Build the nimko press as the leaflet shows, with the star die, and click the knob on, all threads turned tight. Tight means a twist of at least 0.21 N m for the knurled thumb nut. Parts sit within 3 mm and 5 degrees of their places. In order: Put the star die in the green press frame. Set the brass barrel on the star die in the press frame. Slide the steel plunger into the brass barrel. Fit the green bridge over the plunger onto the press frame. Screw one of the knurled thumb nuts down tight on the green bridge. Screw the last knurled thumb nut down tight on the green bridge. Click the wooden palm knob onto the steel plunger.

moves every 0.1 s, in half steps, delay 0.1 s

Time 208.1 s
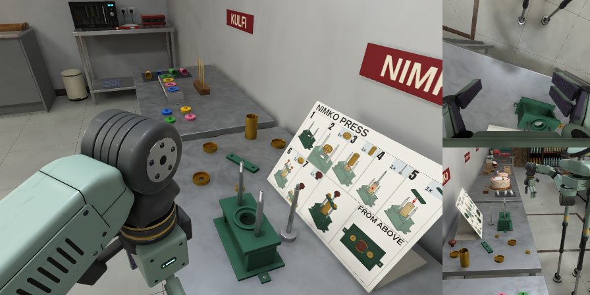C532 R481595303500600500439500579120e433560231

hold
R500494500
R500480500e500482500
R500468500e500466500
R500468500e499464498
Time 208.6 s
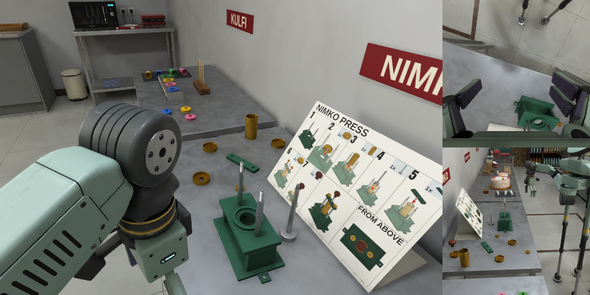C532 R481590303500600500439500579120e433556231

R500478500e499476498
R500492500
hold
hold
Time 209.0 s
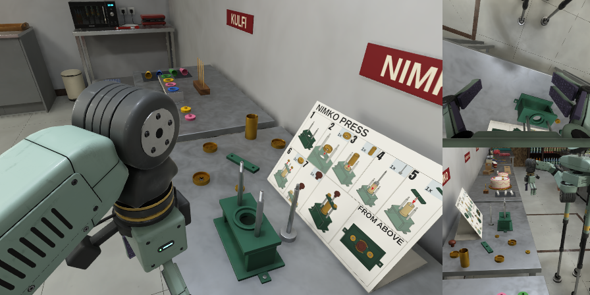C532 R481588303500600500439500579120e433553231

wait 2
B500501499
B500504497
B501507494
B501510492
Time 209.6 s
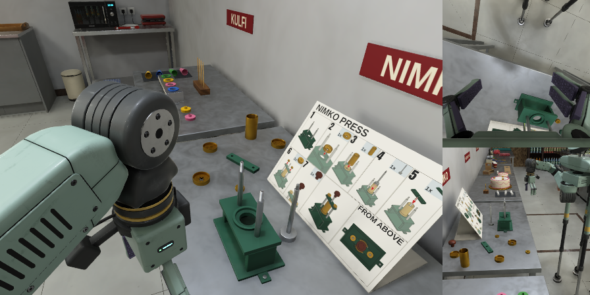C532 R480588303500600500439500580120e432553232

B502513490
B502516487
B502519484
B503522482
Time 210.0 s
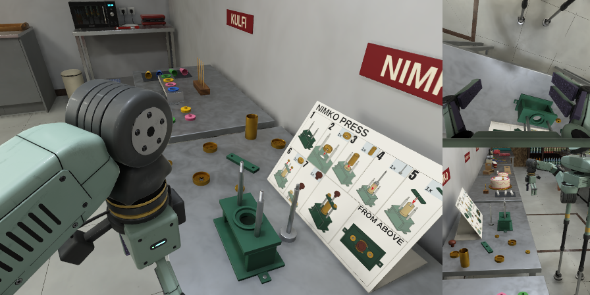C532 R478588304500600500442500582120e426553235

B503524480
B504527478
B504529476
B504531474
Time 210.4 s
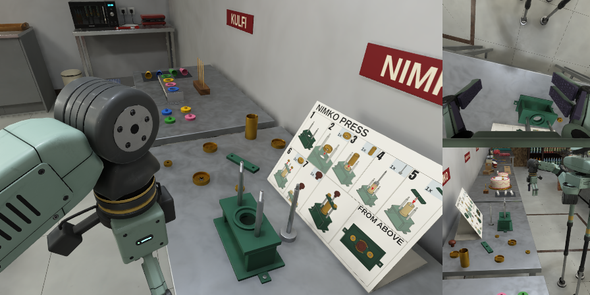C532 R474588306500600500448500585120e418553240

B504534473
B505536471
B505538469
B506539468
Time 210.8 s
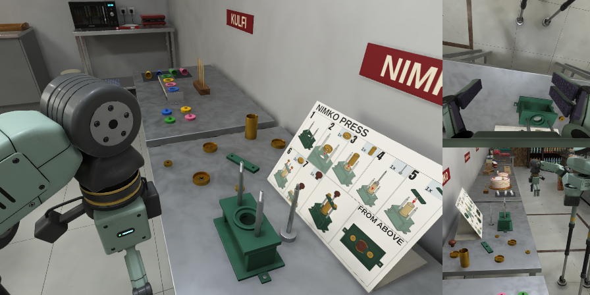C532 R469588309500600500455500589120e407553249

B506540467
B506541467
B506543465
B506543464
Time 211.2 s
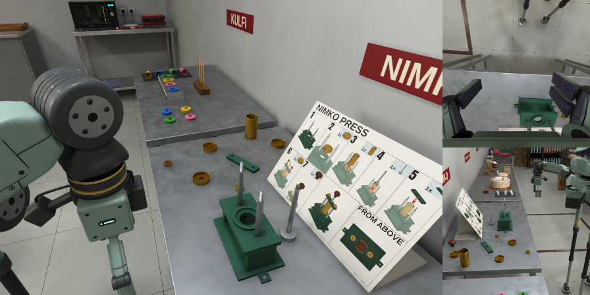C532 R463588314500600500464500593120e395553260

B506545463
B506544464
B507545463
B507544464
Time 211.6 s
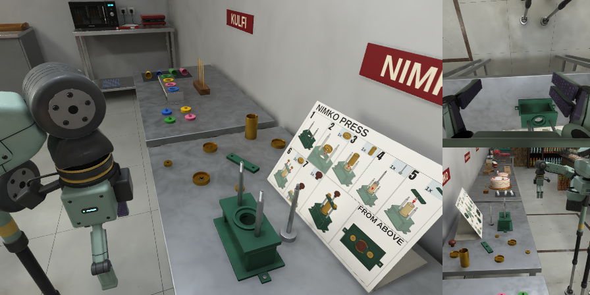C532 R458588319500600500475500597120e384553273

B506544464
B506544463
B506544463
B506542466
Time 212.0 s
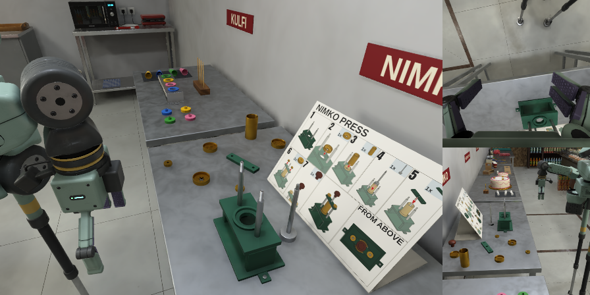C532 R453588325500600500486500599120e374553287

B506542466
B506540468
B506539468
B505536470
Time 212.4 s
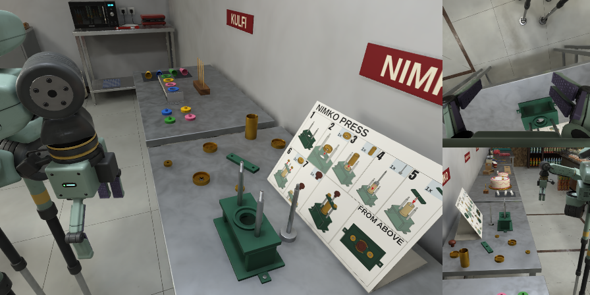C532 R449588331500600500496500600120e367553302

B505535471
B504534472
B504532474
B504529476
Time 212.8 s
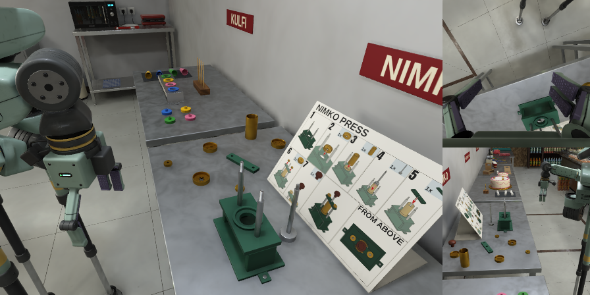C532 R446588336500600500505500600120e362553314

B504526479
B503523481
B502521483
B502519485
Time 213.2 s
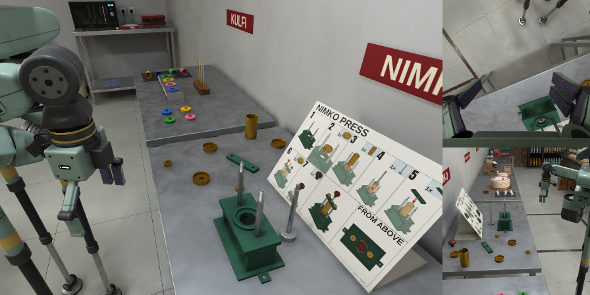C532 R444588340500600500511500599120e359553323

B502516487
B502512489
B501509492
B500506495
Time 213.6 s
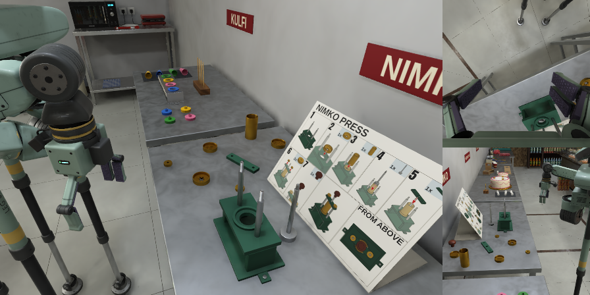C532 R443588342500600500515500599120e358553328

B500503498
hold
hold
hold
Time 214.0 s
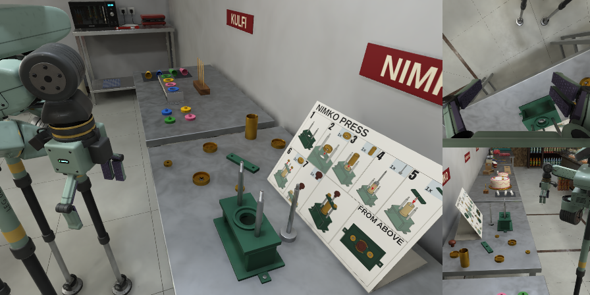C532 R443588343500600500516500599120e358553328

hold
R509506518500502500460
R519516538500502500460
R531524558500504500460
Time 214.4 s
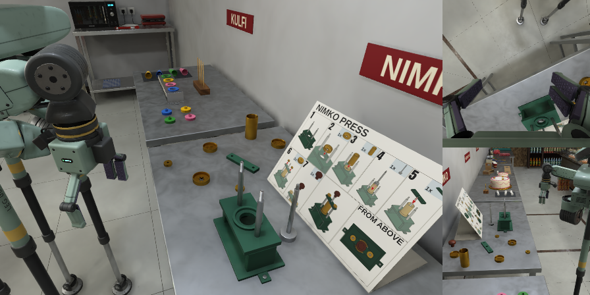C532 R444589345500600500517500599117e358553328

R538528573500506500462
R540532581500506500500e568494480
R542532584502506499500e574496479
R545534587502508499500e588500479
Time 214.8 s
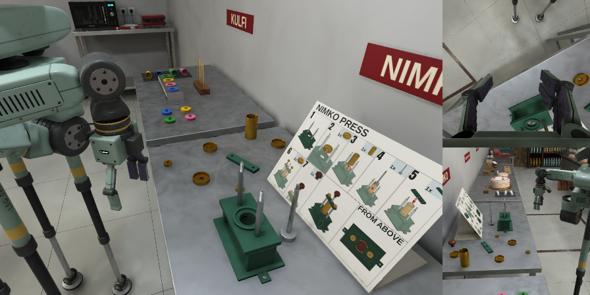C532 R453596364500600500521500598079e374549324

R542534584500508500500e597500483
R543534586502508499500e607510485
R543532583501508497500e611516490
R544532585502508499500e621526496
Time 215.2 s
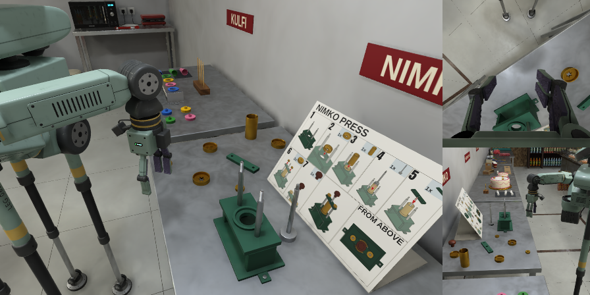C532 R463603382500600499527501596076e397550321

R543534588502508499500e617510511
R544534585502508499500e615510521
R543532582499508498500e613516526
R542532584502508499500e608510538
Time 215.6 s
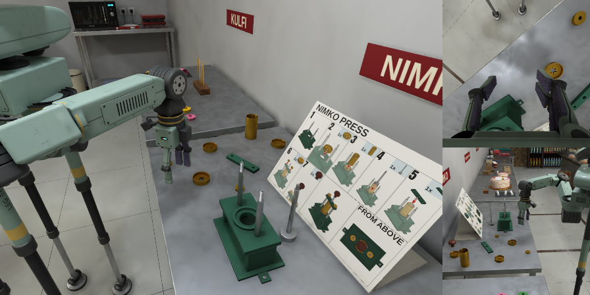C532 R471610399499600500532501595076e417552324

R543534586502508499500e606518543
R543538582501508497500e604532547
R539544574501506497500e589528550
R533548562502506499500e566516543
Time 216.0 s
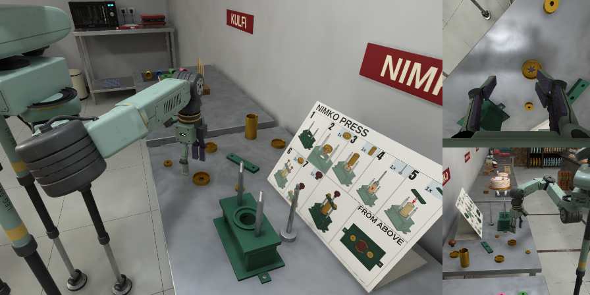C532 R480618417500600499538501592076e441556333

R524548544e545514533
R513540522501502497500e526516516
R506532508e512514505
hold
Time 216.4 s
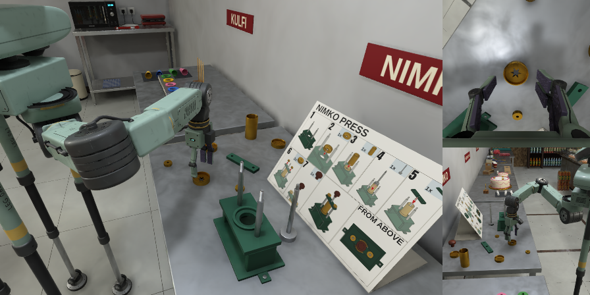C532 R484628426500600500541500591076e453560341

R500506500
hold
hold
R501514497
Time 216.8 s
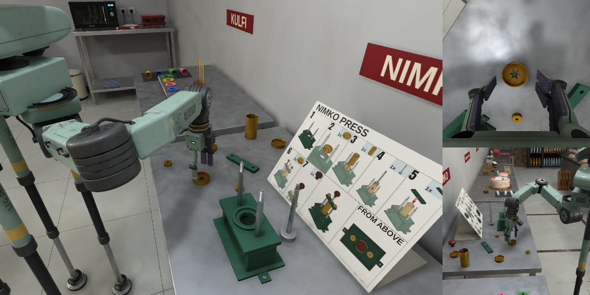C532 R484629426500600500541500591076e453561341

R500530496
R498532496
R499524498
R500512500
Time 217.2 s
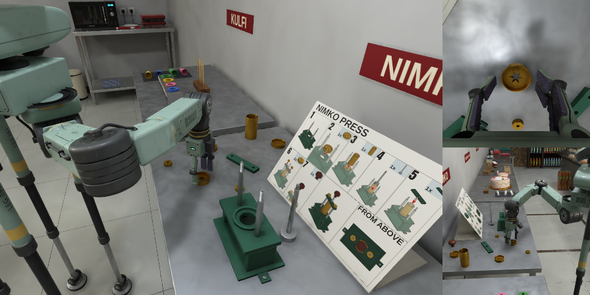C532 R484635425500600500540500591076e454564341

R500504500
hold
hold
R500500500500500500460
R500500500500500500460
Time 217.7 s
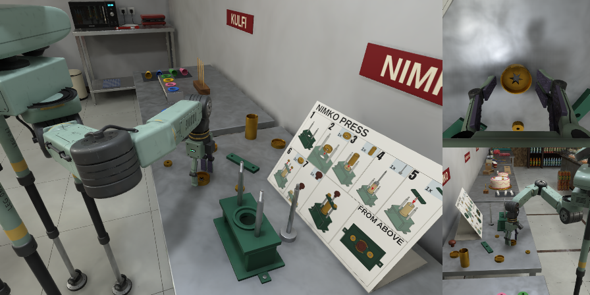C532 R484636425500600500540500591074e454564341

R500500500500500500460
R500500500500500500460
R500500500500500500460
R500500500500500500490
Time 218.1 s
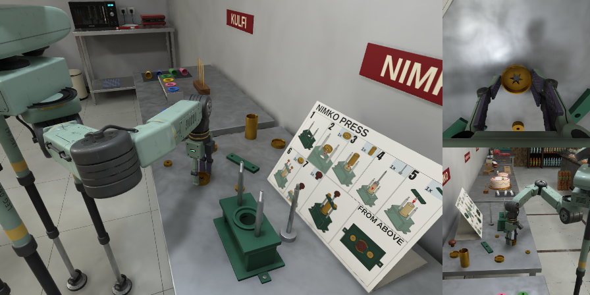C532 R484636425500600500540500591058e454564341

R500500500500500500490
R500500500500500500490
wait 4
R500476500
R500450500500502500500
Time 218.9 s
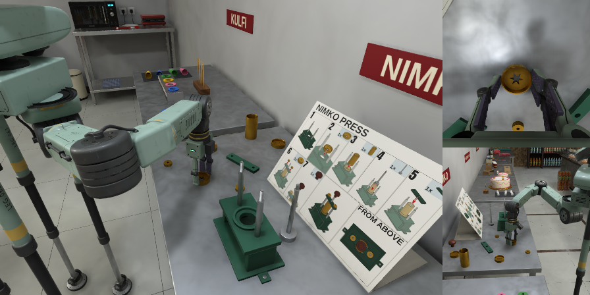C532 R484634425500600500540500591058e453563341

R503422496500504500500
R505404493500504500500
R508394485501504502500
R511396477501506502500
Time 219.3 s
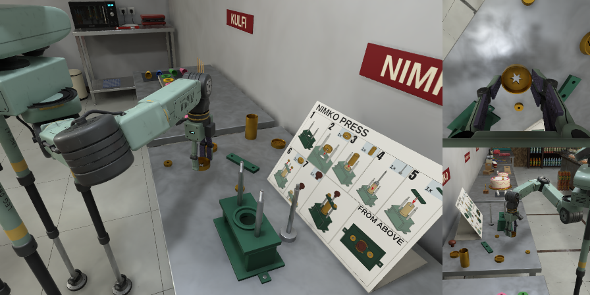C532 R485614423500600500543500590058e449555340

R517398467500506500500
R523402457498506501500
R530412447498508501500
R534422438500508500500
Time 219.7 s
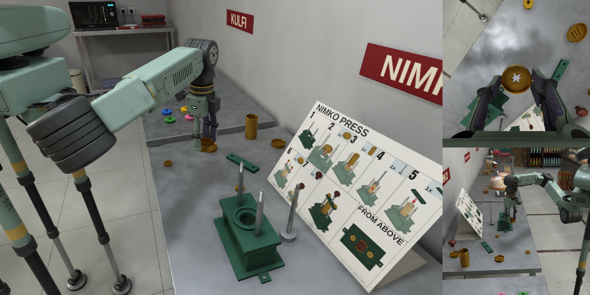C532 R490593414500600500548500588050e443548339

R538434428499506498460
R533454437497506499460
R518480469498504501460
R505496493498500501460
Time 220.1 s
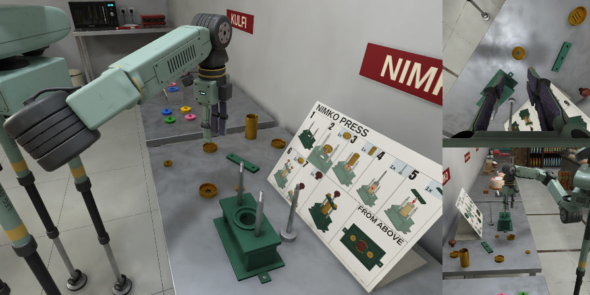C532 R496582402500600500551500586034e439547337

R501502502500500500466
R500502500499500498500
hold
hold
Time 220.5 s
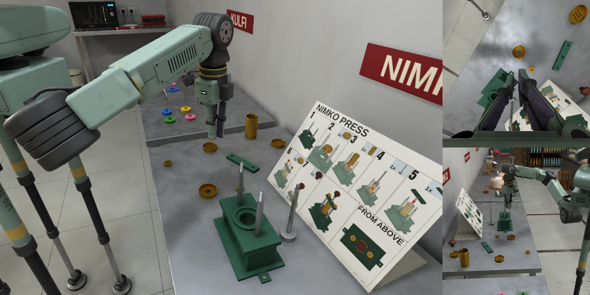C532 R496582402500600500551500586000e439547337

R495518507500500500540
R489540514500502500540
R483562520500504500540
R480580523500506500540
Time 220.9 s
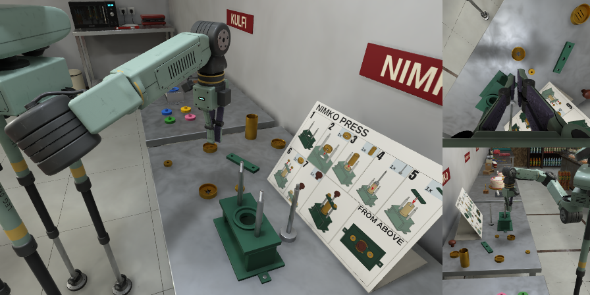C532 R494590405500600500552500585012e440549336

R484592521500506500540
R487596515501506502540
R491598509501506502540
R495596507502506499538
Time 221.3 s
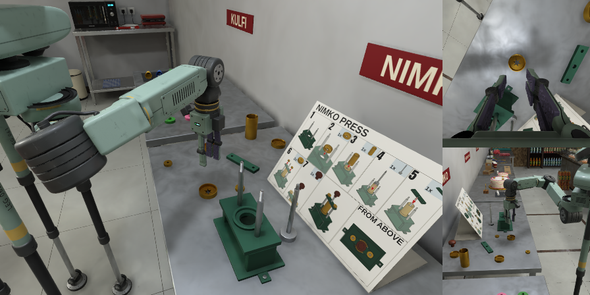C532 R491611409499600500556501583047e442557334

R497584504
R498568501500502500500
R498550501500502500500
R500534500
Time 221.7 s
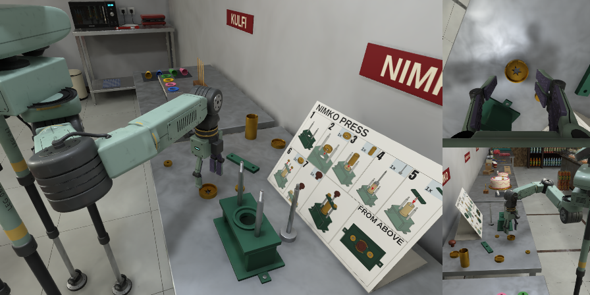C532 R491627409500600500558500581076e444564332

R499516498
R500504500
hold
hold
R500516500
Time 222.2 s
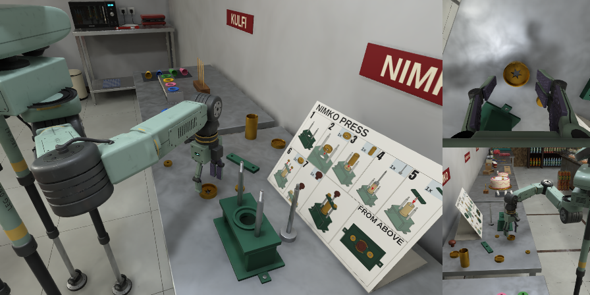C532 R491629409500600500558500581076e444565332

R500532500
R500532500
R500524500
R498512501
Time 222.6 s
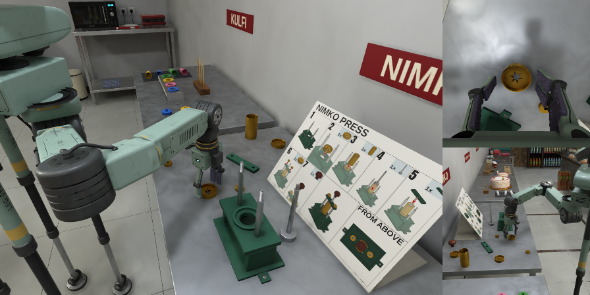C532 R491635409500600500558500581076e444568332

hold
hold
R502500499500500500460
R502500499500500500460
R500500500500500500460
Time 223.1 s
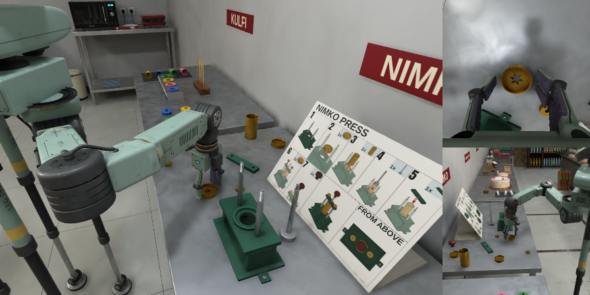C532 R491636409500600500558500581073e444568332

R500500500500500500460
R500500500500500500460
R500500500500500500490
R500500500500500500490
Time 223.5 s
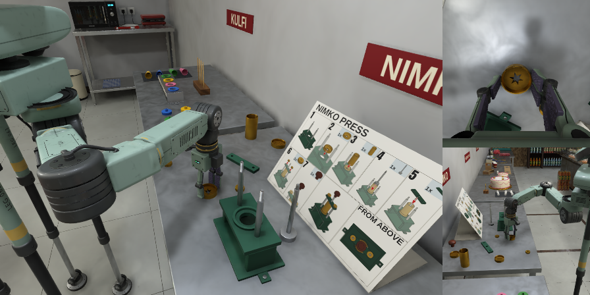C532 R491636409500600500558500581058e444568332

R500500500500500500490
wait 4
R500478500
R500452500
R501422497
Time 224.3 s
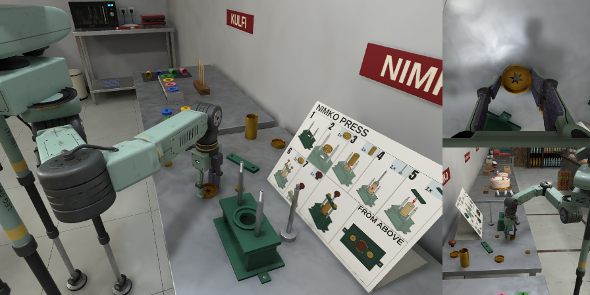C532 R491633409500600500558500581058e444566332

R504402494
R506394490
R510396484
R514396475
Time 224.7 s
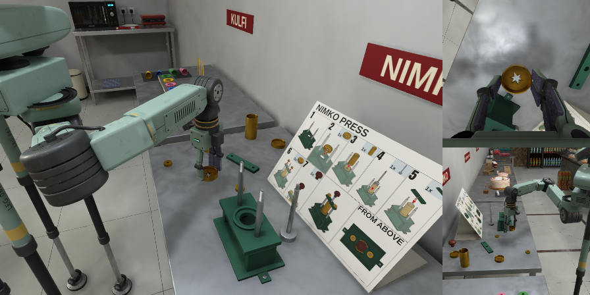C532 R492612407500600500558500581058e441557333

R518402469
R525406456e483462506
R532412446
R538424437
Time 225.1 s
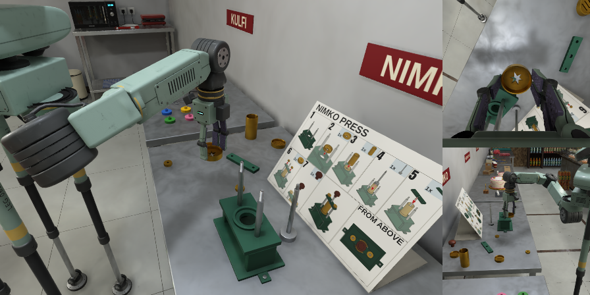C532 R497590399500600500558500581058e437549334

R542434428
R546446422
R547456419
R550462415
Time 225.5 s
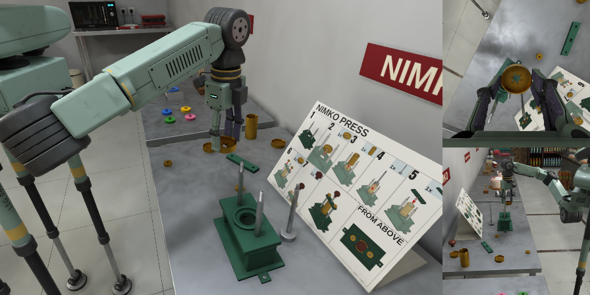C532 R506577383500600501558500581058e437547335

R550468415
R543486425
R535504440497502499500
R523520464
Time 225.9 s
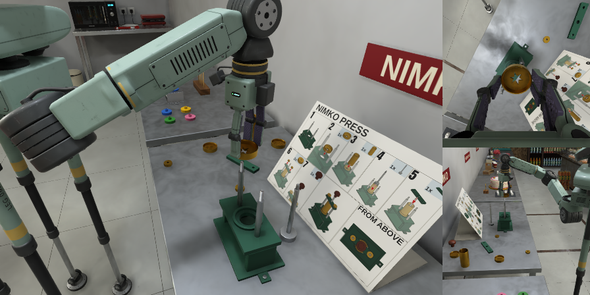C532 R516571366499600501558500581058e439547336

R511526486
R504518496
R500506500
hold
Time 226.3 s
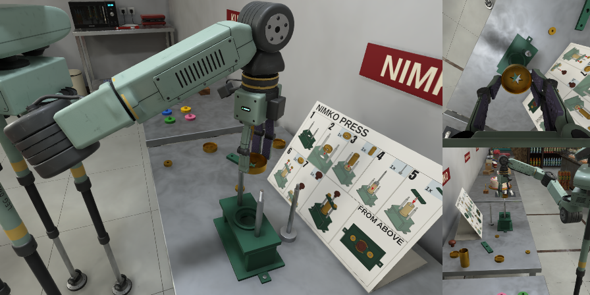C532 R518575363500600500559500581058e439549335

hold
R498516501
R498536501
R499554498
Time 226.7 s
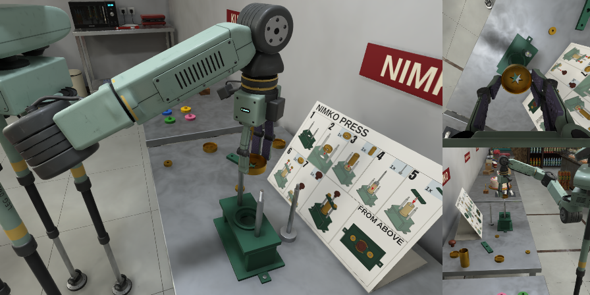C532 R517578363500600500559500581058e439551334

R500564500
R500570500
R500566500
R500568500
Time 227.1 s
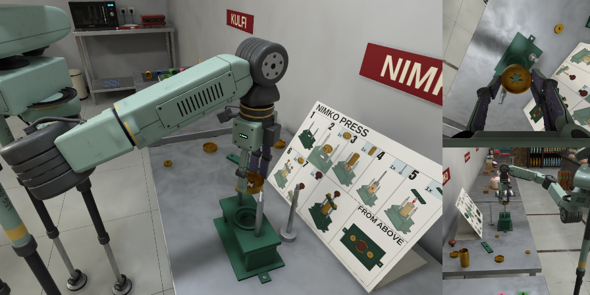C532 R518593363500600500559500581058e437559330

R500566500
R500560500
R500548500
R498536501
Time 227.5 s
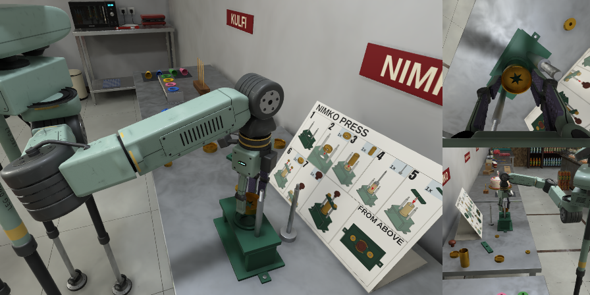C532 R518606363500600500559500581058e437565328

R500524500
R500510500
hold
hold
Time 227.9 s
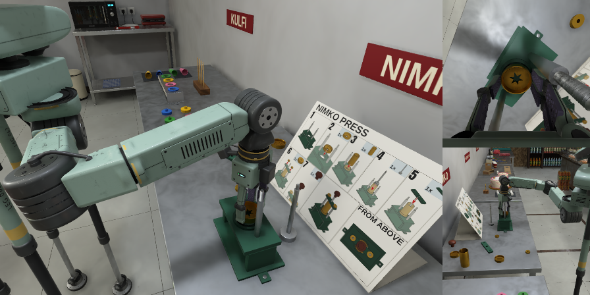C532 R517611363500600500559500581058e436567327

R500500500
R500504500
R500508500
R500510500
R500510500
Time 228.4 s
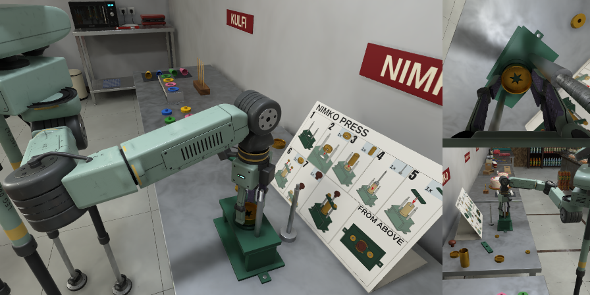C532 R517613363500600500559500581058e436568327

R500510500
R500510500
R500508500
R500498500
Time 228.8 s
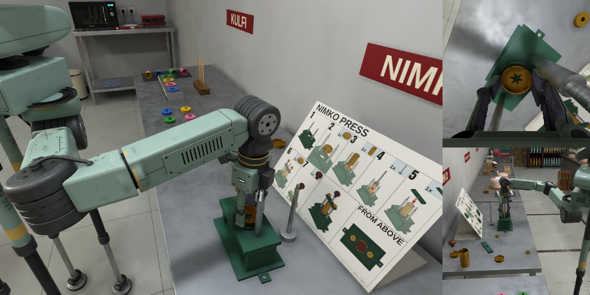C532 R518615363500600500559500581058e436569327

hold
hold
hold
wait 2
R500500500500500500510
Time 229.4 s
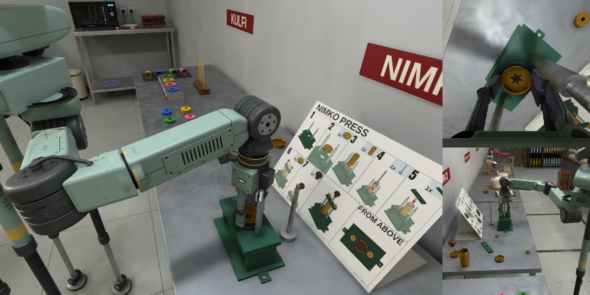C532 R518615363500600500559500581058e436569327

hold
hold
hold
hold
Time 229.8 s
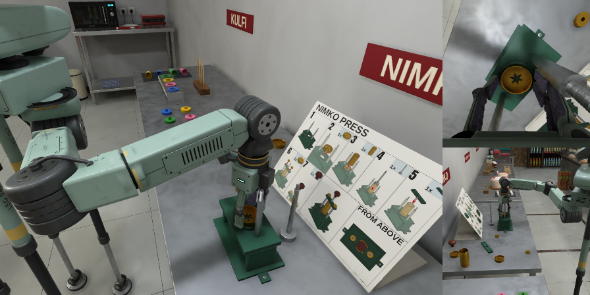C532 R518615363500600500559500581068e436569327

hold
R500478500
R500452500
R498430501e493440512
R498420501e494428519
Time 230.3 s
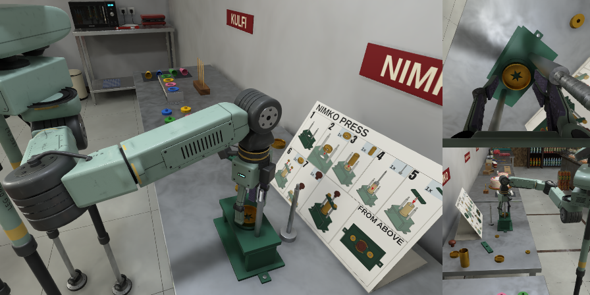C532 R517608363500600500559500581068e436562328

R500412500
R501412506
R503416523
R506422544
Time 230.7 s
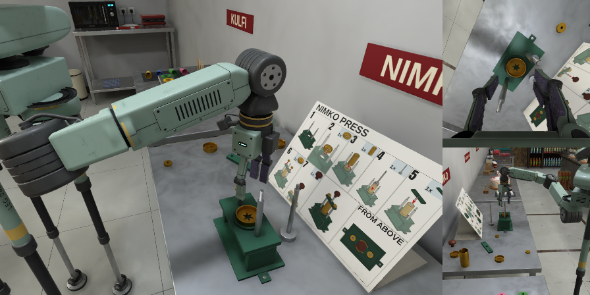C532 R517588364500600500559500581068e437551333

R510438569
R509460587
R513478598e547492541
R513492603
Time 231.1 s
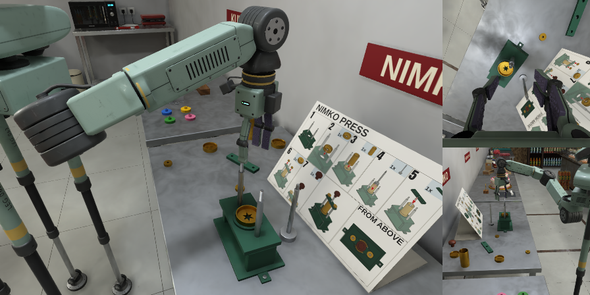C532 R519576380500600500559500581068e445545342

R513506607
R512512606
R513516603
R513520603
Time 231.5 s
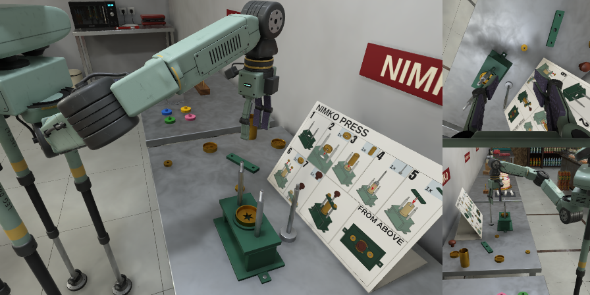C532 R522577401500600499559501581068e453545350

R513522603
R513524603
R512524606
R512524606
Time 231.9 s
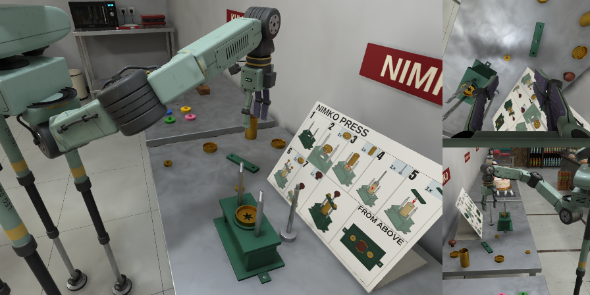C532 R525582426499600499559501581068e465546366

R512524606
R513522603
R513522603
R513522603
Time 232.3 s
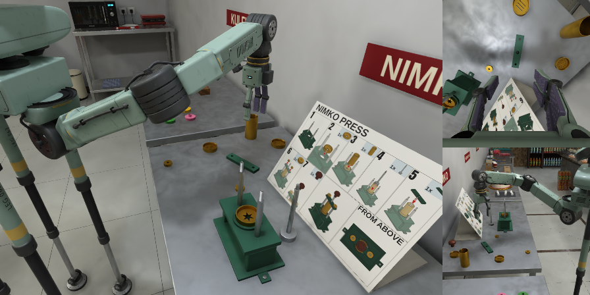C532 R528588449499600500559501581068e473548384

R513524603
R511524604
R512524606
R513524603
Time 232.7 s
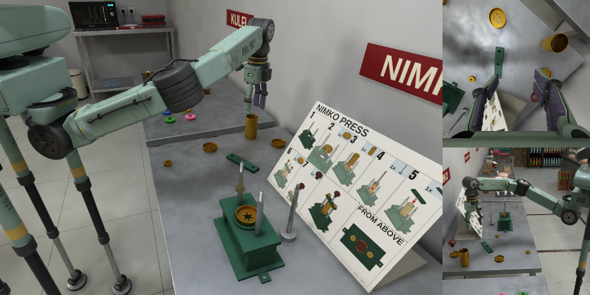C532 R530592469499600499559501581068e477551399

R514528600
R512532597
R510540580e487518587
R508544561
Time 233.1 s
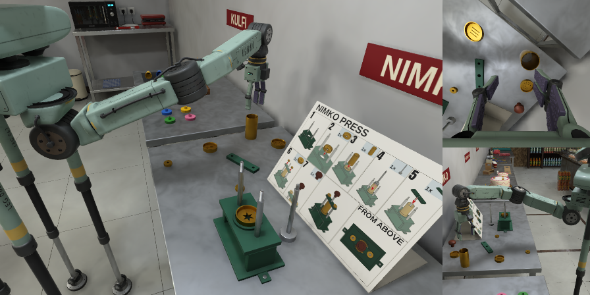C532 R532600494499600499559501581068e476557428

R508540534
R505534515
R504518503
hold
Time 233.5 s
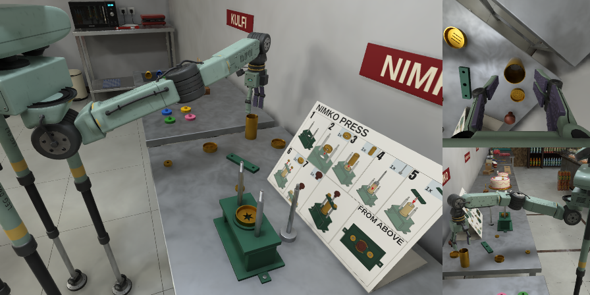C532 R534608501499600499559501581068e476561433

R499500498
hold
R500500500
R500502500
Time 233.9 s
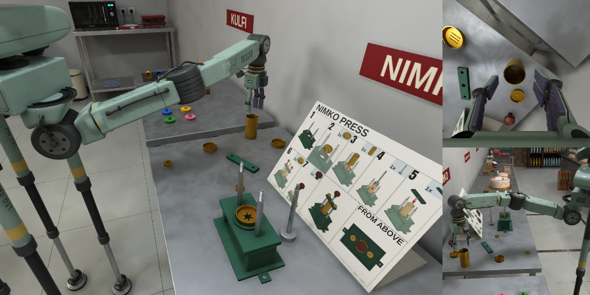C532 R534608500500600500559500581068e476561432

R496516497
R496532496
R497542495
R499546498
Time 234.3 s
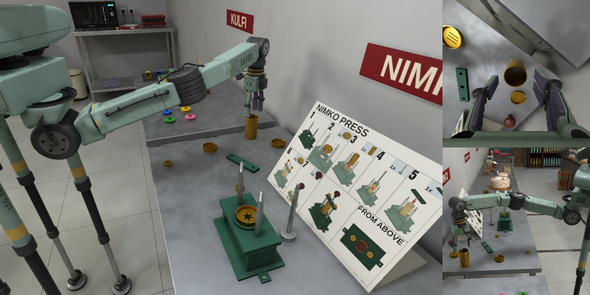C532 R533612500500600500559500581068e478563429

R500538500
R500526500
R500512500
hold
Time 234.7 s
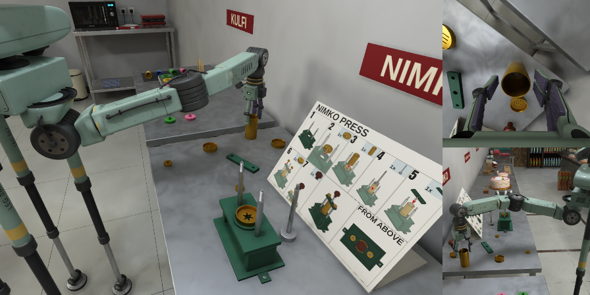C532 R533620500500600500559500581068e479565428

hold
R500500500500500500460
R500500500500500500460
R500500500500500500460
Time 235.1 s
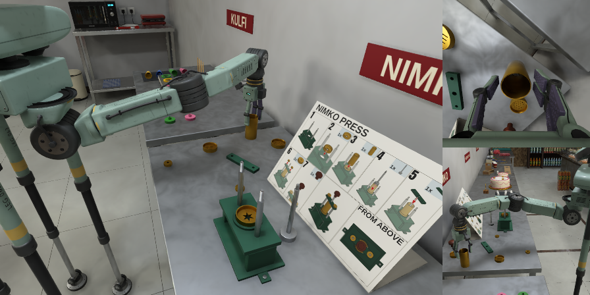C532 R533620500500600500559500581061e479565428

R500498500500500500460
R500498500500500500460
R500500500500500500490
R500500500500500500490
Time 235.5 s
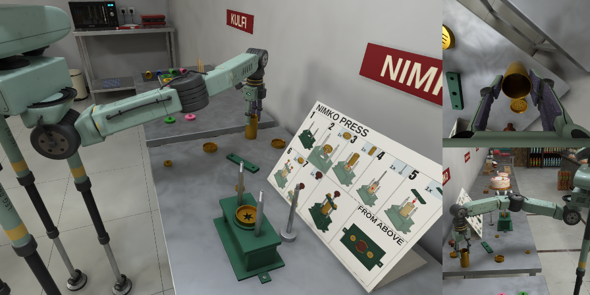C532 R533620500500600500559500581050e479565428

R500500500500500500490
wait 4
R499478494
R499456485
R497440462
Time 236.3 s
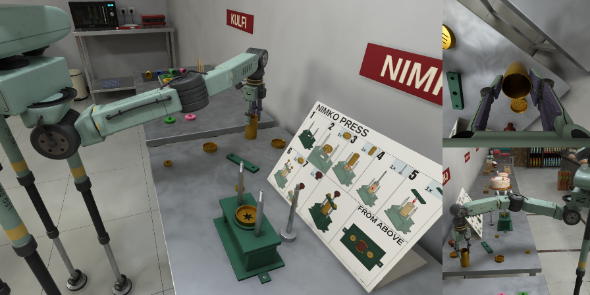C532 R533617499500600500559500581050e478563427

R491432437
R491436419
R490444411500500500500
R488452408
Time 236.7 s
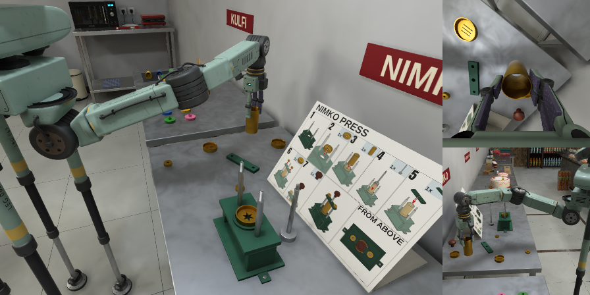C532 R532605487500600500559500581050e479557414

R488452403
R488452403
R489454405
R490454407
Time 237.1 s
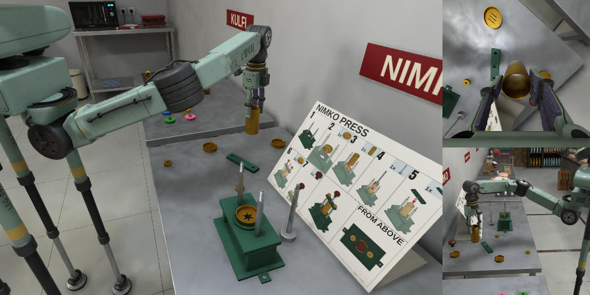C532 R529594464501600500559500581050e475549390

R489454405
R490452407e465472433
R490452407
R490454407
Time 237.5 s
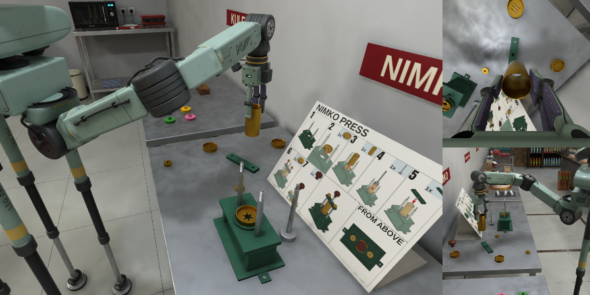C532 R527584443500600500559500581050e468543375

R487454406
R489454405
R490454407
R488454408
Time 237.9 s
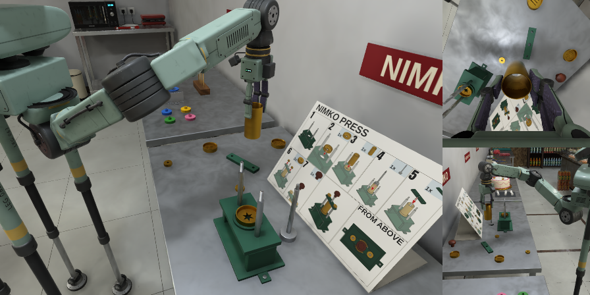C532 R524575422500600500559500581050e460540362

R488454408
R490454407
R491456404
R490460402
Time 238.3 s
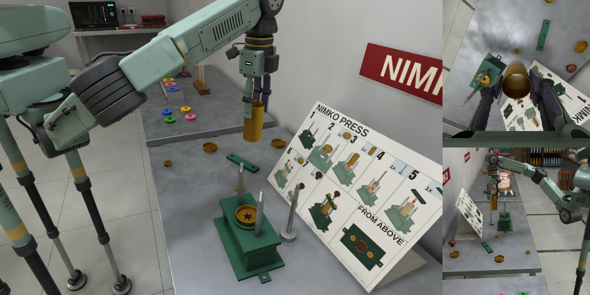C532 R522565402500600500559500581050e452538354

R488466403e463490469
R488474403e461492470
R489484401
R489502405
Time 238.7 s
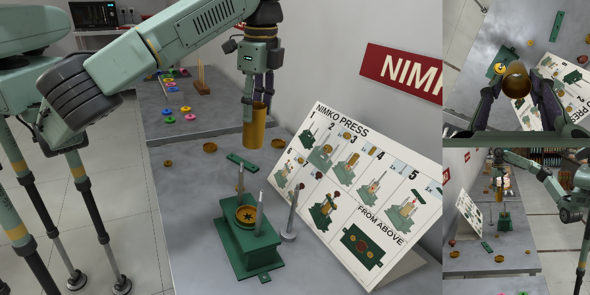C532 R519559380500600500559500581050e444537347

R491522418
R493550441
R495572462
R497586481
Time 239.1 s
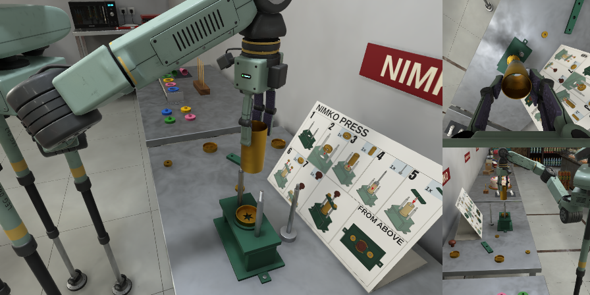C532 R517567364500600500559500581050e438543338

R499592494
R500586500
R498572501
R500552500
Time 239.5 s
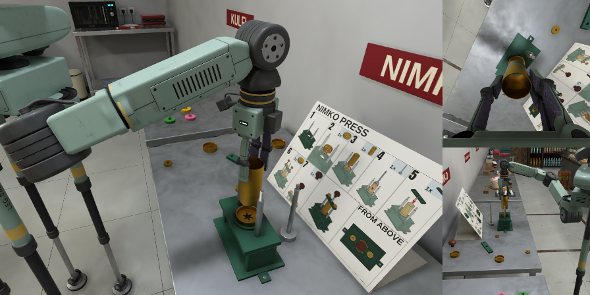C532 R517586363500600500559500581050e436553332

R501532502
R500514500
hold
hold
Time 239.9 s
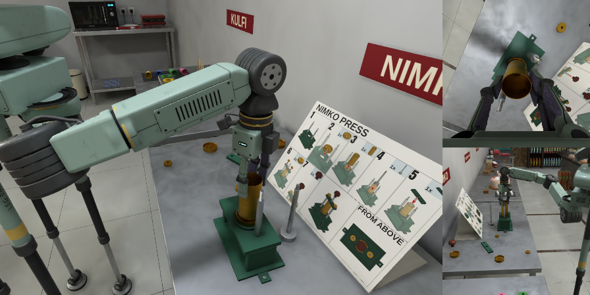C532 R517593363500600500559500581050e436555331

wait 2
R498500501
R498504501
R500508500
R500508500
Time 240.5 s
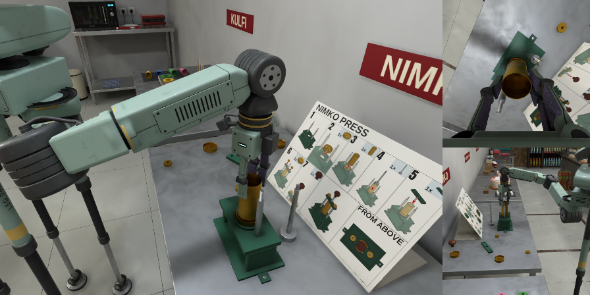C532 R517594363500600500559500581050e436556330

R500508500
R498508501
R498510501
R500510500
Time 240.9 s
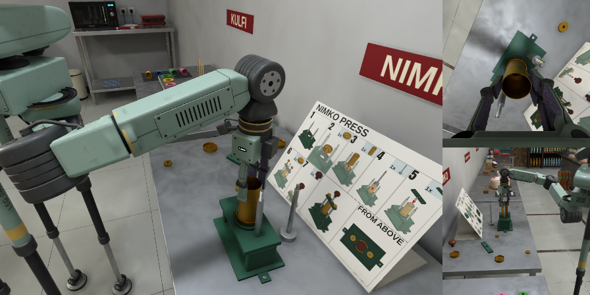C532 R517596363500600500559500581050e436557330

R500506500
R500498500
hold
hold
hold
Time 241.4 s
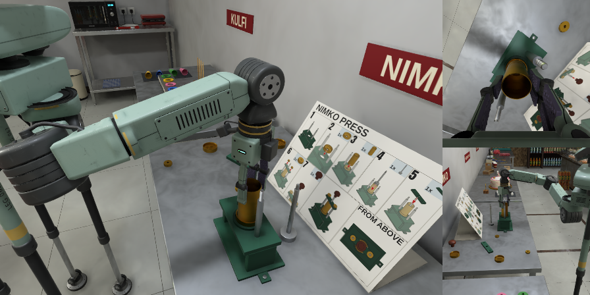C532 R517597363500600500559500581050e436557330

hold
hold
R500500500500500500510
hold
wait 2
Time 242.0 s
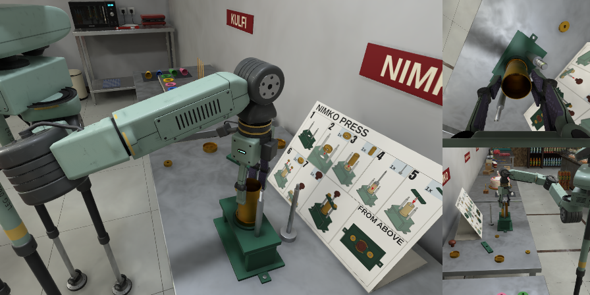C532 R517597363500600500559500581060e436557330

hold
hold
R500478500
R500454500
R503436501
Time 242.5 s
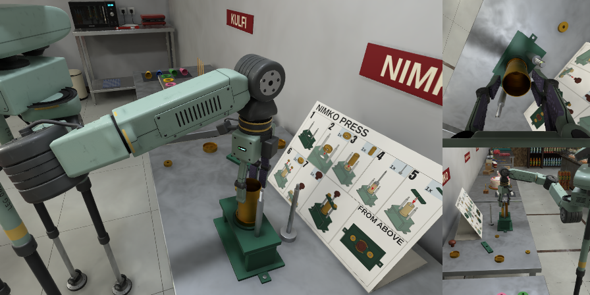C532 R517592363500600500559500581060e436555331

R513432503
R536442505
R558462509
R583488515
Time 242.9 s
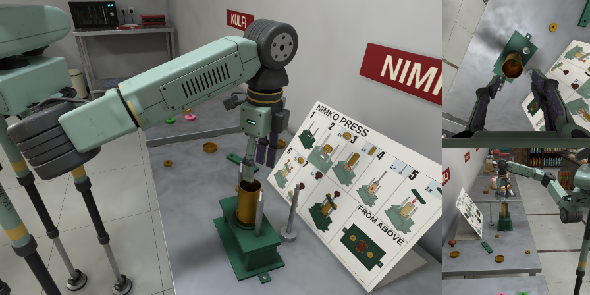C532 R525580364500600500559500581060e443549338

R592510515
R587522513
R570528510
R546532506
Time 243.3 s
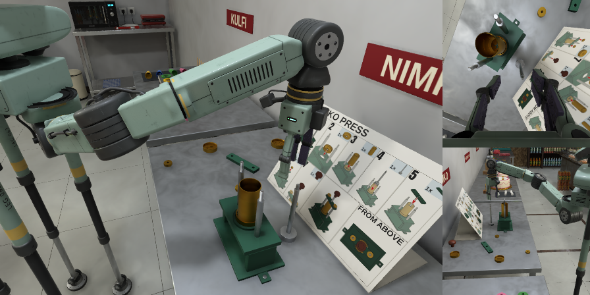C532 R542583367499600500559500581060e459551352

R524530504
R509518500
hold
R500502500
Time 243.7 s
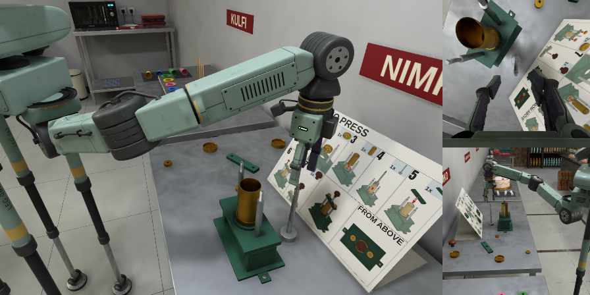C532 R545587367500600500559500581060e461553353

hold
R500504500500500500472
R500522500
R501544497
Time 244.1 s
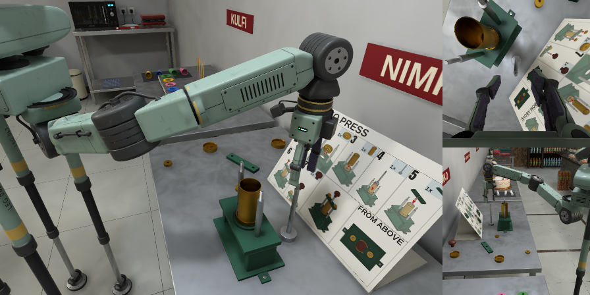C532 R545589368500600500559500581057e460554352

R501562497
R500570500
R500570500
R499560498
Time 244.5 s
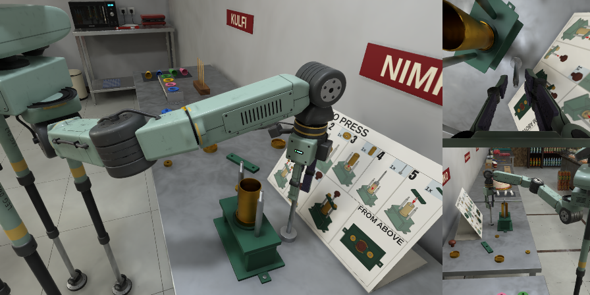C532 R546604367500600500559500581032e459561347

R500544500
R500532500
R500516500
hold
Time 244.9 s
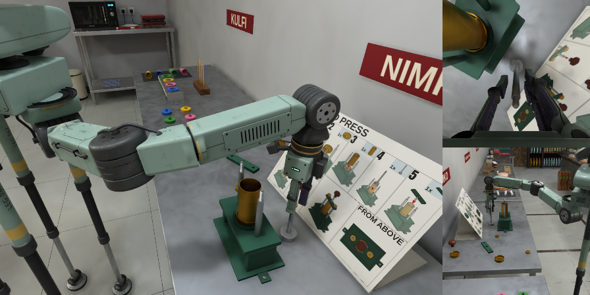C532 R546611367500600500559500581032e459564346

hold
R500500500500500500468
hold
hold
hold
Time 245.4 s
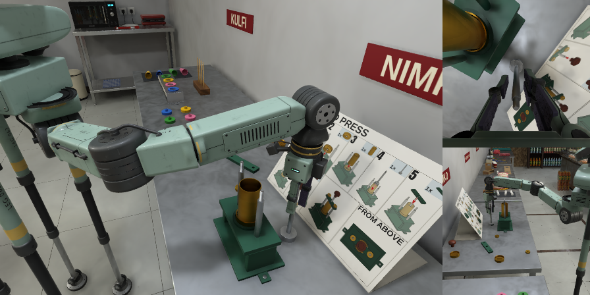C532 R545611367500600500559500581023e459565346

hold
hold
hold
hold
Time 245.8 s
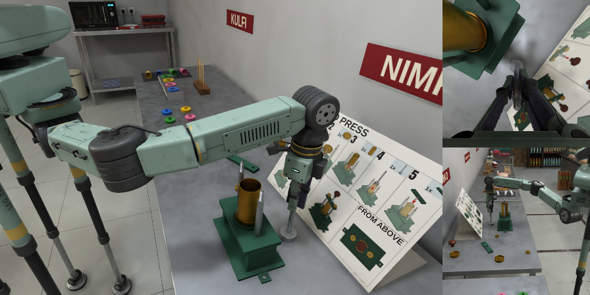C532 R545611367500600500559500581010e459565345

hold
hold
R500478500
R500454500
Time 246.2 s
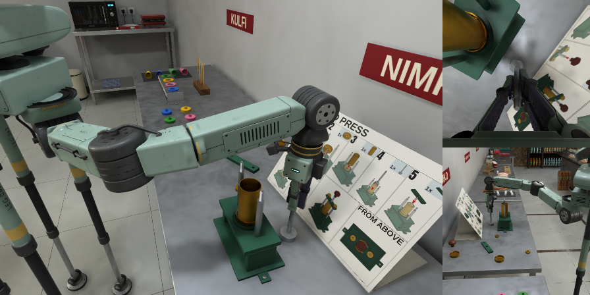C532 R545610367500600500559500581010e459564346

R498424501500502500500
R496404502
R496394500499502498500
R490394498499504498500
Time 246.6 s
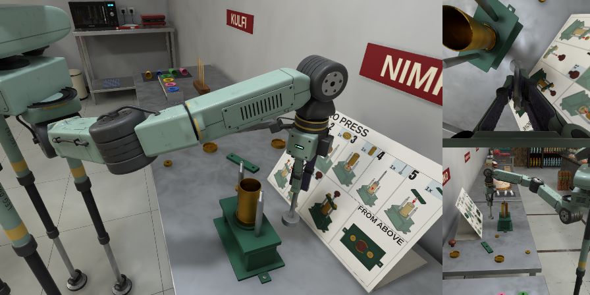C532 R545591367500600500560500580010e460555351

R484400499500504500500
R480398496500504500500
R471400496500504500500
R460404495500504500500
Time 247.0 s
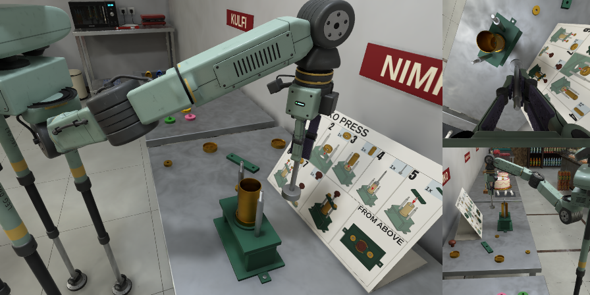C532 R540569366500600500562500578010e458545356

R445416492499504498500e457450490
R429430488499504498500e438450473
R422452487499504498500e428462458
R428476489e432480453
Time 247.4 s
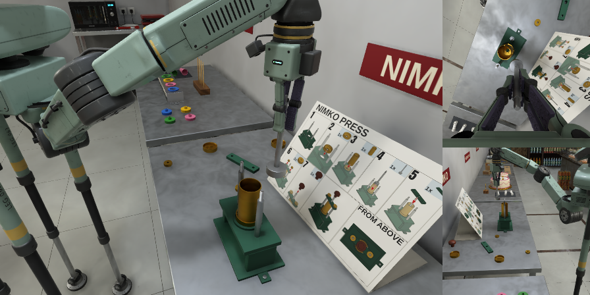C532 R526554364502600499565499576010e446535351

R445510492501502502500e447498457
R463534494502502504500
R482540495
R493532499
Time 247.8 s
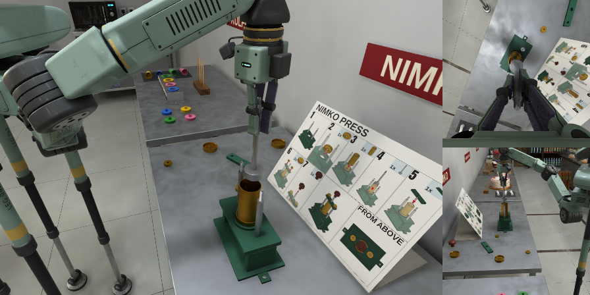C532 R518559363501600500565500576010e438536343

R498518501501500502500
hold
hold
hold
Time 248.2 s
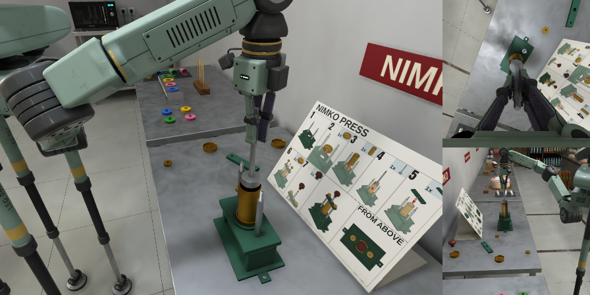C532 R517562363500600500565500576010e438537342

hold
R500502500
R500508500
R497510499
R497508499
R500506500
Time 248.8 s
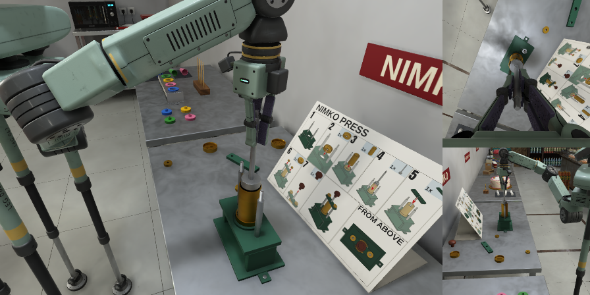C532 R517564363500600500565500576010e437538341

R500504500
hold
R500498500
hold
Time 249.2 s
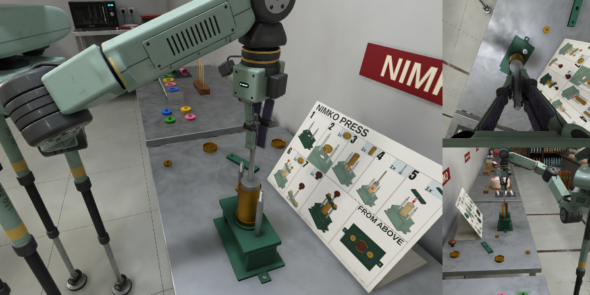C532 R517565363500600500565500576010e437539340

R500500500
R500514500
R500532500
R500548500
R498556501
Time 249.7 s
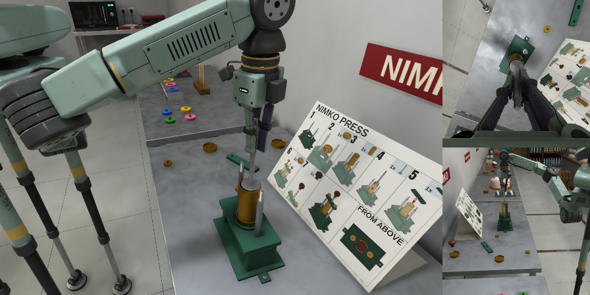C532 R517570363500600500565500576010e436542338

R498556501
R500556500
R500546500
R500536500
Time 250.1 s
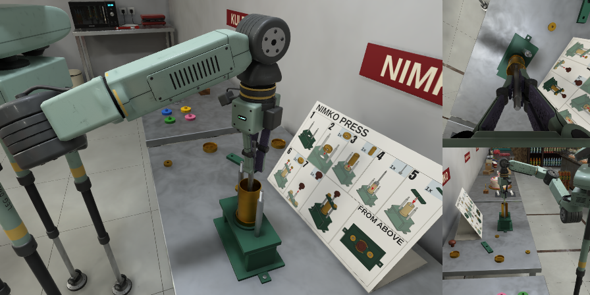C532 R518583363500600500565500576010e435547334

R500524500
R500518500
R499508498
hold
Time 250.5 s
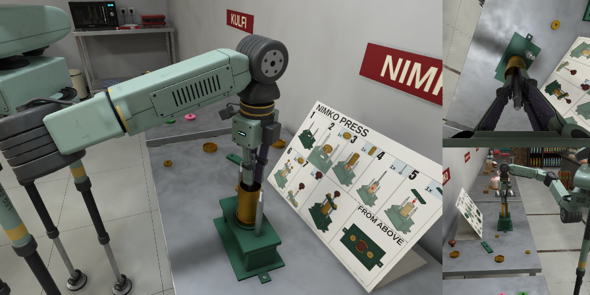C532 R518588363500600500565500576010e435549333

hold
hold
R498500501500500500514
hold
hold
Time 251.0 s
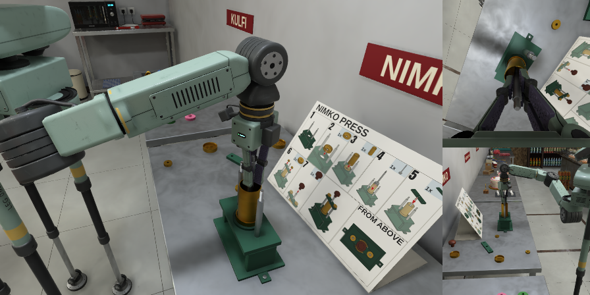C532 R517588363500600500565500576011e435549332

hold
hold
hold
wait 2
R500478500500500500526
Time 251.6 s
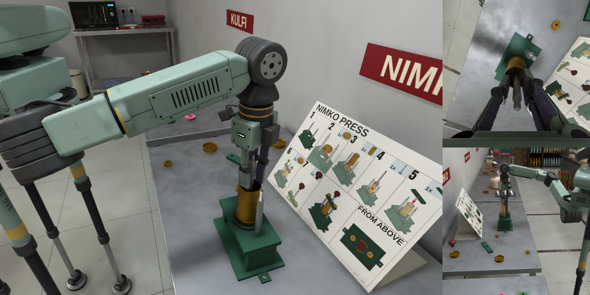C532 R517588363500600500565500576024e435549333

R500452500
R500434500
R501428502500502500500
R501428502e507460528
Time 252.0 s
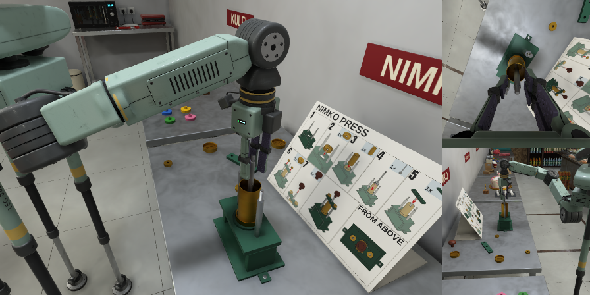C532 R517577363500600500566499575040e436544336

R501436506
R501456524
R502484548
R502514572498502501500
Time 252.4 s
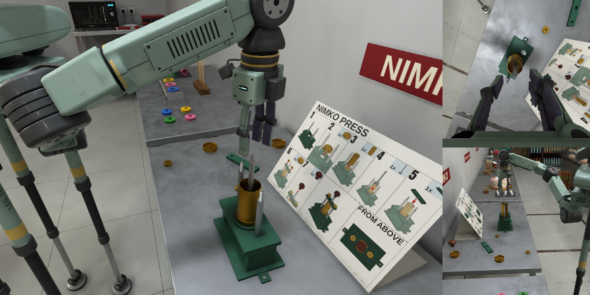C532 R517566366500600500566499575050e438538341

R504536589
R504548594500502500500
R504552594
R504552594502502499500e543530515
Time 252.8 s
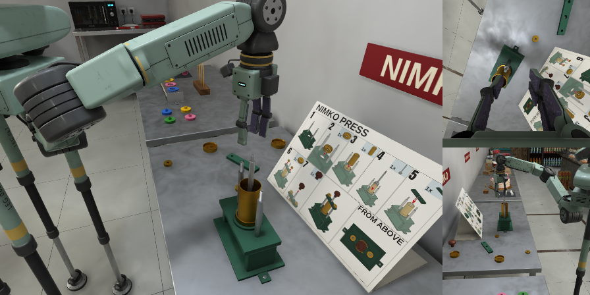C532 R518574386500600499567500574050e444540345

R505552596e549536518
R505552591500502500500
R504552594500502500500
R503552597
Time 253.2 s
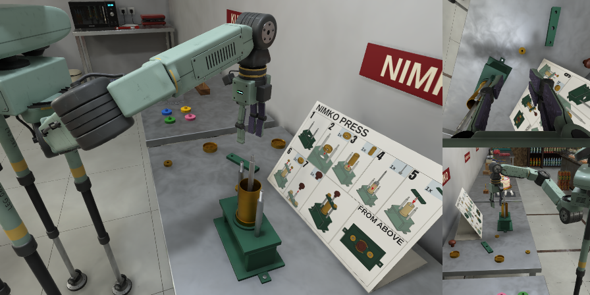C532 R519585406500600499568501573050e454545350

R505554596502502499500
R504556594
R502558590502502499500
R503564588
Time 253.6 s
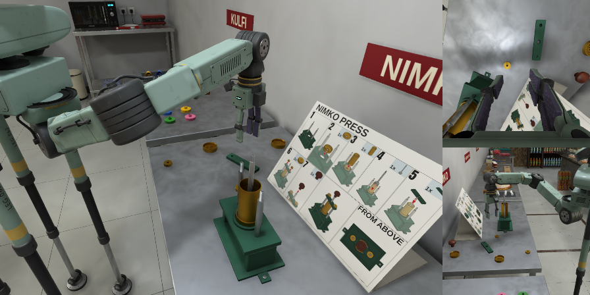C532 R520597427500600499569500572050e464549360

R504568581
R504578576502502499500
R502582564
R502580544
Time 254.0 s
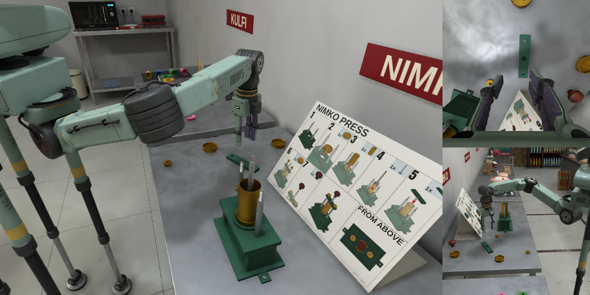C532 R521613444500600500570500571050e472556370

R501574529
R500558513500502500500
R502540504
R502520499
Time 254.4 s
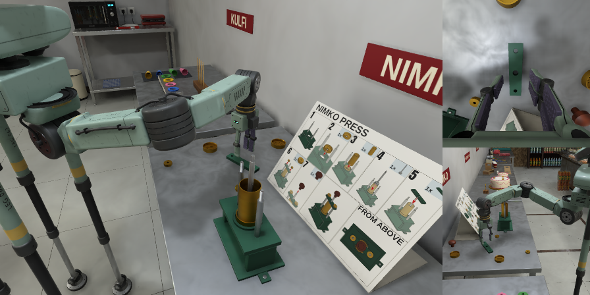C532 R521627450500600500571500571050e475562372

hold
hold
hold
R499518498
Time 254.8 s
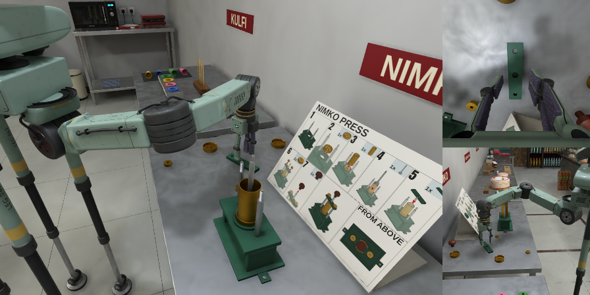C532 R521629450500600500571500571050e475563372

R496534497
R496536497
R499528498
R502516499
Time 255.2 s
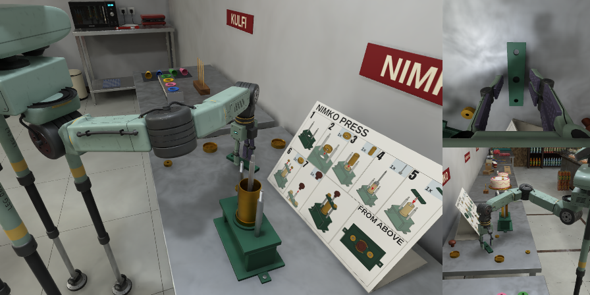C532 R520636449500600500571500571050e475566371

hold
R500500500
hold
R500498500500498500460
R500500500500498500460
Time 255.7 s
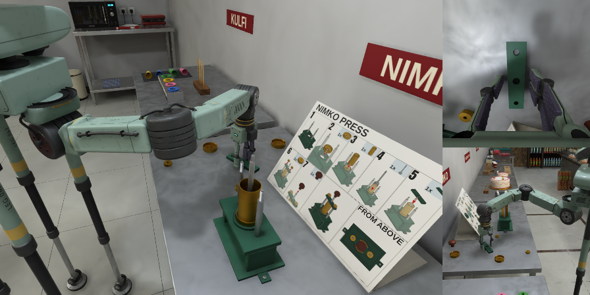C532 R520637449500600500570500571050e476566371

R500500500500500500460
R500500500500500500460
R500500500500500500463
hold
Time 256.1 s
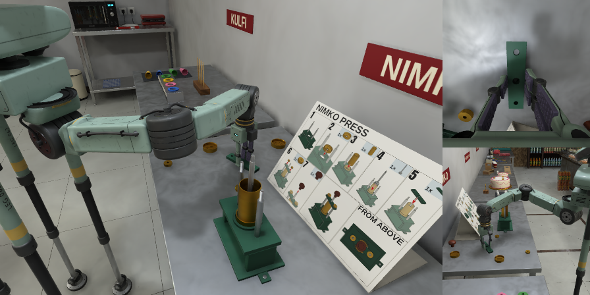C532 R520637449500600500570500571032e476566371

hold
hold
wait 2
R500478500
R499452498500502500500
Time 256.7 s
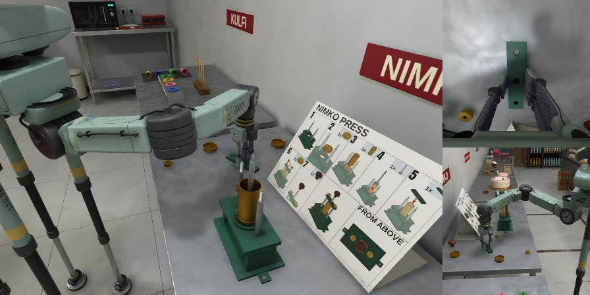C532 R520637449500600500570500571032e475566371

R501426493500506500500
R501408484500508500500
R498400474500510500500
R497404463500510500500
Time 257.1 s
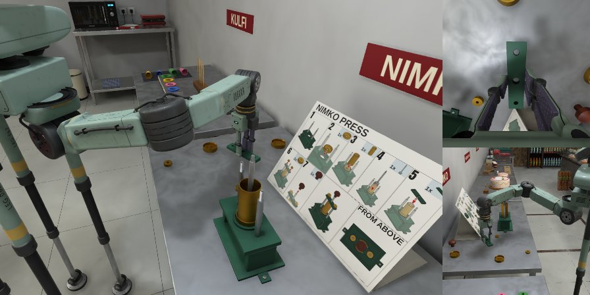C532 R521619447500600500573500568032e472557369

R498408452500510500500e472466471
R498414443501510502500e477484467
R498418432498512501500e472482465
R498426428498512501500
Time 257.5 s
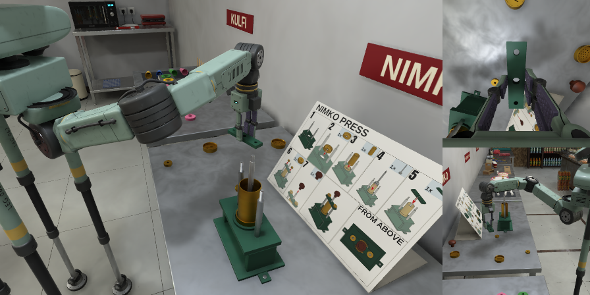C532 R520602437500600501578499563032e467552364

R497428421498514501500
R497434417500514500500
R498440414500512500500
R498444410498512501500
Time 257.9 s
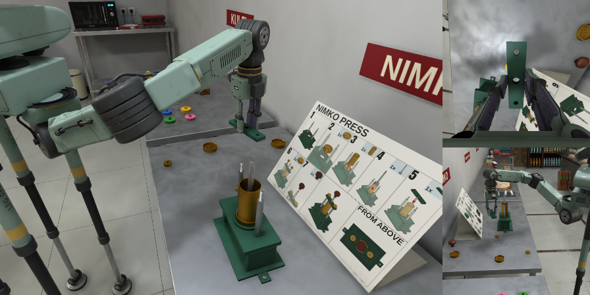C532 R519585418501600500584499554032e457546354

R495446409498512501500
R496450411500512500500
R497448408500512500500
R497450408498512501500
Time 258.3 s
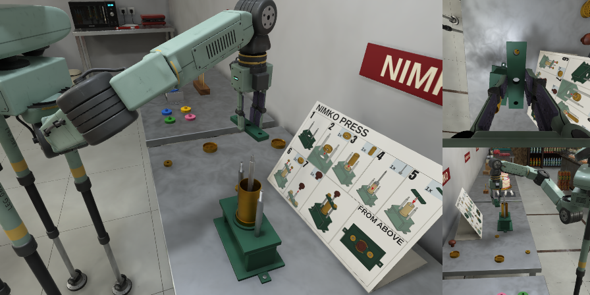C532 R519573398500600501589499546032e449542347

R496452406498512501500
R498454405498512501500
R499462407500510500500
R498478414500508500500
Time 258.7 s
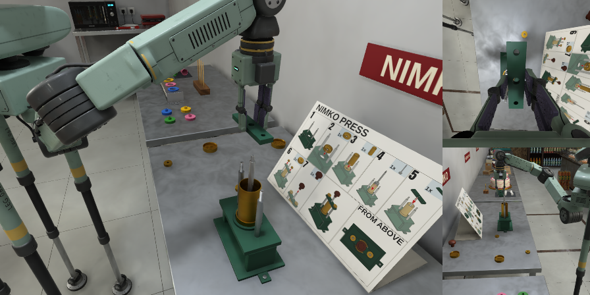C532 R518562377500600500593500538032e443540344

R496504428498508501500
R498526450
R500534473499502498500
R500530491500502500500
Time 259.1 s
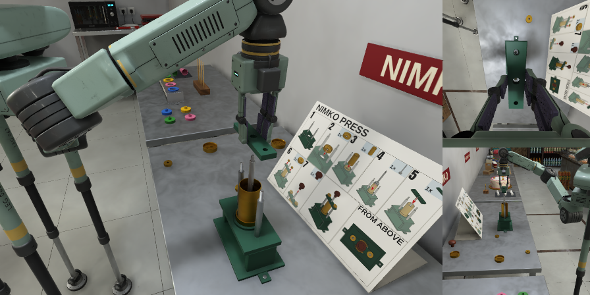C532 R517564363500600500594500534032e439542339

R499518498
hold
hold
R501498502
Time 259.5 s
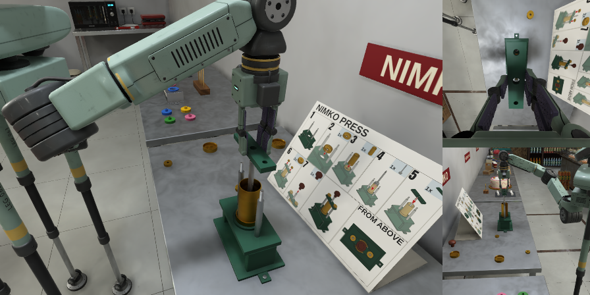C532 R517568363500600500594500533032e439544338

hold
R501504502
R500508500
R500510500
R500512500
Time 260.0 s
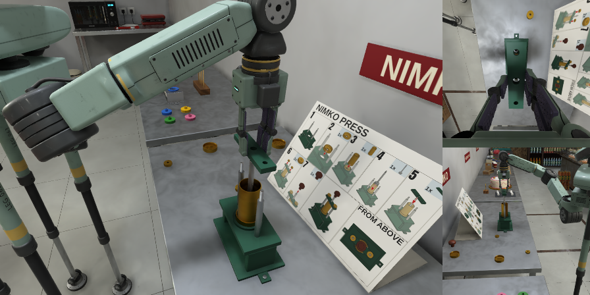C532 R518569363500600500594500533032e439544338

R500512500
R499510498
R499510498e494498496
R500510500
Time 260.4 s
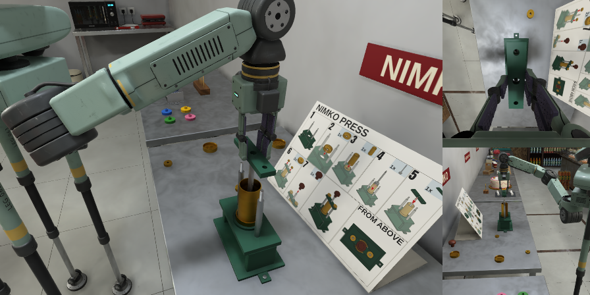C532 R518571363500600500594500533032e438545337

R500510500
R500510500
R500510500
R500510500
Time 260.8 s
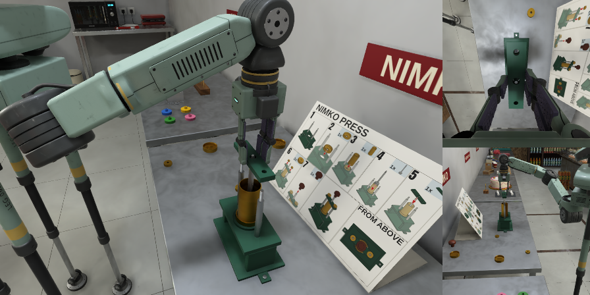C532 R518574363500600500594500533032e438546336

R500510500
R500510500
R500512500
R500512500
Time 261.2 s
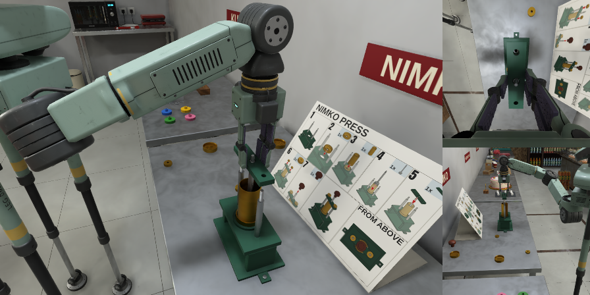C532 R518576363500600500594500533032e438547335

R500510500
R498510501
R498510501
R500510500
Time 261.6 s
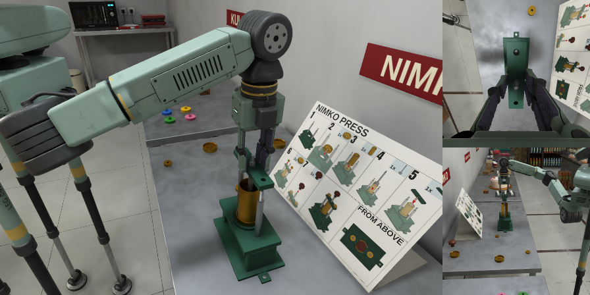C532 R517579363500600500594500533032e437548335

R500512500
R500512500
R500510500
R500510500
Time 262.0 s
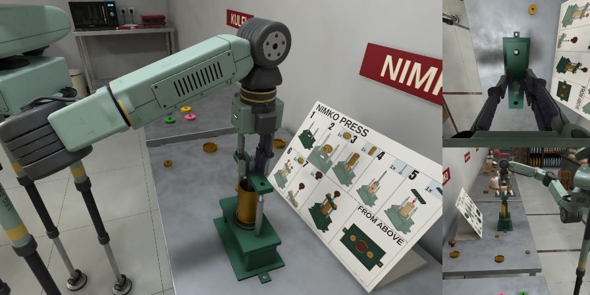C532 R518582363500600500594500533032e437549334

R500510500
R500510500
R500510500
R500510500
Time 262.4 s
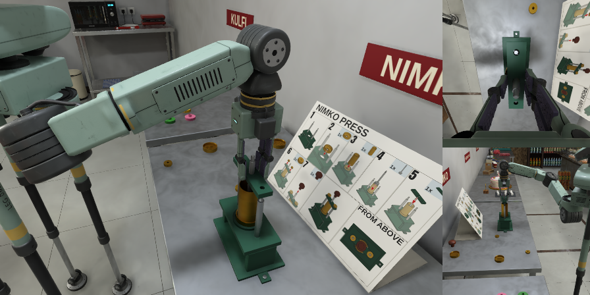C532 R518584363500600500594500533032e437551333

R500510500
R500510500
R500510500
R500510500
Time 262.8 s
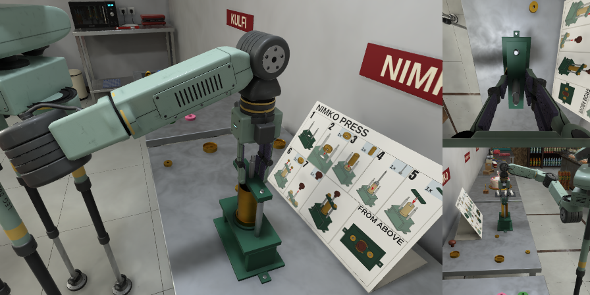C532 R518587363500600500594500533032e437552332

R500512500
R500510500
R500510500
R500510500
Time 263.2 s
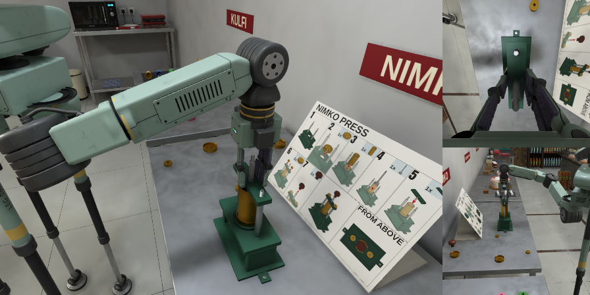C532 R518589363500600500594500533032e437553332

R500510500
R500500500
R500500500500500500500
hold
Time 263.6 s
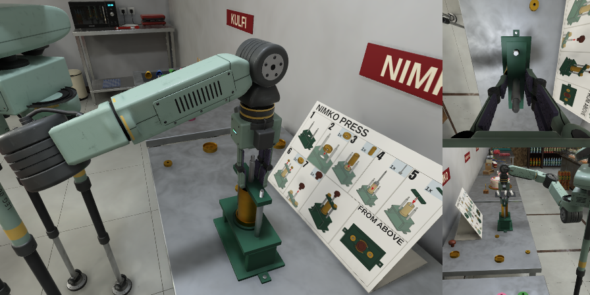C532 R518589363500600500594500533032e436553332

hold
hold
hold
R500500500500500500514
hold
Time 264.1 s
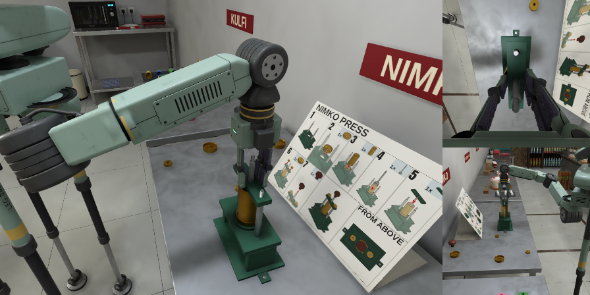C532 R518589363500600500594500533032e436553332

hold
hold
hold
hold
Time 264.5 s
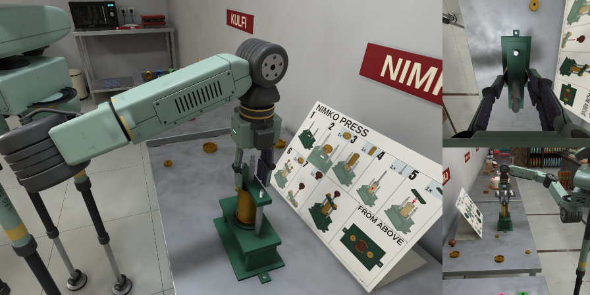C532 R518589363500600500594500533046e436553332

R500478500
R498454501500498500500
R500438509500496500500
R501438520500496500500
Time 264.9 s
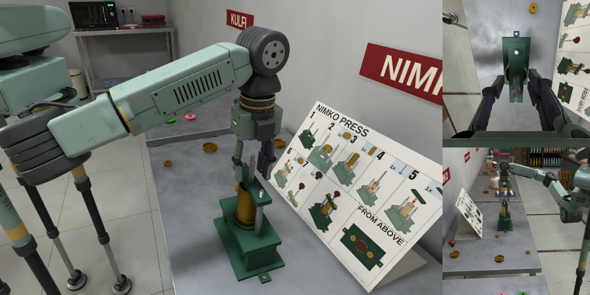C532 R517581364500600500594500534046e437549334

R500458545500494500500
R497488571500494500500
R498514590500492500500
R498532599500490500500
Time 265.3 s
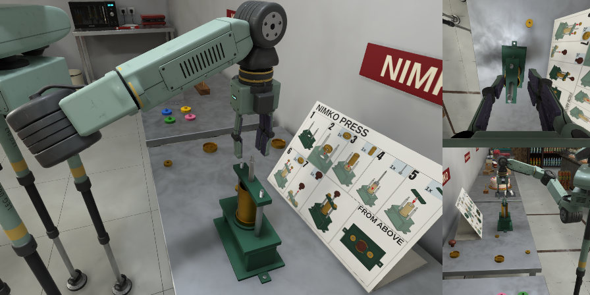C532 R517577378500600500592500539046e441546339

R498544599500490500500
R500552594500490500500
R498562586500490500500
R499574579502490499500
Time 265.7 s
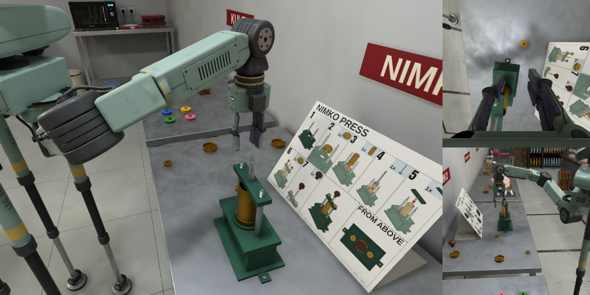C532 R517588398500600499589500546046e449549343

R499586565502490499500
R499594552500490500500
R499600538501490502500
R500600527503492501500
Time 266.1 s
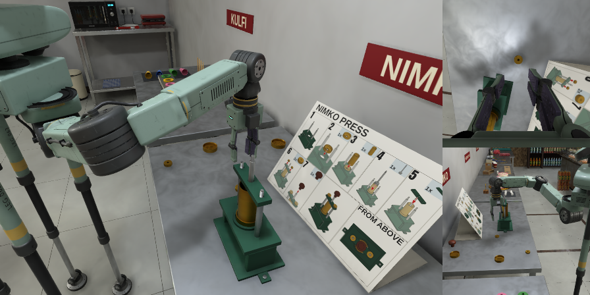C532 R516608411500600499585501553046e456558345

R501594515502494499500
R499580507501494497500
R499556503
R500540500500498500500
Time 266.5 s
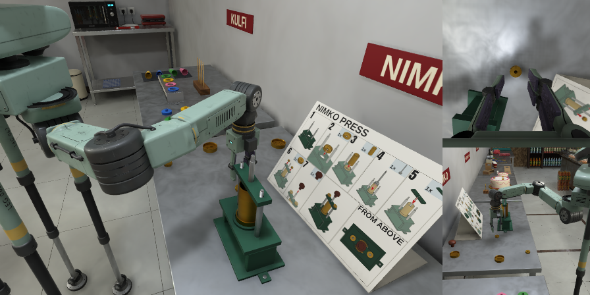C532 R516626413500600500583500556046e458566344

R500520500
hold
hold
hold
R501518497
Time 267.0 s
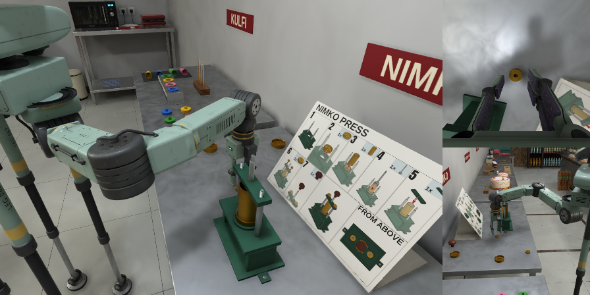C532 R516629413500600500583500556046e458567344

R498538496
R499540498
R500530500
R500516500
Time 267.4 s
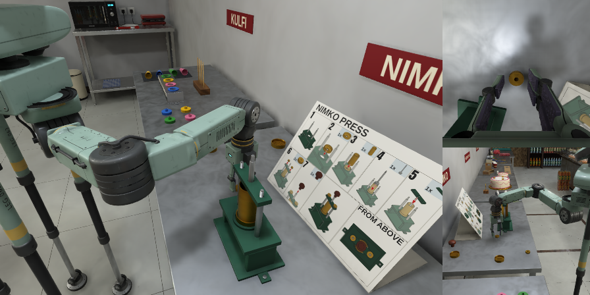C532 R516635412500600500583500556046e458571343

hold
hold
hold
R500500500500500500460
R500500500500500500460
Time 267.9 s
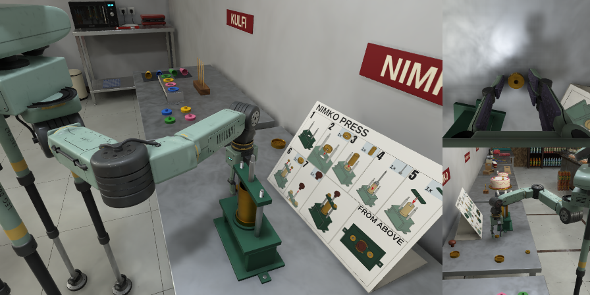C532 R516637412500600500583500556046e458571343

R500500500500500500460
R500500500500500500460
hold
hold
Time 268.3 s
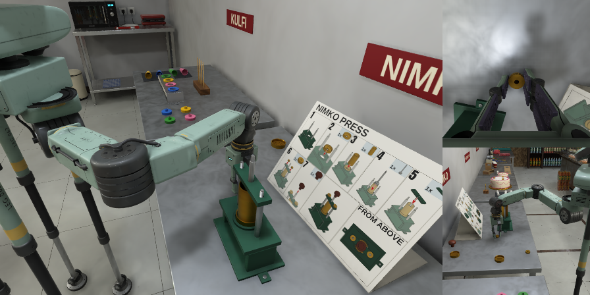C532 R516637412500600500583500556028e458571343

hold
hold
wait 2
R500478500
R500454500500496500500
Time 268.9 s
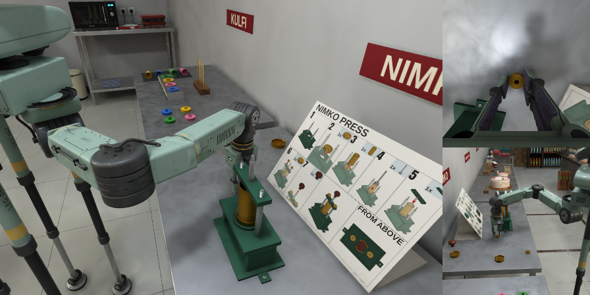C532 R516636412500600500583500556027e458571343

R501430497500492500500
R504410494500488500500
R506400490500484500500
R510402484500482500500
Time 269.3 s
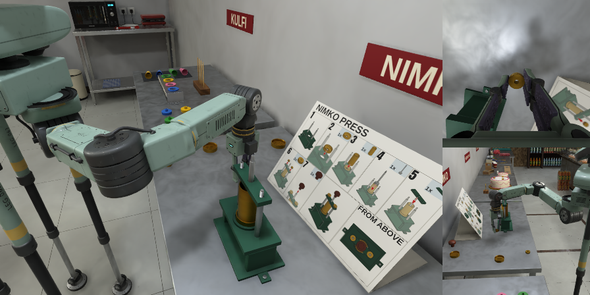C532 R517619412500600500578500562027e457562344

R517406476500480500500
R523408466500480500500
R532416455500478500500
R537428444498478501500
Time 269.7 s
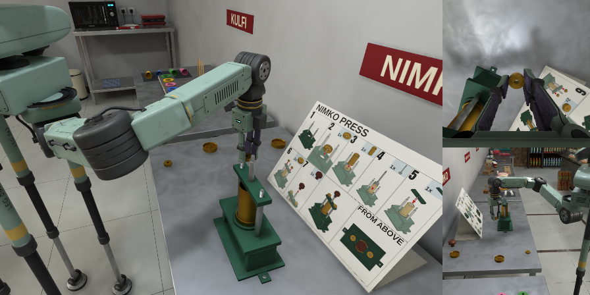C532 R521599405500600500568499573027e455555346

R542438432498478501500
R541444424500478500500
R530448421499478498500
R521446416497478499500
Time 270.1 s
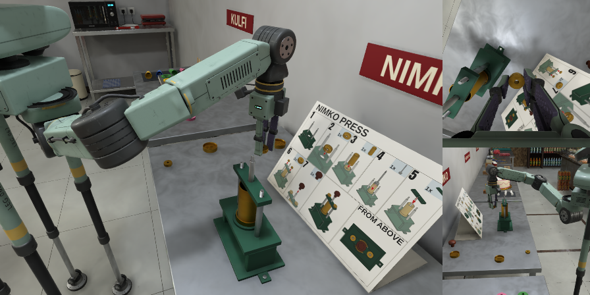C532 R529585390500600501555499584027e455552347

R508446416497478499500
R496446415499478498500
R483448415500478500500
R472450416498480501500
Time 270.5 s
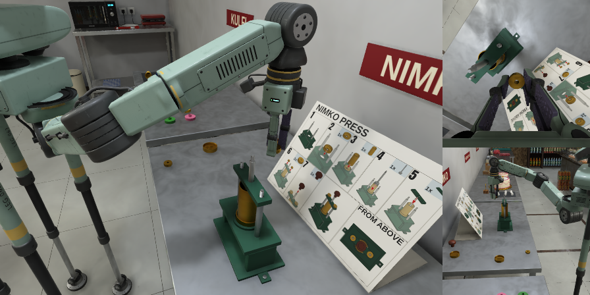C532 R530573372500600501540499592027e451548345

R467458420498482501500
R466474427500484500500e464484477
R473502442500486500500e464496473
R481528458498488501500
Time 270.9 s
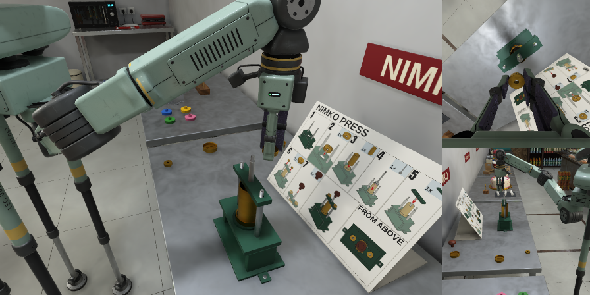C532 R523566355500600501527499596027e443546340

R491550478498490501500
R498560492500490500500
R499552498
R501538502500498500500
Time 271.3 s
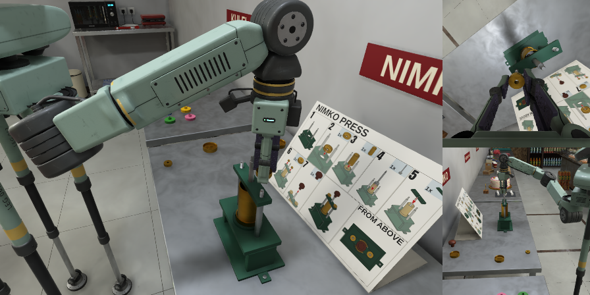C532 R522577350500600500520500598027e440552334

R500518500500498500500
hold
hold
hold
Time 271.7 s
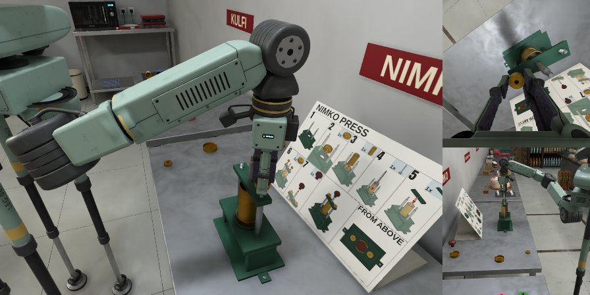C532 R522580350500600500519500598027e439553334

hold
R499504503
R498508501
R500512500
R500512500
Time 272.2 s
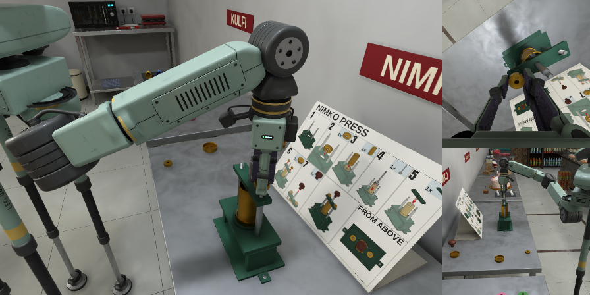C532 R521582351500600500519500598027e439554333

R500512500
R500510500
R500510500
R500512500
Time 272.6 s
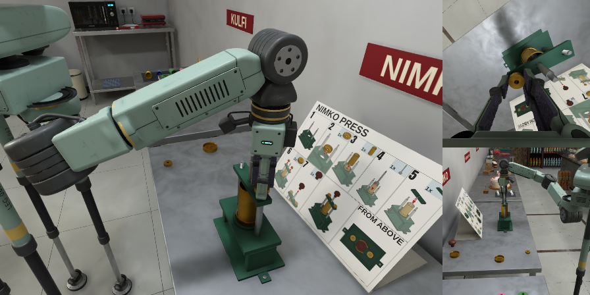C532 R522584351500600500519500598027e439555332

R498512501
R498512501
R500500500500500500500
hold
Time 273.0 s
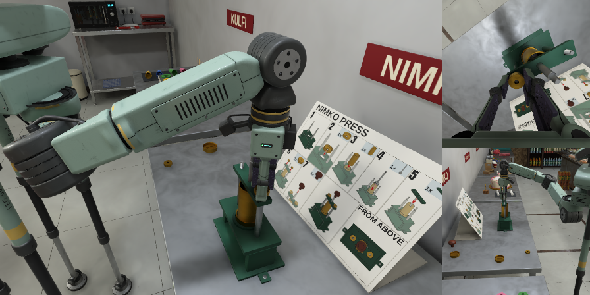C532 R522585350501600500519500598027e439555332

hold
hold
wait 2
R498500501501502502504
R500500500501506502500
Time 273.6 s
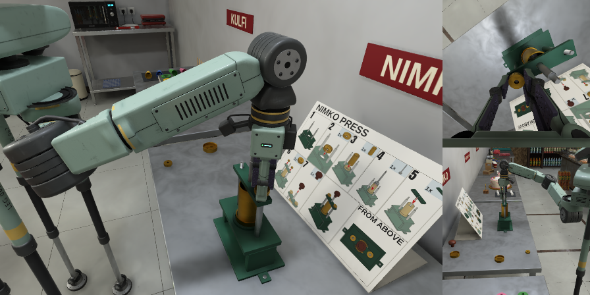C532 R522585350501600500519500598027e439555332

R500500500500516500500
R500500500500554500500
R499500503500590500500
R499500503500606500500
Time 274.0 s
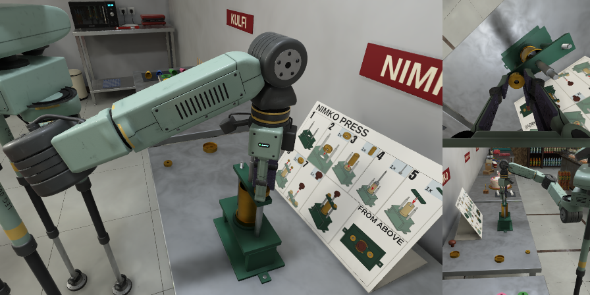C532 R522585350500600500546500589028e438554332

R501500502500610500500
R501500502500610500500
R501500502500612500500
R501500502500612500500
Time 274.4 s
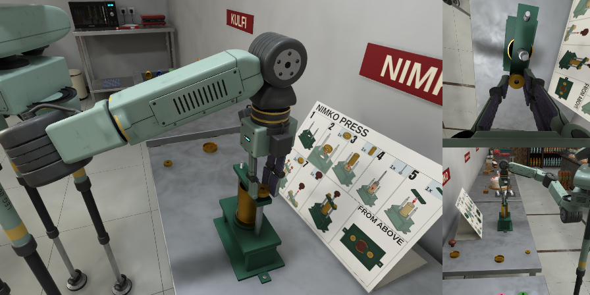C532 R522585351500600500596500527028e437550333

R501500502500612500500
R501500502500608500500
R501500502500610500500
R503500501500612500500
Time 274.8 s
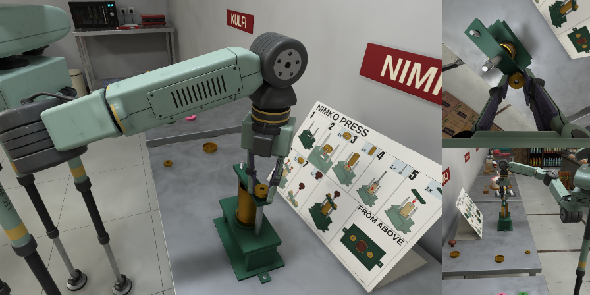C532 R522585351500600500584500446028e436545335

R503500501500610500500e497492504
R503500501500608500500
R503500501500608500500e500502500
R502500499499612498500e500508496
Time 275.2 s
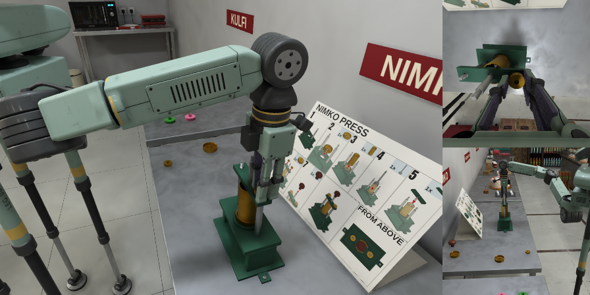C532 R522585351499600500516500401028e435544336

R502500499499612498500
R502500499500614500500e500502500
R502500499500612500500
R502500499500610500500e498496501
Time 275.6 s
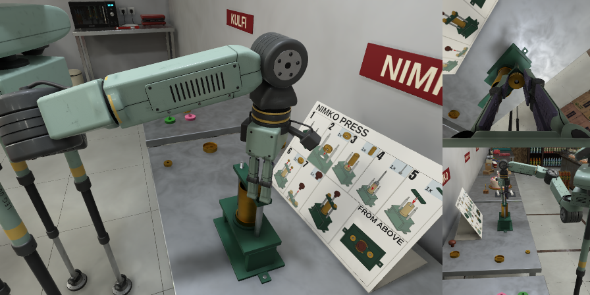C532 R522585351500600500437500422028e435544336

R502500499500610500500e501504497
R500500500500610500500
R500500500500610500500e499504498
R500500500500612500500e501506497
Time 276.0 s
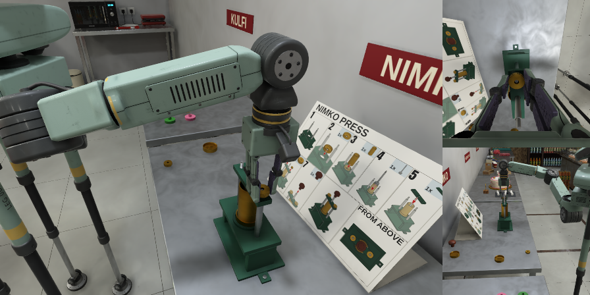C532 R522585351500600500400500494028e435544335

R499500498500612500500
R500500500500612500500
R500500500500604500500
R500500500500566500500
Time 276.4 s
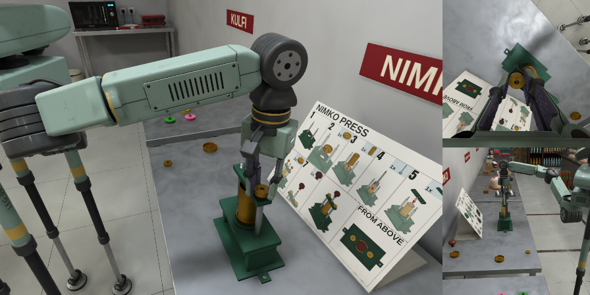C532 R522585350500600500428500570028e434540337

hold
hold
R500500500500500500500
R500500500500500500510
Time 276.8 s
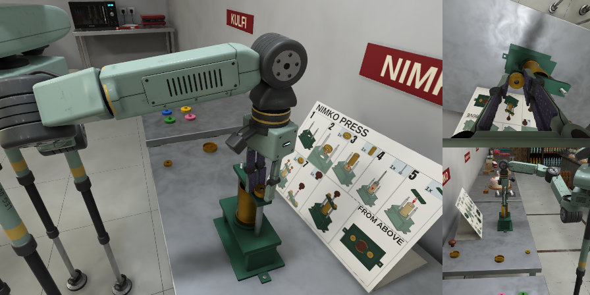C532 R522585350500600500442500582028e434540337

R500500500500496500509
R500500500500484500500
R500500500500450500500
R501500502500414500500
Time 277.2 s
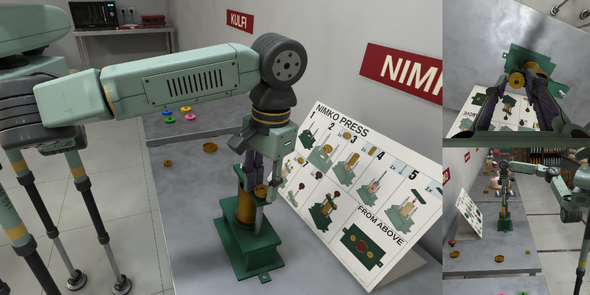C532 R522585350500600500429500570037e434541337

R501500502500398500500
R500502500500396500500
R500500500500394500500
R500500500498396501500
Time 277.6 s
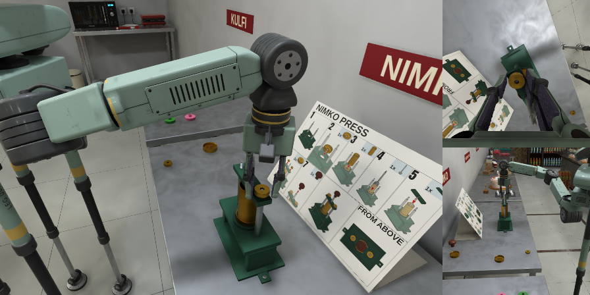C532 R522585351500600500400500499037e435546335

R501500502500396500500
R501500502500394500500
R500502500500396500500
R500500500500394500500
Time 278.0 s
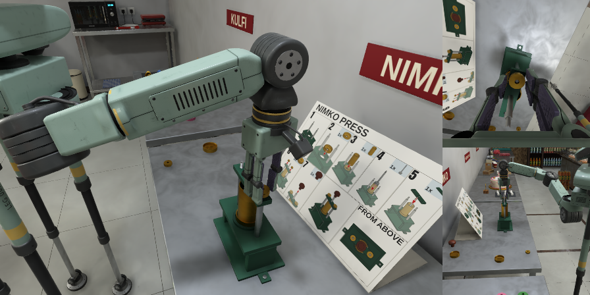C532 R522585351500600500431500428037e437550333

R500500500500396500500
R499500498500396500500
R498500501500394500500
R500500500500392500500
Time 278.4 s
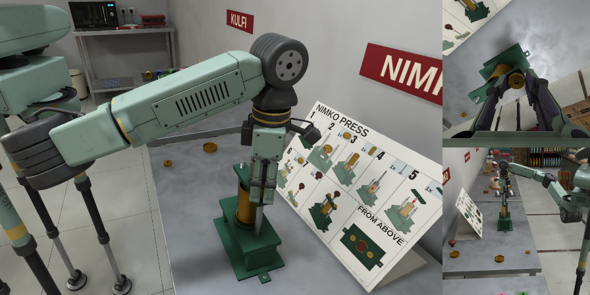C532 R522585351500600500501500400037e438553333

R500502500500392500500e497500499
R500500500500394500500
R497498499500396500500
R500500500500396500500e497500499
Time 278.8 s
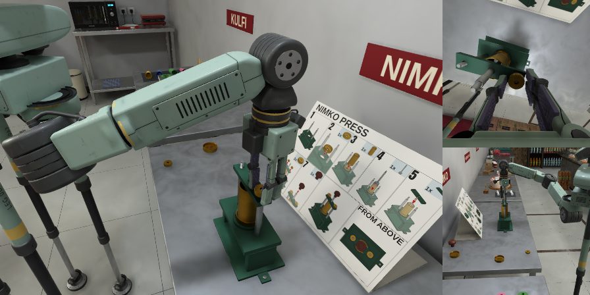C532 R522585351500600500573500431037e439555332

R500502500500394500500e494492501
R500500500500396500500
R500500500500394500500
R500500500500394500500e500498500
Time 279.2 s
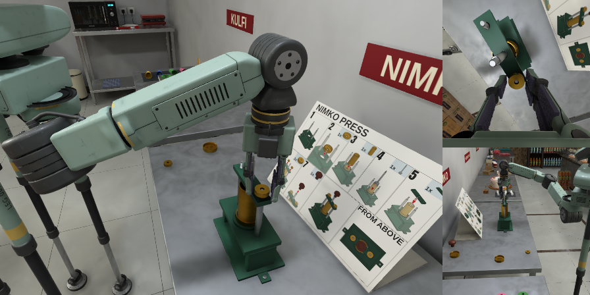C532 R522585351500600500600500504037e439555332

R500500500500394500500e495488503
R499498498500394500500
R501500497500396500500
R502502499500398500500e498494501
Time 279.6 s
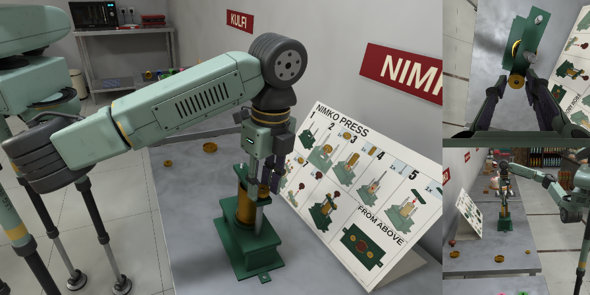C532 R522585350500600500567500574037e439555332

R500500500500394500500
R500498500500400500500
R500500500500438500500
hold
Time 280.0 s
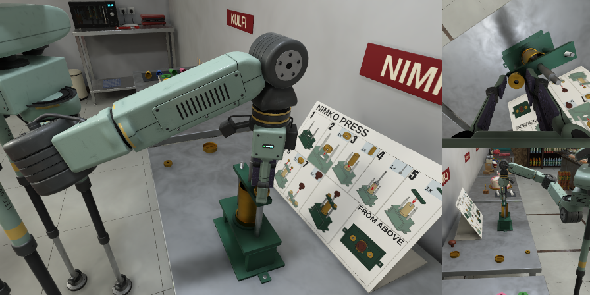C532 R522585350500600500507500600037e439555332

hold
R500500500500500500500
hold
R500502500500500500487
R500500500500504500500
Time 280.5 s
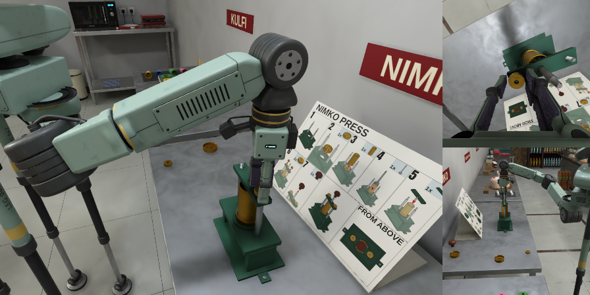C532 R522585350500600500506500600036e439555332

R500500500500516500500
R500500500500552500500
R500500500500586500500
R500500500500602500500e491478504
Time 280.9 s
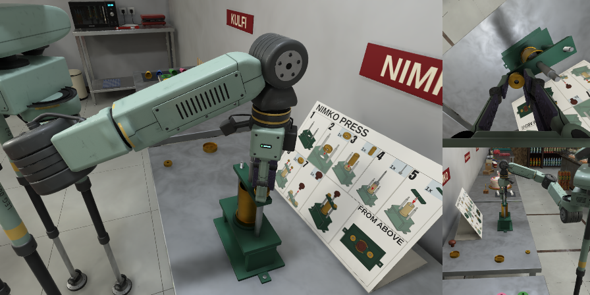C532 R522585350500600500541500591028e438554332

R500500500500606500494
R500500500500606500500
R501500502500606500500
R501500502500604500500
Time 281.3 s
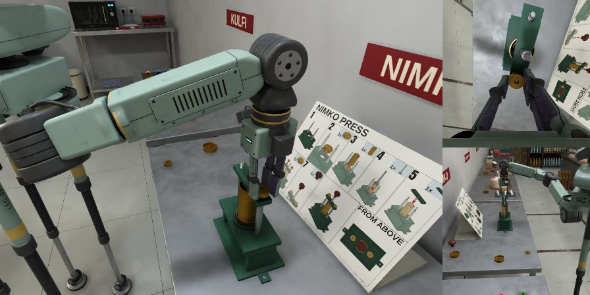C532 R522585350500600500594500533028e437549334

R501500502500604500500
R501500502500604500500
R501500502500604500500
R501500502500606500500e496488504
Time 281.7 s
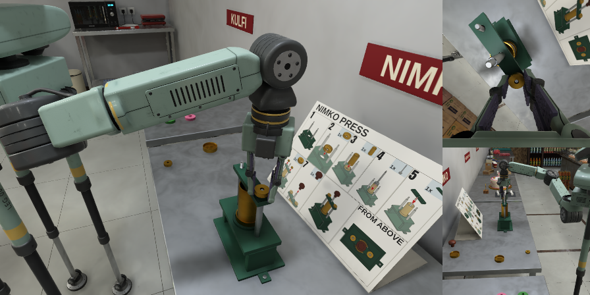C532 R522585351500600500590500456028e435545335

R501500502500604500500e499496503
R501500502500606500500
R503500501500606500500e502502499
R503500501500606500500
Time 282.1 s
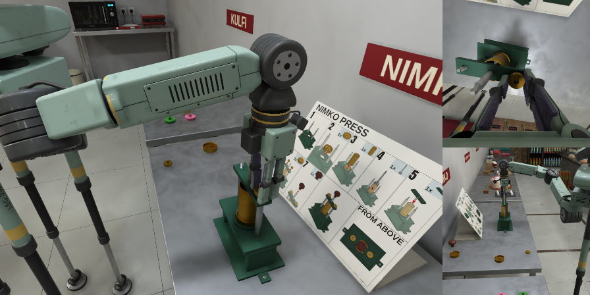C532 R522585351500600500533500406028e435544335

R503500501500606500500e501498502
R502500499500604500500e501508497
R502500499500604500500
R502500499500606500500e500500500
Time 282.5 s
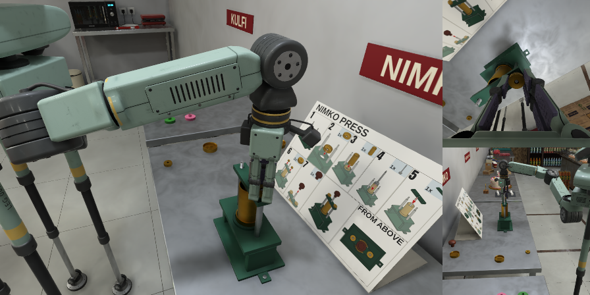C532 R522585351500600500455500411028e435544336

R502500499499604498500e501504497
R502500499500604500500
R502500499500608500500e500502500
R500500500500606500500
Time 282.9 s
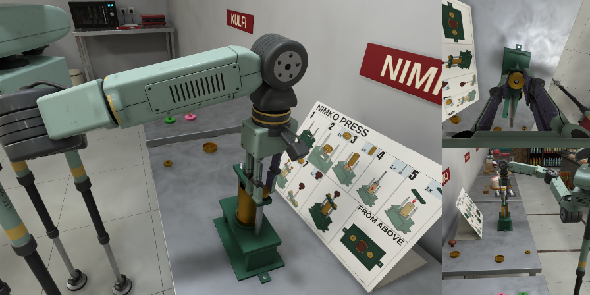C532 R522585351500600500405500469028e435544335

R500500500500606500500e501506497
R500500500500606500500e503508496
R500500500500604500500
R500500500500606500500
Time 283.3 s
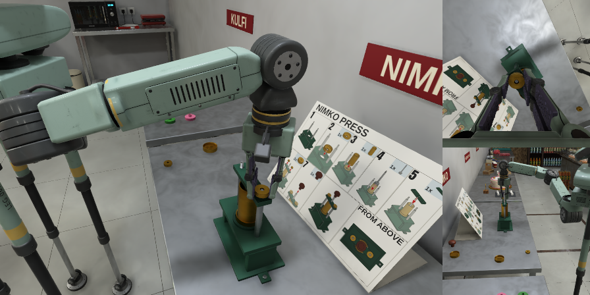C532 R522585351500600500411500546027e435544335

R500500500500600500500
R500500500500564500500
hold
hold
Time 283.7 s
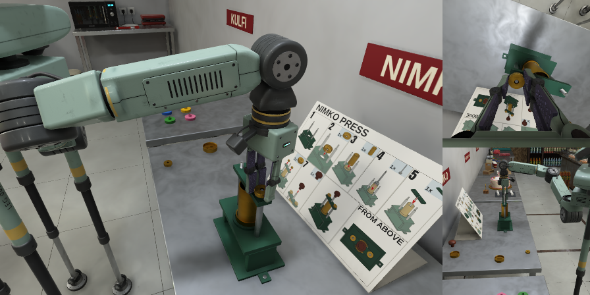C532 R522585351500600500443500582027e434540337

hold
R500500500500496500510
R500500500500484500509
R500500500500448500500
R500500500500414500500
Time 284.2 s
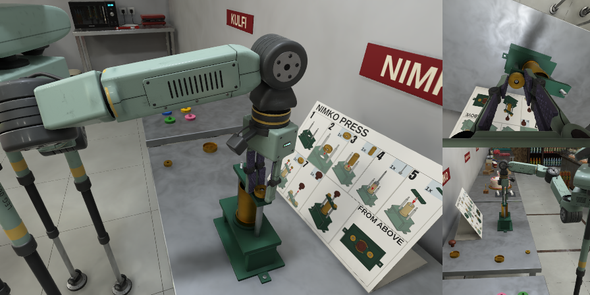C532 R522585351500600500434500575036e434542336

R500500500500398500500
R500500500500394500500
R500502500500396500500
R500500500500396500500
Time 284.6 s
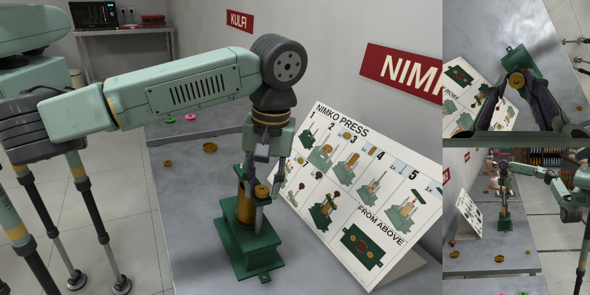C532 R522585351500600500400500509037e436546334

R501500502500396500500
R501500502500392500500
R500500500500394500500
R500500500498394501500e506524495
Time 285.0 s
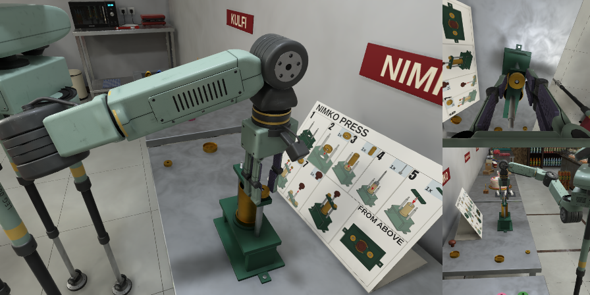C532 R522585351500600500424500436037e437550333

R500500500500394500500
R498502501500398500500
R498500501500396500500
R500500500500394500500e498496501
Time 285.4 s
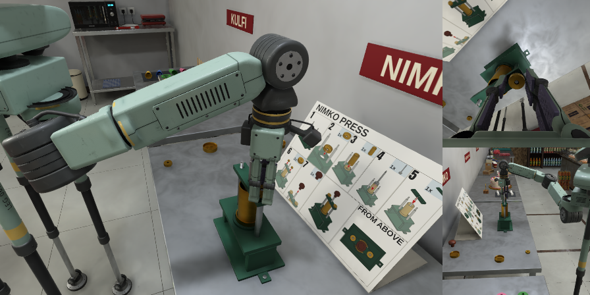C532 R522586351500600500493500400037e439555332

R502500499500394500500
R499500498500394500500
R498500501500394500500e499504498
R500500500500396500500e494488501
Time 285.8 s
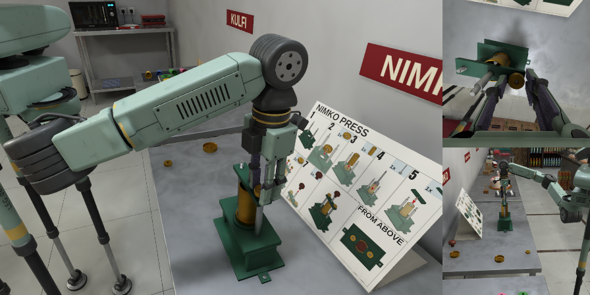C532 R522585351500600500567500426037e439555332

R500500500500396500500
R499500498500396500500
R500502500500394500500e502506499
R500500500500396500500e495490503
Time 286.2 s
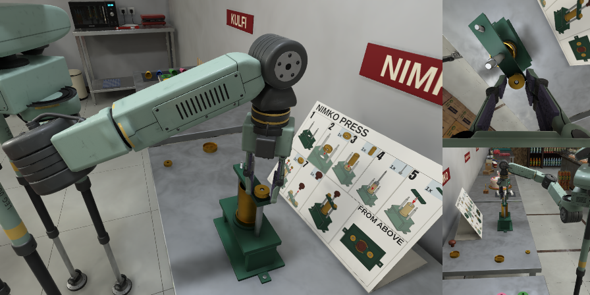C532 R522586351500600500600500496037e439555332

R500498500500396500500
R499498498500394500500
R502500499500394500500e500498500
R502502499500396500500e496488502
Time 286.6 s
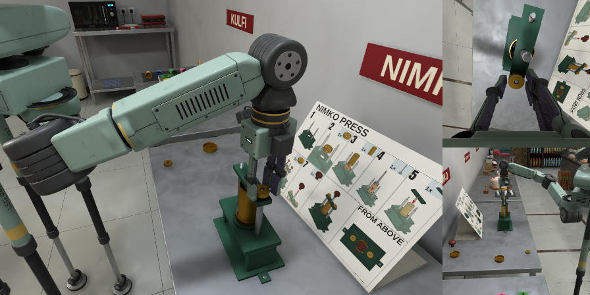C532 R522585351500600500573500569037e438554332

R500500500500398500500
R500500500500400500500
R500500500500436500500
hold
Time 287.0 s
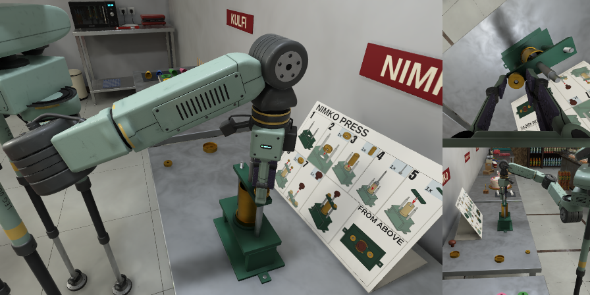C532 R522585350500600500508500600037e439555332

hold
hold
R500500500500504500487
R500500500500516500500
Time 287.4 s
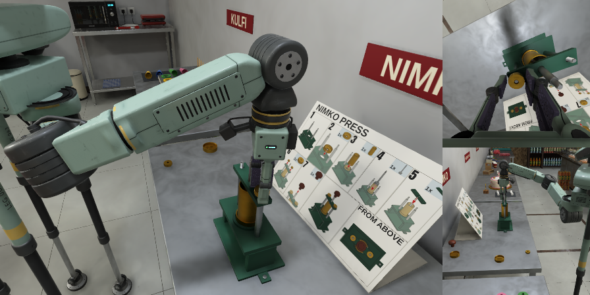C532 R522585351500600500505500600037e439555332

R500500500500552500500
R500500500500586500500
R500500500500600500500
R498500501500606500500
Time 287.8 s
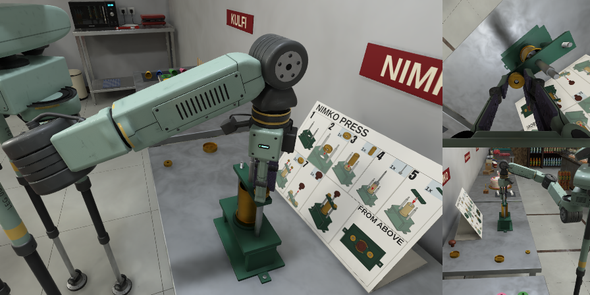C532 R522585350500600500549500587028e438553332

R498500501500606500494
R501500502500604500500
R501500502500604500500
R501500502500604500500e491474509
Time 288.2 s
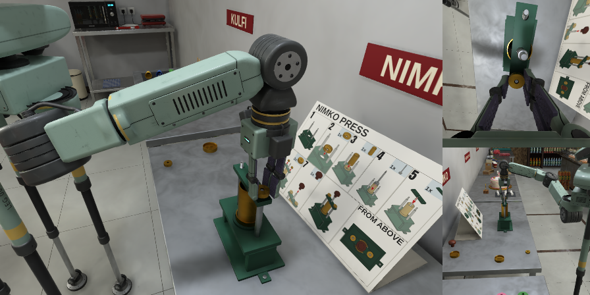C532 R522585350500600500597500526027e436549333

R501500502500606500500
R501500502500608500500
R501500502500606500500
R501500502500606500500e498498501
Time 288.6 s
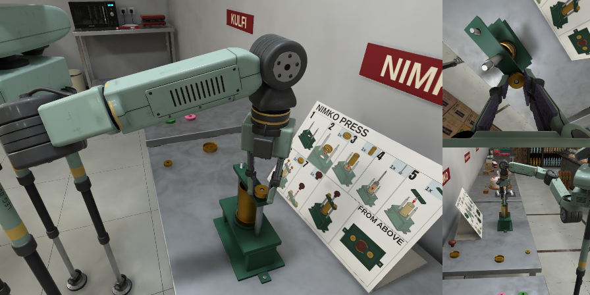C532 R522586351500600500591500458027e435545335

R503500501500604500500
R503500501500606500500e499496503
R503500501499606498500e501506497
R503500501499604498500
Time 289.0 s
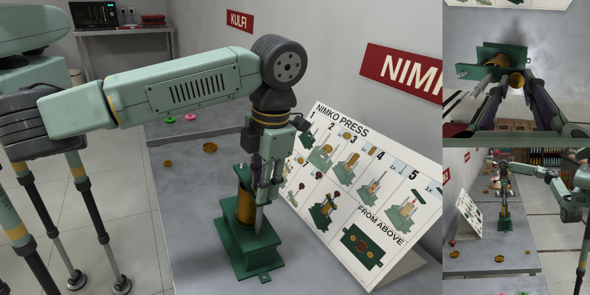C532 R522586351500600500523500403027e435544335

R503500501500604500500e500500500
R502500499500604500500e501504497
R502500499500608500500
R502500499500608500500e500504500
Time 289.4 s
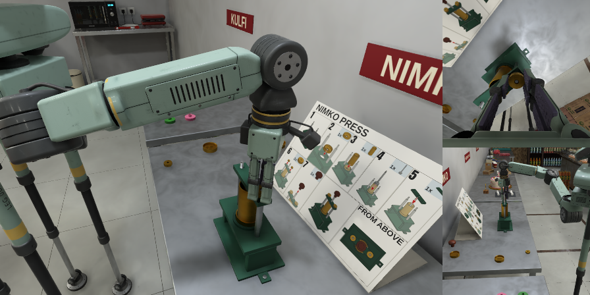C532 R522586351500600500446500416027e435543336

R502500499500604500500
R502500499500606500500e498498501
R502500499499606498500e501504497
R502500499500608500500
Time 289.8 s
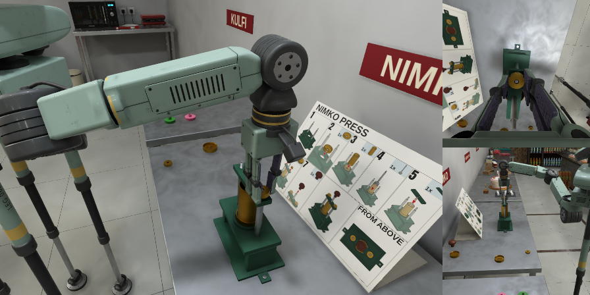C532 R522586351500600500402500479027e435544335

R500500500500606500500e501506497
R499500498500606500500
R499500498500604500500e497490504
R500500500500598500500
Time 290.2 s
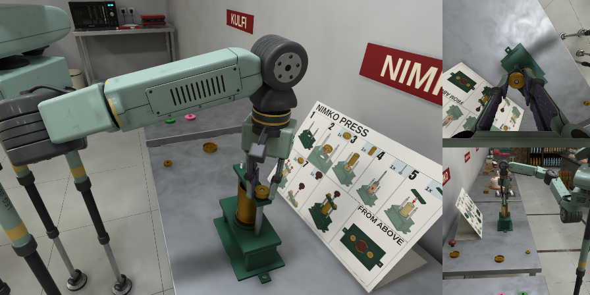C532 R522586351500600500417500556027e435543336

R500500500500560500500
R500500500500522500500
hold
hold
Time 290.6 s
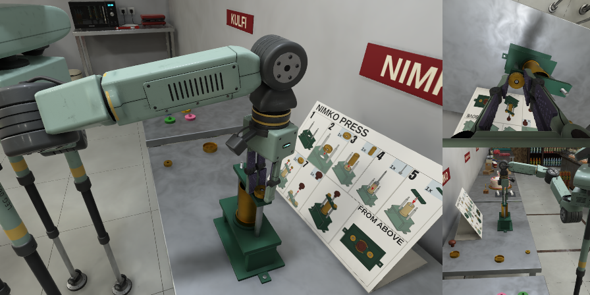C532 R522586351500600500443500582027e434542336

R500500500500494500510
R500500500500482500509
R500500500500448500500
R500500500498414501500
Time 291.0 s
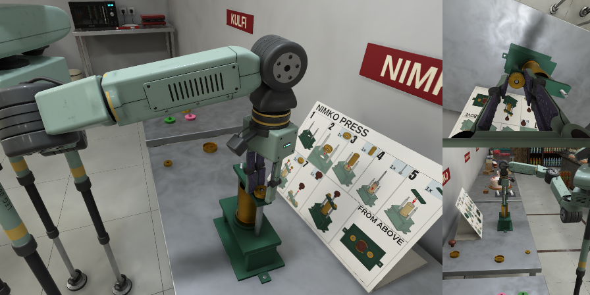C532 R522586351500600500434500575036e434543336

R500500500500400500500
R501500502500394500500
R500500500500394500500
R501500502500394500500
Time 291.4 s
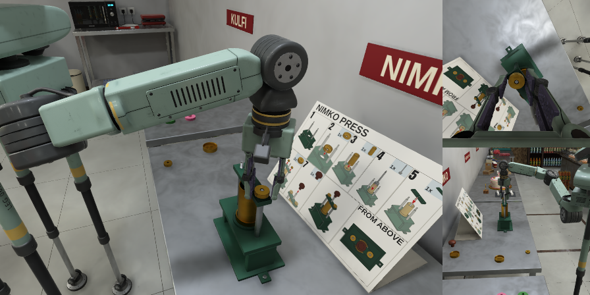C532 R522586351500600500400500510036e436547334

R500500500500394500500
R500500500500392500500
R500500500500394500500
R500502500500396500500
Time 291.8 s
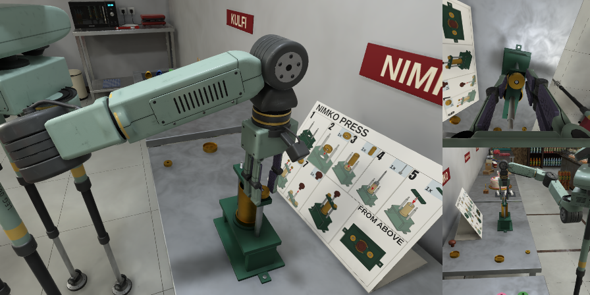C532 R522586351500600500424500435036e438551333

R498500501500394500500
R498500501500394500500
R500500500500394500500e502504499
R500500500500394500500
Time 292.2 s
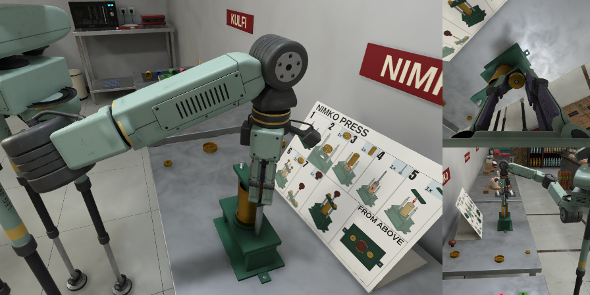C532 R522586351500600500493500400036e438554332

R500500500500394500500e500500500
R500500500500396500500
R500500500500396500500e496494500
R500500500500392500500
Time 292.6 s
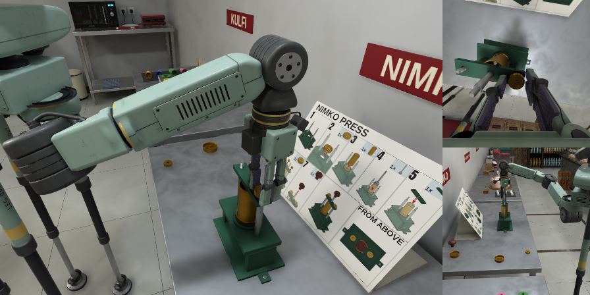C532 R522586351500600500566500425036e438554332

R499500498500394500500
R499500498500392500500
R500500500500396500500e495490503
R500500500500394500500
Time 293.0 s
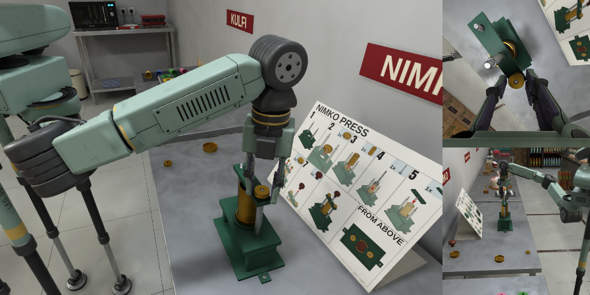C532 R522586351500600500600500496036e438554332

R500498500500396500500
R500500500500394500500e502504499
R502502499500394500500e494488501
R500500500500396500500
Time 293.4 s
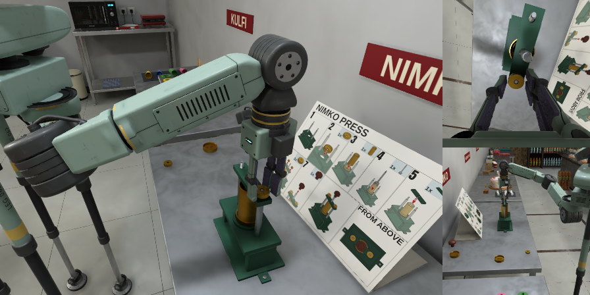C532 R522586351500600500573500568036e438554332

R500500500500392500500
R500502500500402500500
R500500500500440500500
R500500500500478500500
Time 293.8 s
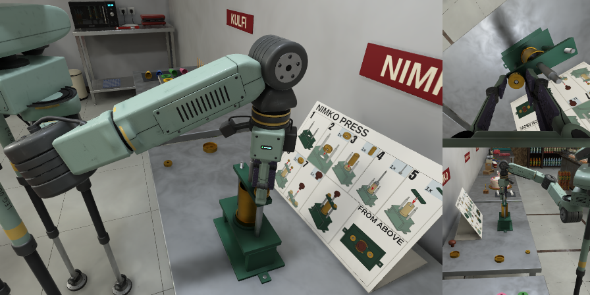C532 R522586351500600500508500600036e439556332

hold
hold
R500498500500506500488
R500498500500518500500
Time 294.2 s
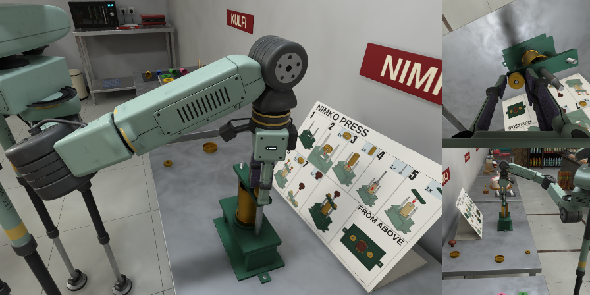C532 R522586350500600500504500600036e439556332

R500500500500552500500
R500500500500586500500
R498500501500602500494
R498500501500606500500
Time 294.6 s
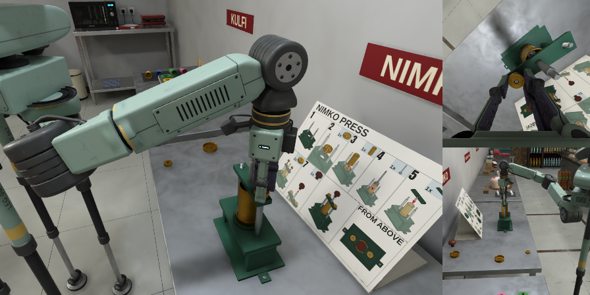C532 R522586350500600500549500587028e438554332

R498500501500604500500
R499500503500604500500
R501500502500606500500e490476507
R501500502500606500500
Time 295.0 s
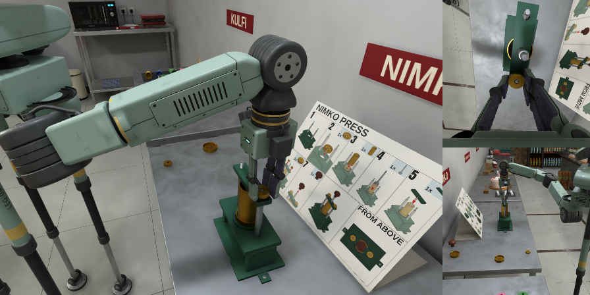C532 R522586350500600500597500526027e436549333

R501500502500604500500
R501500502500606500500
R501500502500608500500
R501500502500604500500
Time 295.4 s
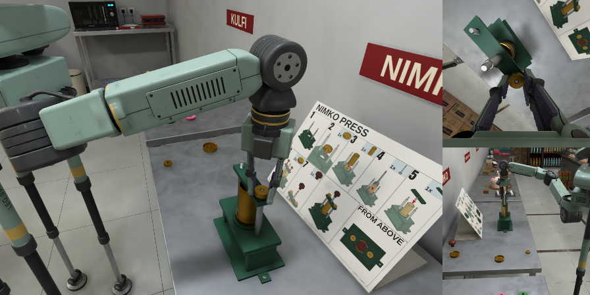C532 R522586351500600500586500449027e435545335

R501500502500606500500e498498501
R503500501500604500500
R503500501499604498500e500502500
R503500501499604498500e501506497
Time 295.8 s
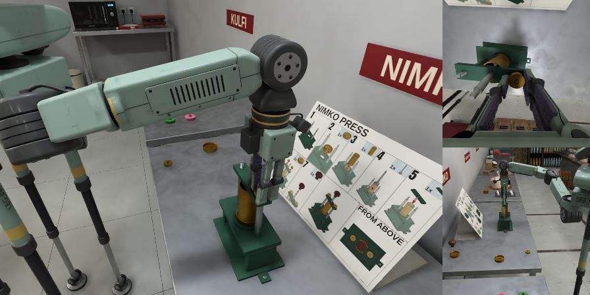C532 R522586351499600500523500403027e435544335

R503500501500604500500
R502500499500606500500e500500500
R502500499499608498500
R502500499499608498500e500498500
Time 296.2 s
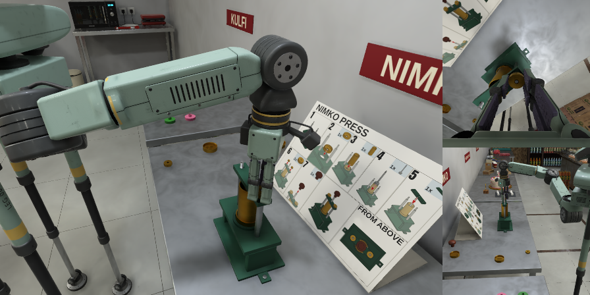C532 R522586351500600500446500416027e435544335

R502500499500604500500e503508496
R502500499500604500500
R502500499500606500500e502504499
R502500499500606500500e501506497
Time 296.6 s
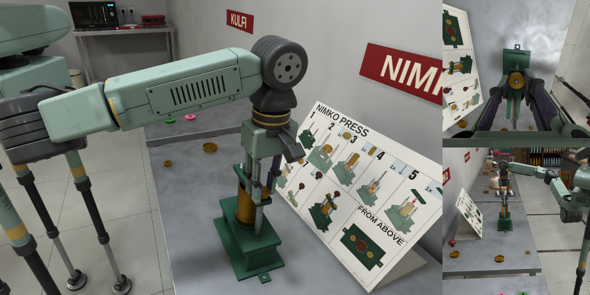C532 R522586351500600500402500478027e435544335

R501500497500608500500e498498501
R499500498500606500500e499502498
R499500498500606500500
R500500500500598500500
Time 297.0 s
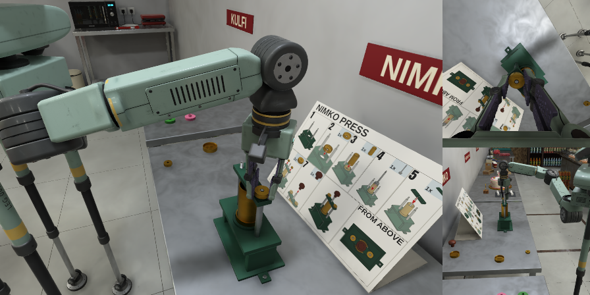C532 R522586351500600500417500556027e435544335

R500500500500560500500
hold
R500500500500504500500
hold
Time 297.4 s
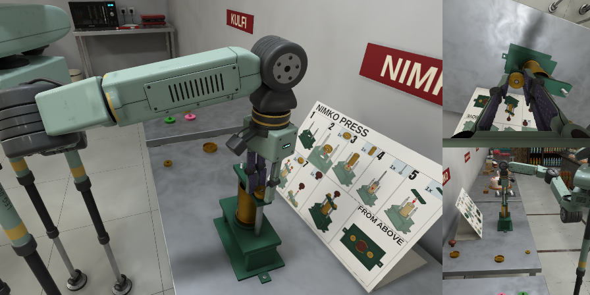C532 R522586351500600500443500582027e434542336

hold
R500500500500494500510
R500500500500482500509
R500500500500446500500
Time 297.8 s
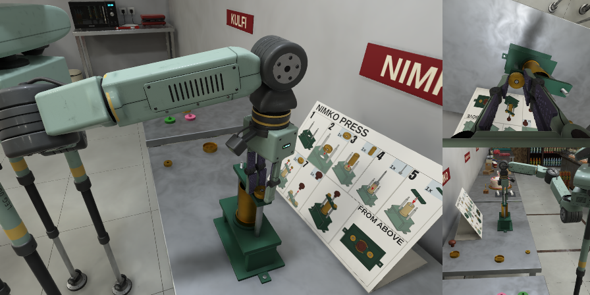C532 R522586351500600500441500580031e434543336

R500500500500410500500
R500500500500394500500e508528489
R500500500500388500500
R501502502500390500500
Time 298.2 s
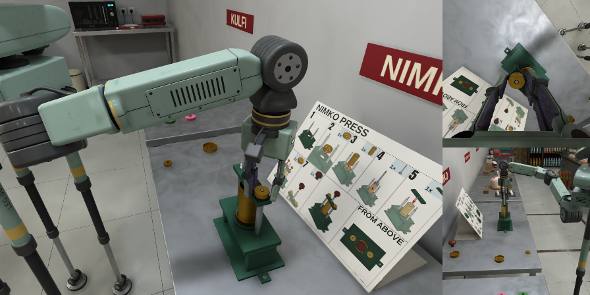C532 R522586351500600501404500527036e436548334

R501500502500390500500
R500500500499392498500
R500500500499388498500
R500500500500390500500
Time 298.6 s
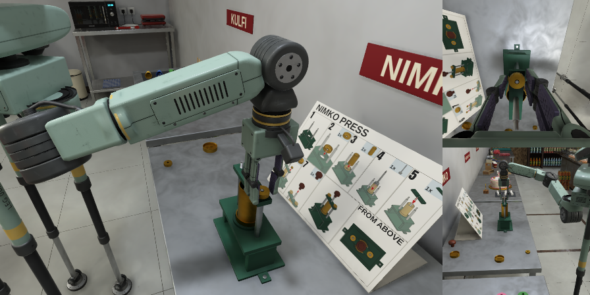C532 R522586351500600500411500455036e437551333

R498500501498390501500
R500500500500390500500
R500500500500388500500e500502500
R500500500500390500500
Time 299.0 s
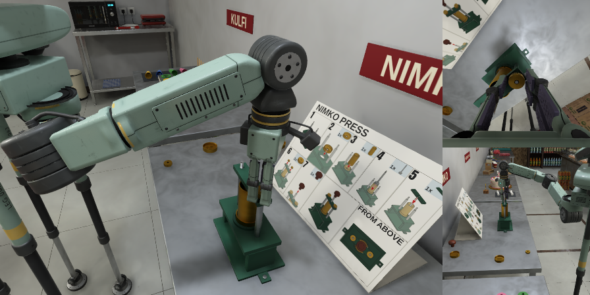C532 R522586351500600500483500402036e438554332

R498500501500388500500
R500500500500388500500e502504499
R500502500500392500500e494490501
R499500498500390500500
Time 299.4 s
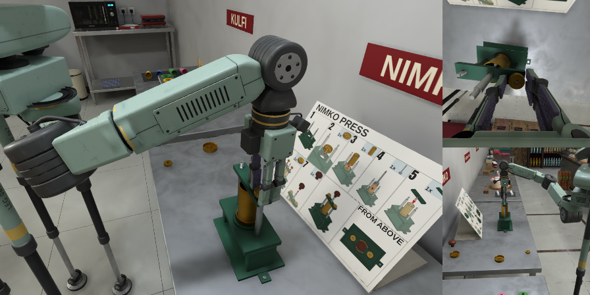C532 R522586351500600500562500422036e438554332

R499500498500390500500
R500500500500390500500e498498501
R500500500500390500500e495488503
R500498500500392500500
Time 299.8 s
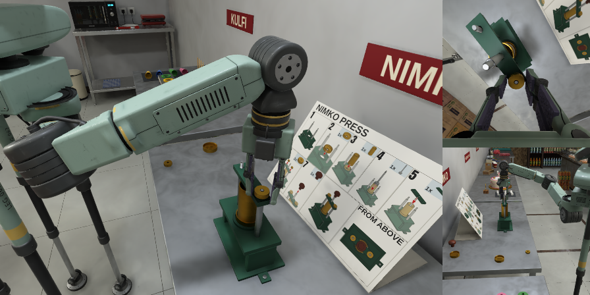C532 R522586351500600500600500493036e438554332

R500500500500390500500
R500502500500390500500e496494500
R500500500500398500500
R499498498500436500500
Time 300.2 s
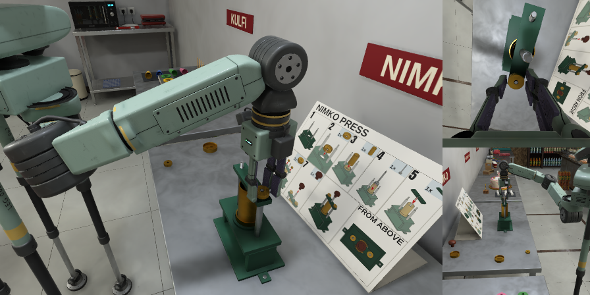C532 R522586351500600500579500562036e438554332

hold
hold
R500500500499500498500
hold
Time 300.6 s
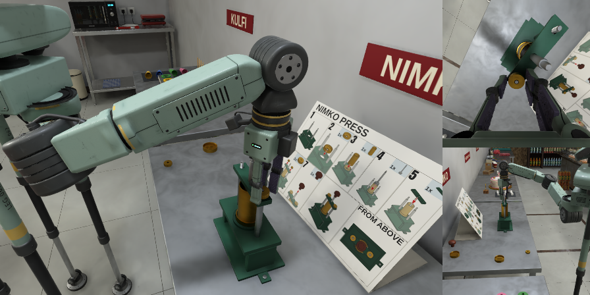C532 R522586350500600500558500581036e438555332

R500500500
R500500500500502500476
R500500500500508500500
R500500500500522500500
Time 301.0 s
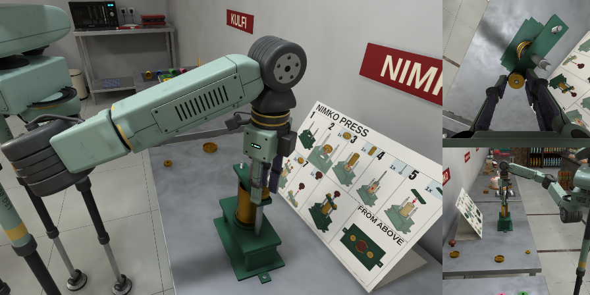C532 R522586350501600500559500581033e438555332

R500500500501558502500
R500500500501592502500
R500500500500608500500
R500500500500612500500e489474505
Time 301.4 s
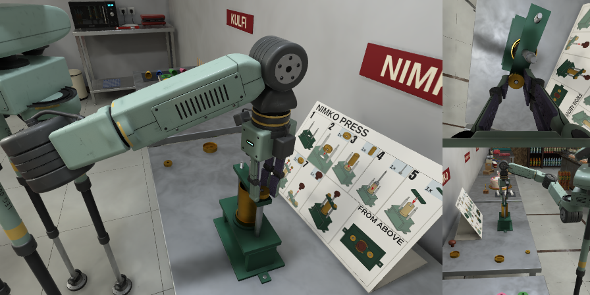C532 R522586351500600500591500542027e437552333

R500500500500612500500
R500500500500610500500
R501500502500610500500
R501500502500608500500
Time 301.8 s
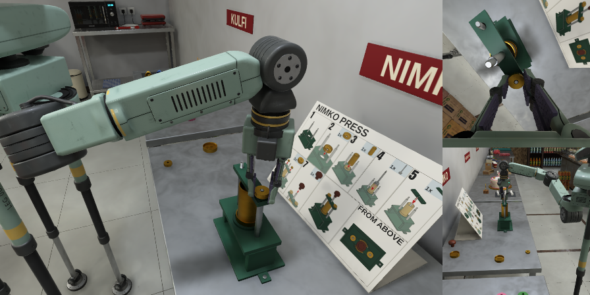C532 R522586351500600500592500460027e435547334

R501500502500608500500
R501500502500610500500e502496504
R501500502500610500500
R501500502500612500500e503500501
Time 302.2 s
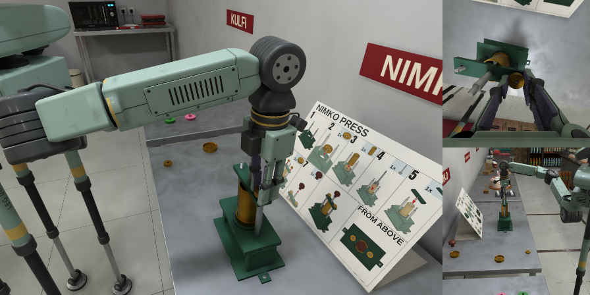C532 R522586351500600500532500405027e434544335

R501500502500610500500e506504499
R501500502500606500500
R503500501500586500500e502494504
R503500501500562500500e505510497
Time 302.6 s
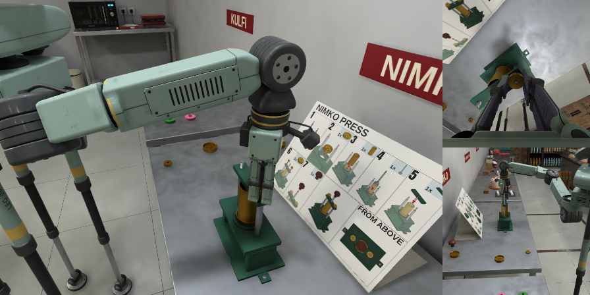C532 R522586351500600500455500411027e434544335

R503500501500554500500
R503500501500550500500
R500500500500494500500
hold
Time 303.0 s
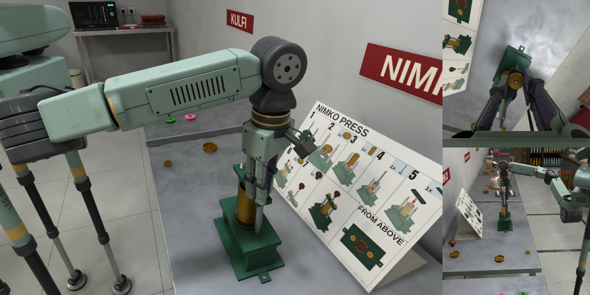C532 R522586351500600500428499431027e435545335

hold
hold
hold
R502500499500496500510
hold
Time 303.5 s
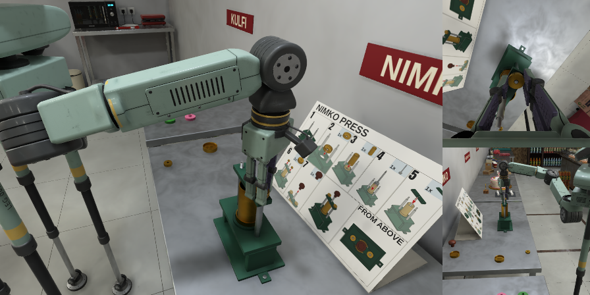C532 R522586351500600500434500425027e435545335

hold
hold
hold
hold
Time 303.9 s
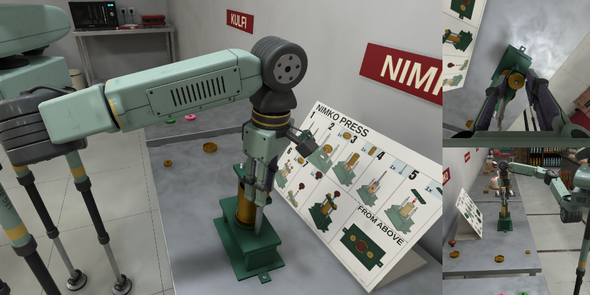C532 R522586351500600500435500424037e435545335

R500478500500496500509
R498450501500494500500
R499424503499488498500
R499412503500480500500
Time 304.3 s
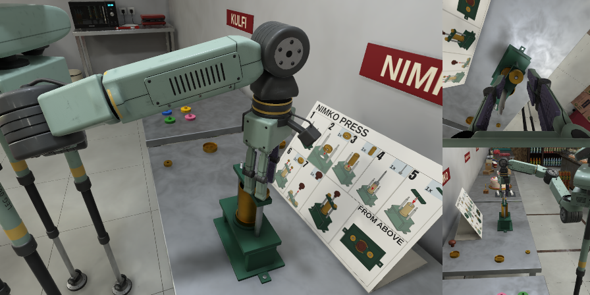C532 R522576351500600500439500421046e436541338

R497420504500480500500
R491438513500480500500
R474468533500480500500
R460496555500478500500
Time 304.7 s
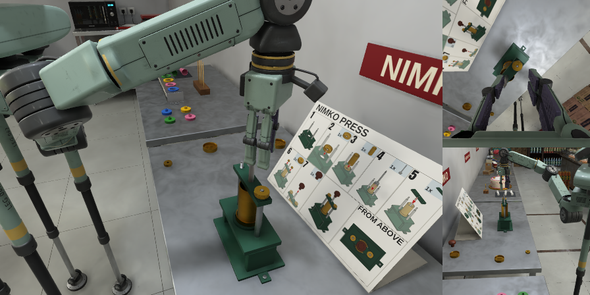C532 R519563355501600500452500412046e436536341

R448518570500474500500
R442534578501468502500
R441542580501466502500
R440544581501466502500
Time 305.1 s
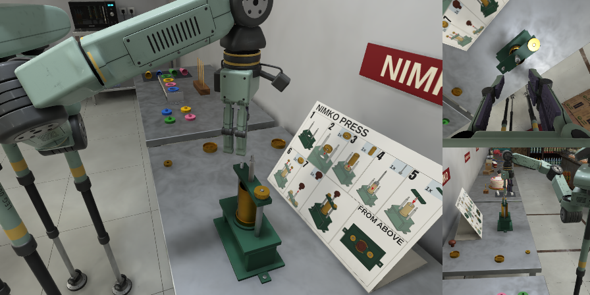C532 R507569371501600499473499404046e428537336

R439544584501464502500
R441542580503464501500
R441544583503464501500
R441542580501464502500
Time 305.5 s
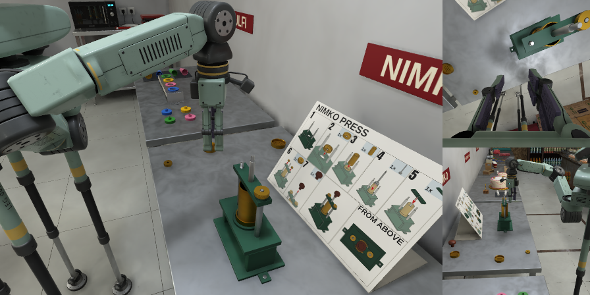C532 R494579388501600499500499400046e426540333

R441542583501462502500
R440544581501462502500e524522499
R441544583503462501500e546546498
R443542579503464501500e554544505
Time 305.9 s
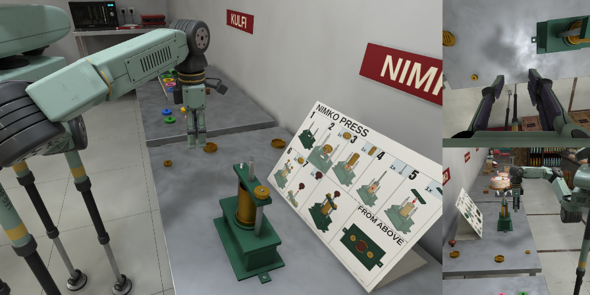C532 R481588406501600499529499404046e432545333

R441542580501464502500e550524515
R441542580501464502500
R443544579501466502500
R443550579501466502500e559508538
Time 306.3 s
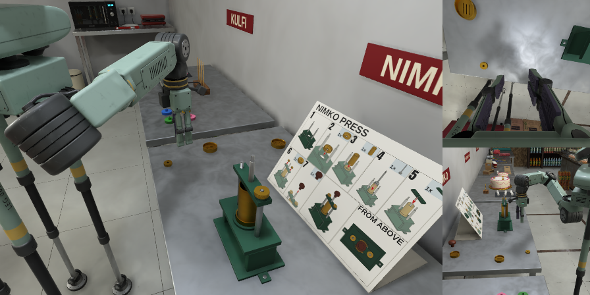C532 R468597424501600499553499415046e443548338

R444554577501468502500e578536544
R447562573503468501500e578542550
R452572566503470501500e568532556
R459576556500474500500
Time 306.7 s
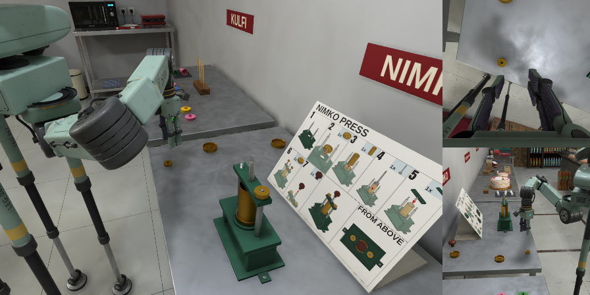C532 R457611439500600499572499431046e458554349

R469578542500476500500
R484572526503482501500
R493556512503488501500
R497538504
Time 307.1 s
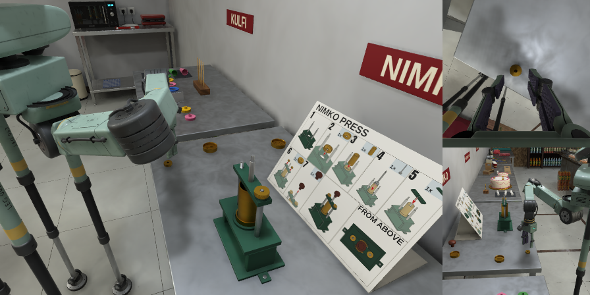C532 R452626446500600499581500442046e466559357

R500518500
hold
hold
hold
R500500500
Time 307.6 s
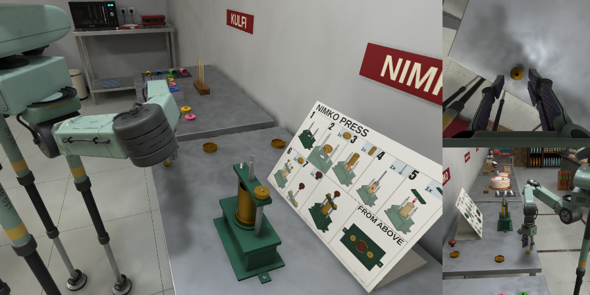C532 R452629446500600500581500442046e466560357

R502510499
R503528501
R503538501
R502536499
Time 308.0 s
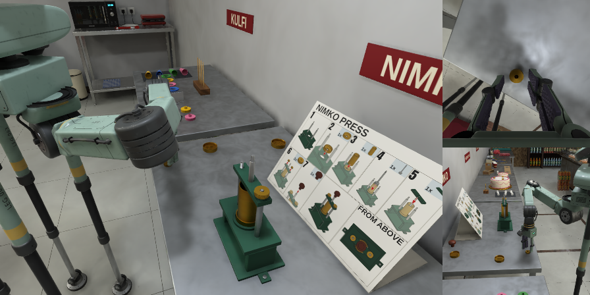C532 R452634446500600500581500442046e467562358

R500522500
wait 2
R500500500
hold
R500500500500498500460
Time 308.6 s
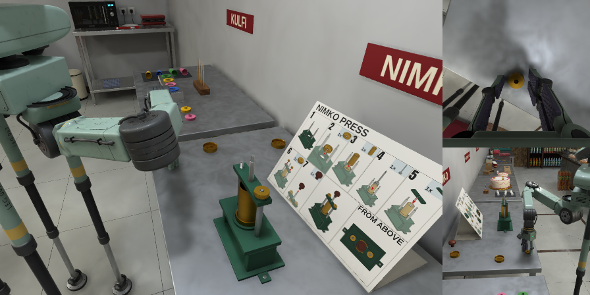C532 R452637446500600500581500442046e468563358

R500500500500498500460
R500500500500500500460
R500500500500500500460
R500500500500500500464
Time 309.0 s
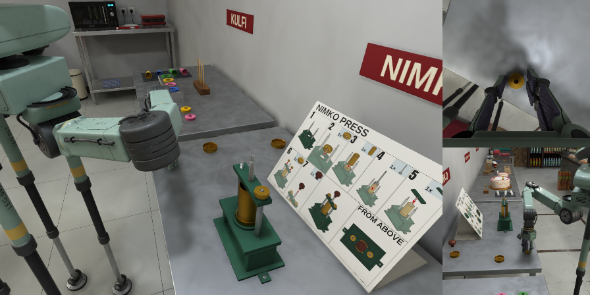C532 R452637446500600500582500442036e468563358

hold
hold
hold
hold
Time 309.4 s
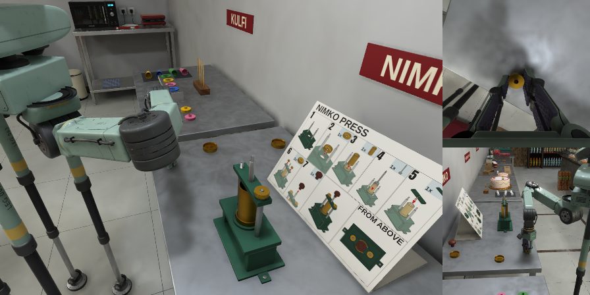C532 R452637446500600500582500442027e468563358

hold
R501478497500496500500
R507452492500488500500
R520432477500474500500e474494466
R534422461500458500500
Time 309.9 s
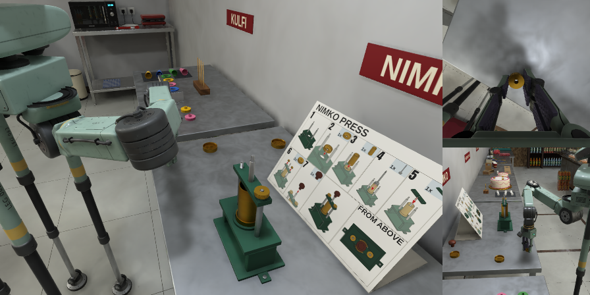C532 R454630445500600500586500448027e465561354

R545426447500448500500
R554434438498442501500
R558444433498440501500
R558452433498440501500e455502455
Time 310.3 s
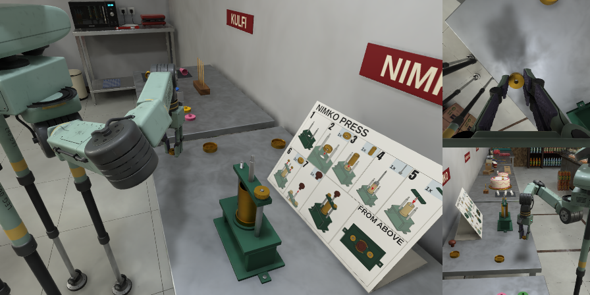C532 R464614433500600501599500485027e456565342

R557456434499440498500e447476459
R555456435499440498500e448470468
R555458435499440498500e453468477
R556458437498440501500e467480483
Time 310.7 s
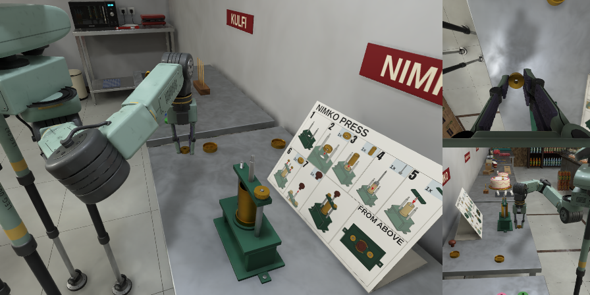C532 R476604419500600501595500530027e444560334

R552458439497440499500e471480487
R554458438499440498500e468472489
R554458438499440498500e474476493
R554458438500440500500e489492496
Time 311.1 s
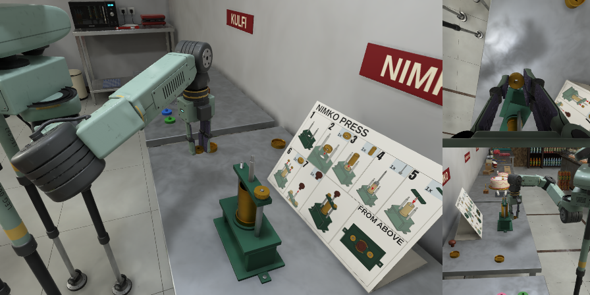C532 R488595405500600500573500569027e438556332

R557456434500440500500e489484501
R558454433499440498500e496484504
R559452431499442498500e499482507
R561456430497444499500e504476512
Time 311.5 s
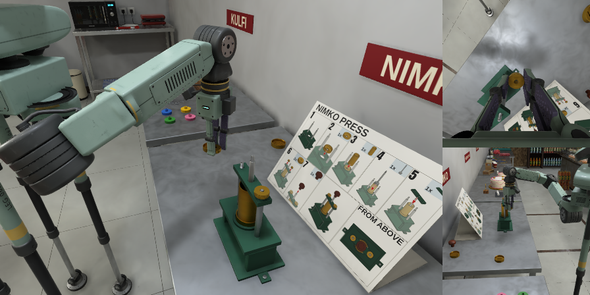C532 R500585390500600501535499594027e437553332

R556464437497454499500e511486513
R548476447499464498500e516502510
R533496463499476498500e511508504
R519514480499488498500
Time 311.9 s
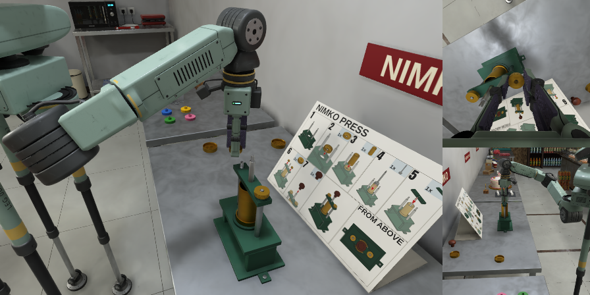C532 R512578377500600501505499600027e440552334

R508514494
hold
R500500500
hold
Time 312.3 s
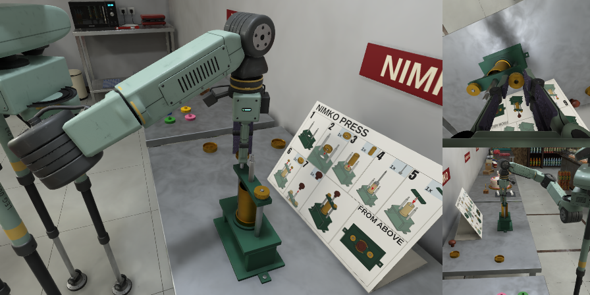C532 R513580375500600500501500600027e440553334

hold
R500504500
R498508501
R498512501
R500512500
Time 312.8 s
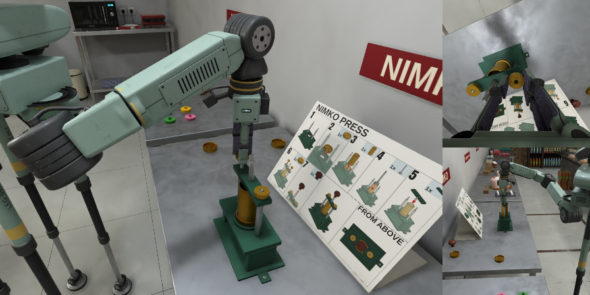C532 R513581375500600500501500600027e440554333

R499510498
R499510498
R500512500
R501512502
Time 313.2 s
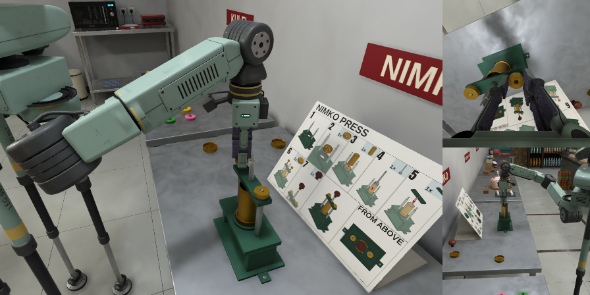C532 R513584375500600500501500600027e440555333

R500510500
R500510500
R500512500
R500500500
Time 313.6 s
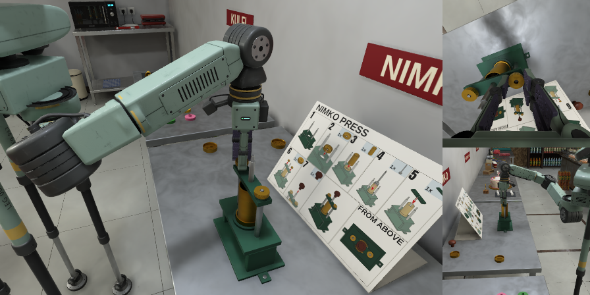C532 R513585375501600500502500600027e440555333

hold
hold
hold
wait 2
R500500500500504500505
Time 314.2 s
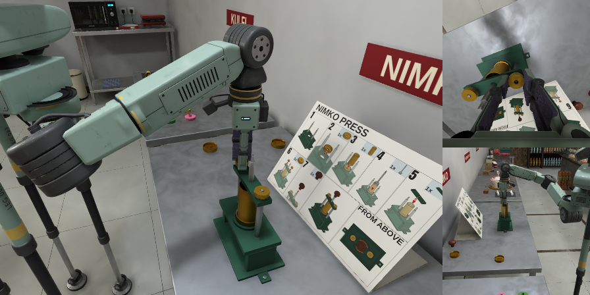C532 R513585375500600500501500600027e440555333

R500500500500516500500
R500500500500552500500
R500500500500588500500
R500500500500606500500
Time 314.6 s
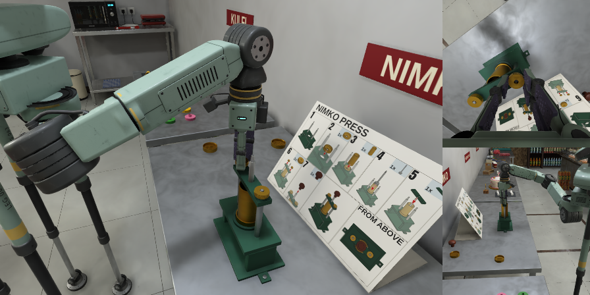C532 R513585375500600500538500593027e438553333

R501500502500608500500
R501500502500608500500
R500500500500606500500
R500500500500608500500
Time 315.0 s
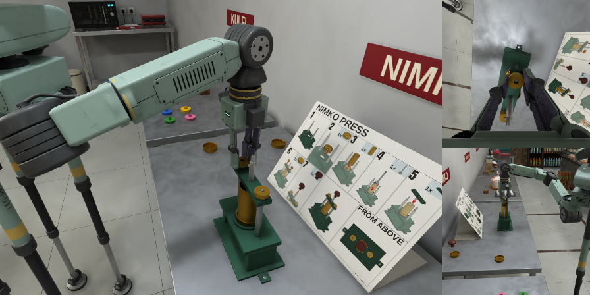C532 R513585375500600500593500537027e436546334

R500500500500610500500e496488504
R501500502500610500500e501496502
R503500501500608500500e502504499
R502500499502608499500
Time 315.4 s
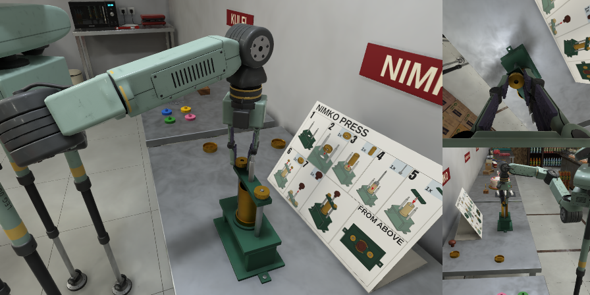C532 R513585375500600500590500457027e435544335

R502500499502608499500e500500500
R502500499500610500500e500498500
R502500499500608500500e502504499
R502500499500608500500e498498501
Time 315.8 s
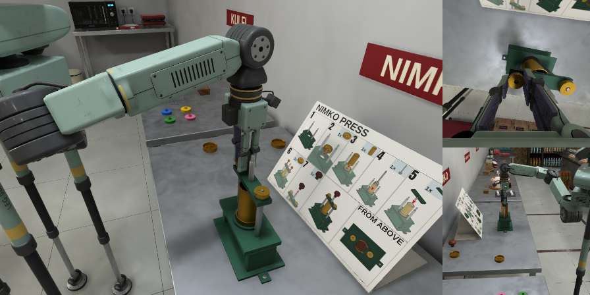C532 R513585375500600500530500405027e435544335

R502500499500608500500e502504499
R502500499499610498500e499500498
R502500499499608498500e501504497
R500500500500606500500
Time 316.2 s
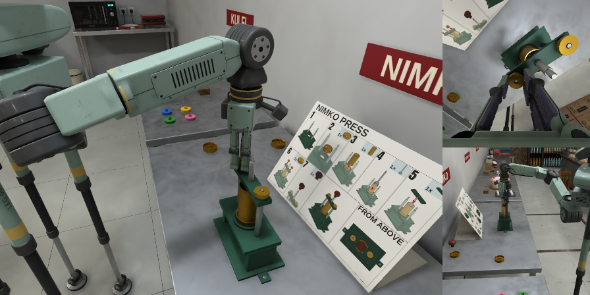C532 R513585375500600500451500413027e435544335

R500500500500606500500e498498501
R500500500500608500500e500502500
R500500500500608500500e502504499
R500500500500606500500e499502498
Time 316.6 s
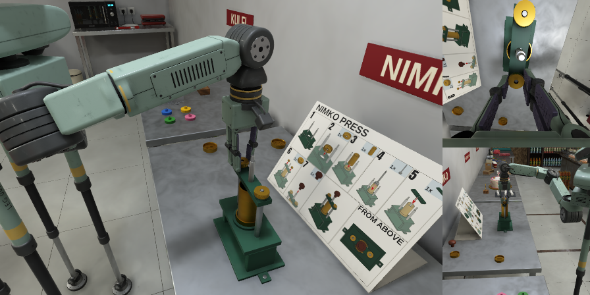C532 R513585375500600500403500477027e435544335

R500500500500606500500e499502498
R500500500500608500500e498498501
R500500500500598500500
R500500500500562500500
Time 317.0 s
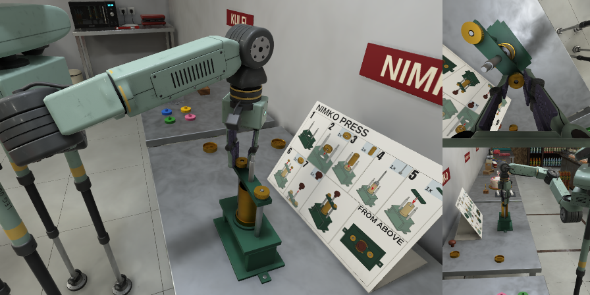C532 R513585375500600500415500553027e434543336

hold
R500500500500504500500
hold
hold
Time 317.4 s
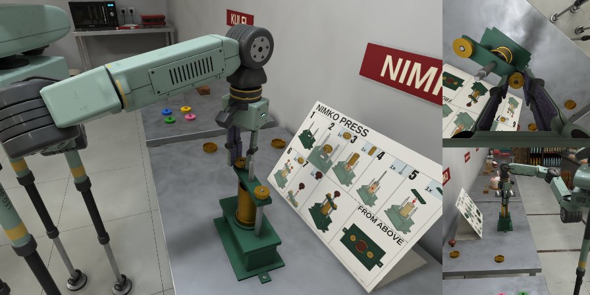C532 R513585375500600500421500561027e434542336

R502502499500494500510
R502502499500484500509
R500500500500450500500
R501500502500414500500
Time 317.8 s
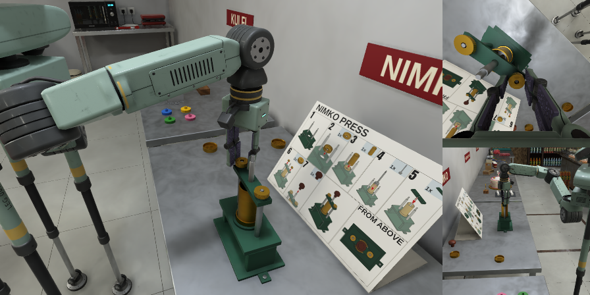C532 R513585375500600500415500552036e434542336

R501500502500398500500e517538489
R500500500500394500500
R500500500500394500500
R500500500500396500500
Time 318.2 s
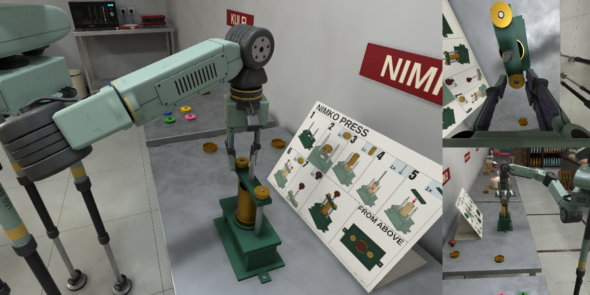C532 R513585375500600500405500468037e438551333

R500500500500396500500
R500502500500394500500e502504499
R501500502500394500500
R498500501499394498500e496492500
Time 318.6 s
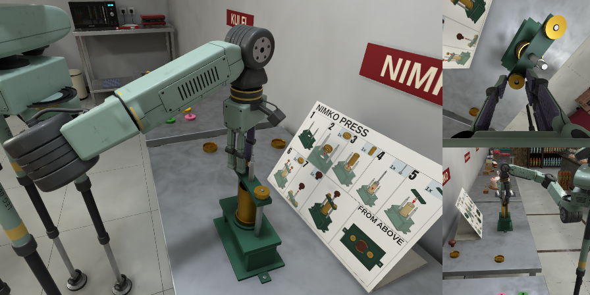C532 R513585375500600500456500410037e439554333

R500500500499396498500
R499500498500396500500e502504499
R500500500500394500500e498494501
R500500500500396500500
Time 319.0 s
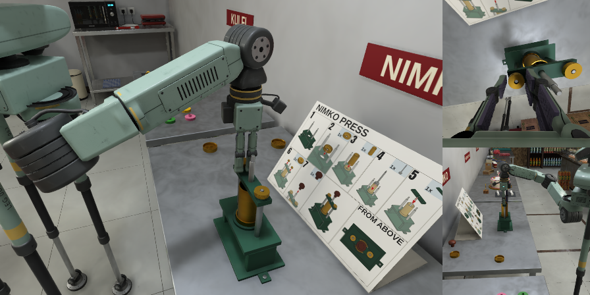C532 R513585375500600500533500406037e439553333

R498500501500394500500e500500500
R500502500500394500500e498496501
R500500500500394500500e500500500
R500498500500396500500e498496501
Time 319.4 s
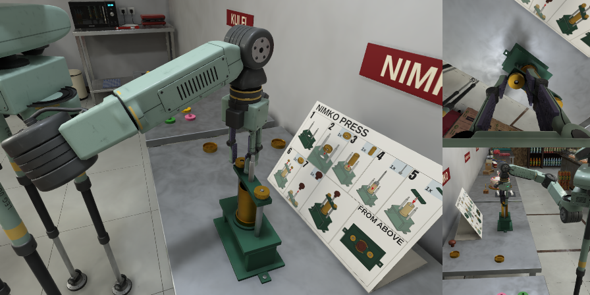C532 R513585375500600500591500458037e439553333

R500500500500396500500
R500500500499394498500e500500500
R500500500499396498500e498494501
R499500498498394501500e500500500
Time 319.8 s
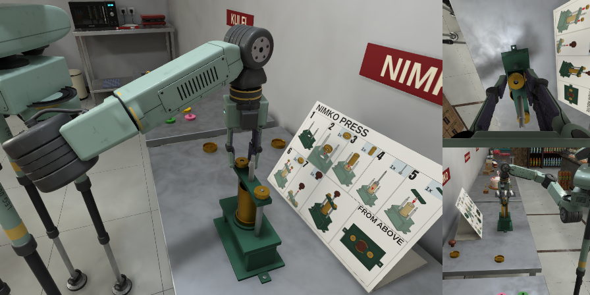C532 R513585375501600500594499535037e438553333

R501500497500396500500e498496501
R502500499500396500500
R500500500500394500500e500500500
R501500502500394500500e498494501
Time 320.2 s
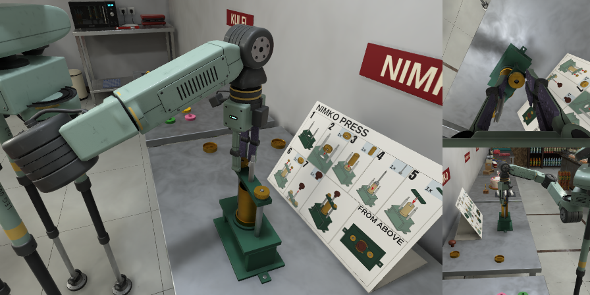C532 R513585375500600500541500591037e439553333

R500500500500392500500
R500500500500402500500
R500502500500442500500
R500500500500480500500
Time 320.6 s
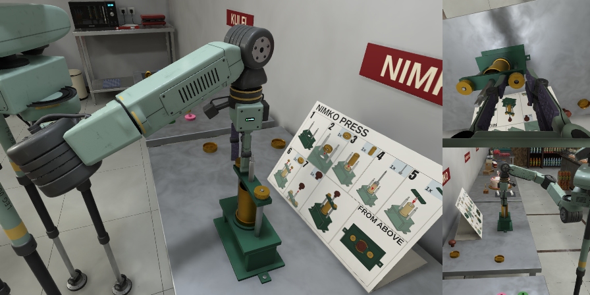C532 R513585375500600501476500597037e440556332

hold
hold
R500500500500504500487
R500500500500516500500
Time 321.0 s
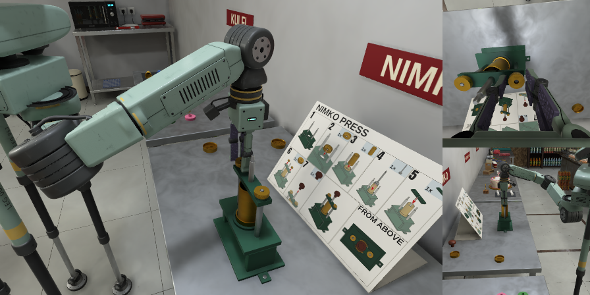C532 R513585375500600501476499597037e440556333

R500500500500552500500
R500500500500586500500
R500500500500602500500
R500500500500604500500e486466507
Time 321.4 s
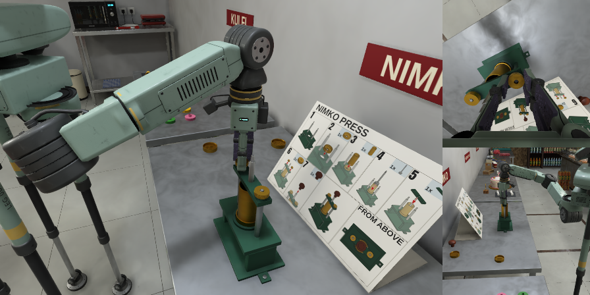C532 R513585375500600500531499595028e438552333

R500500500500604500494
R500500500500606500500
R500500500500606500500
R500500500500606500500e496486504
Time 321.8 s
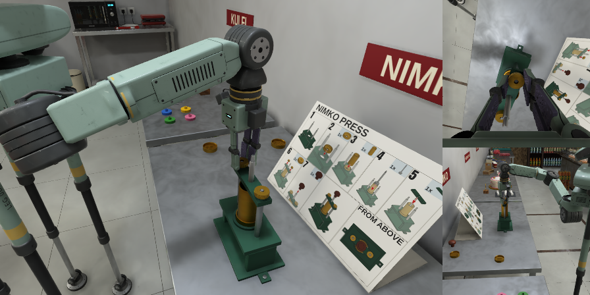C532 R513585375500600500589499545027e435545335

R500500500500606500500
R500500500500606500500e501498502
R501500502500606500500e503502501
R501500502500604500500e502504499
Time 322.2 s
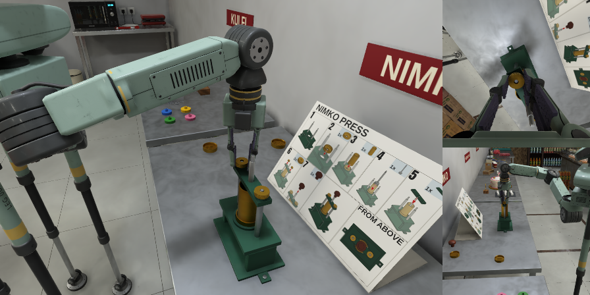C532 R513585375500600500595500468027e435544335

R501500502500606500500e502502499
R501500502500606500500e496494502
R501500502502606499500e500500500
R501500502502606499500e500500500
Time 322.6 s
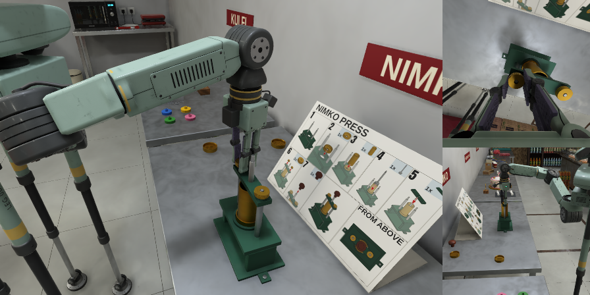C532 R513585375500600500543500410027e435544335

R501500502500606500500e502504499
R503500501500606500500e500500500
R503500501502606499500e502504499
R503500501500608500500
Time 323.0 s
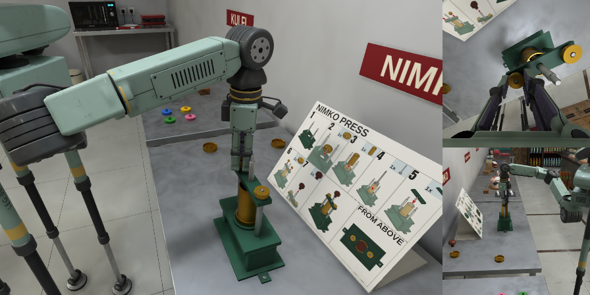C532 R513585375500600500464500407027e435544335

R503500501500604500500e500500500
R503500501499606498500e499502498
R503500501500604500500e504506498
R502500499500604500500e500500500
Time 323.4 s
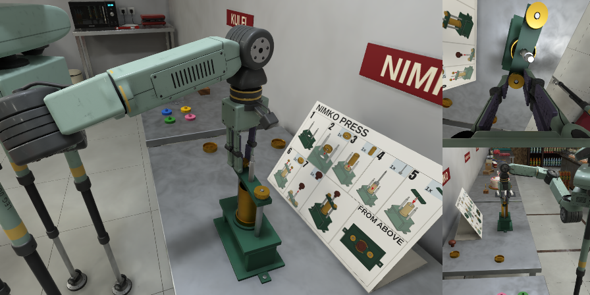C532 R513585375500600500408500460027e435544335

R502500499499604498500e501504497
R502500499499606498500e498498501
R502500499500606500500
R502500499500600500500
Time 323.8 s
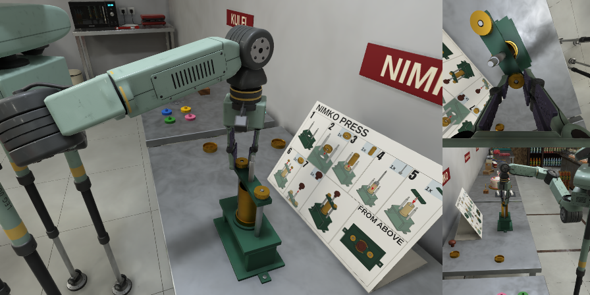C532 R513585375500600500407500537027e434543336

R502500499500564500500
hold
hold
hold
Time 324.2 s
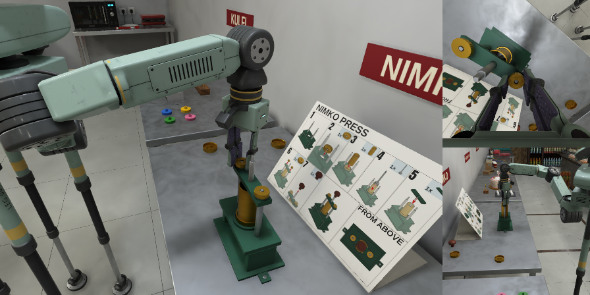C532 R513585375500600500421500561027e433540337

R502500499499494498510
R502500499499484498509
R502500499500450500500
R500500500500412500500
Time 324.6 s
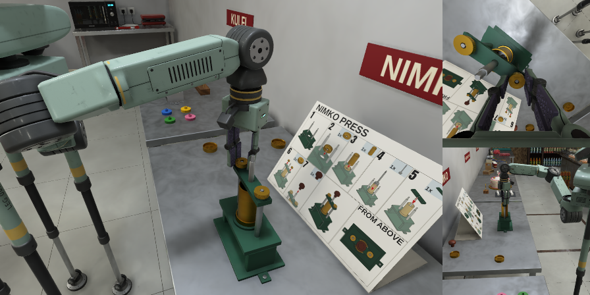C532 R514585375500600500411500546036e434541336

R500500500500398500500e515538486
R498500501500394500500
R501500502500394500500
R501500502498394501500
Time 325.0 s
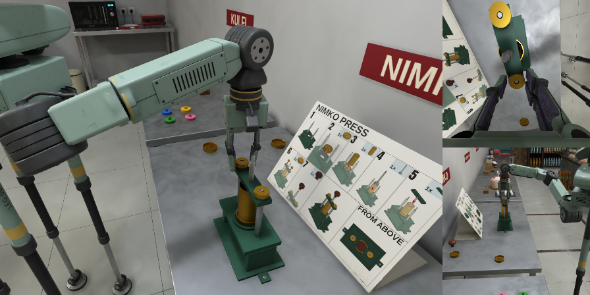C532 R513585375501600500405501469036e437549334

R500500500498398501500
R500500500500394500500
R498500501500394500500e502506499
R500500500500394500500
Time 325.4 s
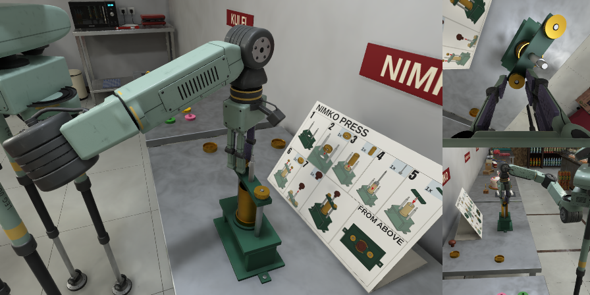C532 R513585375500600500455500411036e439553333

R500500500500396500500e500498500
R500502500500396500500e497496499
R498500501500396500500e500500500
R500498500500396500500e496496500
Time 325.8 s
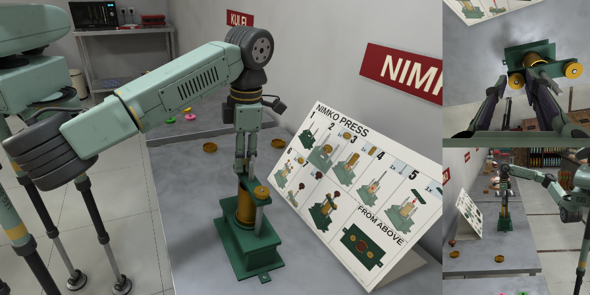C532 R513585375500600500533500405036e439553333

R500500500500396500500
R499500498500394500500e497498499
R500500500500394500500e496494500
R500500500500394500500
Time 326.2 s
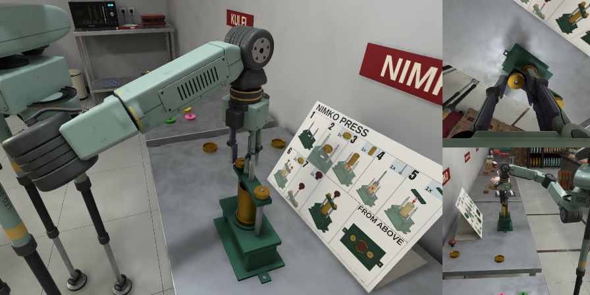C532 R513585375500600500590500456036e438552333

R500500500500394500500e500502500
R502500499500394500500
R499500498500394500500e498494501
R500500500500396500500e496492500
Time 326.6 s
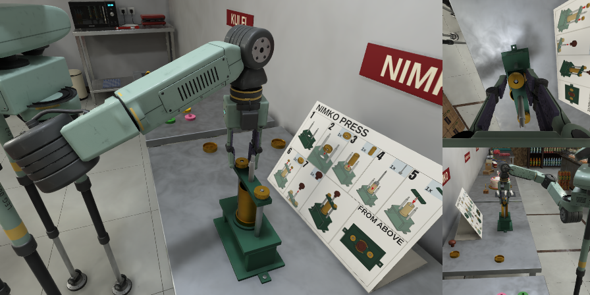C532 R513585375500600500597500525036e439554333

R500500500499396498500
R500500500500394500500e497500499
R500502500500394500500
R500500500500394500500e502504499
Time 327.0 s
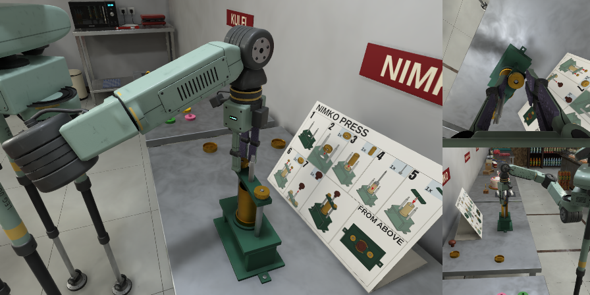C532 R513585375500600500542500591036e439554333

R500500500500394500500e499492503
R500500500500402500500
R500498500500438500500
hold
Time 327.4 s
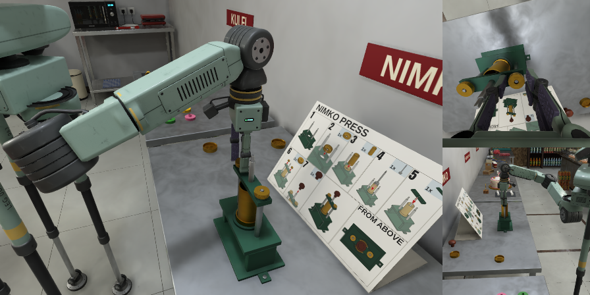C532 R513585375500600500477500597036e439554333

hold
R500502500500500500500
hold
R500500500500500500488
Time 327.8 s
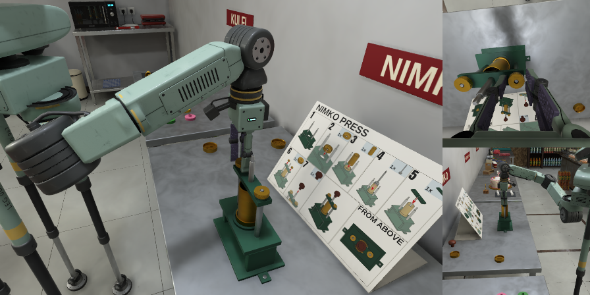C532 R513585375500600500476500597036e439555333

R500500500500506500500
R500500500500516500500
R500500500500550500500
R500500500500586500494
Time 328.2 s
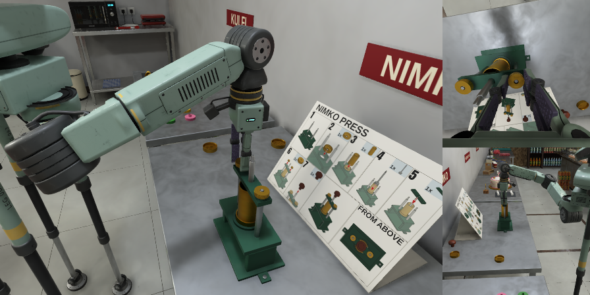C532 R513585375500600500495500600028e439553333

R500500500500602500500e483464506
R500500500500606500500
R500500500500606500500
R500500500500606500500
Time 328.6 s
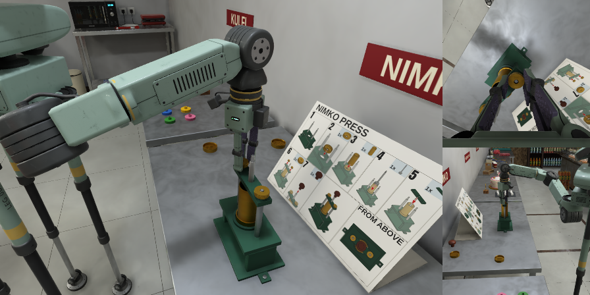C532 R513585375500600500567500575027e435546334

R500500500500604500500e495490503
R500500500500606500500
R501500502500606500500e502504499
R501500502500604500500e502504499
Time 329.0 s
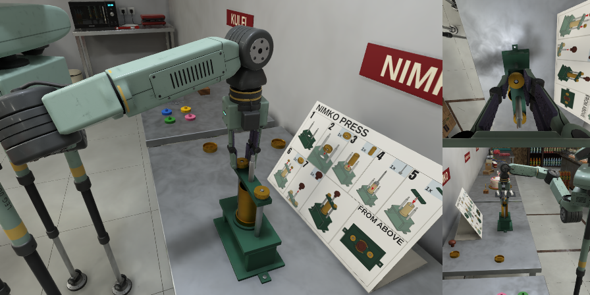C532 R513585375500600500600500506027e434544335

R501500502500606500500e504508498
R501500502500604500500
R501500502500606500500e500500500
R501500502500606500500e502502499
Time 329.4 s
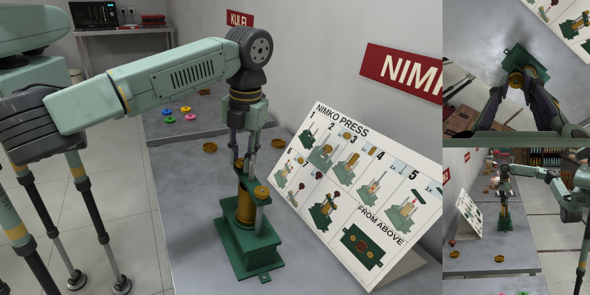C532 R513586375500600500573500432027e435544335

R501500502502604499500e502504499
R501500502502606499500e500500500
R503500501500604500500e499494503
R503500501500608500500e503500501
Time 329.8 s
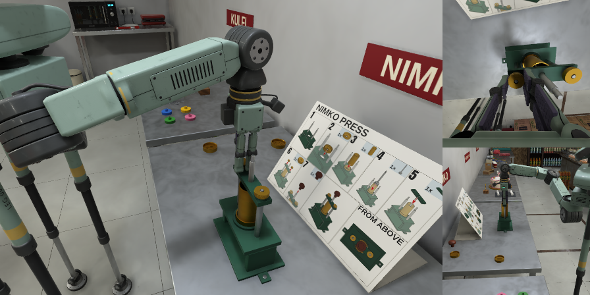C532 R513586375500600500503500400027e435544335

R503500501502604499500e500500500
R503500501502606499500e502504499
R503500501500608500500e502502499
R503500501500608500500e504506498
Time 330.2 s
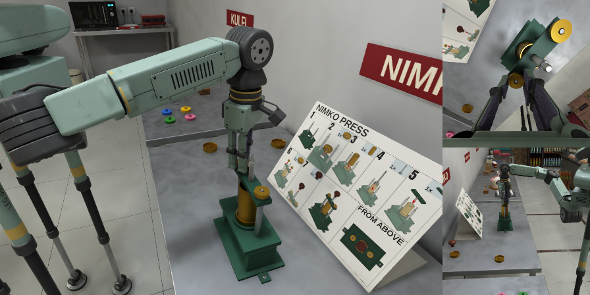C532 R513586375500600500430500429027e435544335

R503500501499604498500
R502500499499604498500e500500500
R502500499500606500500e500502500
R502500499502606499500e504506498
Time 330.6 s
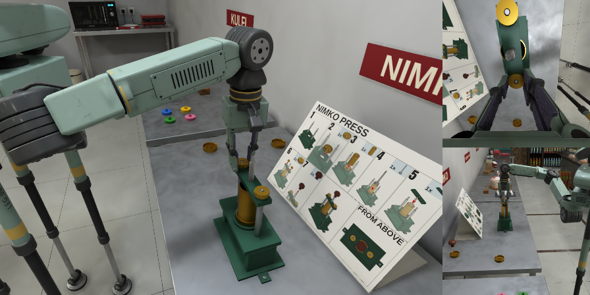C532 R513586375500600500400500499027e435544335

R502500499500606500500e500498500
R502500499500598500500
R502500499500562500500
hold
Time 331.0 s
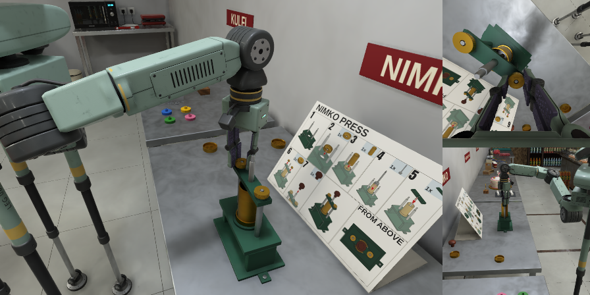C532 R513586375500600500420500560027e434542336

hold
hold
R502498499499496498510
R502498499499484498509
R502498499500448500500
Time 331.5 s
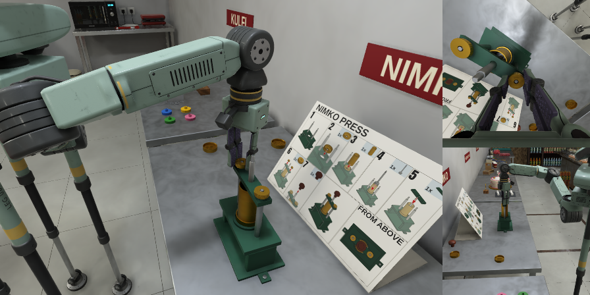C532 R513586375500600500421500561028e434542336

R500500500500412500500
R500502500500398500500
R500502500500396500500e515538490
R501500502500394500500
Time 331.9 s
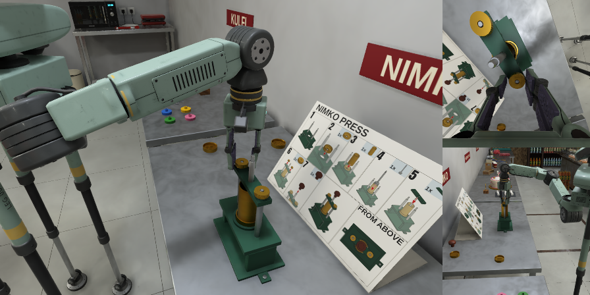C532 R514586375500600500400500499036e437549334

R500500500500396500500
R498500501499394498500
R498500501499394498500e502502499
R500500500498394501500
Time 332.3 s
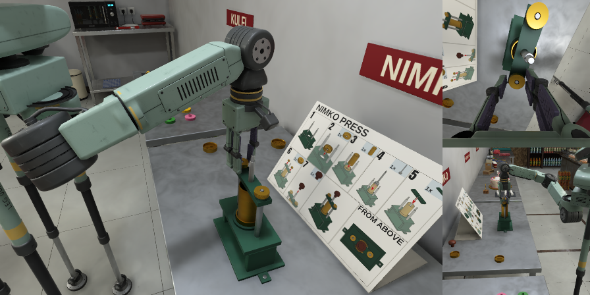C532 R513586375500600501424501436036e439554333

R500500500498394501500e501498502
R500500500500394500500e498496501
R498500501500394500500
R500500500500394500500e500500500
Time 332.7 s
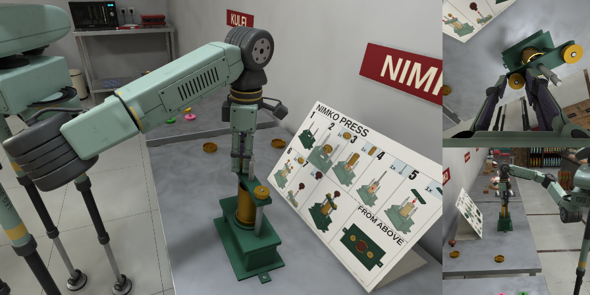C532 R513586375500600500504500400036e439554333

R500500500500396500500e500500500
R500498500500394500500e496494500
R500500500500396500500e496494500
R499500498500394500500
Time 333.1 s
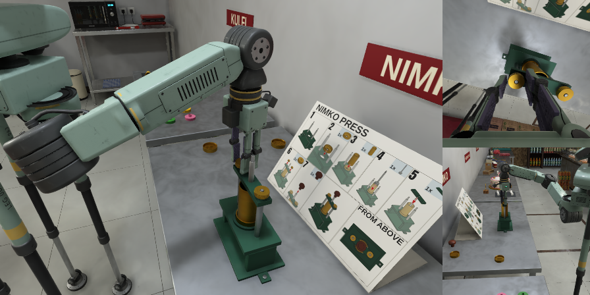C532 R513586375500600500574500433036e439553333

R500500500500394500500e500500500
R500502500500396500500e498496501
R500500500500396500500e498494501
R500500500500394500500e498496501
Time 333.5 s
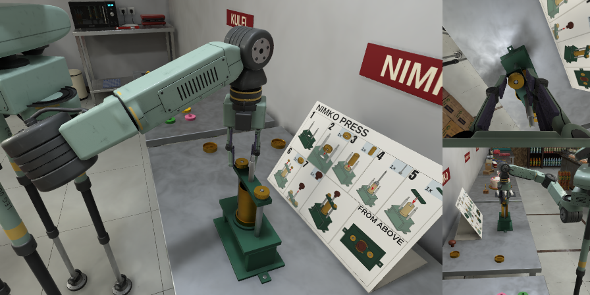C532 R513586375500600500600500505036e438553333

R499500498500392500500
R499500498500396500500e500500500
R502500499500394500500e501496502
R500500500499394498500e503502501
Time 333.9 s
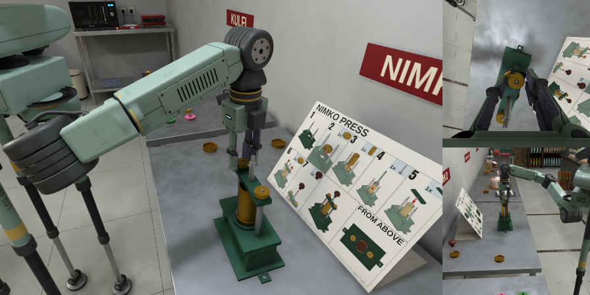C532 R513586375500600500566500575036e439553333

R501500502499394498500e500498500
R500500500500394500500
R500500500500400500500
R502502499500440500500
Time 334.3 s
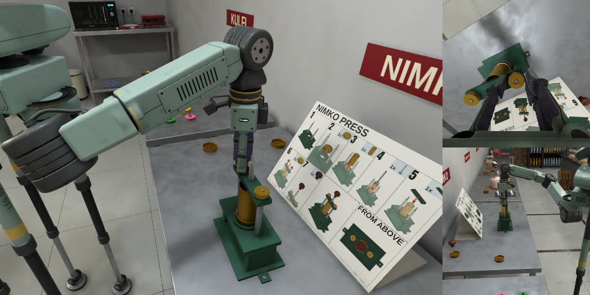C532 R513585375500600500492500600036e440556332

hold
hold
hold
R500500500500504500488
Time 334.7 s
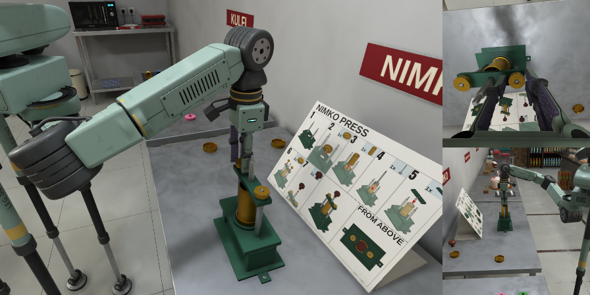C532 R513586375500600500475500597036e440556332

R500500500500516500500
R498500501500552500500e490480503
R498500501500586500500
R500498500500602500494
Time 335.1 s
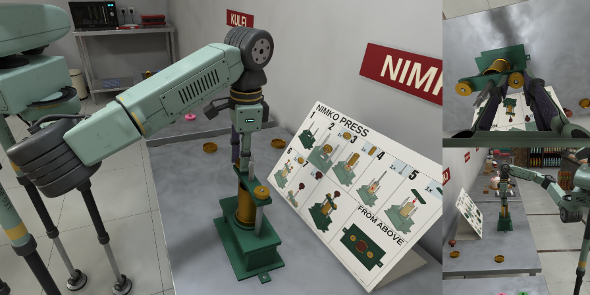C532 R513586375501600500501500600028e438553333

R500498500500606500500
R500498500500606500500
R500498500500604500500
R498498501500604500500
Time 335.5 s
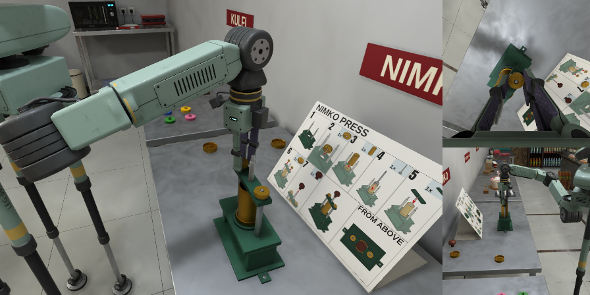C532 R513586375500600500573500568027e435547334

R498498501500604500500e493486504
R498498501500606500500
R501498502500606500500e502502499
R501498502500604500500
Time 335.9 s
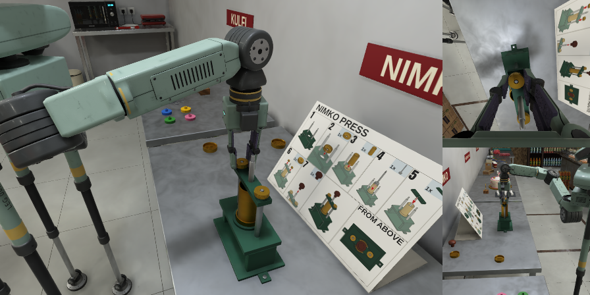C532 R513586375500600500600500497027e435544335

R501498502502608499500e504508498
R501498502502608499500
R501498502502604499500e500500500
R501498502500606500500e502502499
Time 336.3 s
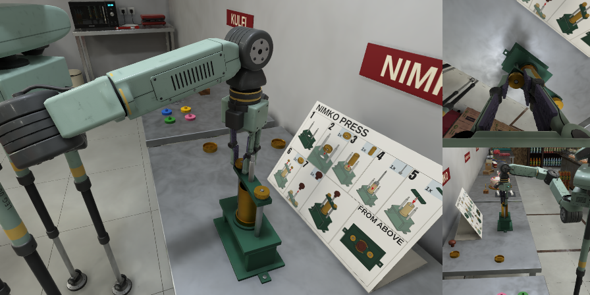C532 R513586375500600500568500426027e434544335

R501498502500606500500e504506498
R503498501502606499500e502502499
R503498501502606499500e497492504
R503498501500606500500e501498502
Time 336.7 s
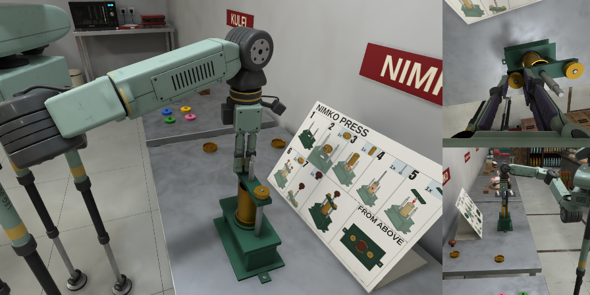C532 R513586375500600500495500400027e435544335

R503498501500608500500e500500500
R503498501499604498500e502504499
R503498501499600498500
R503498501500578500500e500502500
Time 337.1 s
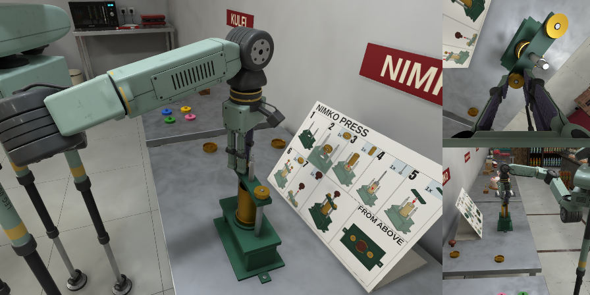C532 R513586375500600500425500434027e435544335

R502498499500550500500e506516495
R502498499500536500500
R502498499499534498500
R502498499499534498500
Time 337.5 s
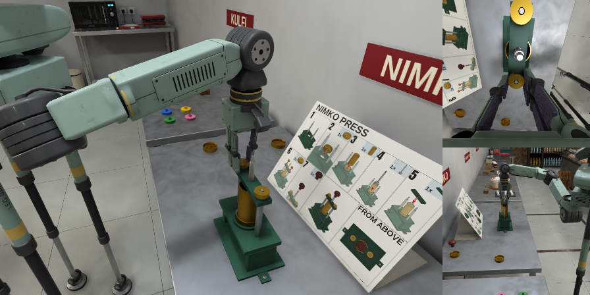C532 R513586375500600500405500468027e435545335

R502498499500540500500
R502498499500564500500e502506499
R502498499499590498500e501504497
R502498499499604498500
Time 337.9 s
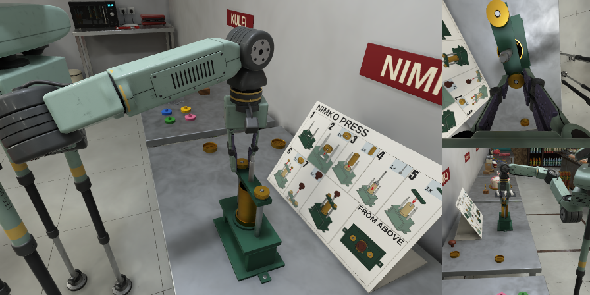C532 R513586375500600500400500509027e435544335

R502498499499598498500
R501498497500560500500
hold
hold
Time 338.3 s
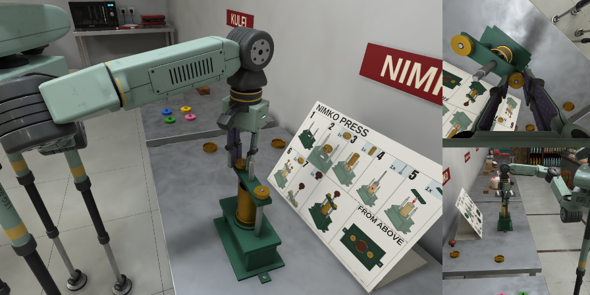C532 R513586375500600500421500561027e433540337

R502498499499500498500
hold
hold
R501498497499494498510
R501498497500482500509
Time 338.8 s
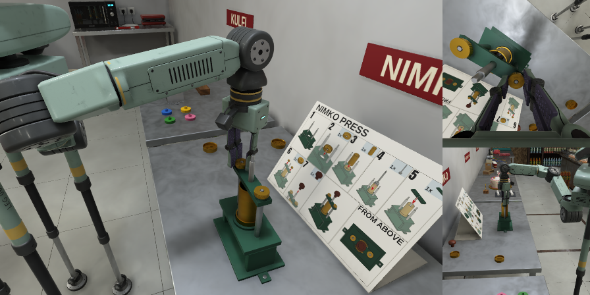C532 R513586375500600500420500560028e433540336

R500498500500448500500
R501500502499414498500
R500502500499398498500
R500502500500396500500
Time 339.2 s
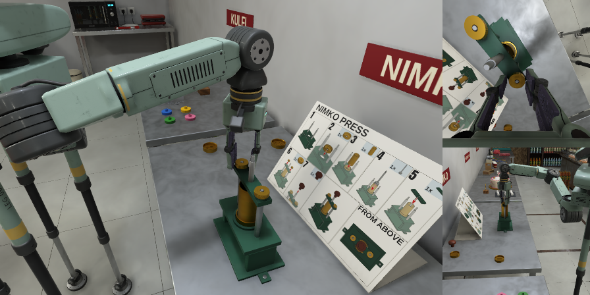C532 R513586375501600500400501510036e435545335

R500500500498396501500e518538491
R500500500498396501500
R500500500500396500500
R500500500500394500500
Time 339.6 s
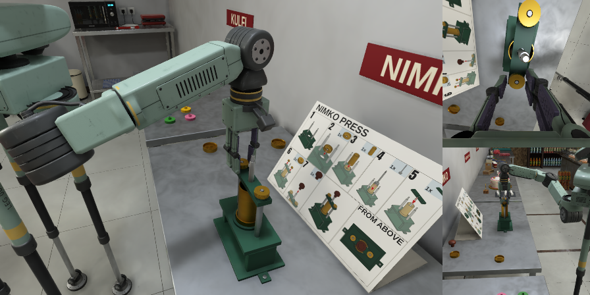C532 R514586375500600500423500436036e438552333

R498500501500396500500e502504499
R499500503500394500500
R498500501500398500500e503504501
R500502500500396500500e496492502
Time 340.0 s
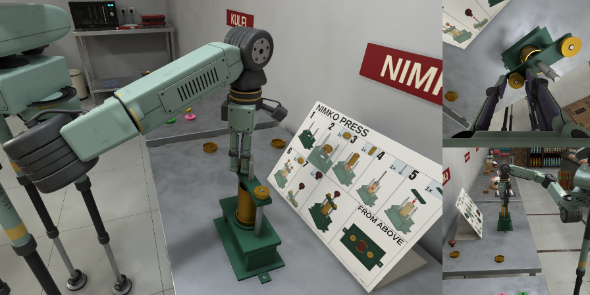C532 R513586375500600500491500400036e439554333

R500500500500394500500
R500498500500396500500e498494501
R500500500500398500500
R500500500499396498500e502504499
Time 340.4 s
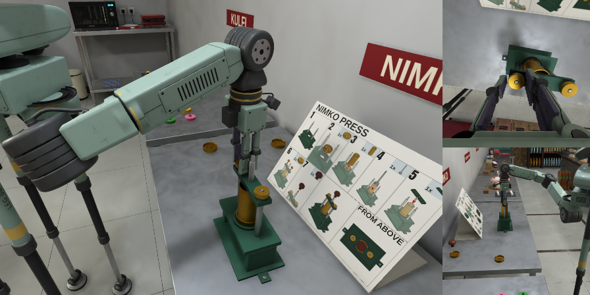C532 R513586375500600500564500423036e439553333

R500500500500394500500e496496500
R499500498500396500500
R499500498500396500500e500500500
R500500500500396500500e498494501
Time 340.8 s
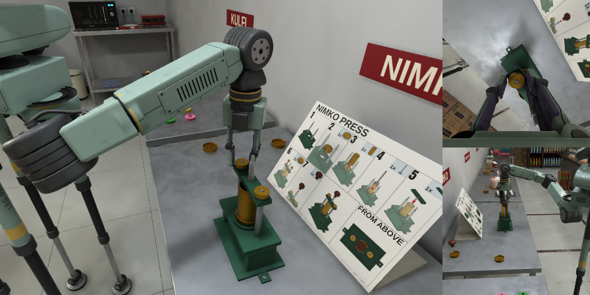C532 R513586375500600500600500493036e439554333

R500500500500398500500
R500500500500394500500e500498500
R502502499500396500500
R500498500500396500500e496492502
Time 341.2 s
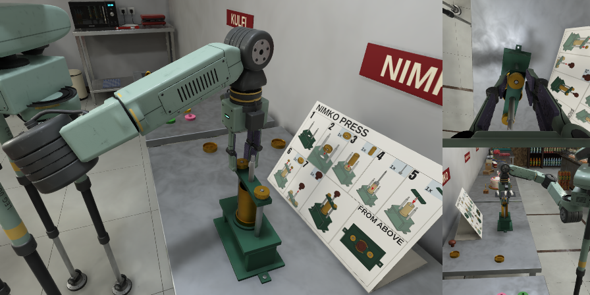C532 R513586375500600500575500566036e439554333

R500500500500398500500e496492502
R500500500499404498500
R500500500500440500500
R502500499500478500500
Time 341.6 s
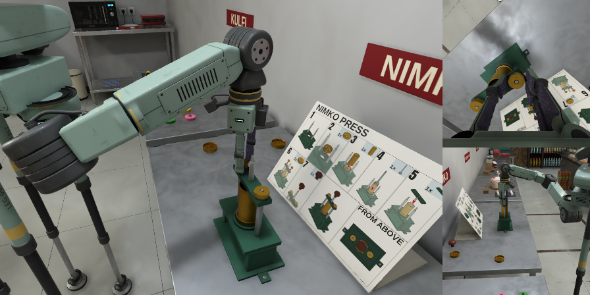C532 R513586375500600500521500598036e439555332

hold
hold
R498500501500504500476
R498500501500516500500
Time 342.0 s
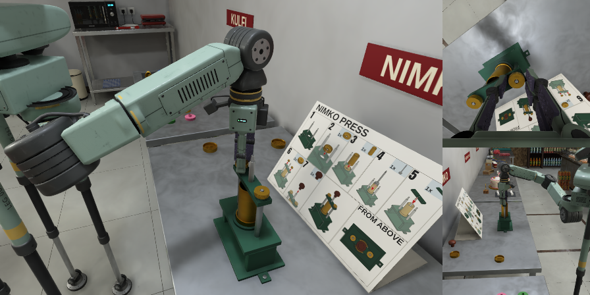C532 R513586375500600500520500598035e439555332

R500500500500550500500
R500500500500584500500
R501500502500598500500
R501500502500604500500e484466508
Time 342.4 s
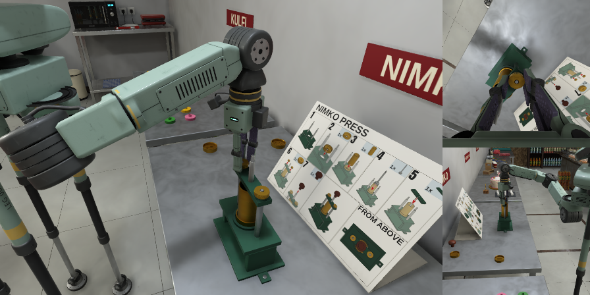C532 R513586375500600500568500573028e437551333

R501500502500602500500
R501500502500604500500
R501500502500604500500e493484504
R501500502500600500500e498494501
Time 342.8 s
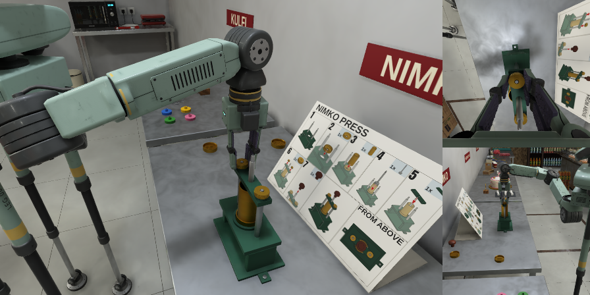C532 R513586375500600500600500504027e435545335

R501500502502600499500e502502499
R503500501502604499500e500502500
R503500501500602500500e499496503
R503500501500602500500e502502499
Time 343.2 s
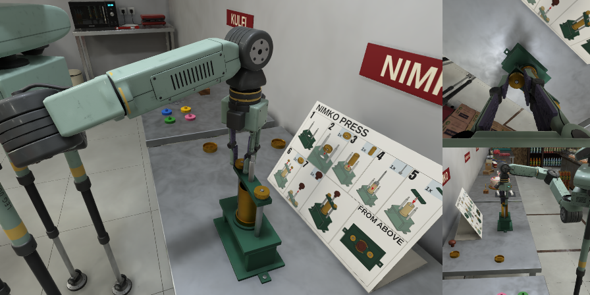C532 R513586375500600500575500434027e435544335

R503500501500604500500e502502499
R503500501500602500500e502506499
R502500499500602500500
R502500499500600500500e502504499
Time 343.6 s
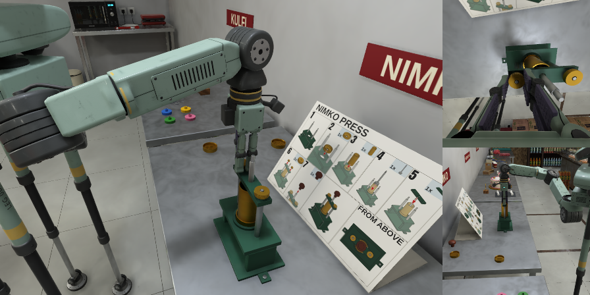C532 R513586375500600500507500400027e435544335

R502500499500582500500
R502500499499564498500e497498499
R502500499499554498500e499500498
R502500499500550500500e504512496
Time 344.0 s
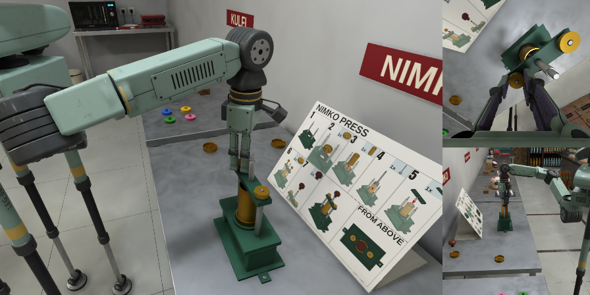C532 R513586375500600500456500410027e435544335

R502500499500552500500
R500500500500550500500
R500500500500538500500
R498500501500524500500
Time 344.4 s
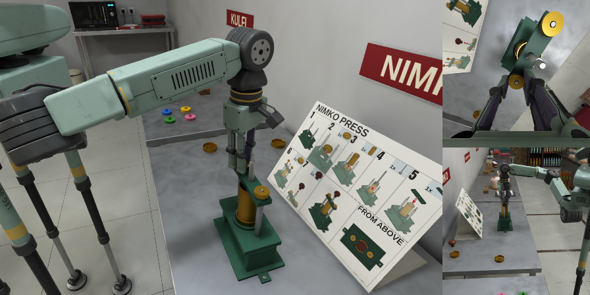C532 R514586375500600500429500430028e434544335

R499500503500520500500
R499500503500518500500e500502500
R499500503500518500500
R499500503501518502500e505512497
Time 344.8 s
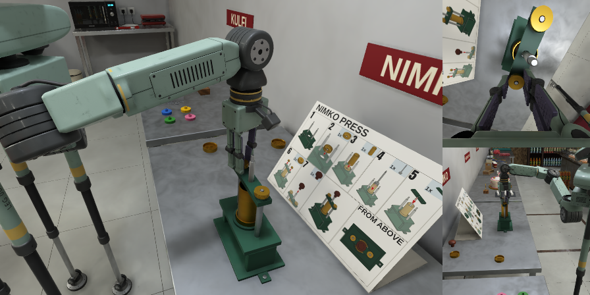C532 R514586375501600499420500440027e434543335

R499500503501518502500
R500500500500498500500e498498501
hold
hold
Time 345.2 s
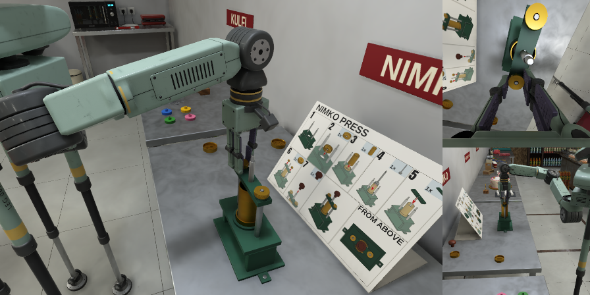C532 R514586375500600499418500443027e434544335

hold
hold
R500500500500498500510
hold
hold
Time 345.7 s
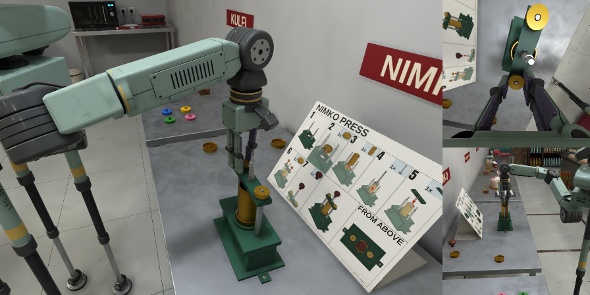C532 R514586375500600499418500442030e434544335

hold
hold
hold
R500478500
R500454500
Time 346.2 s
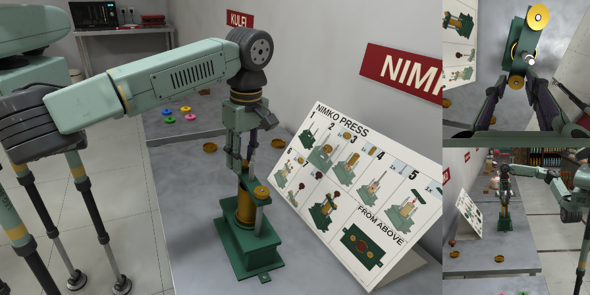C532 R514586375500600499419500442037e434543336

R499436503501500502500
R501434502
R500446500500500500500
R499464498
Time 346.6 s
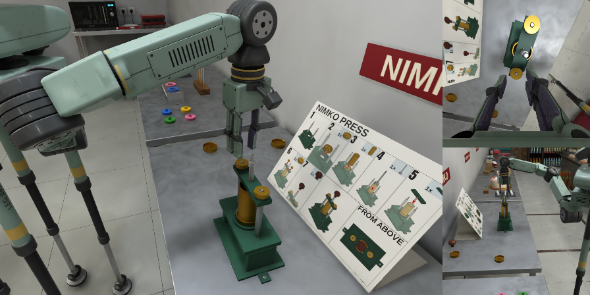C532 R514572375500600500419500442037e435538340

R500480500
hold
hold
hold
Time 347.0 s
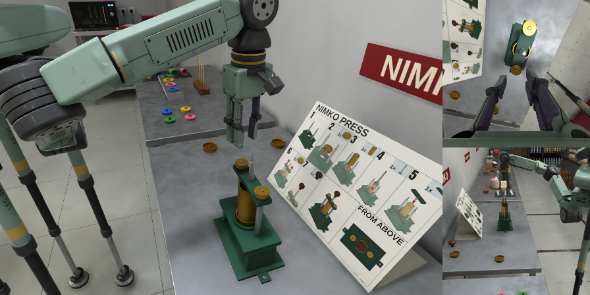C532 R514569375500600500418500442037e435537341

B501504499
B502511498
R501500502 B503519496
B504527495
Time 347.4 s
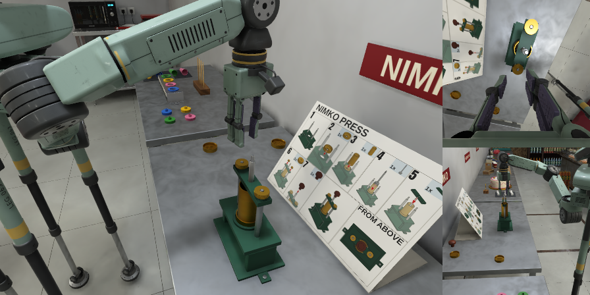C532 R515569378500600500418500443037e436537344

B506532494
B507536493
B507538492
B506538492
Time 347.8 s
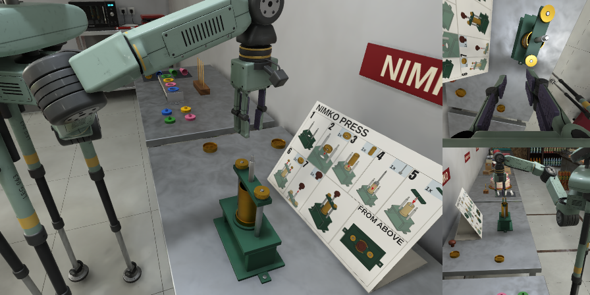C532 R519569389500600500417500444037e440537357

B506536493
B506532494
B505527495
B504521496
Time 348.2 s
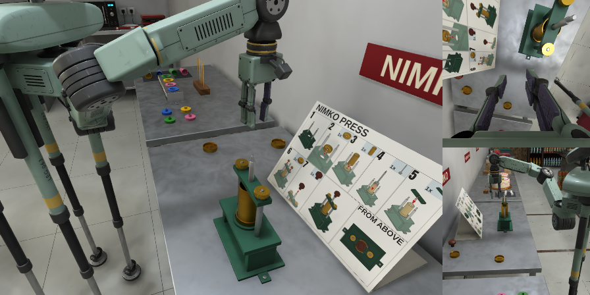C532 R523569399500600500416500446037e443537368

B502513497
hold
hold
hold
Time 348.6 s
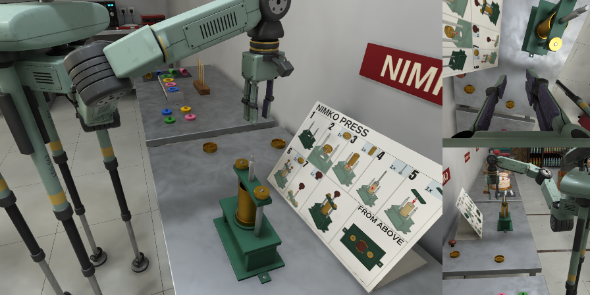C532 R524568401500600500416500446037e444537371

hold
hold
hold
hold
R508506521500500500529e518514500
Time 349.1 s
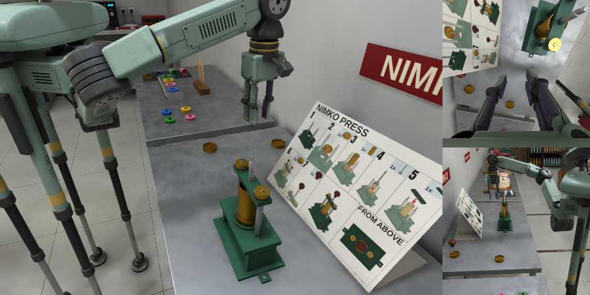C532 R524568401500600500416500446037e444537371

R515514544e535526503
R524522566500498500500e544520516
R530526583e550510529
R537528589500498500500
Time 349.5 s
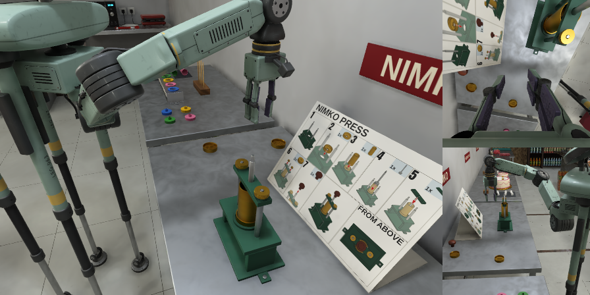C532 R528572412500600500416500446051e453540374

R543530592
R549532590500498500500
R551532586502496499500
R559532583
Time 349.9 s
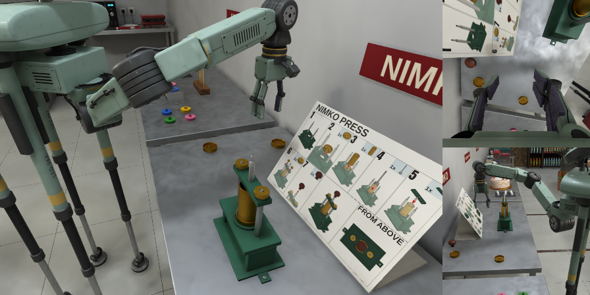C532 R536578429499600500417499445066e464541383

R567532576501498497500
R574532568499498498500
R578532559499496498500
R584534552
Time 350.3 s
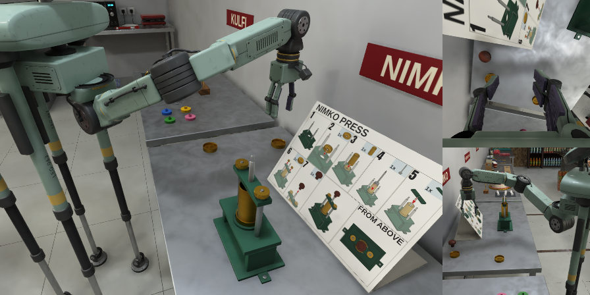C532 R550585446499600500418499443066e477546398

R586538542501498497500
R583552537501498497500
R571568532499498498500
R555584522499496498500
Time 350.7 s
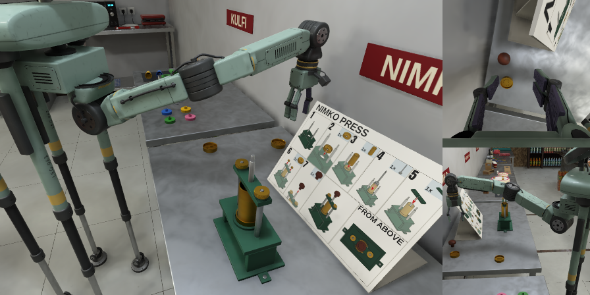C532 R570596458499600500419499441066e491557425

R540590514
R525588505
R513576503
R506558499
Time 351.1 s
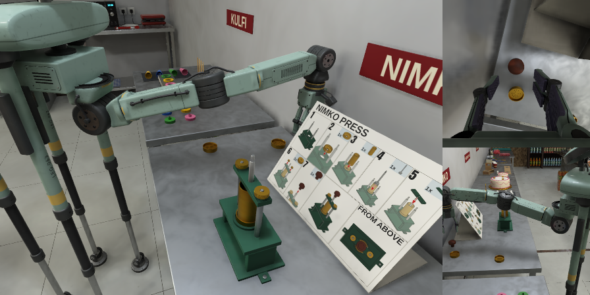C532 R578615461499600500420499440066e494566429

R502536499
R501518497
R499504498500498500500
hold
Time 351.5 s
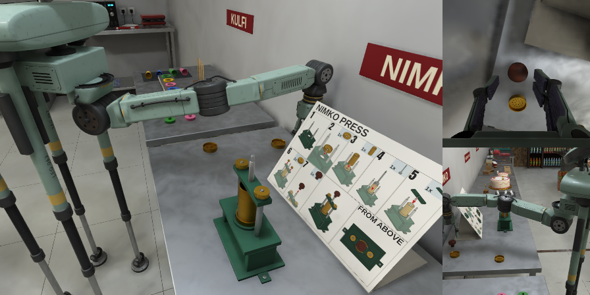C532 R578621461500600500420500440066e494569428

R500500500
R500504500
R497518499
R496534496
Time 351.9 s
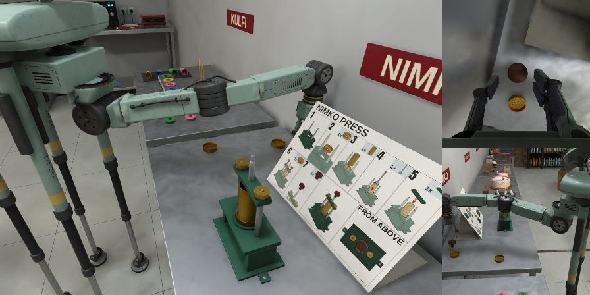C532 R578622461500600500421500439066e494569427

R496544497
R499544498
R500536500
R500526500
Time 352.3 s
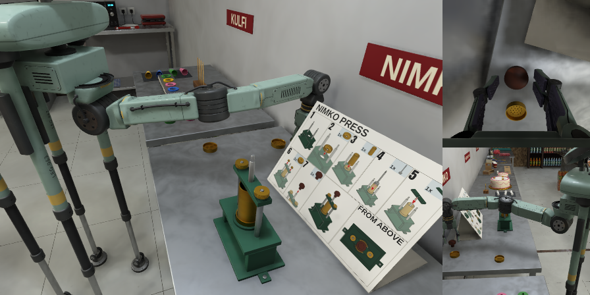C532 R577630460500600500421500439066e495572424

R500514500
hold
hold
hold
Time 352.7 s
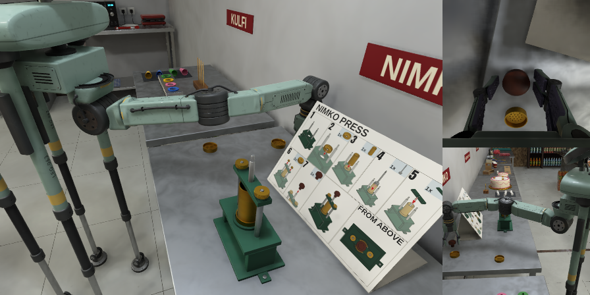C532 R577634460500600500421500439066e495574424

R500498500500500500460
R500498500500500500460
R500500500500500500460
R500500500500500500460
R500500500500500500460
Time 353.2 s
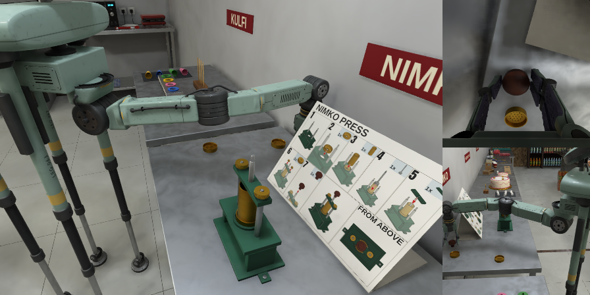C532 R577634460500600500421500439047e495574424

R500500500500500500460
R501500502502500499490
R500500500500500500490
R500500500500500500490
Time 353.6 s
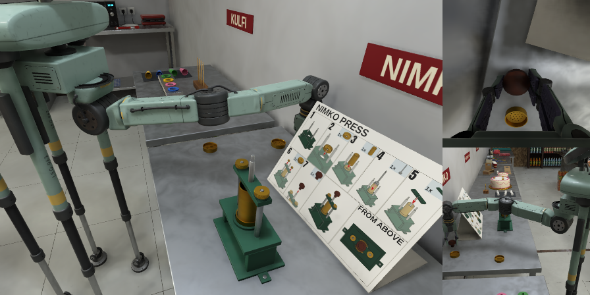C532 R577634460500600500421500439046e495574424

hold
hold
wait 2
R500478500
R500454500
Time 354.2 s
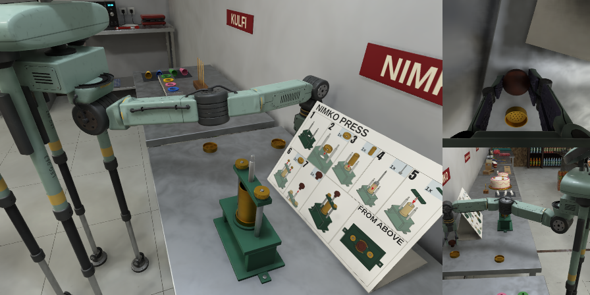C532 R577633460500600500421500439045e495574424

R499426498
R496410497
R496398496
R492394493
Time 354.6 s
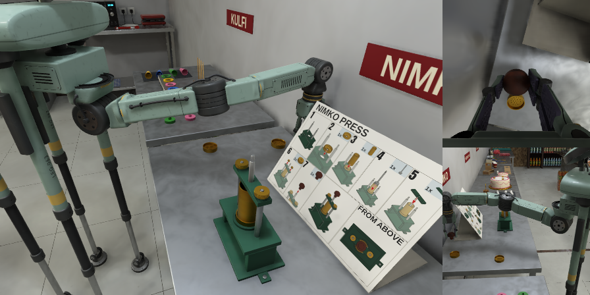C532 R577614460500600500421500439045e493565426

R488396488
R481400485
R474402479
R469408473
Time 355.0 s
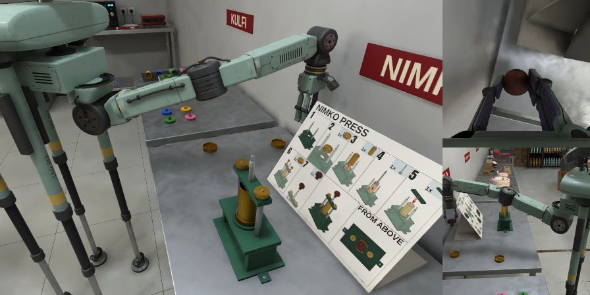C532 R573591456500600500421500439045e490554428

R459414462
R447426452
R436444442500498500500
R429462437e446458400
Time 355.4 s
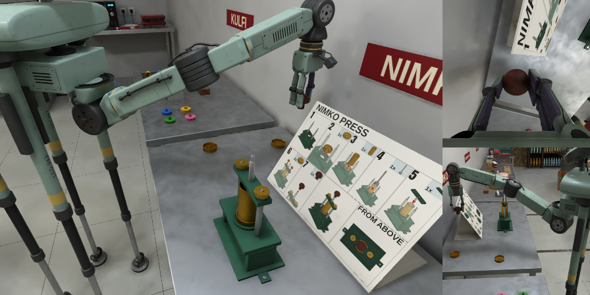C532 R562575447501600500421501439045e483544413

R425474430e440464400
R429482428e441478411
R430486421
R434486416
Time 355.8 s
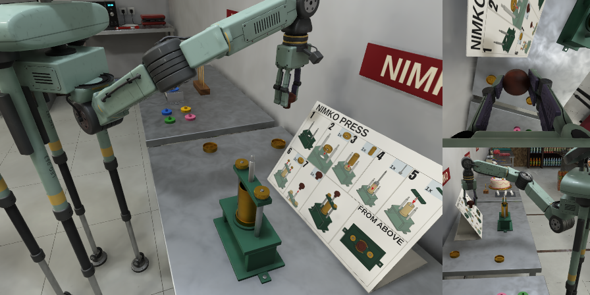C532 R546570431501600500421501438045e469538392

R440486416
R445486411499498503500
R449486407
R454486407
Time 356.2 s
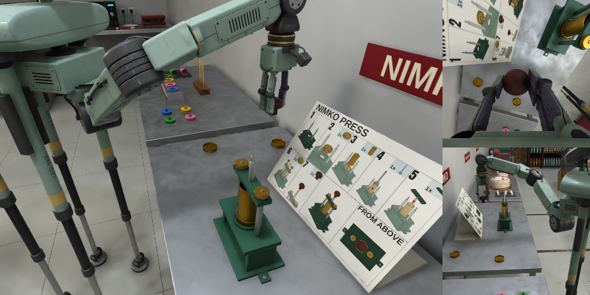C532 R534567412501600500422500438045e455536379

R458486405
R460486401
R463486402
R467486402
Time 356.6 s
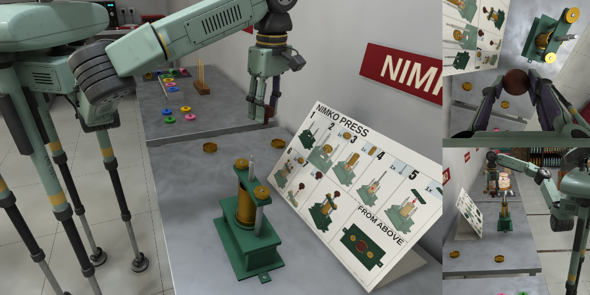C532 R525564390500600500422500438045e444536371

R471486401
R474488401500498500500
R477496413
R480504427
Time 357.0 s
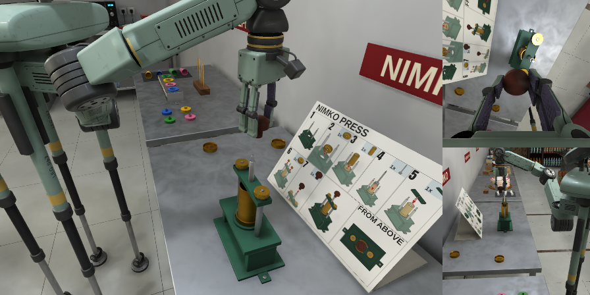C532 R519561370500600501422501437045e437538367

R488516453
R495520476
R498514492
hold
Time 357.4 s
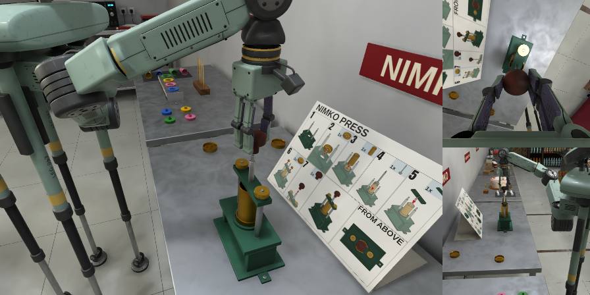C532 R518565363500600500422500437045e435540364

R500500500
hold
hold
R500504500
R500510500
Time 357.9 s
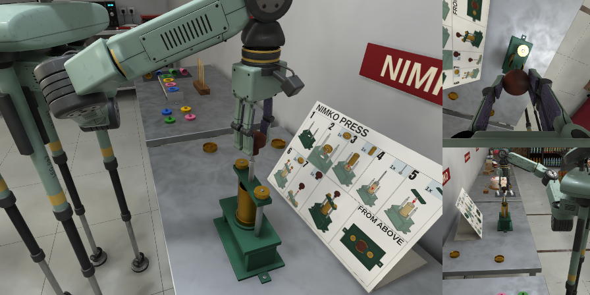C532 R518565363500600500422500437045e435540364

R500512500
R500512500
R500510500
R500510500
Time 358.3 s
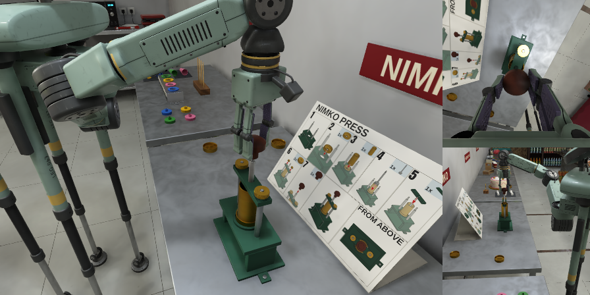C532 R518567363500600500422500437045e434541363

R501512502
R500512500
R500510500
R500510500
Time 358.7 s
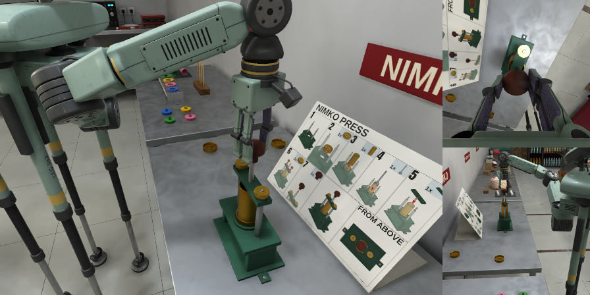C532 R518570363500600500422500437045e433542363

R500514500
R500516500
hold
R502502499500500500500
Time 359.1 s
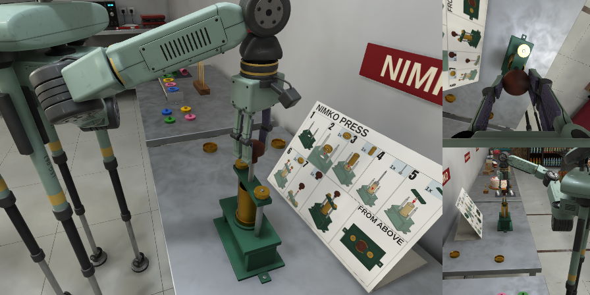C532 R517570363501600499422500437046e433542362

hold
hold
hold
hold
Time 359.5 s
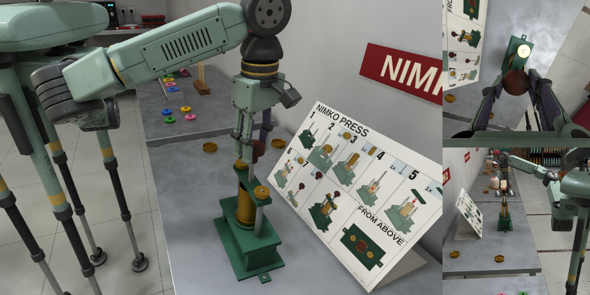C532 R518570363500600499422500437045e433542363

hold
R499498498
R499494498
R500494500
hold
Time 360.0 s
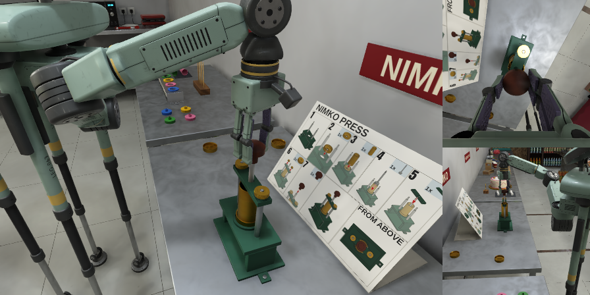C532 R518570363500600500422500437045e433542363

R500496500500500500500
hold
hold
R500502500
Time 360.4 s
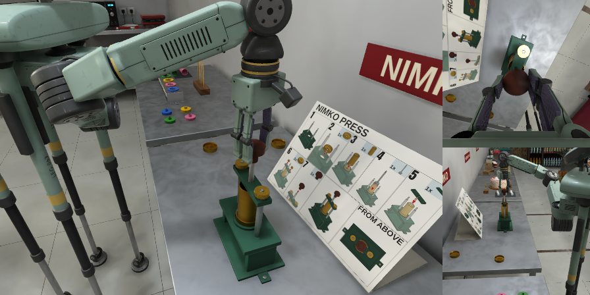C532 R518569363500600500422500437045e433542363

R500504500
R500504500
hold
R500502500
hold
R500502500501500502512
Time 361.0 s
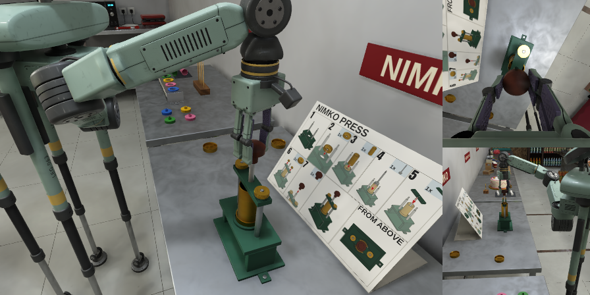C532 R518570363500600500422500437045e433542363

hold
hold
hold
hold
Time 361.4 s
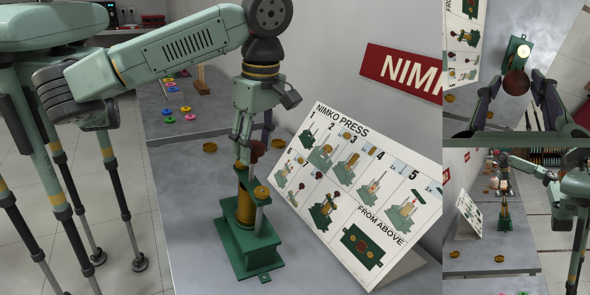C532 R518570363500600500422500437058e434542363

hold
R500482500
R500462500
R499452507
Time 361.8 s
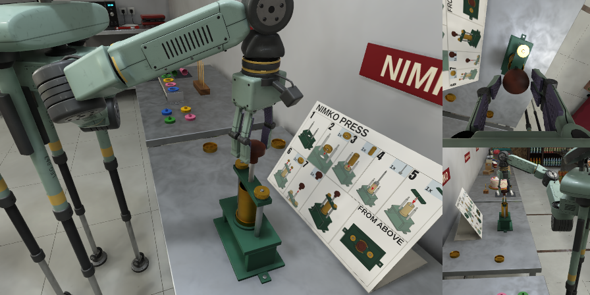C532 R518566363500600500422500437058e435540364

R495452516
R486464536
R479476557
R476488568
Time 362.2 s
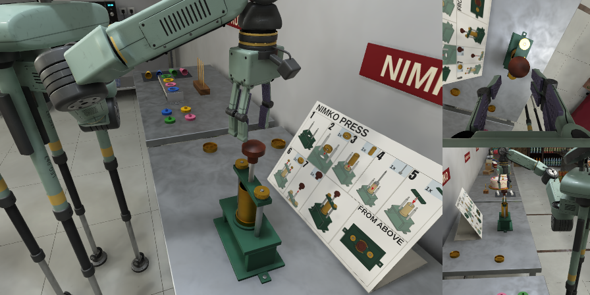C532 R515558371500600500422500437058e433536366

R475496571
R476500568
R480500559
R484500544
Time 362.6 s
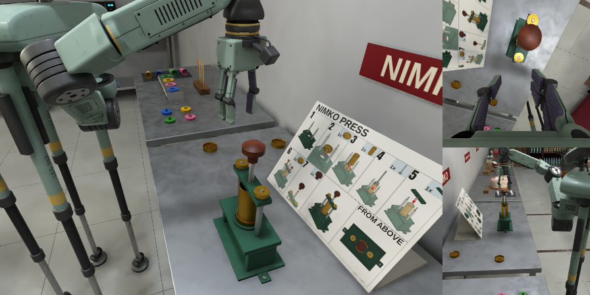C532 R510558385500600499422500437058e429533367

R488500530
R494500514
hold
hold
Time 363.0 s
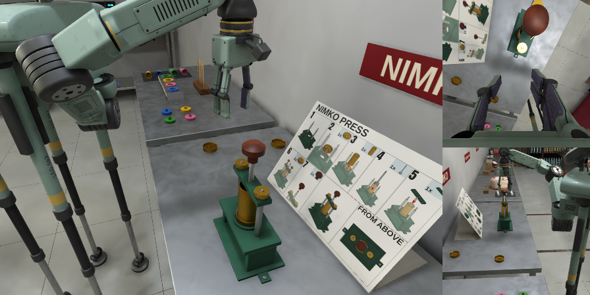C532 R508558389500600500422500437058e428532367

hold
hold
hold
hold
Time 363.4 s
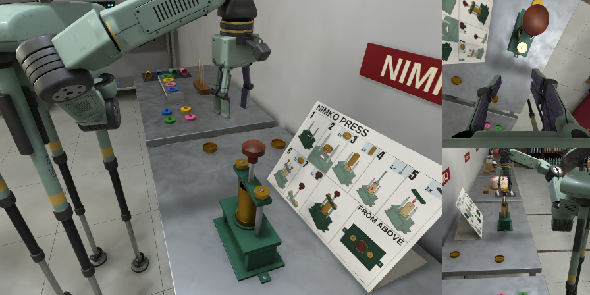C532 R508558389500600500422500437058e428533367

hold
hold
hold
hold
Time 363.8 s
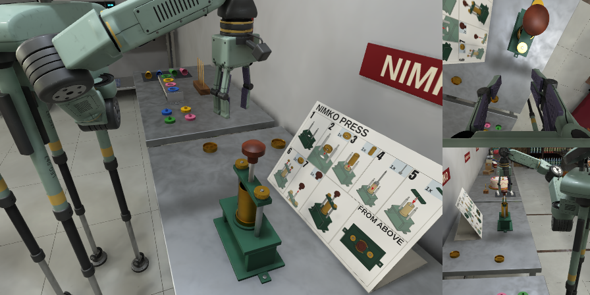C532 R508558389500600500422500437058e428533367

done
